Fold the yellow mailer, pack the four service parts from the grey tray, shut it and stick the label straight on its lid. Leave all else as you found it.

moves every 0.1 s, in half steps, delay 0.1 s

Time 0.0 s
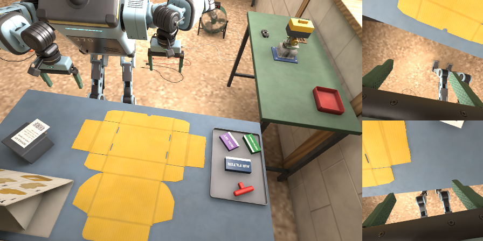C555 R395654394500600500400500503110e324612423 L494644417500600500400500503110e532601482

hold
R500496500 L500496500
R500486500e502498498 L500486500e496478504
R500472500e504492500 L500472502e495458508
R500460502498500500500e504480502 L500458500498500500500e493446510
R500450502e506472504 L500452500e491442509
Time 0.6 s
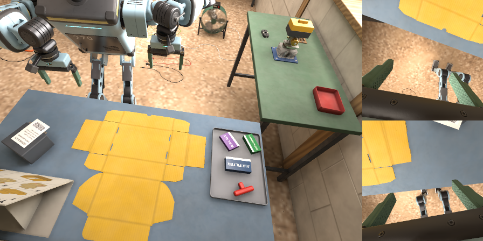C555 R395650394501600499400501503110e325611423 L494640417500600500400500503110e531597483

R500444500e506466504 L500446502e490442507
R500448498e506462506 L500448500e490444507
R500458498e504464506 L500458500e492450504
R500464500e502468504 L500464500e496454504
R500458500e502464506 L500458500e496450504
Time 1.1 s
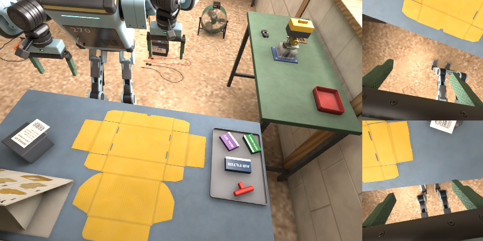C555 R395636394500600499400500503110e326602425 L494627417500600500400500503110e528582485

R500456500e502460506 L500456500e494446506
R500454502e504458508 L500454500e492446506
R500458502e504462508 L500458500498500500500e494450506
R500460500498500500500e502462508 L502460500e496452506
R502458498e505458510 L502458500e494448504
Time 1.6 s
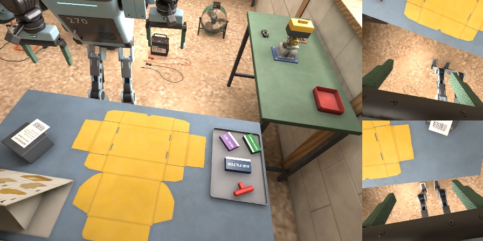C555 R395624394500600499400500503110e327591426 L494615417500600499400500503110e527568487

R502458500e505458510 L500458500e492446502
R500464500e505462510 L498462500e492446502
R498472500502500500500e505466510 L500470500502500500500e492448500
R500484498e505476510 L502484498e494458498
R500500498502500500500 L500498496
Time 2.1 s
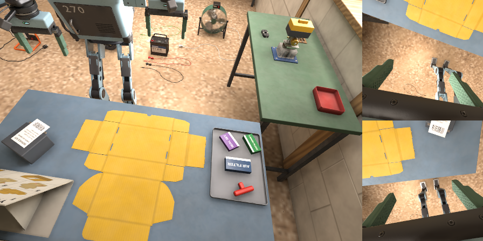C555 R395615394500600499400500503110e328580429 L494605417500600500400500503110e525554488

L500504498
hold
R500492500
L500496502500500500500
hold
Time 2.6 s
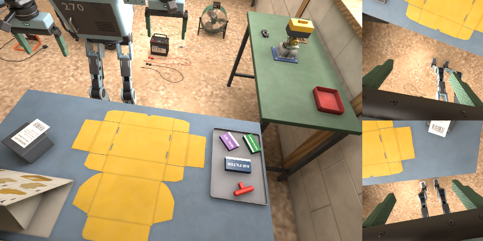C555 R395615394500600500400500503110e329580429 L494606417500600500400500503110e525551487

B500501500
B501504499
B501507498
B502511497
B503514496
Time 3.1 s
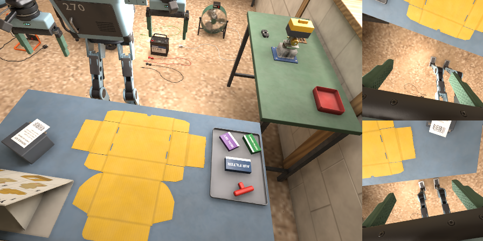C555 R397615394500600499400500503110e330580429 L496605416500600500400500503110e526551486

B503516496
B503518495
B504521494
B504524493
B505526493
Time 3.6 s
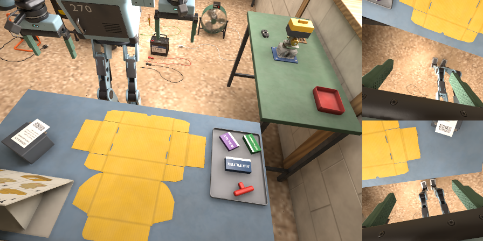C555 R405615391500600499400500505110e340580428 L504605411500600500400500505110e537551481

B505528493
B506530492
B506532491
B506534490
B507535490
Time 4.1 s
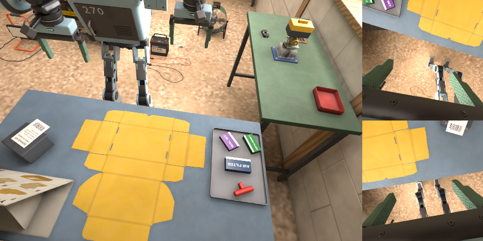C555 R416615388500600499400500508110e350580427 L516605405500600500400500508110e549551475

B507536490
B507538490
B507539490
B507539490
B508540489
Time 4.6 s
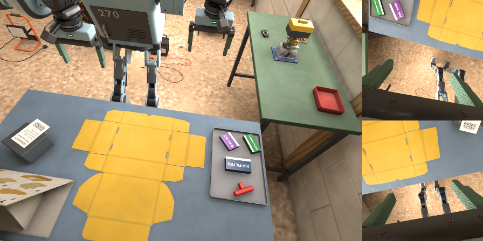C555 R431615383500600499401500512110e366580424 L532605396500600500401500512110e567551465

B508540489
B508539489
B507539489
B507539489
B507538489
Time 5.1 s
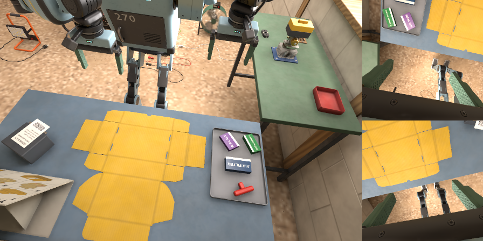C555 R447615376500600499401500516110e384580421 L548605386500600500401500516110e586551453

B507537490
B507537490
B507536491
B506533491
B506531491
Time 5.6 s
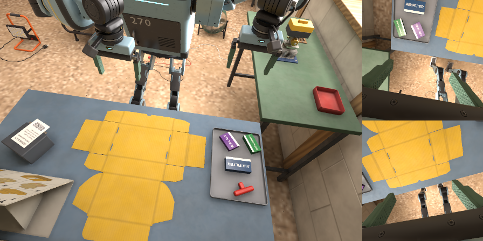C555 R461615370500600499402500520110e400580417 L563606375500600500402500520110e603551441

B506530492
B505528493
B505525493
B504523493
B504520494
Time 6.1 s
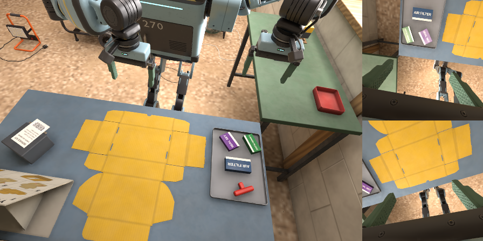C555 R472615365500600499403500523110e412580413 L573606367500600500403500523110e616551431

B503518495
B503515496
B502512497
B502509498
B501506498
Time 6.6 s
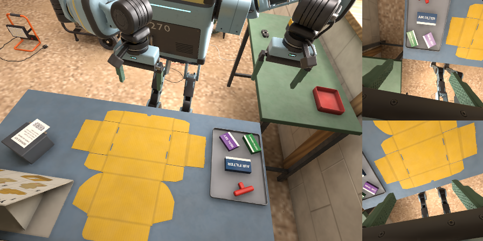C555 R478615362500600499403500524110e419580411 L579606363500600501403500524110e623551425

B500503499
hold
hold
hold
hold
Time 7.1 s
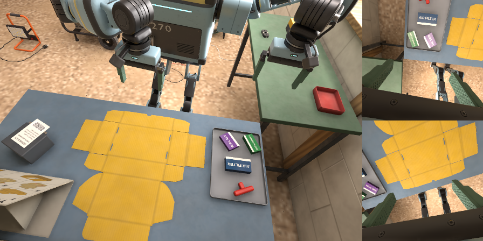C555 R478615362500600499403500524110e421580411 L580605362500600500403500524110e625551425

hold
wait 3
R502500500
R506502502500502496500
R510502503502502492500
R516504505503504488500e492502502
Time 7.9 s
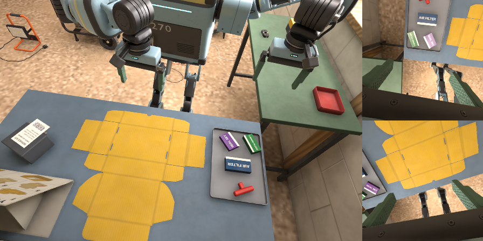C555 R479615362502600499403502525110e420580411 L580605362500600500403500524110e625551425

R522504505503506484500e492498502
R529504508505508482500e488502505
R533504512507510478500e490506501
R539504512508512473500e486510503
R543498513510516469500e488508501
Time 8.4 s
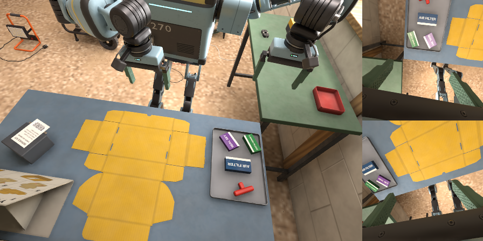C555 R486616364519598503407517532110e418581411 L580606362500600501403500524110e625551425

R547492517514518465500e484508503
R551488519518520463500e480512505
R553482517520524461500e480510505
R555476517523528456500e480512503
R553466517529530454500e474512508
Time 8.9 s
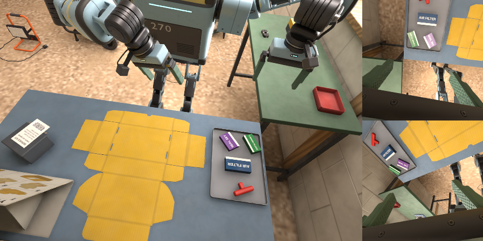C555 R498614368548587510422538551110e414583412 L580606362500600501403500524110e625551425

R549458513533532454500e478512505
R545448507537534454500e476514507
R540442502543536451500e475516510
R534438494551540451500e475514510
R523434485555542451500e471518512
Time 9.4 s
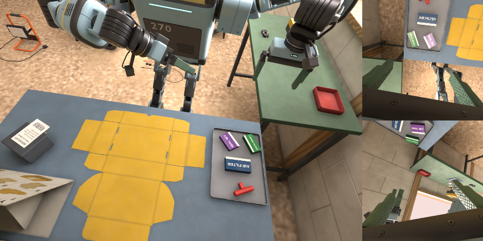C555 R511602371583554512462541583110e408586414 L580605362500600500403500524110e625551425

R510434473559542450500e471522512
R498434460565542450500e471518514
R485442449569544452500e473516514
R472454440573544451500e471518516
R460468432577546451500e471518516
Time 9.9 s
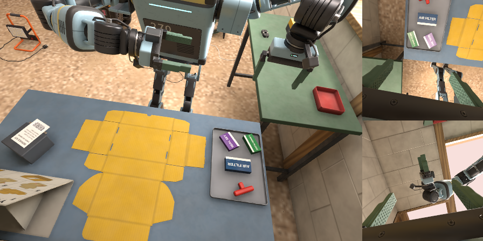C555 R513585362599509492509492599110e400590417 L580605362500600500403500524110e625551425

R447486425581546453500e473520516
R435504424583544455500e471520518
R425524424585546455500e471518520
R422550431585546457500e473518520
R416566441585546457500e475516520
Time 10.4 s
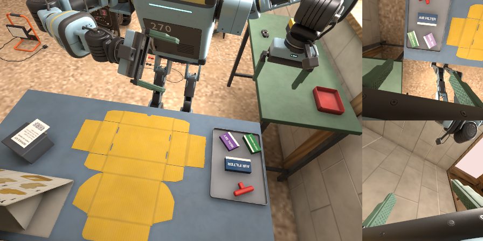C555 R496584341582491444523415547110e391596423 L580605362500600500403500524110e625551425

R411594451590548460500e473518522
R410608467588550463500e473516522
R413614487586548465500e475512522
R414622505584548467500
R415624523582552469500
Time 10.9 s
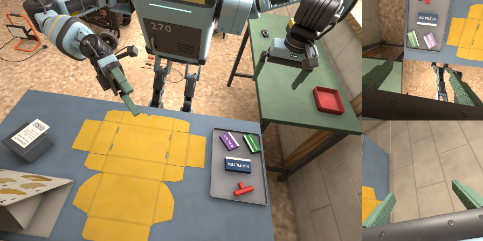C555 R474607332555520419494404473110e386599428 L580606362500600501403500524110e625551425

R414622537582554471500e479510521
R413612549578558471500e477504523
R413598557572560471500e478506525
R420588563565560474500e479508523
R428572565557560478500
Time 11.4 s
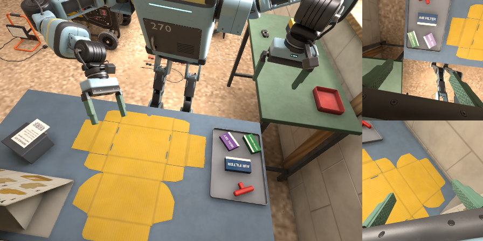C555 R451639343527566430444452433110e379603435 L580605362500600500403500524110e625551425

R434560564551558483500
R442548562545554485500
R446542561539552488500
R452536561536548492500
R458530561534544494500
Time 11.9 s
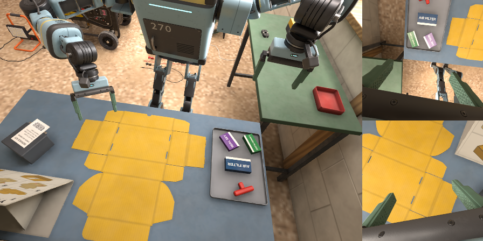C555 R434654360510589456409491460110e374605441 L580605362500600500403500524110e625551425

R463524556532540496500
R467518552528536496500
R471514548524532499500
R477512542520528501500
R482510535518524501500
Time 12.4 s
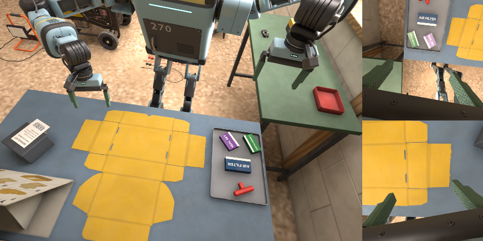C555 R424660375502598480400501495110e371605445 L580605362500600500403500524110e625551425

R484506531516520501500
R487504523512516501500
R491502517508510500500
R495502510504506500500
hold
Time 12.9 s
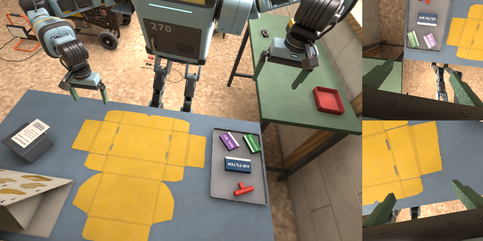C555 R420662383499600493401500513110e370606447 L580605362500600500403500524110e625551425

hold
hold
L502500500
R500500500 L506502500
L512504501500502500500
L518506503500504502500e513506511
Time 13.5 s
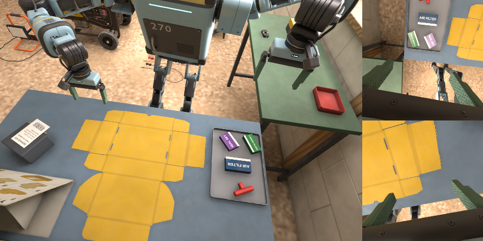C555 R420662383499600493401500513110e370606447 L581606362500600500403500525110e626552425

L526510504498506502500e515508517
L532514504498506502500e519514519
L536520506498506504500e523522519
L538520506498510504500e527526522
L541528510500512506500e527532522
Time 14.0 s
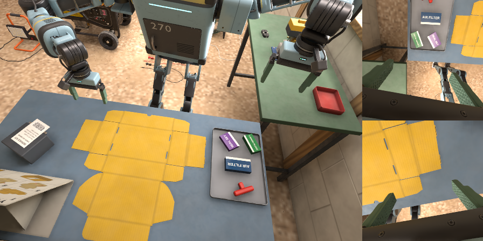C555 R420662383499600493401500513110e370605447 L589609363497600499405497530110e630555429

L541534512500514506500e529538522
L537540512498516506500e529542522
L533546512498520508500e529546522
L525554512499524510500e527552518
L517558511499528510500
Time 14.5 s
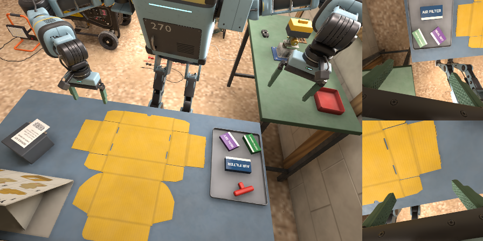C555 R420662383499600493401500513110e370606447 L598620366489599499411491545110e638566435

L507564512499532510500
L497566510499538510500e518566503
L482568507497544512500e514572495
L468570506495548512500e507576486
L454566503493552512500e503574480
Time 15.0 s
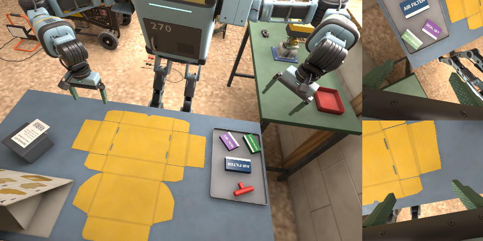C555 R420662383499600493401500513110e370605447 L597638369479598503434483573110e643584437

L442564500491558513500
L432558498491562511500
L422556501489564511500e481562455
L416546497487566509500e477546451
L410536498484568507500e471540446
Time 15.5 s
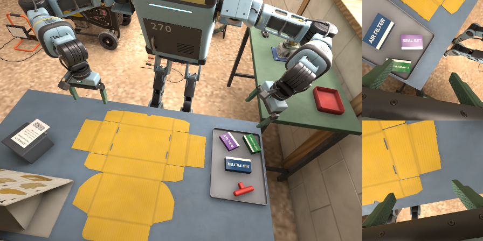C555 R420662383499600493401500513110e370606447 L577655368471595509492489599110e640605425

L406532500482570507500e464536442
L408528502482570505500e462528442
L412520503482570501500e458518438
L418512505480570499500e456506441
L422510505480570497500e456498443
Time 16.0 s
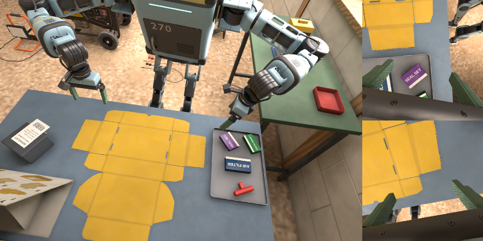C555 R420662383499600493401500513110e370606447 L555661369474596511550503587110e631611412

L430508504480566497500e453492445
L438504506482562495500e453488449
L446502505482560493500e455482455
L452502505481556491500e457476459
L460500504483550491500e460474462
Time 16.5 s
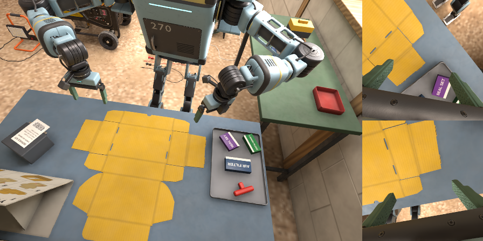C555 R420662383499600493401500513110e370605447 L538662370485599506590511541110e619609398

L468500502485548491500e464474468
L474498502487542491500e468474474
L480496499487536491500e471474478
L484500501489532491500e473478482
L488498499492526493500e481482487
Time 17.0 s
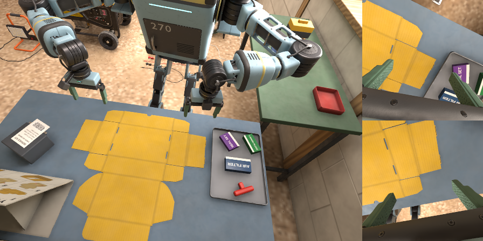C555 R420662383499600493401500513110e370606447 L530662371495600497600505501110e609602389

L492498498494518492500e483484489
L496500500496512494500e488490493
L498498500498508498500
hold
L500502500
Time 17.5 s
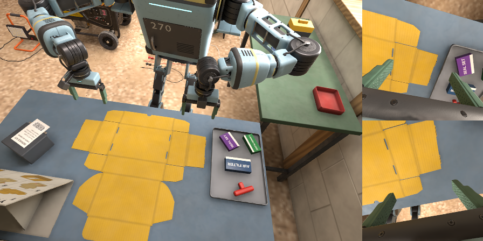C555 R420662383499600493401500513110e370605447 L528662371499600493599500487110e605598387

hold
hold
R501532518502500500460 L505534518500500498460
R502564534502500500460 L508566534498500498460
R500576534500500500460 L508576534500500500460
R499568522498500500460 L505568522500500500460e500528502
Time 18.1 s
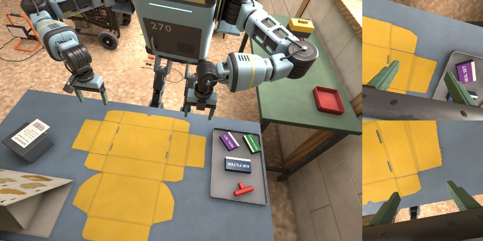C555 R420673388499600493401500513077e369610450 L530673375499600493599500487075e606604388

R501570518500500500460 L505570518500502500460e496528500
R501568516500500500460 L503568516500502500460
R499542510500500500460 L503542510500500500460
R498514502500500500466 L502514502500500500469
R500500500 L502500500
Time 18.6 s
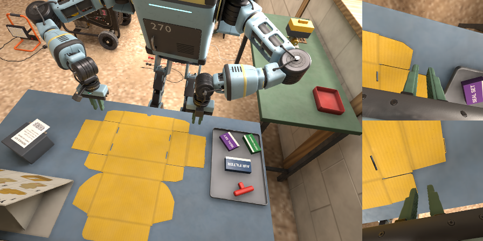C555 R420686392499600493401500513012e369616452 L530686379499600493599500487010e605610388

hold
hold
hold
R498520500 L496526494
R498540500 L492550493
R498548502 L492552495
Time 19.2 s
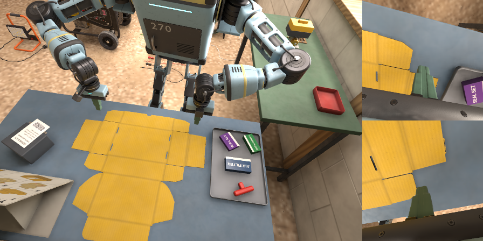C555 R420687392499600493401500513000e370616452 L530687378499600493599500486000e605611388

R496540500 L496538496
R498532500 L500530498
R500524500 L500526500
R500522500 L500516500
R500520500
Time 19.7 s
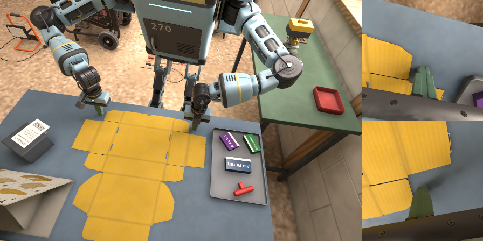C555 R419698392499600493401500513000e371621452 L529697377499600493599500486000e602616387

R498518498 L500516500500500500500
hold
hold
R510510497 L490510501
R520504497 L478506503
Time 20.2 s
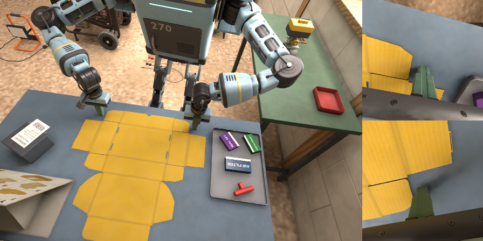C555 R419698392499600494401500513000e371621452 L529697377499600493599500486000e602616387

R530504494e511500483 L468504504
R530502494 L466504504
R522502497 L478502501
R516498497 L484498501
R516484497 L482486501
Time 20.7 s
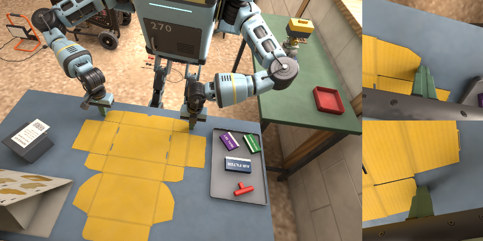C555 R423698391497600494401498514000e373621449 L525697378501600493599498487000e598616385

R516468497 L482470501
R520458499 L478456503
R520460499 L482458505500500506500
R500482502 L500482502
R480512503 L522510499
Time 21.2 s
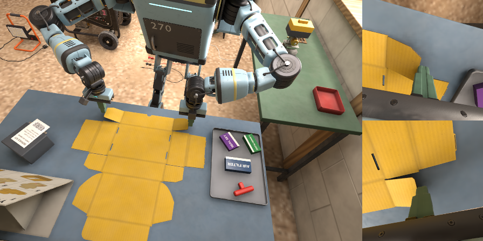C555 R424690391498600494401499513000e372618449 L524689378501600492599498487000e598613385

R478536503 L522536497e517508509
R492548500 L508548500
R508534498 L494534500
R514512497 L486510501
R512494497 L486494501
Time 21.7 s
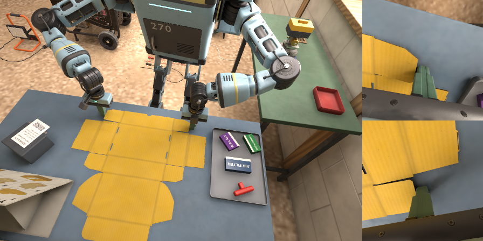C555 R422698391499600494401500513000e372622451 L526697377499600493599500487000e600616386

R510486499 L488488503
R514474499500500492500 L486474503500500508500
R520466499497500482500e489482511 L482464503501500518500
R526460498497498476500 L476460503502500526500
R528462498496498474500 L472462504504500526500
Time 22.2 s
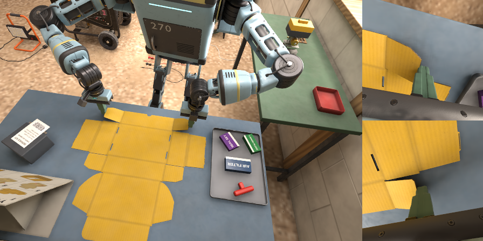C555 R425692391506600492401507514000e371620451 L523691378493600493599506487000e601614386

R520478499499500482500 L478476503503500518500
R510494499500500492500
hold
hold
R518488497499500484500 L476486503503500518500
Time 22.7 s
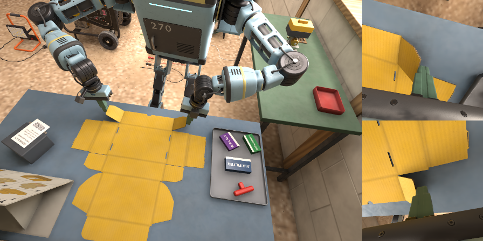C555 R428687391516598491402517513000e369618454 L521686378483598495598516487000e605613388

R536474494496500470500 L454472507504500532500
R548470493496500470500 L444470507504500530500
R558478492497500478500 L440478508501502520500
R564492492500500492500 L438492506
R562506492500500504500 L438508506500500498500e438508470
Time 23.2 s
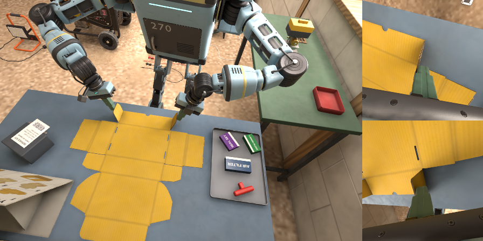C555 R441682389535593489408536513000e370620453 L506681380463593497592536487000e602615387

R558520492501498510500 L442522508499500490500
R552530493503500512500e537514448 L446530507499500486500
R542538495503500512500 L456538507497500486500
R532544496501500510500 L468546504497500490500
R520548497500500506500 L482548503
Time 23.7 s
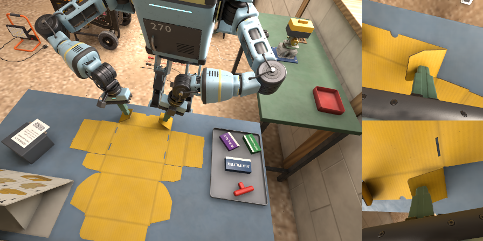C555 R454690387525596490404527513000e380625441 L493689382473596496596526487000e584619381

R508544500 L494542500
R502526500 L500526500
L500510500
hold
hold
hold
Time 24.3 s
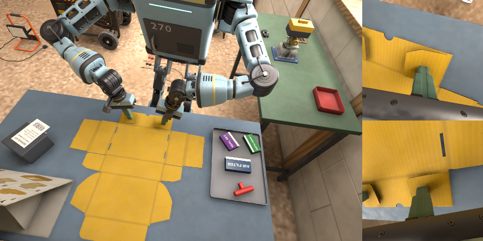C555 R455695387525596490404526513000e382627440 L492694382473596496596526487000e582622382

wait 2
R482482503 L516476499
R462458504 L536448496
R444448503 L559442486
R432460502 L573460477500498498500
R423472491500500502500e468466534 L573478453498498496500e559466516
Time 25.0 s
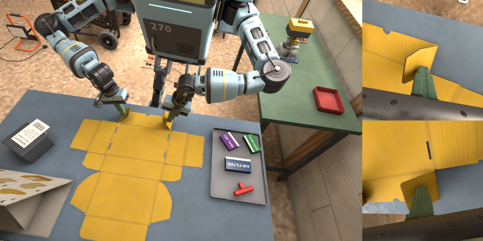C555 R444687388525596490404526513000e375622446 L504685379474596496596525487000e594616383

R422484475500500504500 L560490430498500492500
R433494450498500506500 L540500407495500488500
R445502427497502510500 L525504392493500486500
R454504411497502514500 L519504387491500487500
R456504407497500514500 L519504387491500487500
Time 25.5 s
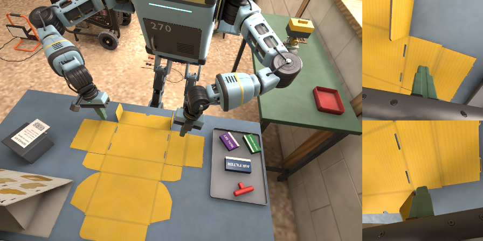C555 R427685373517598488403519513000e375618444 L514684355483598491598515486000e595611383

R456504407495500514500e539492446 L521506386491498485500e455492483
R456506409495502514500e543490445 L519504389491498485500e449492481
R456504407495502516500 L519504385489500485500e443496483
R456506407495500516500 L519504393491500487500
R458504408495500514500 L512502435494500492500
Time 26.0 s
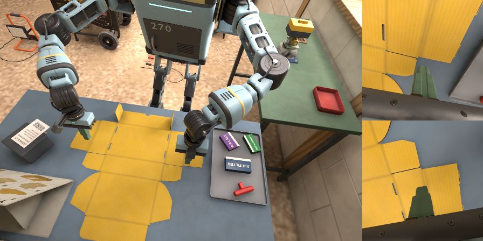C555 R416686350505599486401507513000e385617432 L519685327496599484599502486000e584610379

R463506414495502514500 L505502480
R474502443
R491500477
R498500496498500502500
hold
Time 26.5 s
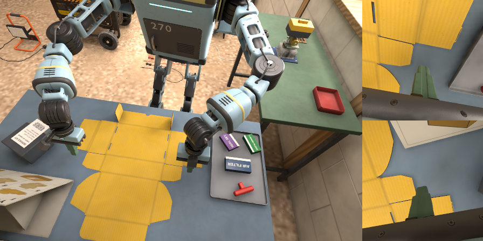C555 R410687336498599483401500513000e400617420 L520685322498598482599500486000e580610378

hold
R502538502 L494538500
R506570504 L488570503
R512564503 L482564503
R518526497 L480526499
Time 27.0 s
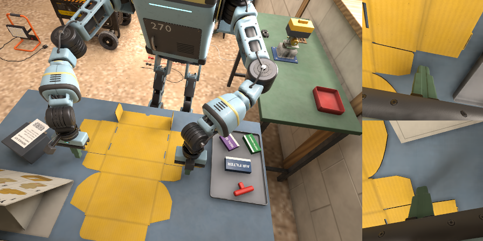C555 R411696337497599484401500513000e402621420 L518695322498598483599500486000e577615379

R522508499 L478508503
R522504499 L480504505
R518502499 L486500501
R518498499 L488496501
R518486497 L486482503500500502500
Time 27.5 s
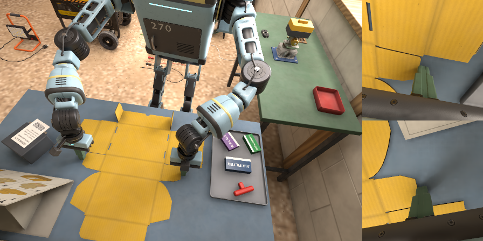C555 R413698337496598483401498514000e405623419 L515697322499598482599499487000e572617379

R518470497e492480496 L484468503
R520456497 L480456503
R518460499 L482460505e502474494
R500484502 L500482502
R478512503 L522510499
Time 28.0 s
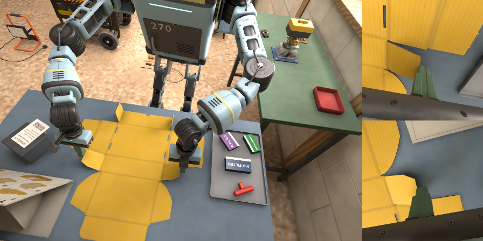C555 R415690336497598483401499513000e401618420 L514688323499598482599499487000e574612378

R476536501 L524536499
R492546500 L510548499
R508534500 L494534500
R514510497 L486510501
R514494497 L484492501
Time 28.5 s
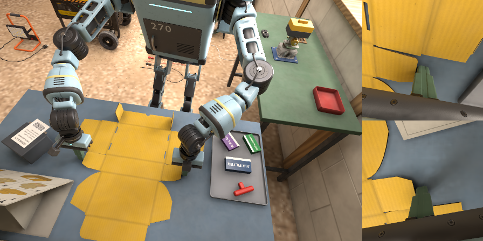C555 R413698336497599483401500513000e404622420 L515696322498598482599500487000e573616379

R510486499500500498500 L490486503
R514474499500500492500 L486474503500500508500
R518466499497498484500 L482466503503500518500
R526460496497498476500 L476460503503502524500
R528462496496500474500 L472462504504502526500
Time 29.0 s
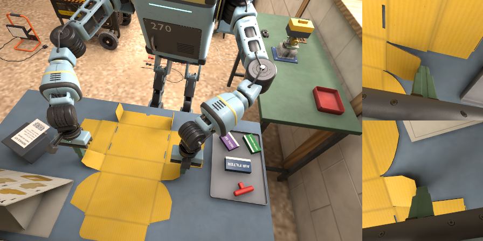C555 R415692336504598482401507513000e401621420 L513690323491598483599507487000e575615379

R522476497499498482500 L478476503503500518500
R510494499500498492500 L490494503500500508500
hold
R504502500
hold
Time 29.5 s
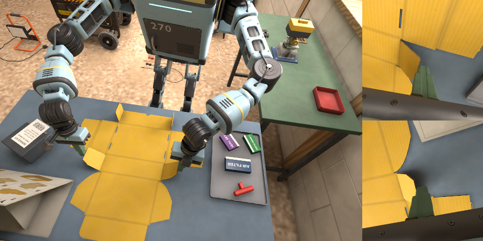C555 R418688336514597481402517513000e399620422 L511686323481597484598517487000e580614379

R518490499499500488500 L484492503503500512500
R536476498496500474500e490498505 L470478504506500526500
R550472495496500470500e494498504 L454474505504502530500
R556474493497500476500 L446474505501500524500
R562488492 L438488510e472500494
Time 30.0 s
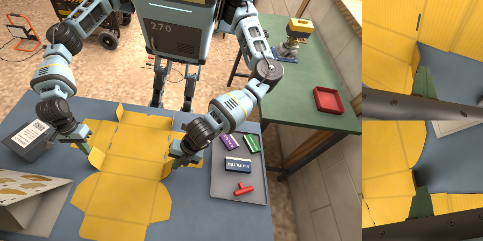C555 R426683335530593478407533513000e398620423 L504682324466593487594533487000e581615380

R564504492500500500500 L436502510500500500500e451498491
R560518492502500508500 L440516508500500492500e437500492
R556526491503500512500 L444526505499500488500
R546536493501500514500 L454538505497500486500
R536546496501500512500 L464544504497500488500
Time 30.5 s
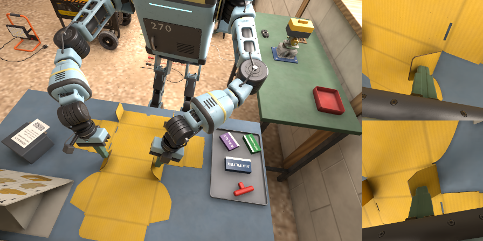C555 R442686333527594479405530513000e405621418 L488685326469594487595530487000e568615378

R522548497 L478546503
R510546497 L490546501500500498500
R502530498 L498532500
R500512500 L500512500
L500504500
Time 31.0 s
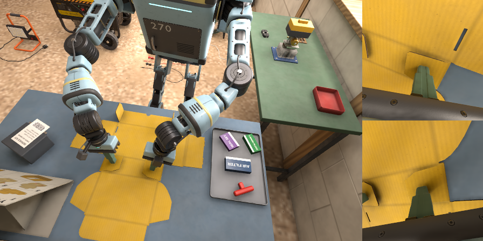C555 R446695332523595479404526513000e414625416 L484694327472595486596526487000e558621380

hold
R500506500
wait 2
R484482503 L512478501
R468458504 L524454507
R448446503 L528450526e560464490
R442458504 L521470555500500500540e558472494
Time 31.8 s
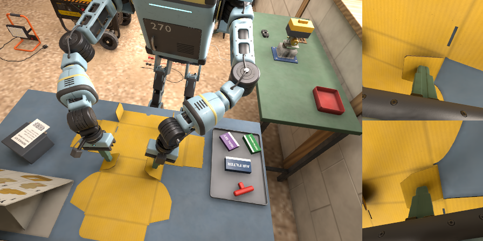C555 R441690332523595479404526513000e410623417 L487688328473595486596526487000e563618379

R435472492496502502500 L506490570502500496540
R441480478490502505500 L484504569501502490540
R458492465482504507500e492490500 L464514564501502486540
R477498451476506507500 L449518557501500482540
R495498448474508508500 L445518551501500480540
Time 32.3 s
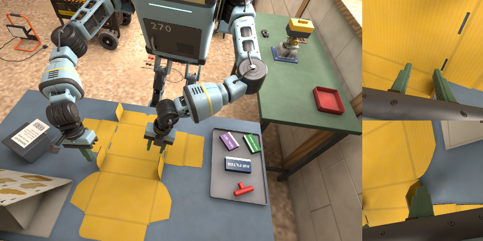C555 R427684327519594470404524513000e403620419 L484688345480597486597518486049e567614378

R505500454477508509500 L445518551501502480540
R522500471484504507500 L445518551501502480535
R537502486492502502500 L449518549499500482500e417502515
R526500496 L470512530499500488500
R510500499 L489502511
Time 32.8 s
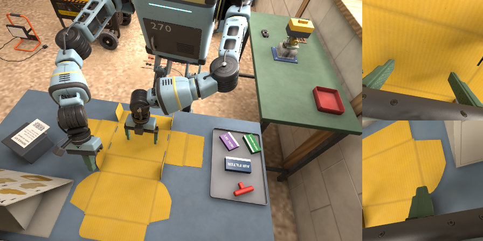C555 R432684319513589456403521514000e407620417 L470692359498599486599500485106e546616380

hold
L500500500
R500502502 L500502500
R498504506 L500514500
R499508510 L502526502
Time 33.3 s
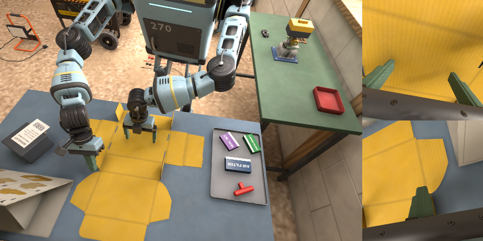C555 R432684319512589456403521514000e407621417 L469693359498599486599499485106e543616381

R499510512 L502532504
R499508514500498500500 L500528504
R501500522 L500526502500498500500
R502490528504500500500
R504484534508500500500
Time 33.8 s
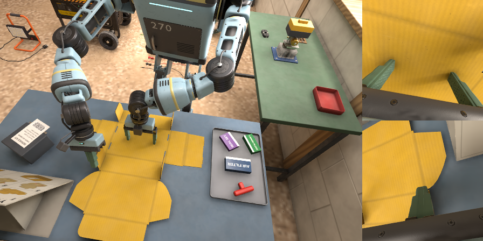C555 R433684323513588455403521513000e403621420 L470696359498599485599500485105e543618382

R504484538508498500500e465484514
R505484542508498500500
R505486546510498499500
R507492550510498499500
R507496554510498499500
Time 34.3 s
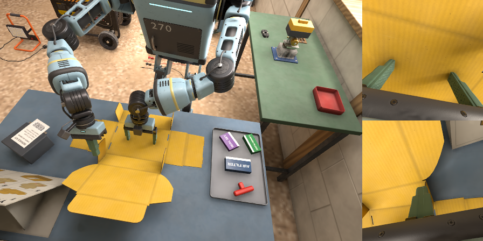C555 R434678332513590459403521513000e395617424 L470696359498599486599500485105e543618381

R508502558510498497500
R508508558510498497500
R505516554510498499500
R505522548510498499500e483500517
R505526544510498499500e485500515
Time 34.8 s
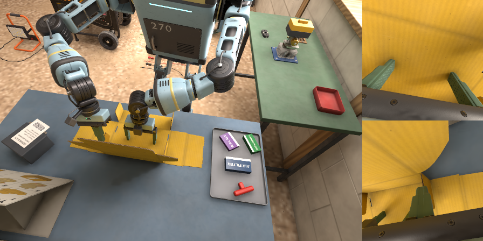C555 R436678347515592465403521513000e386617431 L470696359498599485599500485105e543618381

R504522540
R504494538506500500500
R504466540506500500500
R507462554506498500500
R509480574512498499500
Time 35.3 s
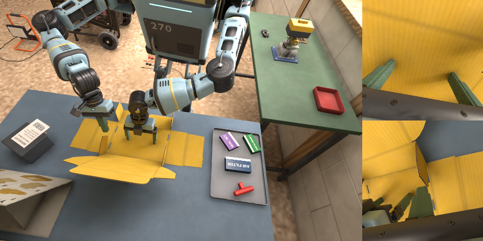C555 R438675357515594469403521514000e382616434 L470696359498599485599500485105e543618381

R509494588516498497500e470488534
R512500597516496497500
R512504599516496497500
R512506601518496497500
R512504599518496497500
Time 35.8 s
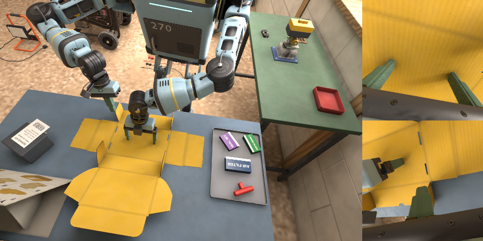C555 R441674386518597483403521514000e373614446 L470696359498599485599500485105e543618381

R512508595518496499500e478496531
R511520581514498499500
R508532562510498497500
R504550540
R501556520
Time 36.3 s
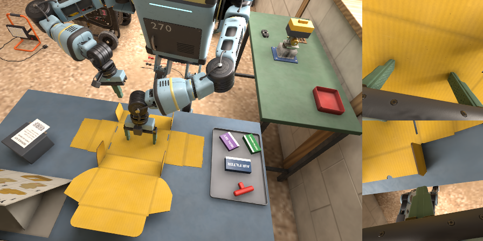C555 R444680405520598493403521514000e369616453 L470696359498599485599500485105e543618381

R500540508502500500500
hold
hold
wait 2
R498502496
R498502494
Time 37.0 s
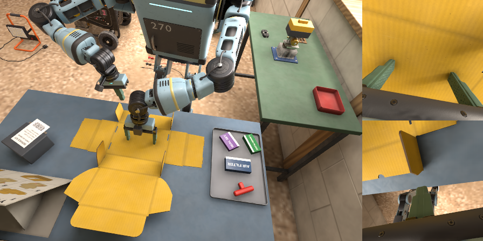C555 R444685407520598494403521514000e370618453 L470696359498599485599500485105e543618381

R498502494
hold
hold
hold
R497506486
R494508474500498500500
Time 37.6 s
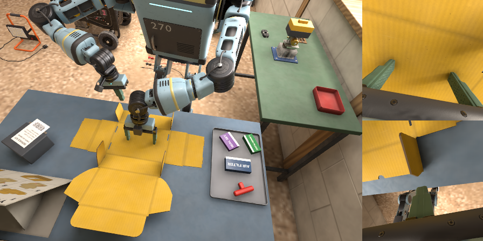C555 R444685406520598494403521514000e370618453 L470696359498599485599500485105e543618381

R496502466
R494490464
R494480464
R494476464e507482480
R493476458
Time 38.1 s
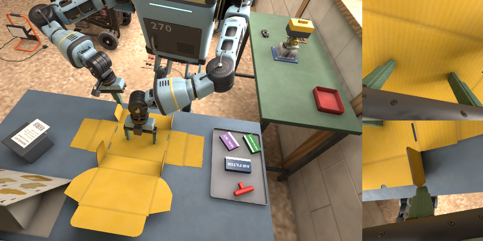C555 R443682398520598495403521513000e372617449 L469696359498599485599500486106e543618381

R493480452
R493486448
R491492444
R490498440
R490504438
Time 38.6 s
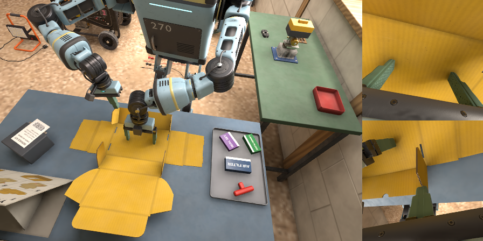C555 R442677387520598494403521513000e374615444 L469696359498599485599500486106e543618381

R490514442
R491522446
R493528454
R494530460 L504520502
R495524476 L514484495498500500500
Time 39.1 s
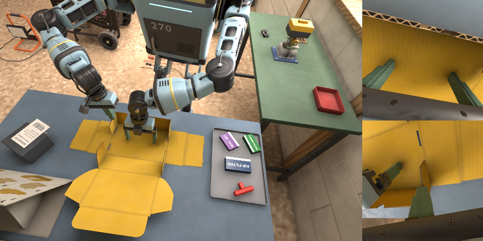C555 R440680372520598494403521513000e381617436 L469696359498599485599500486106e543618381

L523446489496498500500
L533418480492498502500e545444479
L543426479490498501500
L565454476488500501500
L580486473486500501500
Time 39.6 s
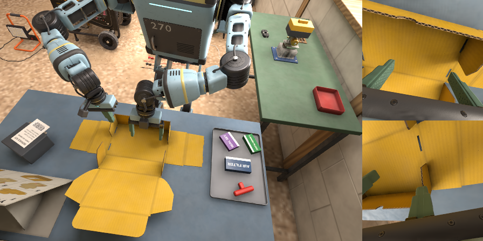C555 R440680371521598494403521513000e381617435 L478681355498598478599500487106e552609378

L582514469484500503500
L568536470484500503500
L550560473484500501500
L535572478486500501500e518530505
Re500500500 L521570487490500501500
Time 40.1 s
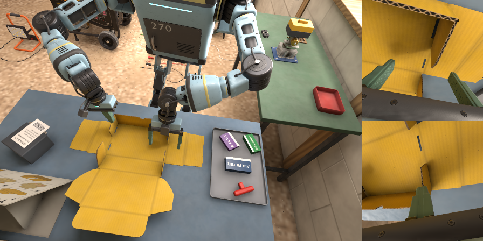C555 R440680371521598494403521513000e381617435 L497691347495593463599500487106e571611377

R496512496 L508556494
R495490486 L500532498
R494466468498500502500
R492458440490500507500
R489470417483502513500
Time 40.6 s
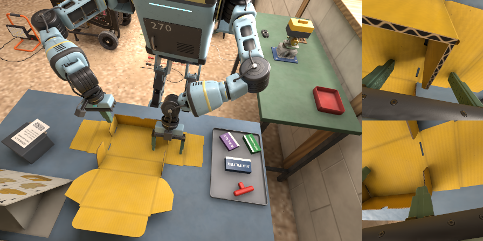C555 R439674365518598491403519512000e383613432 L498695347495592461599500487106e571613378

R486484401479504517500e538482460
R483490391475504518500e543482457
R483492387473502520500
R483494387473502520500
R486502397477502517500
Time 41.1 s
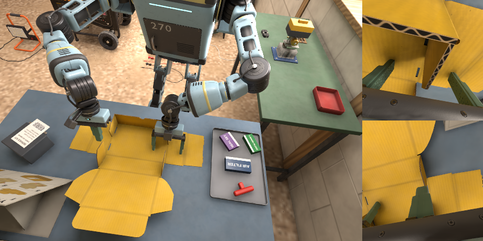C555 R435670340503596472401507512000e393610423 L498695347495592461599500487106e571614378

R486514411481502513500
R490538436487502509500
R492556460492502504500
R495544482
R498516492
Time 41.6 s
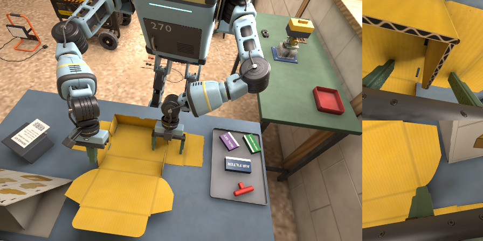C555 R433678323495592461401500513000e407614416 L498695347495592461599500487106e571614378

hold
hold
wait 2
R500506498
hold
hold
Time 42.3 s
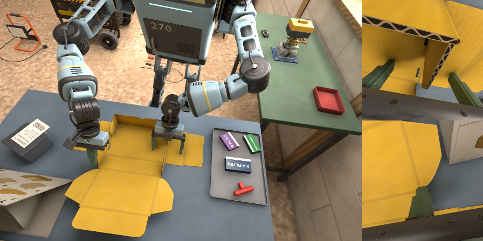C555 R433679323495592460401500513000e408615416 L498695347495592461599500487106e571614378

hold
R500508502500498500500e494496502
R501514510500496500500
R501510520502498500500
R502504530504500500500
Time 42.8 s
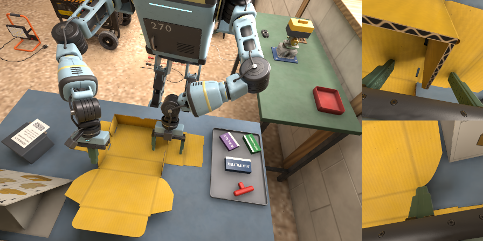C555 R433680325495592460401500512000e406615416 L498695347495592461599500487106e571613378

R502494536504500500500
R505492542506498500500
R505490546508500500500
R505496550508500500500
R503502552508500500500e467492520
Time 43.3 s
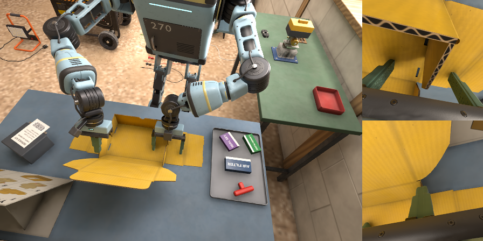C555 R434677336495593464401500512000e398614420 L498695347495592461599500487106e571613378

R503508552508500498500e471492518
R505512548508500498500
R505516542506500500500
R504522540506500500500
R504522534506500500500 L500522500500500500460
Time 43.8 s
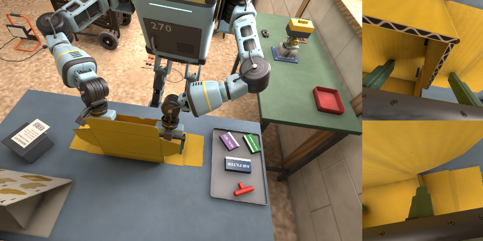C555 R436679349496595468401500511000e391613425 L498695347495592461599500487106e571613378

R501516518 L498516500496498500460
R500514508504500500500 L496510502490498501460
L496508502492498500460
L500510502494498500460
L500510502494498500460
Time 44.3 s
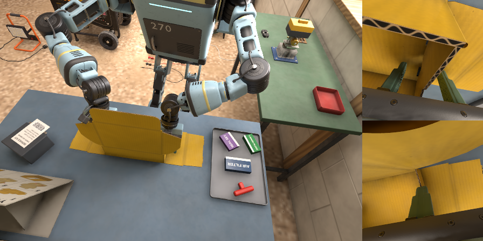C555 R436680352496595470401500512000e389614427 L498695347495591459599500488047e571614378

L500510502496500500460
L500512502496500500467
hold
hold
L500514502496498498500
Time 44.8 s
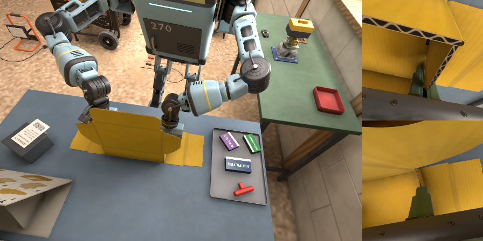C555 R436680352496595470401500512000e389614427 L497695347494591459599501487003e571613378

L502518502
L502524502496496498500
hold
hold
hold
R490488505
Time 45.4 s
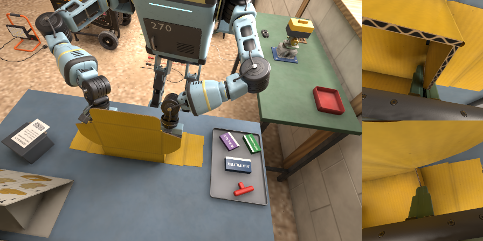C555 R436680352496595470401500512000e389614427 L497695347494591458599500486003e571613378

R477468509
R451472515
R429496526
R418512531502500500500e451492551
R418514529504500500500
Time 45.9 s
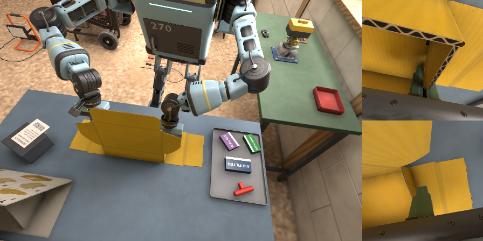C555 R426676357496595471401500512000e382612434 L497695347494591458599500486003e571614378

R421520525508500498500
R421526523514500497500
R423532517522500499500
R427538513528500498500
R430542508530500496500
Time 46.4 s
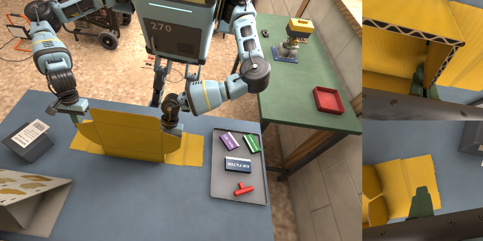C555 R405682364498598481401500511000e374611443 L497695347494591458599500487003e571614378

R434542504530500496500
R462526502518500499500e517504477
R488510501506500500500
hold
hold
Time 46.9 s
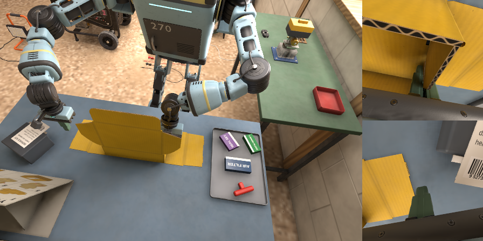C555 R392690366500600500401500511000e377614439 L497695347494591458599500487003e571614378

hold
hold
R500500498
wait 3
R504528496
R506552494
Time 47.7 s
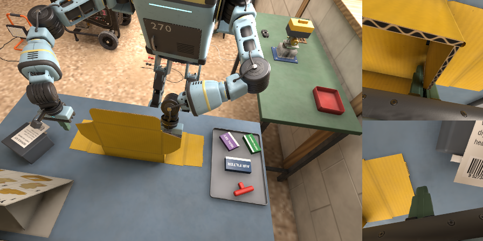C555 R392689366500600500401500511000e377613439 L497695347494591458599500487003e571614378

R514550495
R518530495
R524514495
R524504495
R522504495
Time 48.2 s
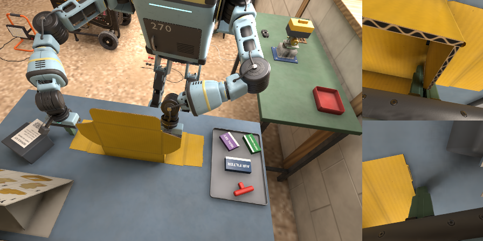C555 R395698365500600500401500512000e381618437 L497695347494591458599500487003e571614378

R516500497
R516490497499498486500
R518478495496498474500
R522468495496500466500
R526462494496498460500
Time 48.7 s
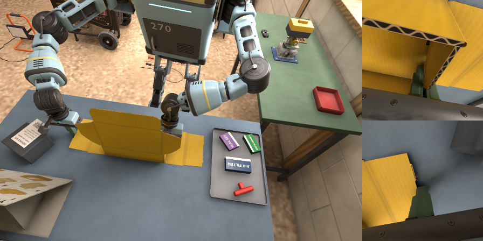C555 R397696365507600499401507512000e379618438 L497695347494591458599500487003e571614378

R532464494495498458500
R538468494495498458500e493502510
R544474493496498460500
R548484493496498460500
R548498493496500464500
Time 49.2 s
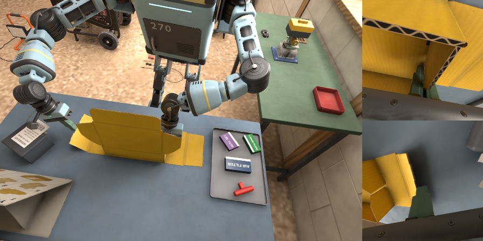C555 R402686364540592495409540511000e377618442 L497695347494591458599500487003e571614378

R540502494496500470520
R536492494498500474500
R532480494499500478536
R534476494
R538476494500498496529
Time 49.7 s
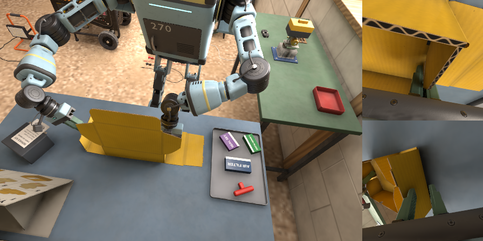C555 R413683363563577493423564509040e378623442 L497694347494591458599500487003e571614378

R544482493
R548490493500500500513
R556500493500500498500
R558508492500500496492e511504489 L504526502
R558510492
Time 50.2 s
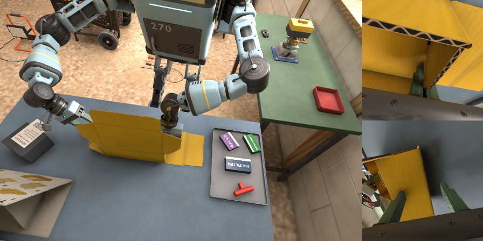C555 R425679361564576493424565509068e379623441 L497694347495590458599500488003e571614378

R554508493500500500483
R550504495
R544500495500500502497
R534504496499502514500
R522510497496506526500
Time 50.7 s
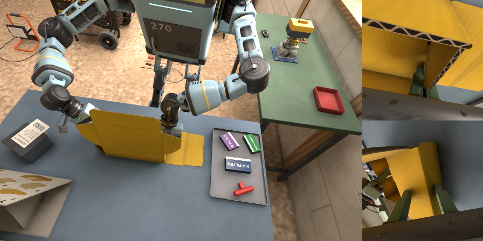C555 R439680360564577492424564509046e382623437 L497694347495590457599500488003e571614378

R512514497494508534500
R504518498492508539496
R502520498490506539500
R500524498490506537492e507476484
R498530498490506535500e511480481
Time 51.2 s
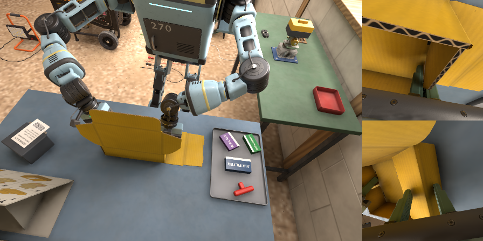C555 R441683360535592482408537511037e382617434 L497694347495590457599500488003e571614378

R502536498490504535500
R500538500492502535500
R496532500492502535500
R492526500494500536500
R490520499494500536504
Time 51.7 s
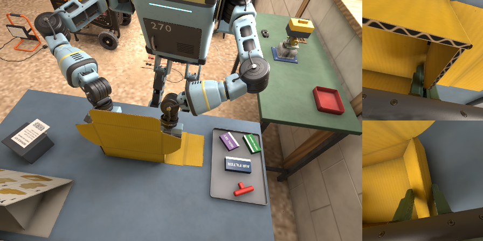C555 R441689360506596473401509511034e387615429 L497694347495590457599500488003e571614378

R488514497496500534500
R486510499498500530491
R484506499499500518500
R480506499498500508478
R480504499
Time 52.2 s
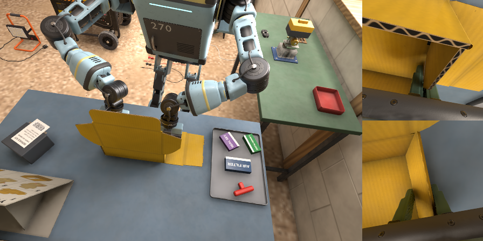C555 R439691360481593469402484511030e393615424 L497694347495590457599500488003e571614378

R484504501500500502490
R484502501498500504490
R486504501494500506500
R486504499
hold
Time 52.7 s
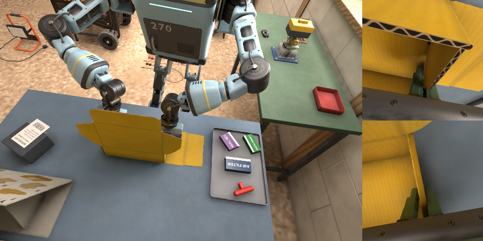C555 R437691360483592465402485511015e390615426 L497694347494590457599501487003e571614378

R486504499500502506494
Re502492496
R486504499
R486502499500500508500
hold
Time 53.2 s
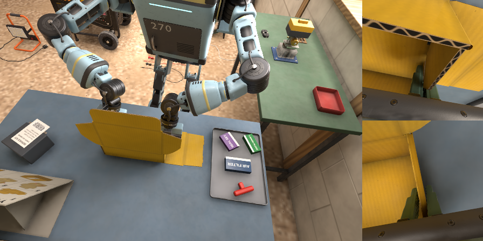C555 R437691360483592465402486511014e390614426 L497694347494590457599501487003e571614378

R486504499498502508510
R482508499487500513504
R484512499473496516500
R482520499469496514504
R480530499475496510500
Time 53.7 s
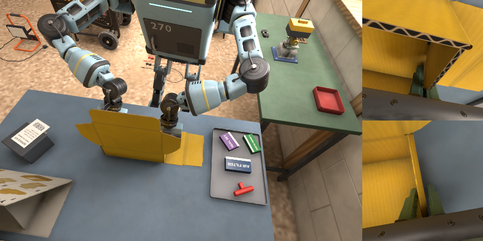C555 R437692360479585451402481510020e389617428 L497694347495590457599500488003e570614378

R482538501486498507500
R486550503
R488548505
R488544505
hold
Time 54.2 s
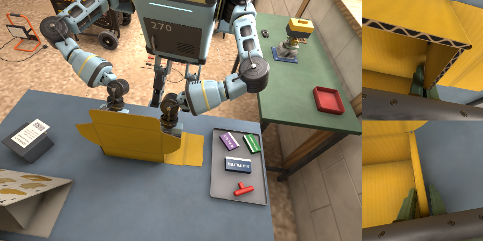C555 R436693360477581445403480511025e389619429 L497694347495590457599500488003e570614378

hold
hold
R488526501504502496500 L506526502498498498520
R492512500511504489475e494492502 L506522502
R494506494503504484500e487494509 L504500504496500500500
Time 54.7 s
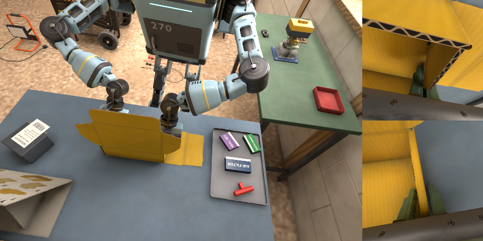C555 R437694361479584450402482510024e389618428 L497695347495590458599500488008e570614378

R495504490495500480500 L504474504490500501500
R496506494493500482500 L500456502486500501500
R498506496493502486500 L498440504
R500508496496502494500 L505432516500498500500
L513424523510494501478
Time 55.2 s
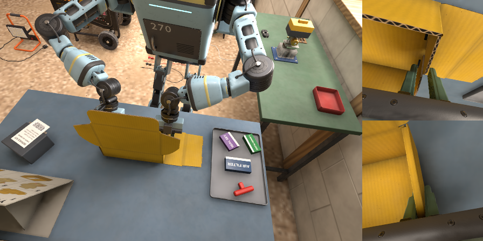C555 R437694360495587452401500512009e384618433 L498685349495589454599500488023e574608377

L527438522516474507500e530462502
L545462517519450513500
R500508498 L559484510521428519500
L567498508523414523500
L568504504522404525500
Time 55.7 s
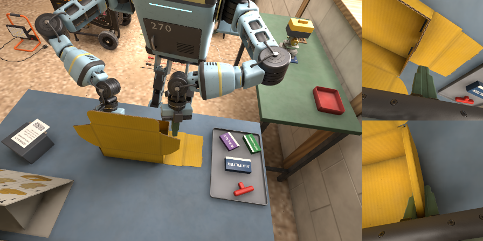C555 R437694360494587452401499511009e385617432 L507672353500594465597509523000e583603378

L566506502519400523500e553514519
L562512500517398521500e545510517
L556516497513398519500
L546520495511404515500
L540518492509412511500
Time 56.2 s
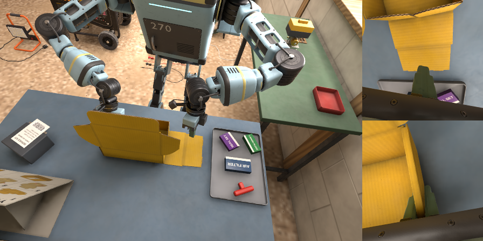C555 R437694360494587452401499511009e384617432 L524674354502599483537515592000e597607383

L533522490507414510500
L533526490507410510500e517514511
L533528490506406508500
L531528488504406506500
L531530488504404506500
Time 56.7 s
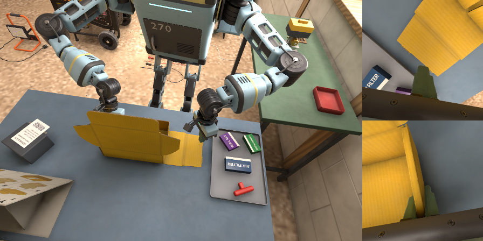C555 R437694360494587452401499511009e384617432 L534680351503600492454508588000e602612387

L531530488504404508500
L531530488504402508500e513514511
L527526488504408506500e511510509
L518516493504444504500e506506506
L506508498502480502500
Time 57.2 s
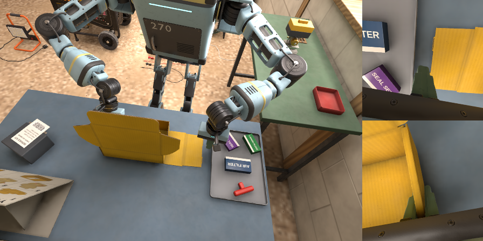C555 R437694360494587452401499511009e385617432 L543687348501600499401501514000e606617390

hold
hold
hold
hold
L494528494
L487552491
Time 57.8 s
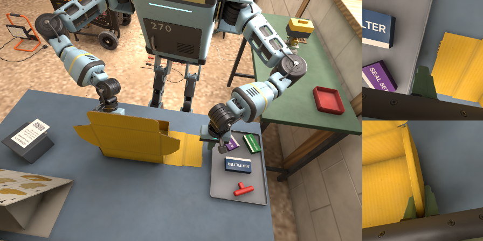C555 R437694360494587452401499511009e385617432 L543688348500600500401500511000e605618390

L484550495
L480528499
L478512501
L476504501
L482500501500498500500
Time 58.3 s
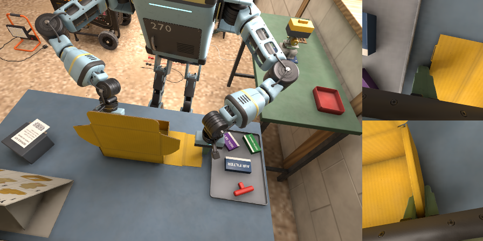C555 R437694360494587452401499511009e385617432 L538697347500600500401500511000e601622389

L484498501500500504500
L484488503501500514500
L484476503502500526500
L482466503502502534500
L478462503504502538500
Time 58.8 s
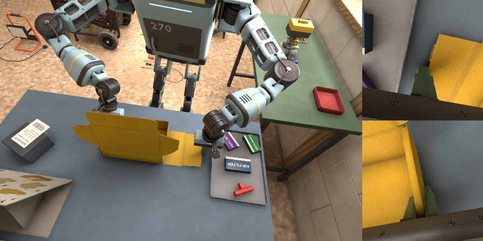C555 R436694360493588452401499512009e384617432 L537695347493600500401493510000e603622390

L472462504504500540500
L468466504505500542500
L462474506505500542500
L456482507504500540500e515510513
L456494503502500534500
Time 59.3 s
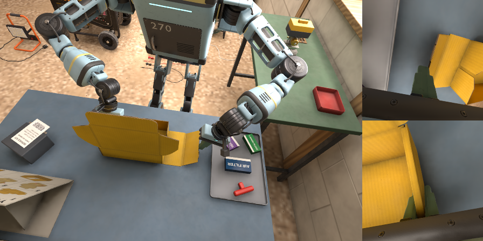C555 R436694360493588452401499512009e384617432 L531685348460592504409460510000e611622395

L460500502502500530520
L466492502502500526500
L470480504503500522540
L462474504501500514526
L458476505500500504532
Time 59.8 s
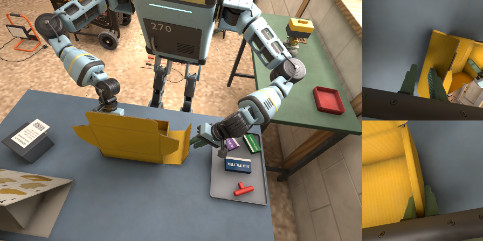C555 R436694360493588452401499512009e384617432 L522682349438578506422438509030e612626397

L454482505
L450490505500500500513
L444500505500500502500
L442506506500500504492
L444510503e463506482
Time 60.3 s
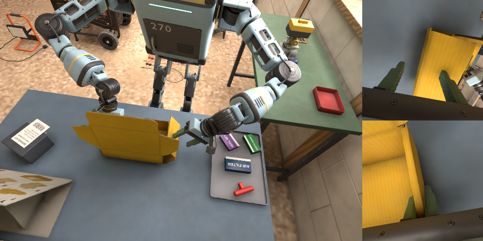C555 R436694360493588452401499512009e384617432 L508678350435576506424435508068e604628393

L448508503500500500487
L450500503
L456500505500500496500
L468502502495496486497
L480506501488494475496
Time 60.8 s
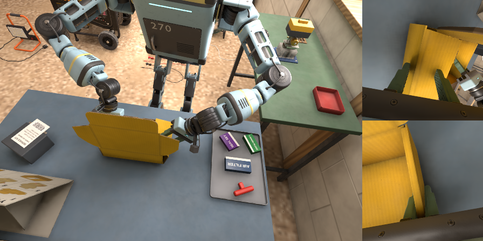C555 R436694360493588452401499512009e385617432 L495679352436577506424436508047e595628388

L488510501484492469500
L494514500484492465497
L500520500484494465500
L498524500482494467493
L500528500482494467500e455488483
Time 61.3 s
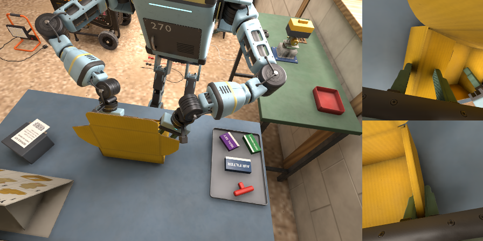C555 R437694360493587452401499512009e385617432 L493682352462592489408463510038e586622383

L498534502482496469500e451492485
L500536500484498469500
L504534500484500467500
L508528500486500467500
L510522499488500467503
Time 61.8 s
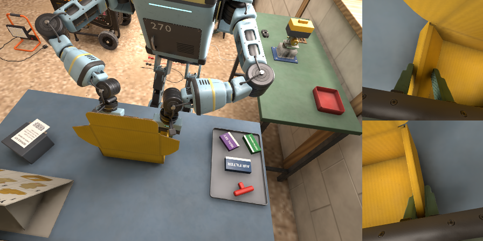C555 R437694360493587452401499512009e385617432 L493687352488596474401491511036e575621380

L512512497490500467500
L512508497492500470489
L514504497493500482500
L514502499496500494478
L518502497e510492497
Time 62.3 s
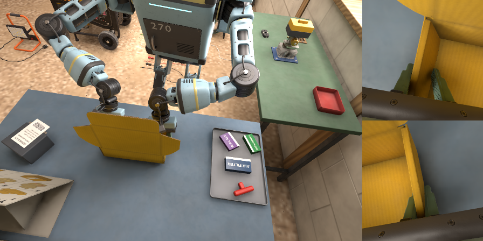C555 R437694360494587452401499511009e385617432 L496690352512593465402516511035e564620379

L518504497498500494490
L512502497494500492490
L508502498492500495500
hold
L506504498
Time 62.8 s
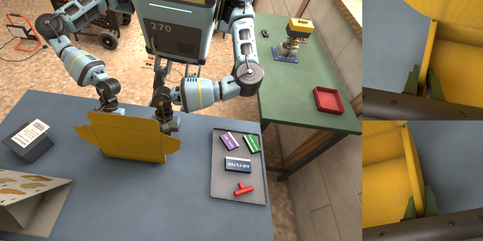C555 R437694360494587451401500511009e384617432 L498690352510592462402515511016e567619379

L506504498498498494494
hold
L506504498494500492510
L508508498481502491504
L506510500469506492500
L510518499468506494504
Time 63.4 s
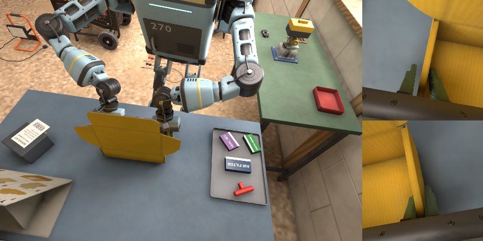C555 R438694360495587452401500511009e384617432 L498690351511589457402517511020e567620379

L512526499472504498500
L506534500484502499500
L506542502e492518506
L506542504e492516504
L506540504496500498500
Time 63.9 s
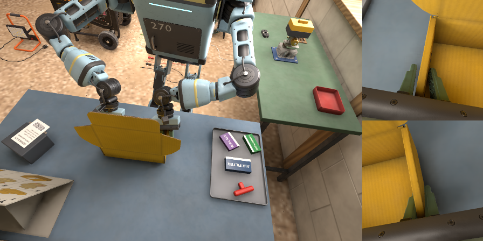C555 R438694360494587452401500511009e385617432 L499692351510580441403520511024e566622380

hold
hold
hold
R496506498498500500521 L504514500502498500508
L502492502512496505500
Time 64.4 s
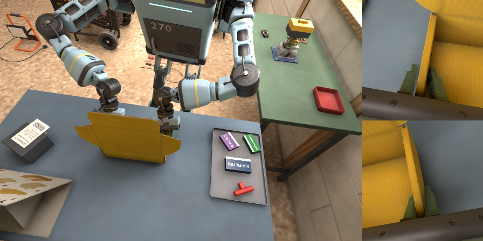C555 R438694360494587452401500511009e385618432 L499693351510582443403520511024e566622380

L496466508513496515500
R496500500 L493446520514498525500
R495472508506500498500 L493434524519498523500e546466497
R495438518516498497500 L499430518525498514540e536458496
R495414516524498497500 L514428507526500506540
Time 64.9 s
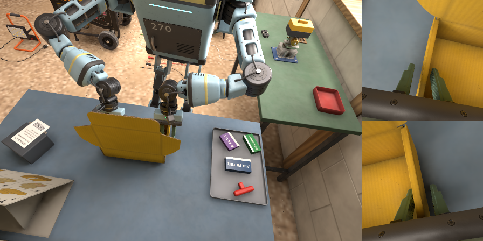C555 R437690361495589455401500511030e383613433 L498681356499592460401503510039e576615379

R493414514530500496500 L536440496524500501532
R478416507526500496500 L569458476516500499500
R462422502518500497500 L596478462
R444424495510500499500e477456521 L611488455502504500500e596480528
R431428492504496500500e474458528 L611490455500510498500e590478533
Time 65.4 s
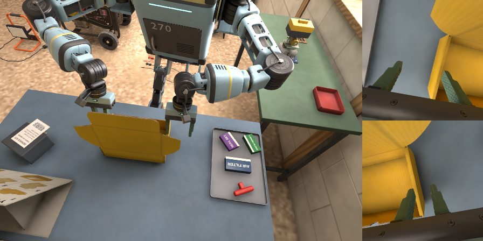C555 R430668364497596473401500511030e379600435 L515669351497597474401500511078e595608382

R433432486500484500500 L610496457502524496500e582484537
R445438479498472498510 L602502462504538494500e570488538
R462450476498464498500 L582506469506542494500
R478464475498460498500 L565510478506544494500
R491474477498456500500 L557512480505548492500
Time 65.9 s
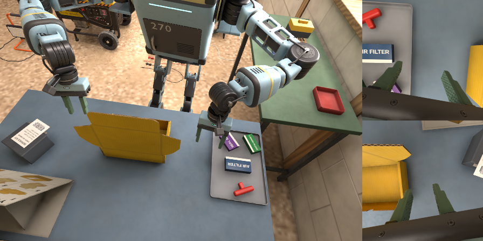C555 R417652360503596473400501493040e374594440 L539668341495597478406503535078e610605390

R497478478498456500500 L555512481505550492500
R501480478498454498500 L553516483505556492500
R503480476498450498500 L555518485507562490500
R506480472496444498500 L555518485507566490500
R510482469496440498500 L555518485507568490500e504496502
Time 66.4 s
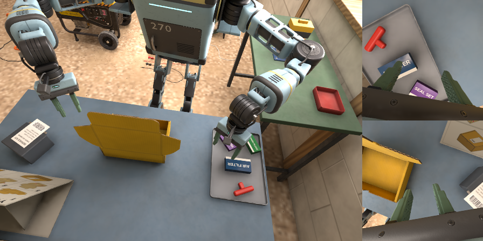C555 R415645354515596476412502452040e376594438 L554672336493599487435506576078e616605394

R510484471496440498500e528496466 L555520485507568488500e500496500
R510482471496438498500 L553518483507570488500e496500498
R510480469496438498500 L553518483507570490500e494502496
R512484469496438498500 L551518485507564490500
R512482469496438498500 L532512492506540494500
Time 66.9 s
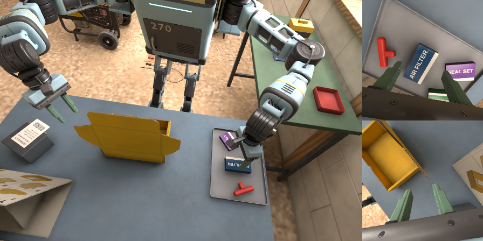C555 R418640346529595486452502412040e384593429 L569676332498600497494503600078e615605394

R510482471496442498500 L510504497502516498500
R507490484498464498500
R502498494498488500500
hold
R498500500
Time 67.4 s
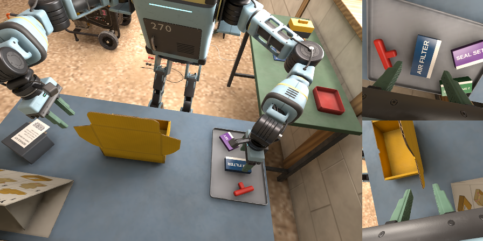C555 R421637340534594497489500401040e397593419 L573678331500600500512500599078e615605394

hold
hold
hold
R498498500
hold
R500500500
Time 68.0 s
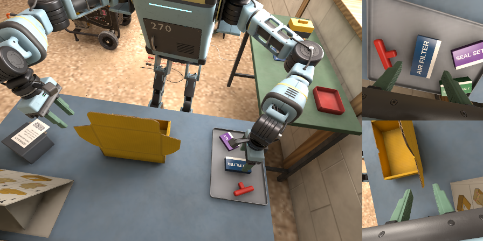C555 R420637340534594496489500401040e397593419 L573678331500600500512500599078e615605394

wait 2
L496528502
L492556504
L492562504
L496550502
L500544500
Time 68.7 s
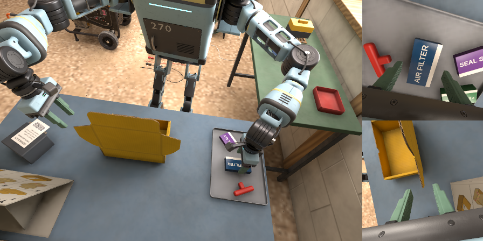C555 R420637340534594496489500401040e397593419 L572687331500600500512500599078e613609393

L500540500
L498524500
hold
L500500500
L500500502500500500475
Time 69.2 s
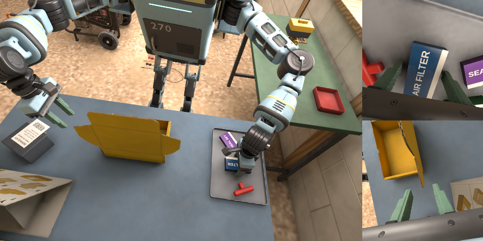C555 R420637340534594496489500401040e397593419 L571695331500600500512500599078e611613392

hold
L500500500
hold
hold
hold
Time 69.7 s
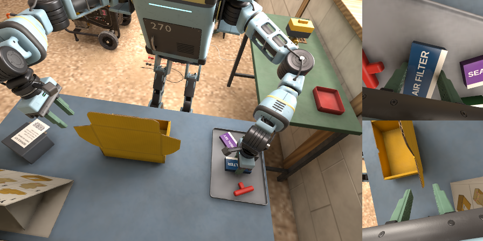C555 R420637340534594496489500401040e397593419 L571695332500600500512500599055e611613392

L496462502500496500497e508476502
L486426507500486500500
L465426514498464500500
L442452528500442500500
L426466533500428500500
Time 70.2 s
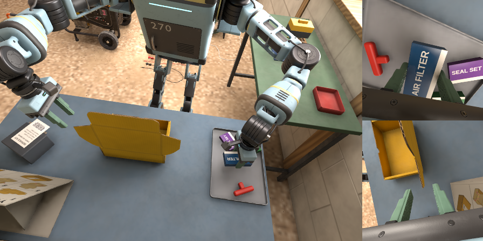C555 R420637340534594496489500401040e397593419 L566683334500600499493501600055e613608393

L420472535502420502500e479492483
L418474537502416502500e475492482
L420474537500416500500e471494480
L418474537500418500500e467496478
L418476535500420502500e463498478
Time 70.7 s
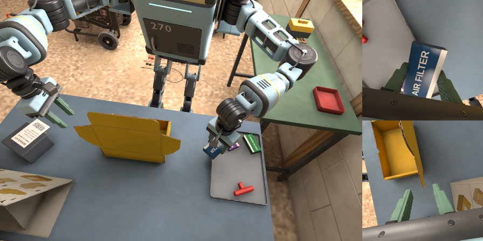C555 R420637340534594496489500401040e397593419 L543674345501600499422501563055e606606388

L416476531500426502500e456498477
L416480529500436502500e448498475
L409486526502450502500e436502472
L401488518502462500500e424502471
L395496512500478500500e414506473
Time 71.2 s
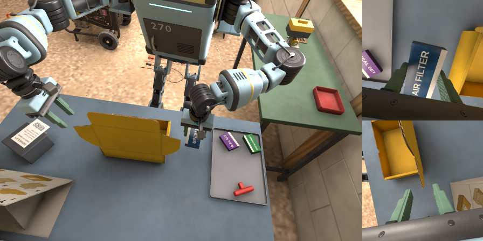C555 R420637340534594496489500401040e397593419 L521670352500600500402500517055e595605382

L390498507e404504478
L390500505e399504482
L392502505e397506488
L392502505e396506496
L388498503e392502503
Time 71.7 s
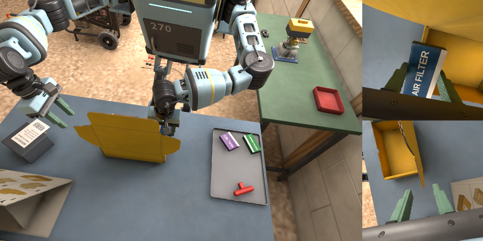C555 R420637340534594496489500401040e397593419 L492670354501600500401501511055e569607376

L390500505e390502511
L392502505
L396504502
L408518504
L436542502
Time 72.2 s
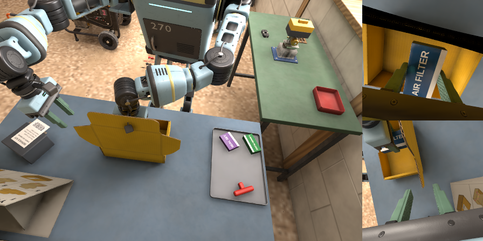C555 R420637340534594496489500401040e397593419 L463671355501600501401500511055e538608381

L464566498
L488586497498500500500
L498592498
L500578500
L500554500
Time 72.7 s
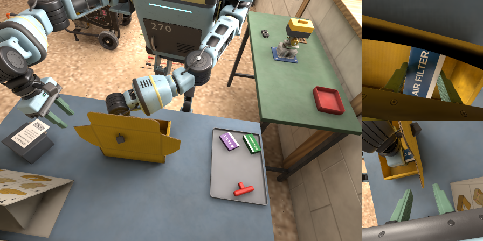C555 R420637340534594496489500401040e397593419 L456692356500600500401500511055e523620391

L502526500
L502508498
hold
hold
L500502500498500500512
Le502494496
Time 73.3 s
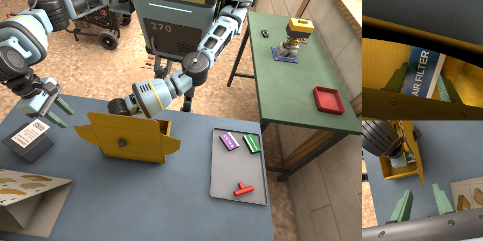C555 R420637340534594496489500401040e397593419 L456695356500600500401500511055e522622392

hold
hold
L500492500
L500456502
L500416502
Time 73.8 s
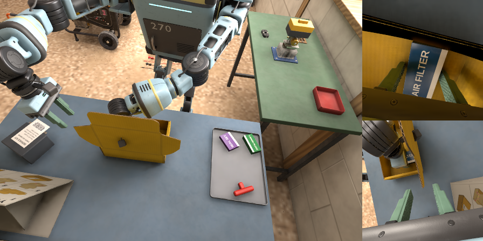C555 R420637340534594496489500401040e397593419 L456695356500600499401500511067e522621391

L504400502502498500500
L514410503502498500509e530450472
L540432502
L572458498
L600480496502500500500
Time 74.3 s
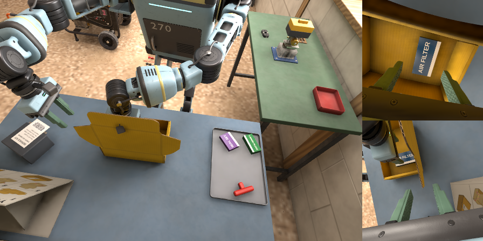C555 R420637340534594496489500401040e397593419 L460673356500600499401500510076e532609383

L614492495
L622498495e623494480
L622500495e622490491
L622500495e618492501
L622502495e615496509
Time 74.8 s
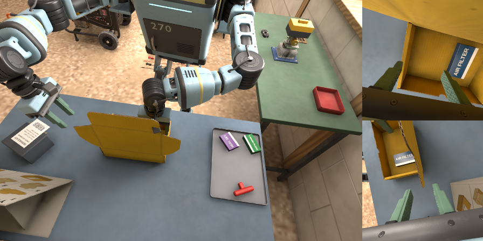C555 R420637340534594496489500401040e397593419 L490669354500600499401500510076e564607376

L622500495e611496517
L622500496502496500500e608494525
L620504501502490500500
L617510507502482500500
L611516511500472500500
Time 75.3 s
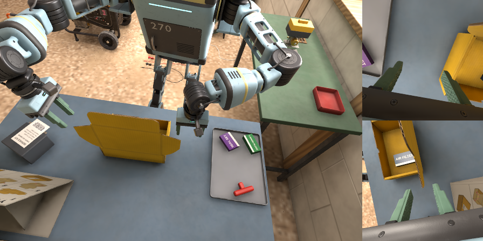C555 R420637340534594496489500401040e397593419 L523670353500600499400500507076e594606382

L609518515500466498500
L608522521502460498500e581496553
L608524523502456500500
L606524522500456500500
L601522520500460500500
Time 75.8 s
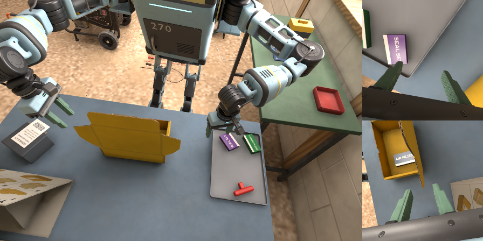C555 R420637340534594496489500401040e397593419 L555676358500600500405500470076e622606400

L563514514500474500500
L520504505
L500500500
hold
L500506500
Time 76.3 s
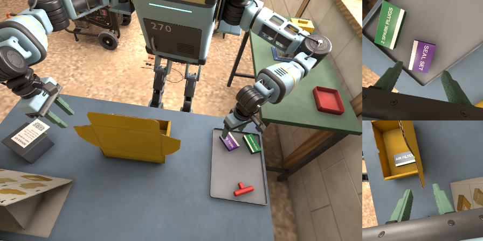C555 R420637340534594496489500401040e397593419 L566678360500600500410500456076e627606405

L502528498
L504552494
L504558494
L502552498
L502544500e492510493
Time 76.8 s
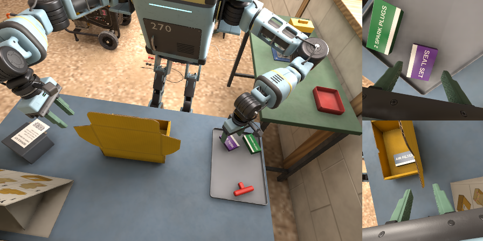C555 R420637340534594496489500401040e397593419 L567688359500600500410500456076e625610404

L502538500
L500524500
hold
hold
L500498500500500500474
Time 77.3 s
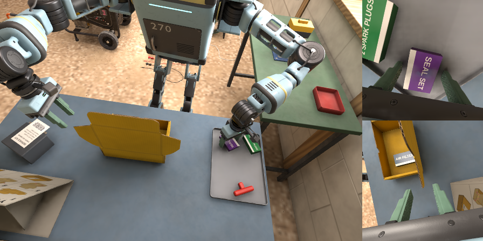C555 R420637340534594496489500401040e396593419 L567695359500600500410500456076e624611403

hold
hold
hold
hold
hold
L496464498
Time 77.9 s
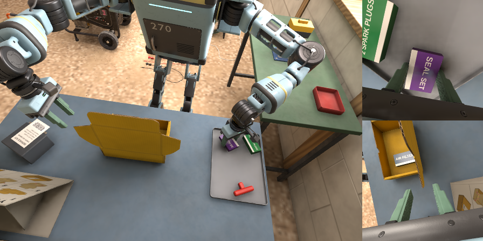C555 R420637340534594496489500401040e396593419 L567695359500600500410500456053e624611403

L486428497500504500500
L455426491500518500500
L425442487500532500500
L401454482500540500500e438490442
L392458479500542498500e424488437
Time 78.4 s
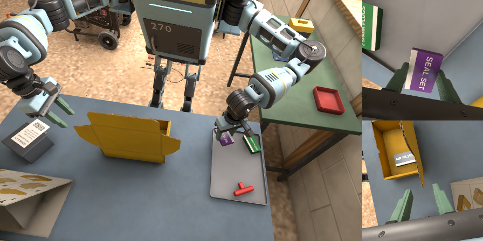C555 R420637340534594496489500401040e397593419 L553679357500600499403500475053e618607396

L388462479500542498500e414492437
L389464481500540500500e412494445
L391472487500532500500e413496453
L393478489500524500500e411496459
L395490494500514500500e410500465
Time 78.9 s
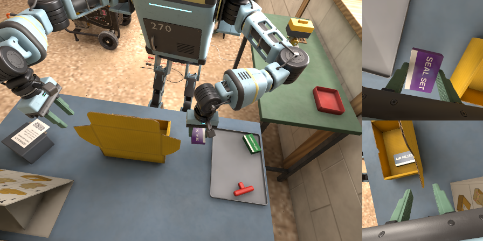C555 R420637340534594496489500401040e397593419 L526670353501600499400501506053e599606384

L398494498500508502500e410502473
L398498500e409502480
L398502502
L398504502
L400502500498500500500
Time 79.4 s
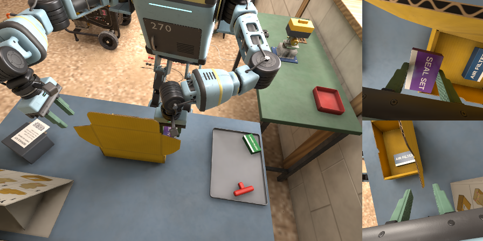C555 R420637340534594496489500401040e397593419 L495670353500600500401500511053e568607377

L410510502
L424524503
L450548501e444522509
L474570500e465530510
L492584498e481540511
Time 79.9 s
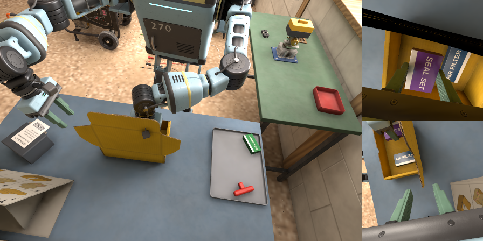C555 R420637340534594496489500401040e397593419 L478679353501600500401501511053e550612379

L500584498e487544511
L502570500e491536511
L502550500
L500524500
hold
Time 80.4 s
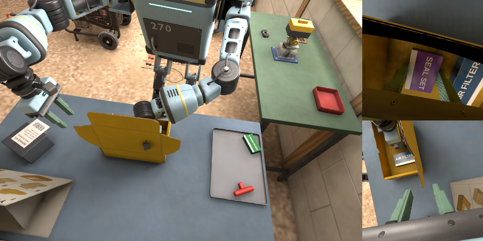C555 R420637340534594496489500401040e397593419 L478695353500600500401500511053e547620381

hold
L500502500500500500512
hold
hold
hold
L500492500
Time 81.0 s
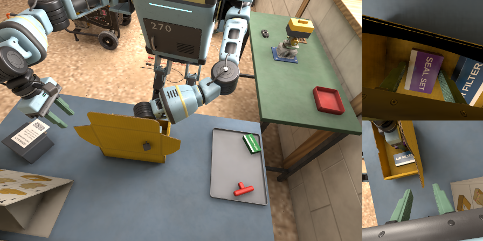C555 R420637340534594496489500401040e397593419 L478696353500600500401500511065e547620381

L500454502
L500414502
L504398502
L516408503500500500495e529448484
L546432501
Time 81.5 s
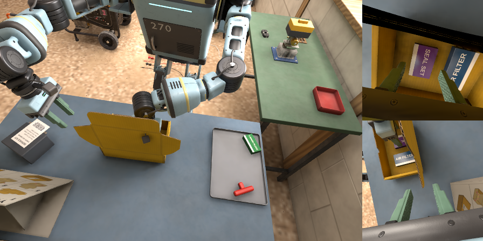C555 R420637340534594496489500401040e397593419 L478681353500600499401500511065e551613379

L580458499
L606480497
L620492497502500500500e613490505
L624498496e615490513
L624498496e610492521
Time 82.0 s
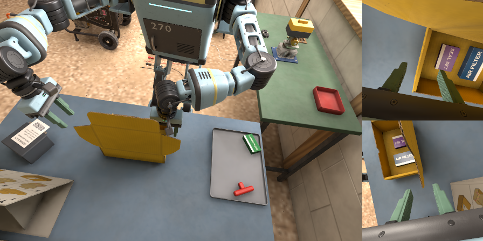C555 R421637340534594496489500401040e397593419 L500670353500600499401500511060e574607377

L624502500502496498500e608494529
L622502502500492500500e605494538
L619510507502488500500e599498544
L615512511502484500500e591498550
L613514515500482498500e586498555
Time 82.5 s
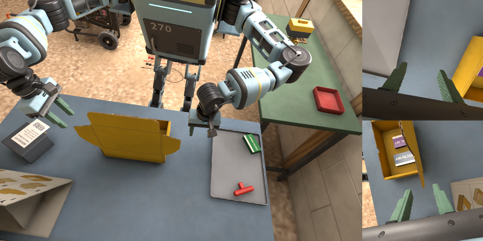C555 R421637340534594496489500401040e397593419 L536671353500600500400500504060e608605389

L613514515500482498500e584496561
L613516515500480500500e576496563
L613514513500480500500
L613516515500480500500
L613516515500480500500
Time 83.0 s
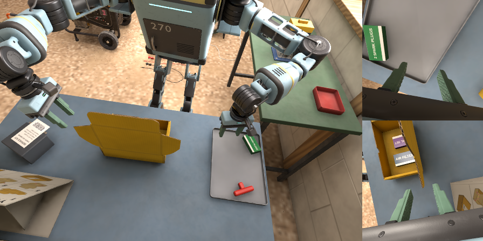C555 R420637340534594496489500401040e397593419 L564674357500600499401500488060e625604403

L613516515500480500500
L605514516502480500500
L567508510
L524504503500496498500
L500500498
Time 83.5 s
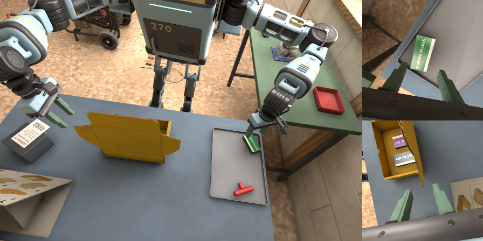C555 R421637340534594496489500401040e397593419 L591678361500600500404500472060e637602420

hold
hold
hold
L505532488500500500506
L509562477
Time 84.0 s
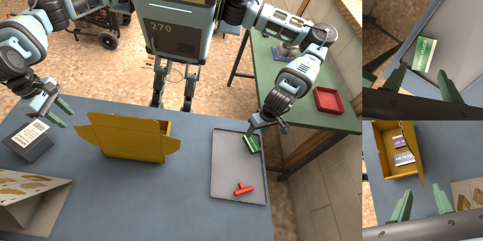C555 R420637340534594496489500401040e397593419 L591679360500600499404500471061e637602419

L509568481500502500500
L505554492e489512485
L502530498e493502490
hold
L500500500
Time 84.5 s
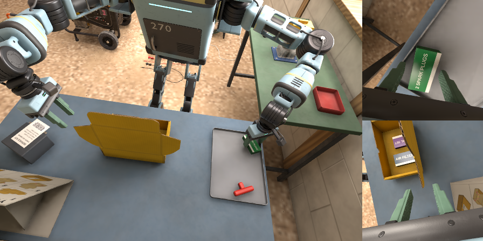C555 R420637340534594496489500401040e397593419 L593692357500600500404500472066e634606415

L500500500500500500474
L500500500
hold
hold
hold
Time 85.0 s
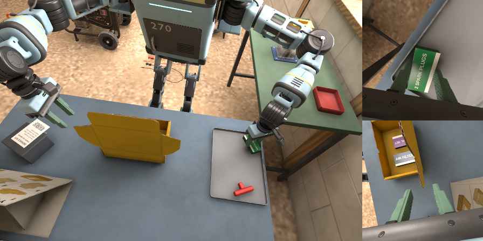C555 R420637340534594496489500401040e397593419 L593692357500600500404500472044e634606415

hold
L494462500
L484428499500502500500
L450430495500508500500
L413452493500514500500
L389464491500518500500
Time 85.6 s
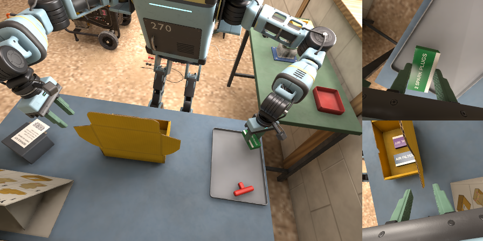C555 R421637340534594496489500401040e397593419 L583679356500600499403500478044e633604412

L381470489502520500500e448500433
L377474492502522500500e437498428
L379472489500520500500e432500432
L379472489500520500500e426500434
L379474489500520502500e418498437
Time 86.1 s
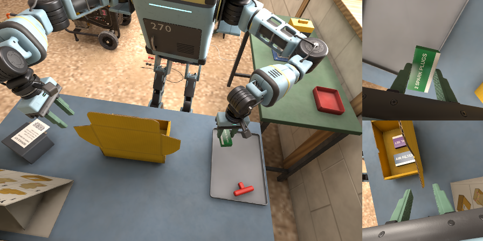C555 R420637340534594496489500401040e397593419 L550671354501600500400501497044e615604394

L379478491500518502500e412500441
L381478493498516500500e407496448
L385484495498512500500
L390490497500508500500
L394496501500504500500
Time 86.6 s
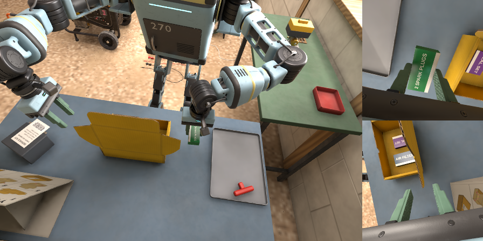C555 R420637340534594496489500401040e397593419 L521667352500600499400500509044e595604382

L394498503
L396500502e405500482
L396502500e401498488
L396502500e400502496
L402508502e404508502
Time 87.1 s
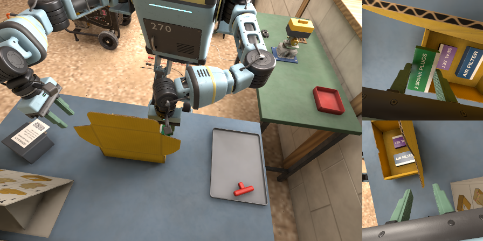C555 R420637340534594496489500401040e397593419 L493667353501600500401501510044e569605376

L422528503e422516507
L448550501
L474570500
L494584498
L502572500
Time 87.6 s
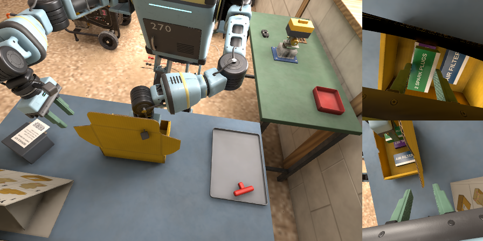C555 R420637340534594496489500401040e397593419 L477679353501600500401501510044e550611378

L502550500
L502524500498502500500
L502508500
L500502500500500500500
hold
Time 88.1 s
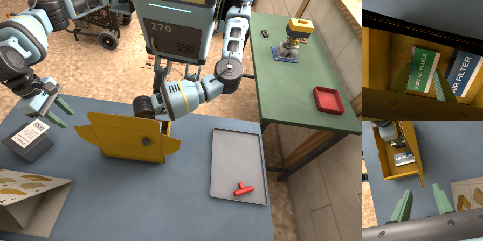C555 R420637340534594496489500401040e397593419 L478688353500600499401500511044e549617380

L500502500500500500512
hold
hold
hold
L500492500
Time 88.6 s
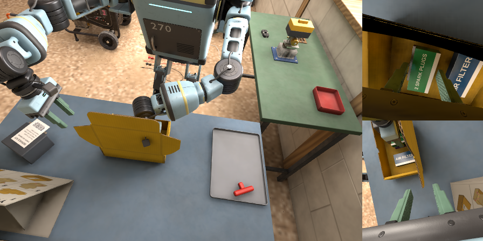C555 R420637340534594496489500401040e397593419 L478689353500600500401500511056e549617380

L500454502e507470492
L504416504500500500508e517450487
L526414502e537452486
L552436503e559466488
L586464499e590480490
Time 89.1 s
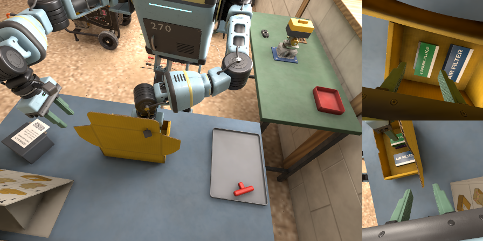C555 R420637340534594496489500401040e397593419 L483672354500600499401500511064e557608377

L614484495e612488497
L628498496e621494507
L626494494e615492517
L624500488502506500500e608494523
L619502477502514500500e596494528
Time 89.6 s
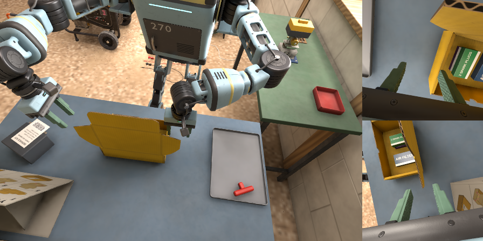C555 R420637340534594496489500401040e397593419 L515669352500600499401500513064e588605380

L610508461502526498500e576496527
L599508448500538498500e553496523
L592514434500550498500e537500518
L588514424500558498500e521502511
L583516419500562500500e508504505
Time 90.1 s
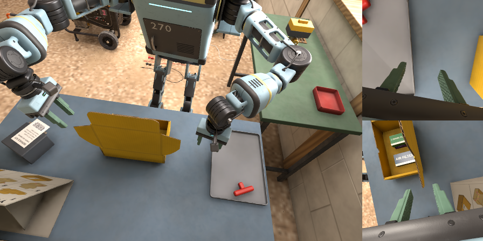C555 R420637340534594496489500401040e397593419 L540672339500600500410500543064e601605385

L585516417500564500500e500504500
L585516419498564498500
L583514419498562498500
L576512425498558498500
L568512434498552498500
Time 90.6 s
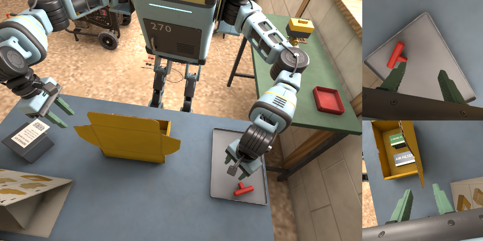C555 R420637340534594496489500401040e397593419 L563676317500600500448500585064e600607384

L551510447498540498500
L526506472500520498500
L504500492500506498500
L498498500
hold
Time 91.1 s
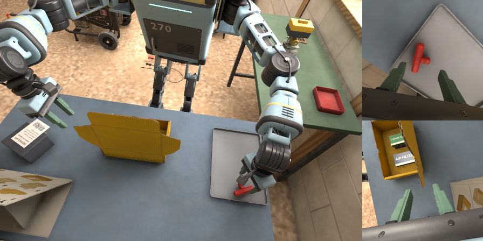C555 R420637340534594496489500401040e397593419 L571678308500600500469500595064e592609382

hold
L500528500500500500497
L502556500500502500500
L502562500
L500550498
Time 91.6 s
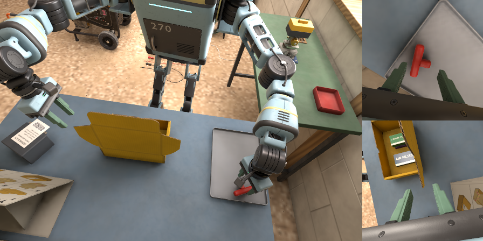C555 R420637340534594496489500401040e397593419 L571686309500600500470500595061e590612382

L500544500
L500540502
L500524500
hold
hold
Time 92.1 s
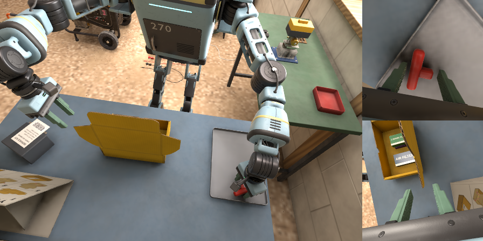C555 R420637340534594496489500401040e397593419 L571695308500600500470500595061e585618381

L500498500498500500478
hold
L502500500
hold
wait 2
L494462504502498500500e518472499
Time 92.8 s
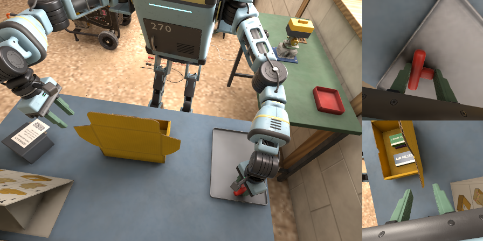C555 R420637340534594496489500401040e397593419 L571695308500600499470501595044e586618382

L487428511502492500500e540452504
L468430530500476500500e555456511
L445456553500460502500e553472515
L430468568500448502500e545478515
L419470577500440502500e533482512
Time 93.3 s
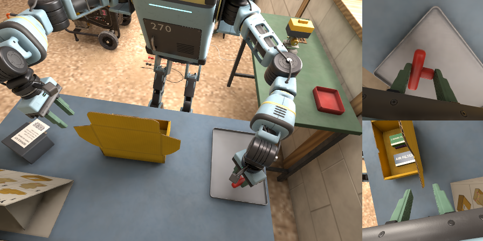C555 R420637340534594496489500401040e397593419 L563681317501600499450501587044e599608384

L413472584502436502500e518486507
L409472588502434502500e508488504
L407470586500434502500e498490498
L405474584502436502500e483492491
L402476576502442502500
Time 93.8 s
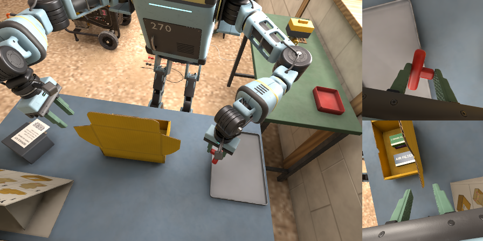C555 R420637340534594496489500401040e397593419 L542674337501600499413501549044e602605385

L400480562502452502500
L397486546500466502500
L396492528500480500500e422500473
L393498517500490500500e410500475
L392500509e403504480
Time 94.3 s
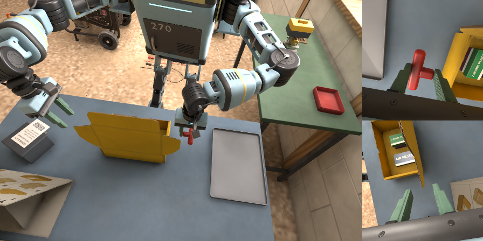C555 R421637340534594496489500401040e397593419 L513669352501600500401501512044e582605378

L390500505e399504486
L390502505e397506492
L390500503e394504501
L390500503e394504509
L390500505e393502517
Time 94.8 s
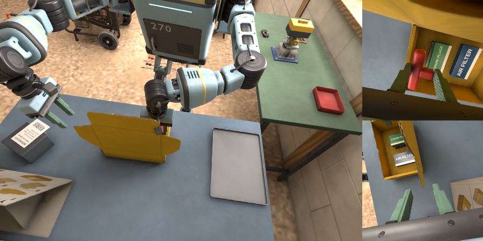C555 R420637340534594496489500401040e397593419 L486670354501600500401501511044e559607377

L390502505e387504525
L402510504e394506533
L420528503
L448552501
L478578499
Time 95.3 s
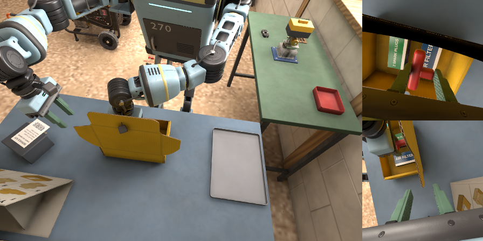C555 R420637340534594496489500401040e397593419 L459672355501600500401501511044e530608384

L496582496
L500566498498500500500
L500540500
L500516500
hold
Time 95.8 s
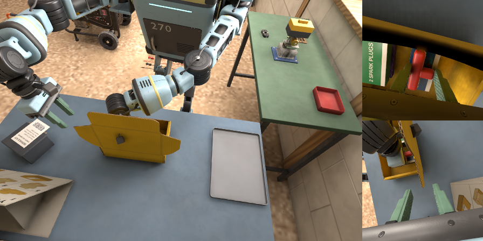C555 R420637340534594496489500401040e397593419 L456689355501600500401501511044e523618390

hold
hold
L502506500500500502512
hold
hold
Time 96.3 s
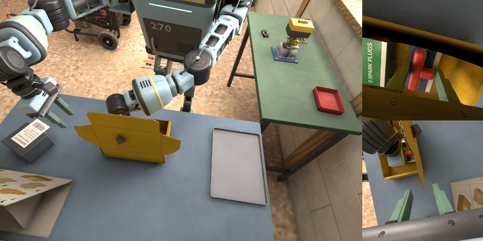C555 R420637340534594496489500401040e397593419 L456690356500600500401500511055e523618390

hold
L498472500
L498430502e515458481
L508406504500500500485e530444470
L524406503
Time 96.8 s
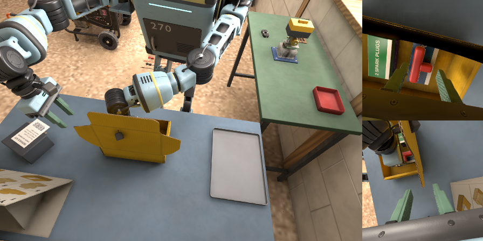C555 R420637340534594496489500401040e397593419 L456680356500600499401500511055e525615388

L548422499
L572436494
L590448494
L596454494e601472474
L596454490502502500500e599470482
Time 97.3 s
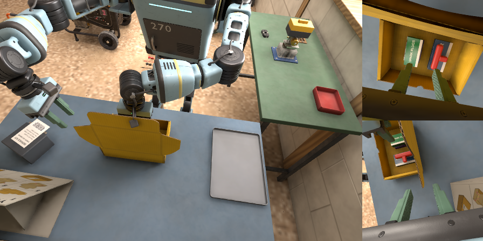C555 R420637340534594496489500401040e397593419 L473662355500600499401500511040e545604378

L593454486500508500500
L583456483498520502500
L571460478496534506500
L555466477496542508500
L541472477495542508500
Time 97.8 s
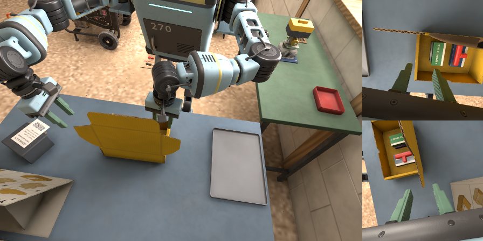C555 R420637340534594496489500401040e396593419 L495650350496600497405497530040e569598376

L529476476494544506500
L524478474493546508500
L520480473493552510500e532492506
L518480471493558510500
L516478467491562511500
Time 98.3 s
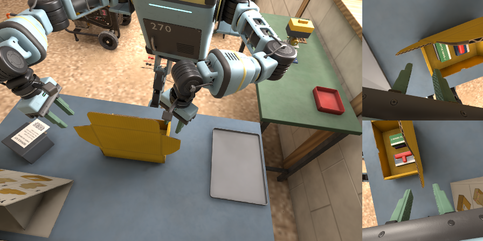C555 R420637340534594496489500401040e396593419 L503644343485599495428493569040e581596377

L516480467491564513500
L516480467489566513500
L514480467489566513500
L514480465489566513500
L514480467491568513500e494498498
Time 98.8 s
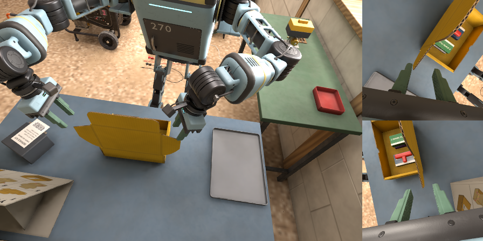C555 R420637340534594496489500401040e396593419 L507638334471596500481494598040e585598378

L511486475493552508500e492494498
L505492488494526504500
hold
hold
R506524496502496500500 L492524500500500500500
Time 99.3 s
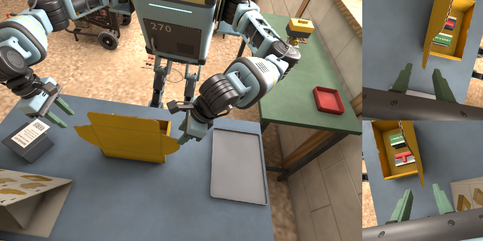C555 R420637340534594496489500401040e396593419 L508635330466594505511499599040e584597378

R513546491504494500500 L484548503502502500500
R517556491504496500500 L482556503
R516548493 L482548501
R516548499 L484548503
R514544501e502516500 L484544505
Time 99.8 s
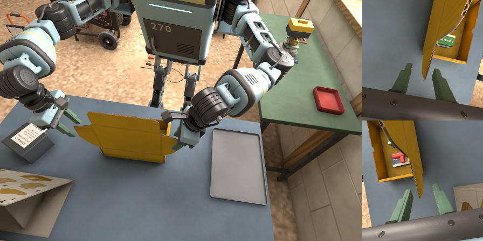C555 R424648339534594499492502400040e401598417 L504647331466594506512498599040e582602378

R510528501 L490528503
R504508500
L502502500
R500500500500500500460 L500500500500502500460
L500500500
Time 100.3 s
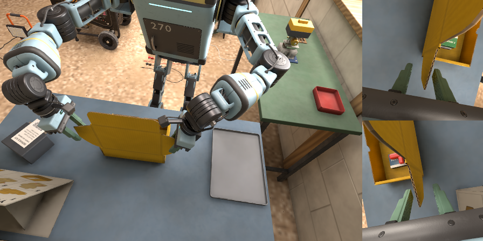C555 R426653339534594499492502400040e401600417 L503652331466594506512498599039e580605378

hold
hold
hold
hold
R500500500500502500500 L500500500498496500500
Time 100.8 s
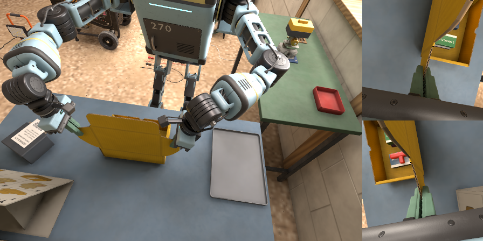C555 R426653339534594499492502400002e401600417 L503652331467594506513498599002e580605378

R500500508496514500500 L500500508494484500500
R501500518492528500500 L501502518490472501500
R503502524492536500500 L501502524488466503500
R503502524492536498500 L499502524490466503500e537494510
R505504522492536498500 L499504522490466505500
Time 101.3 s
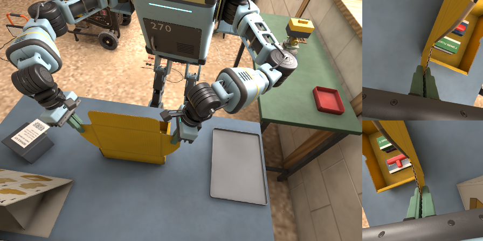C555 R426653343532594484469495405002e388601426 L503652335466594491489506599002e589605380

R505504522490536499500 L497504520490466505500
R507504524492536496500e462494536 L497504520490466507500
R507504522492536496500 L495504520490464507500
R509504517494536496500 L495504516494464506500
R509504513498538494500 L493502514498464506500
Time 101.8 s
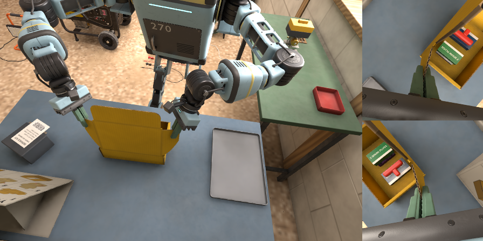C555 R428654348525590465439487422002e378601436 L502653341468590471457513589002e593606382

R511502511500538494500 L493502512498464506500
R509504511498536494500 L493504512498464506500e494502498
R509504511498536494500 L491504513496464508500e490500497
R511504511498536494500 L491504515496464508500
R511504511498536492500 L491504513496466508500
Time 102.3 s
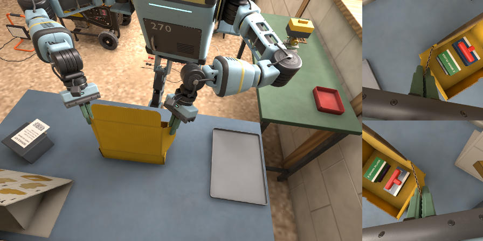C555 R431655351518588455418488444002e376601438 L501653344474588460431512572002e592606381

R511504511496538492500 L491506513495466508500
R511506509494536492500e502502498 L491506513495466508500
R511506509494536492500 L491506513495464510500
R511504509496536492500 L491506513495464510500
R511506509496538492500 L491506513493464510500
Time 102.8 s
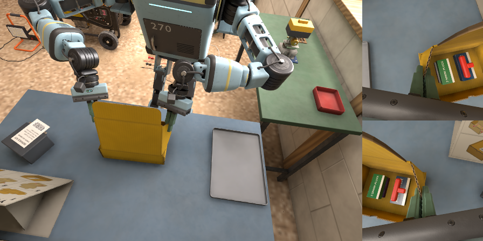C555 R434656354506583445403492478002e376603438 L498655347483583447410508542002e585611380

R511506509493536490500 L491508513491466511500
R511508511489536491500 L491510511489466511500e472516498
R509510511487534491500 L491512513487468513500
R509512511485532491500 L493514514485470513500
R507516514482528493500 L497518516479476511500
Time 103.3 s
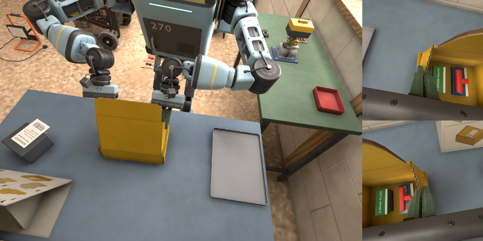C555 R438658357494575435400499509002e378609437 L495657351492576435401501513002e577616379

R505520518476522495500 L499522518475480512500
R501526520472514498500e497538514 L501528518469488510500
R499528520468506502500e493540520 L505530520466496506500e490530507
R497530520466500504500e494544526 L509534519464502502500e493526508
R495532518466498506500e496546528 L509534515464504500500e493528510
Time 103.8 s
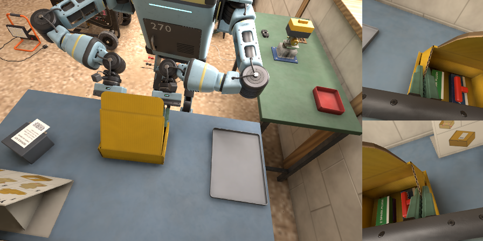C555 R439664361488556418402504517002e378617440 L495662356493556417400496506002e573623380

R495534516466498508500 L509536513464502500500e491532511
R495534514466498508500 L509536513464502500500e487534511
R495530510470498508500 L509532509468502500500e487530511
R494526506476498505500 L508528507474502500500e487524511
R494518504486500503500 L506518504484500501500
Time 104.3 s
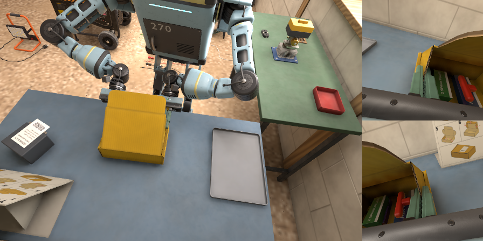C555 R439672365489527404401501512002e378630446 L496670359489527404401498511002e570631383

L504510502494500500500
hold
hold
L504504500500500500514
hold
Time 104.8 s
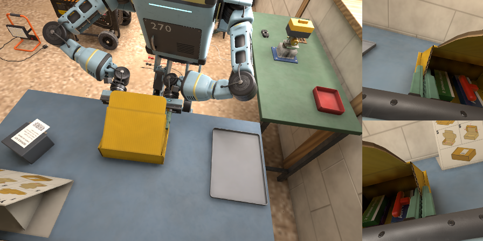C555 R439673366489523403401501512002e379632448 L496672360489522403401499511009e569632384

hold
hold
L503498510
L504492532
L505488550
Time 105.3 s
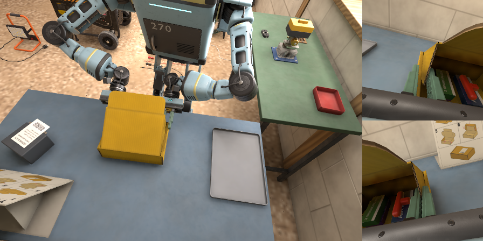C555 R439673365488524404401501512002e378632448 L497671361489522403401499511016e569633384

L503486556
L517490541500512500500e531514510
L539492516500532500500e599490508
L556492497502544500484
L556488491506544498500
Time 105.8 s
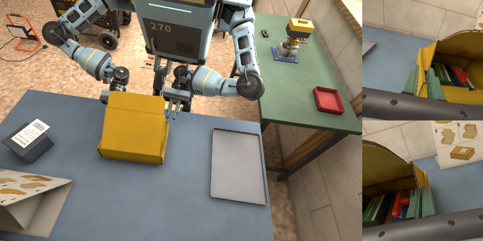C555 R438673365488524404401501512002e378632448 L504668370470523407405499530014e585631386

L545476483516532493500
L532458474531516486500e593424518
L522446469539504482500e567434516
L512446469541498481500e532432502
L504450470541494481500e503426488
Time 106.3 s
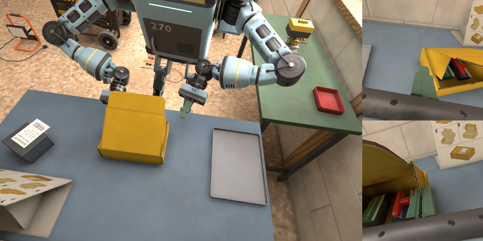C555 R439673365488524404401501512002e379632448 L512659364461547421410499544000e605615389

L492456472541492481500e479426477
L474468476545488481500e450434467
L453478481547484483500e419446459
L431490488547480485500
L415504493547476485500
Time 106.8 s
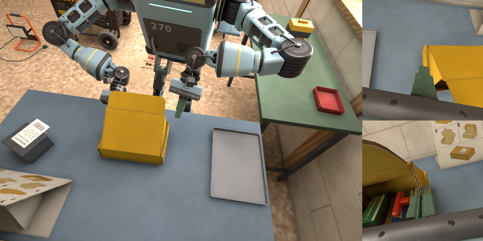C555 R439673365488524404401501512002e379632448 L505650358478579443406498534000e597597382

L406508496545474487500
L408514498543476489500
L422522499535480490500e391508495
L444532497526486492500e418514501
L472546498514492497500e460522502
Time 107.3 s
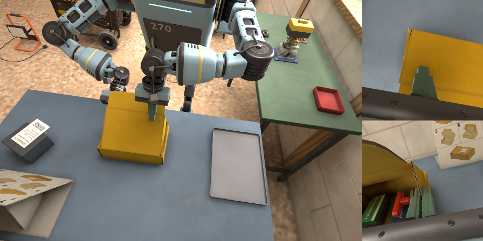C555 R439673365488524404401501512002e379632448 L481654357497597477401500513000e560597376

L492550498
L500526498
hold
hold
R500498498498500500514
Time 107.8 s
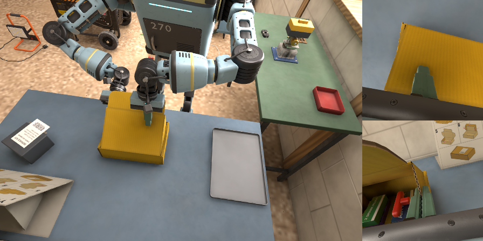C555 R439673365489523403401501512002e379632448 L480660357498598479401500511000e558600376

hold
hold
hold
R500500502
R503496520
R505490542
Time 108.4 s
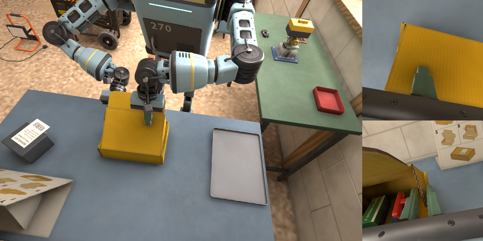C555 R439673365489522403401501512016e379632448 L480660357498598479401500511000e558601376

R505488554
R505486554e487498519
R484490537500482500500e460468541
R457490515500462498484e433434576
R442492504506454500500e431418590
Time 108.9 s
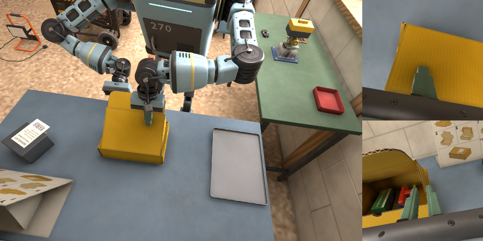C555 R439670377494523403400501507016e373630455 L480660357497598479401500512000e558601376

R444490499514458501500e447418581 L500502500
R451490493524472503500e469430550 L498512502
R463488484532490506500e483436513 L494524504
R471486480537498508500e493436486 L492530504
R475488482539502508500e498432474 L492532504
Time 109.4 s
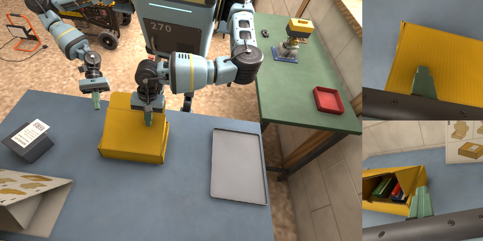C555 R424667375520542411402501478000e361607469 L479663358498598479401500511000e557603376

R477490483539504508500e506426462 L494532504
R479490485541506508500e511422455 L496530504
R479490487541508508500e519418451 L498530504
R484492493542510505500e531408444 L498532504
R486490497544512505500e537408444 L498534504
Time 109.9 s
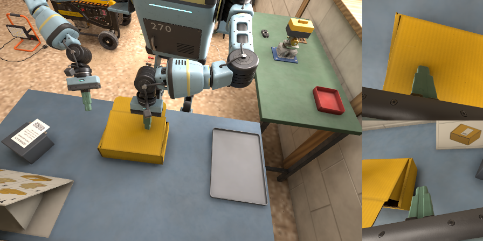C555 R418664371513569429402501483000e364591461 L478670359498598479401500512000e556606377

R486490501544514505500e533438454 L500534504
R491492511550518503500e528470460 L500526504
R499490518556520503500e525490458
R508494532560520502500e523508456
R513490543560520500500 L500502500500500500540
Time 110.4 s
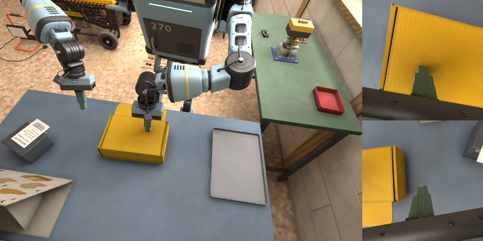C555 R415662373502593464400501498000e372577448 L478676360498598479401500511000e556609377

R520486563556516499500 L495484486500500500540
R529484584552508499500 L488456467500500500540
R538486590546502497500e513486487 L481444453500500500540
R547488577538500496500 L479450447500500500540
R565492550528500498500 L478472435502500500540
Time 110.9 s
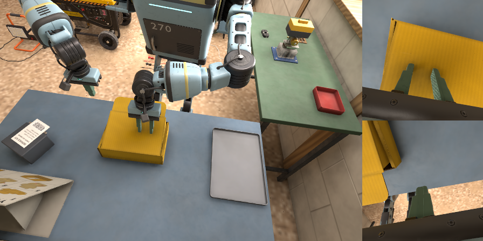C555 R422658391501599513400500509000e377576441 L476669354498598479401500511042e553606377

R587498519518500499500 L477498425506498500540
R594500498510500499500 L479514423506498500534
R592500490e559496446 L479518427506498500500
R587500489504502500500e559496450 L482520439
R593500486504502498500e565502450 L488532461502500500500
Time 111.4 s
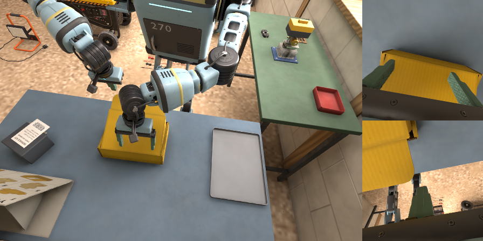C555 R444657396502596528400499509000e389575429 L470668335499599485401500510105e539606380

R591502488506500498500e567508452 L495550480
R558496490e542500473 L498552492
Re511506491 L500558504
R498502500 L498536506
hold
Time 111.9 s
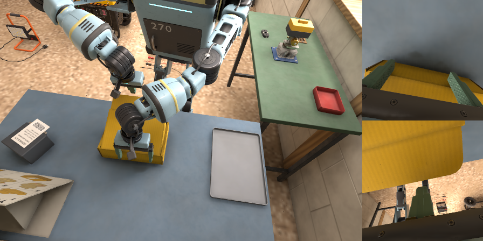C555 R462657394503595531400500510000e401576419 L468681331499599486401500510105e529613385

hold
hold
R502506494
R505510488500502500500 L500500500
R507512486500504500500
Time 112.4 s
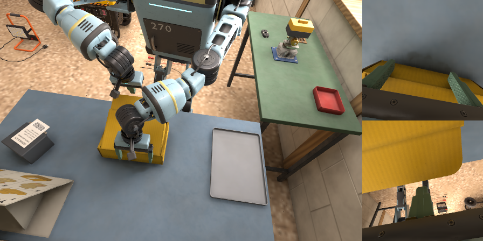C555 R462657393503595531400500510000e401577419 L468682331499599486401500510105e529614385

R507514488
R504526496
R500540502
R500540500496500502500
R500534494492500502500
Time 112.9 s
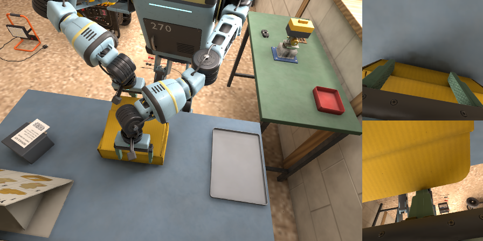C555 R463664392504595531401500511000e403581417 L468682331499599486401500510105e529614385

R499536490486500501500e504502498
R499544486482502501500
R499542476478502501500 L496502506
R496536464478500501500 L495502510502502500500
R495520448478500501500
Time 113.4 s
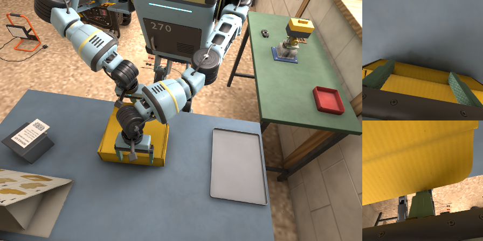C555 R463674391502598521401499512000e404583416 L469681329499599484400500509105e529613386

R494506436476502501500
R494496436476502503500
R493494446478500503500e510486497
R493496450480500501500e510488497
R495504458484500501500
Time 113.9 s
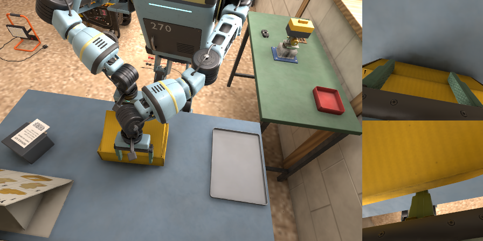C555 R461677379500600503401499512000e406583415 L468681330499599485400500509105e529613385

R497512478490500501500
R500520496
R500516502
hold
hold
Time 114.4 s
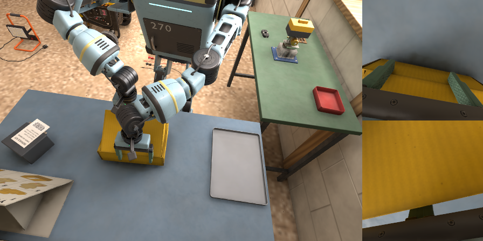C555 R461679374499600495401500511000e407583415 L468681330499599485400500509105e529613385

L510466493502504500460
L523432487502506500460
L530430496502514504460e564460468
L529456520506524508460e580474469
L530472536506530508460e587486475
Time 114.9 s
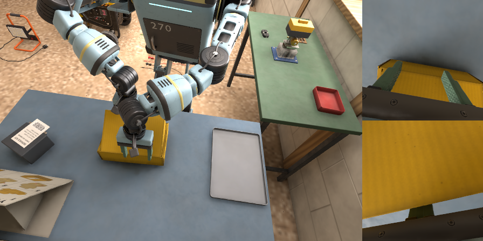C555 R461679374499600494401500511000e407583415 L472671329497599486401499514071e537608381

L529478542507532510460e583494481
L529478544509534509460
L529478544509534509472
L527480544507532510500
L525486543507530510500
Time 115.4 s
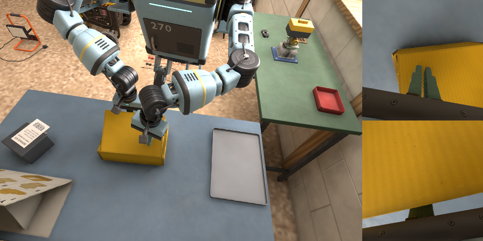C555 R461679374499600494401500511000e407583415 L480664340485599494410489542000e558606377

L518504533506522508500
L511526519504514504500
L505540514
R498508502 L501542510
R493494510 L500532506
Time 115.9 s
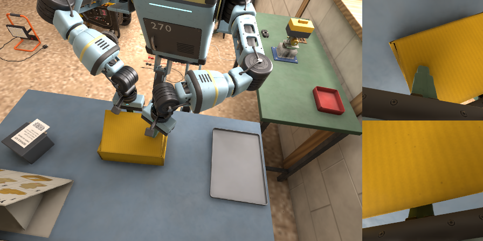C555 R461679374499600494401500511000e407583415 L485667349479598501420482557000e568610377

R481478519
R453460523
R429452524e439460546
R415452525e431466556 Le500494498
R421456523e425492559 L498504502
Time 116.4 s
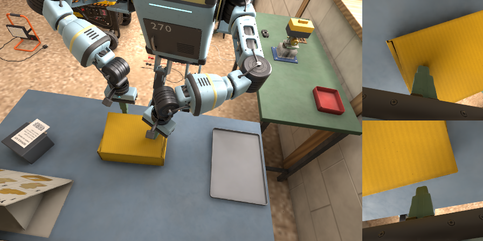C555 R451672378499600495401500512000e398577421 L485670349480598501419483557000e568611377

R451472513e450506539 L500514504
Re485508511 L500526506
R500500500 L500532506
L500532504
L500528502
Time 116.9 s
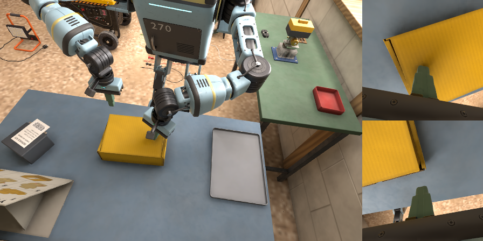C555 R440666382499600495401500512000e387577430 L485673350480598501420483557000e568612377

R500502500 L500526500
L500520500
hold
hold
R477506489487480517525 L515464509500494498500
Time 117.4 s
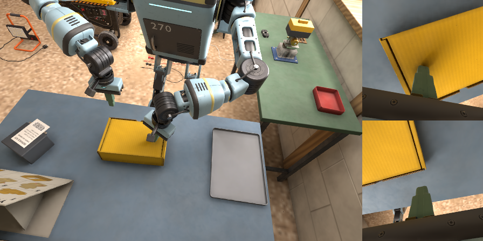C555 R440665382499600495401500512000e387577430 L485678350480598501419483557000e568614378

R455508481476460536500e500500500 L529426516500488496540
R447508477471450544500e488516505 L529426518498482494500
R447510477471450544500e482526507 L523456519500478492500
R447510479471452542500e479532511 L521474517500472492500
R447508479471454542500e469538520 L521474515497468490500
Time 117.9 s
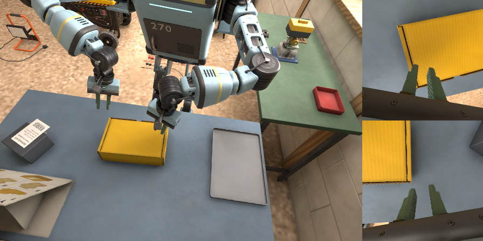C555 R430667377477593472406471482025e386579430 L491665354484599498412487546026e574608377

R445506485470456540500e458552533 L523478517497466488500
R443504491472456540500e449564547 L525478518497466488500
R430504498471454544500e446558561 L525478518499464488500
R420500505467454548500 L521478517499466488500
R417500515467456548500e443538590 L513488513500478492500
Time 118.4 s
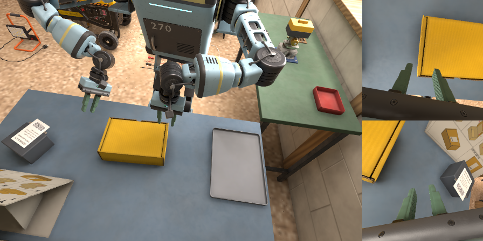C555 R414669374464569437438432461025e374592441 L497658359495600492401497517040e576602377

R417494521467460546500e443554614 L504496506
R413494519471470542500e451556621
R410492508474482538500e468548604
R405494486480506529500e489542553
R406496470485528517500e504530498
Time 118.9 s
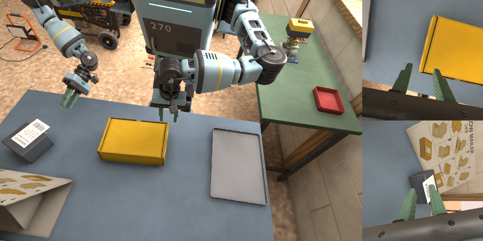C555 R388668378465531412487405472025e361607470 L499657360500600491400500507040e576601377

R438496474490526507500
R477498489
hold
hold
hold
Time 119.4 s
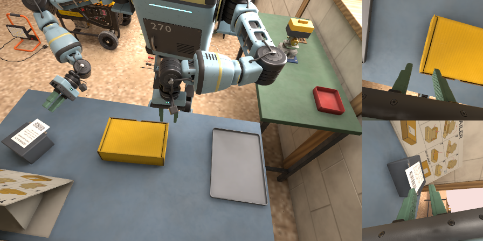C555 R377667374452524416488403479025e362608468 L499657360500600491400500507040e576601377

hold
R493520488
R487538479
R482544475500502500500
R482538473
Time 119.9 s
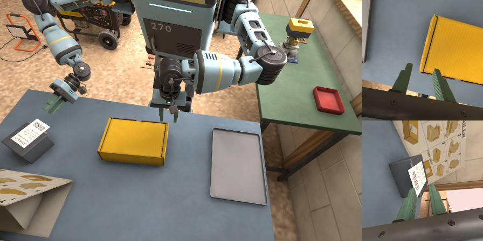C555 R376671372452524416488403479025e363610465 L499657360500600491400500507040e576601377

R482528473498500502500
R482516471
R482510469498500502500
R482506469496500502500e511504477
R491504481
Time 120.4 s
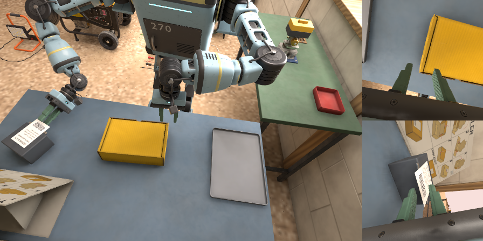C555 R371678364451522416489403481025e366614459 L499657360500600491400500507040e576601377

R496500494
hold
R500500502500500500475
R500500500
hold
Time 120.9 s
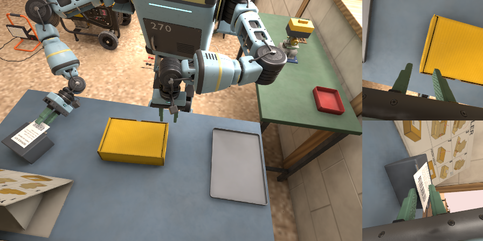C555 R370678362451521415490402482011e367614457 L499657360500600491400500507040e576601377

hold
hold
hold
R502492504
R505478510
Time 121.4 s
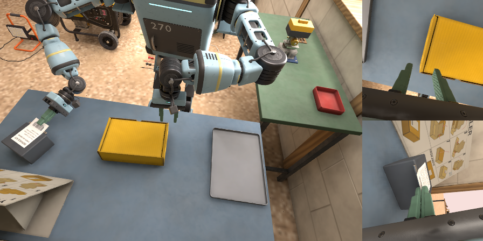C555 R370677362451520415490402482000e366614458 L499657360500600491400500507040e576601377

R507460512
R509450511
R519448511500498500500
R533452508500494500500e491474515
R554464503500488500500e496482502
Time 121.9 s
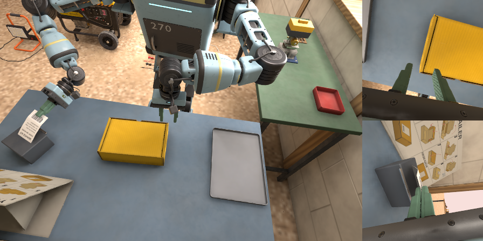C555 R373666365452521415490402482000e364610463 L499657360500600491400500507040e576601377

R574480497500484500500e501494490
R590494496500480500500e507504480
R600496494500476500500e510504473
R604498494500476500500e514506467
R604500492500478500500e518510463 L496500498
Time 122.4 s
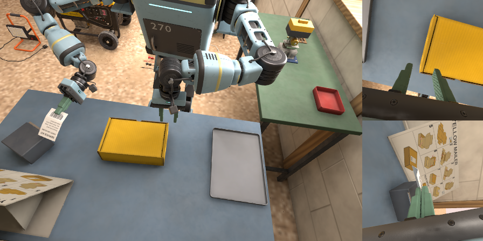C555 R395662364468521408493402480000e365608459 L499657360500600491400500507040e576601377

R602502492500480500500e523514456 L477500487
R600502492498482500500e527514452 L454500475
R602504492498484500500e533518446 L444502467
R602504492498486500500e539520444 L442500468498500500500
R602506492498488500500e544524441 L444500467
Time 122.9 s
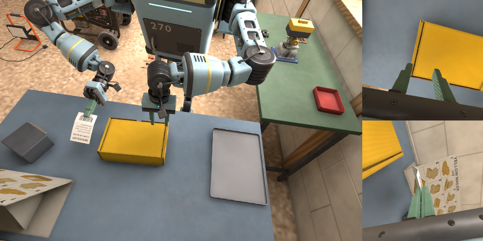C555 R426663362485520403497402480000e374613444 L488657354500600491400501507040e563601376

R604504490498490500500e552526441 L444498467
R602506490498492500500e558528440 L444500467
R600506490498494500500e565528444 L442498468
R602510490498494502500e569532446 L442500470
R596506490498494500500e567528454 L446498471
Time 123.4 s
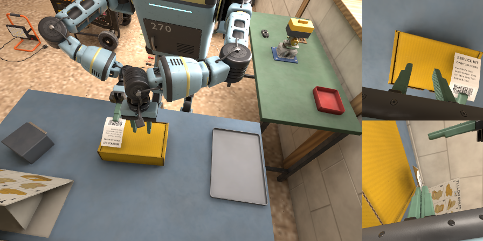C555 R451664359491518402498402482000e386619431 L474657346500600492400501507040e549601377

R560506496e542518473 L469502482
L490498493
hold
R500500500
R500502500 L498502500
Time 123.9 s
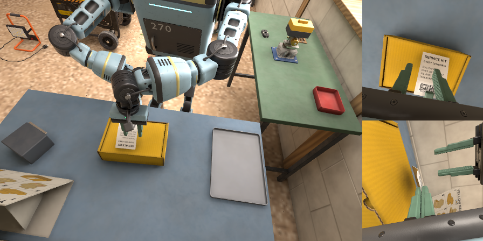C555 R461665359493518402499402482000e395623425 L468657343500600491400500507040e539601380

R502514502 L492512498
R502528504 L482524495
R502534506 L478530493
R501532510 L478530495
R501532512 L480530495
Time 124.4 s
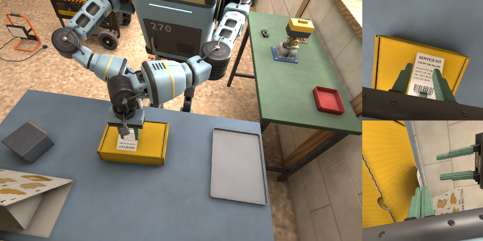C555 R462671360493518402499402482000e397626425 L464662342500600491400500507040e534603382

R501530510e508514502 L480530495498502500500
R500518506 L482532497
L488532497
L494532496
L496536498
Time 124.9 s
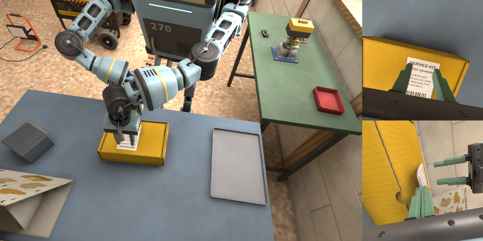C555 R462675361493518402499402482000e398629426 L459671341500600491400500508040e526608386

L498536500
R500500500500500500510 L500534500
R500498500500500502509 L500522500
R500496500 L500508500
R500498500500500500500
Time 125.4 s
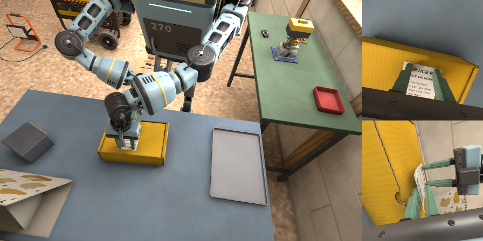C555 R462675361493518402499402482008e398629426 L459678341499600491400500508040e524612387

R498498504
R499498522
R501498544
R502498558
R499498552500500500492e493506508
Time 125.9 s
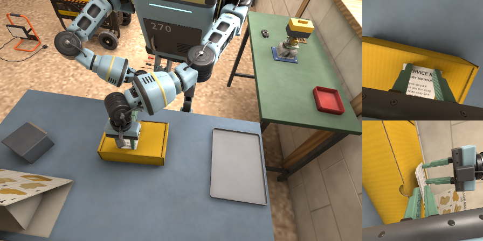C555 R462674369493518402499402482008e396631428 L459678342499600491400500508040e524612387

R501504544504500500500
R500512534510502499500
R501524520520502499500
R500534504528500498500
R499536490530500498500
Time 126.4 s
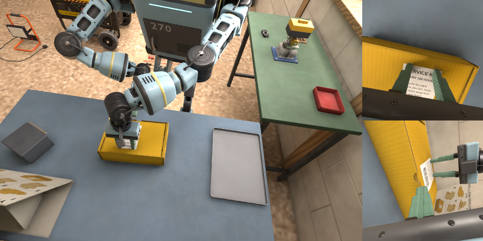C555 R462678377493528404498404472000e395632430 L459678342499600491400500508040e524612387

R499532482526500496500 L502504502
R499518486516500497500e502488494 L503504516e515494491
L504506534
L503506548
L503506550
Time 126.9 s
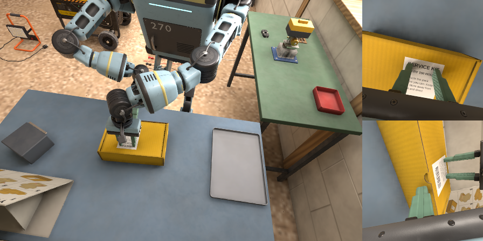C555 R462683374493543410496410457000e394629429 L460678346499599490400500508040e528611386

L503508550
L503508548
L501508550504500500500
L503508552
L503508552
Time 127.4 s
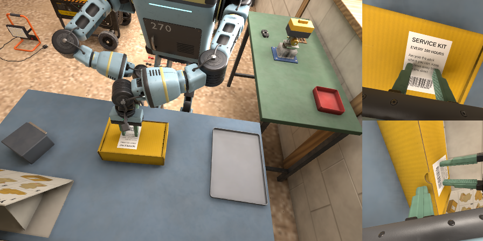C555 R462683375494543410497410457000e394629429 L461678358499599490400500508040e536612382

L503508548e512500495
L502508532
L499508516
hold
hold
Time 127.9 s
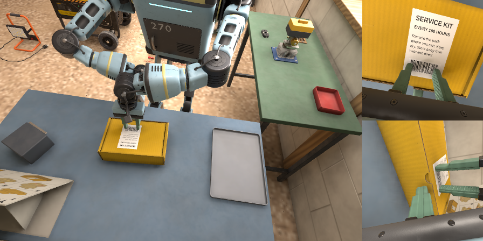C555 R462683375493543410497410457000e394629429 L461678364500600490400500508040e537612382

R489474517496500502530 L508468500502500500540
R474448536492500502500 L522434495
R454434529490500501500e449462525 L553428489
R436436506490500501540e440448534 L584450491e587468477
R421446487492500500540e433444548 L601460488e601472480
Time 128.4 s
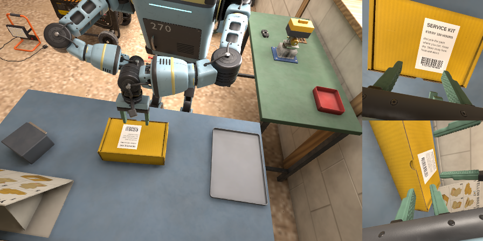C555 R453671379493537407498407463043e384622434 L472666363500600490400500508080e549605378

R415462479494500500537e433448558 L603462488e603476488
R406476476e438452564 L604466490e602480496
R404482472498500498500e444454568 L602462490e598478502
R402488470e452460569 L602464490e597480508
R400490468e460466567 L604464490e597482516
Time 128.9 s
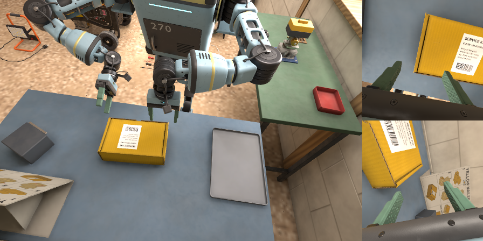C555 R427664372493534406497406466080e368609452 L500656360499600490400500508080e577599377

R402488468e468470562 L602464490e594482522
R408488472e477476553 L594466490502500500500e584484525
R441492482 L560480494e553490519
hold
hold
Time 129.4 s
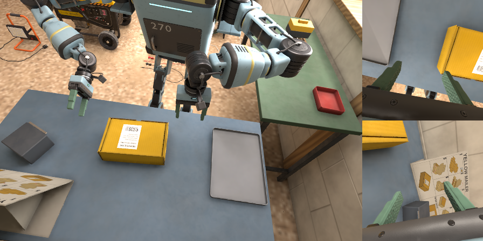C555 R409661366493534406498406466080e363603463 L518649358499600491400500508080e594596382

hold
L500500500
hold
hold
R502502502
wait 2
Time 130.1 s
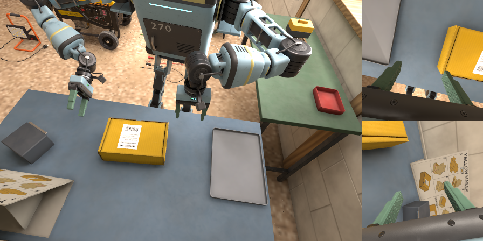C555 R409662366493535406498406466080e363604463 L518649358499600491400500508080e594596381

hold
hold
hold
hold
hold
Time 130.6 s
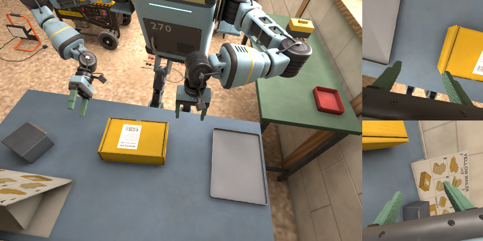C555 R409662366493534406498406466080e363604463 L518649358499600491400500508080e594596381

hold
hold
hold
hold
hold
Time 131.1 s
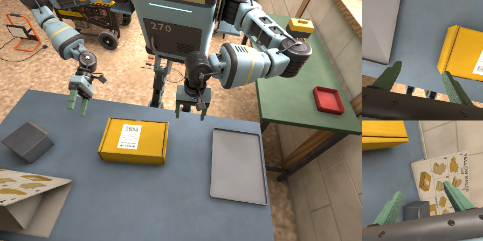C555 R409662366493534406498406466080e363604463 L518649358499600491400500508080e594596381

done
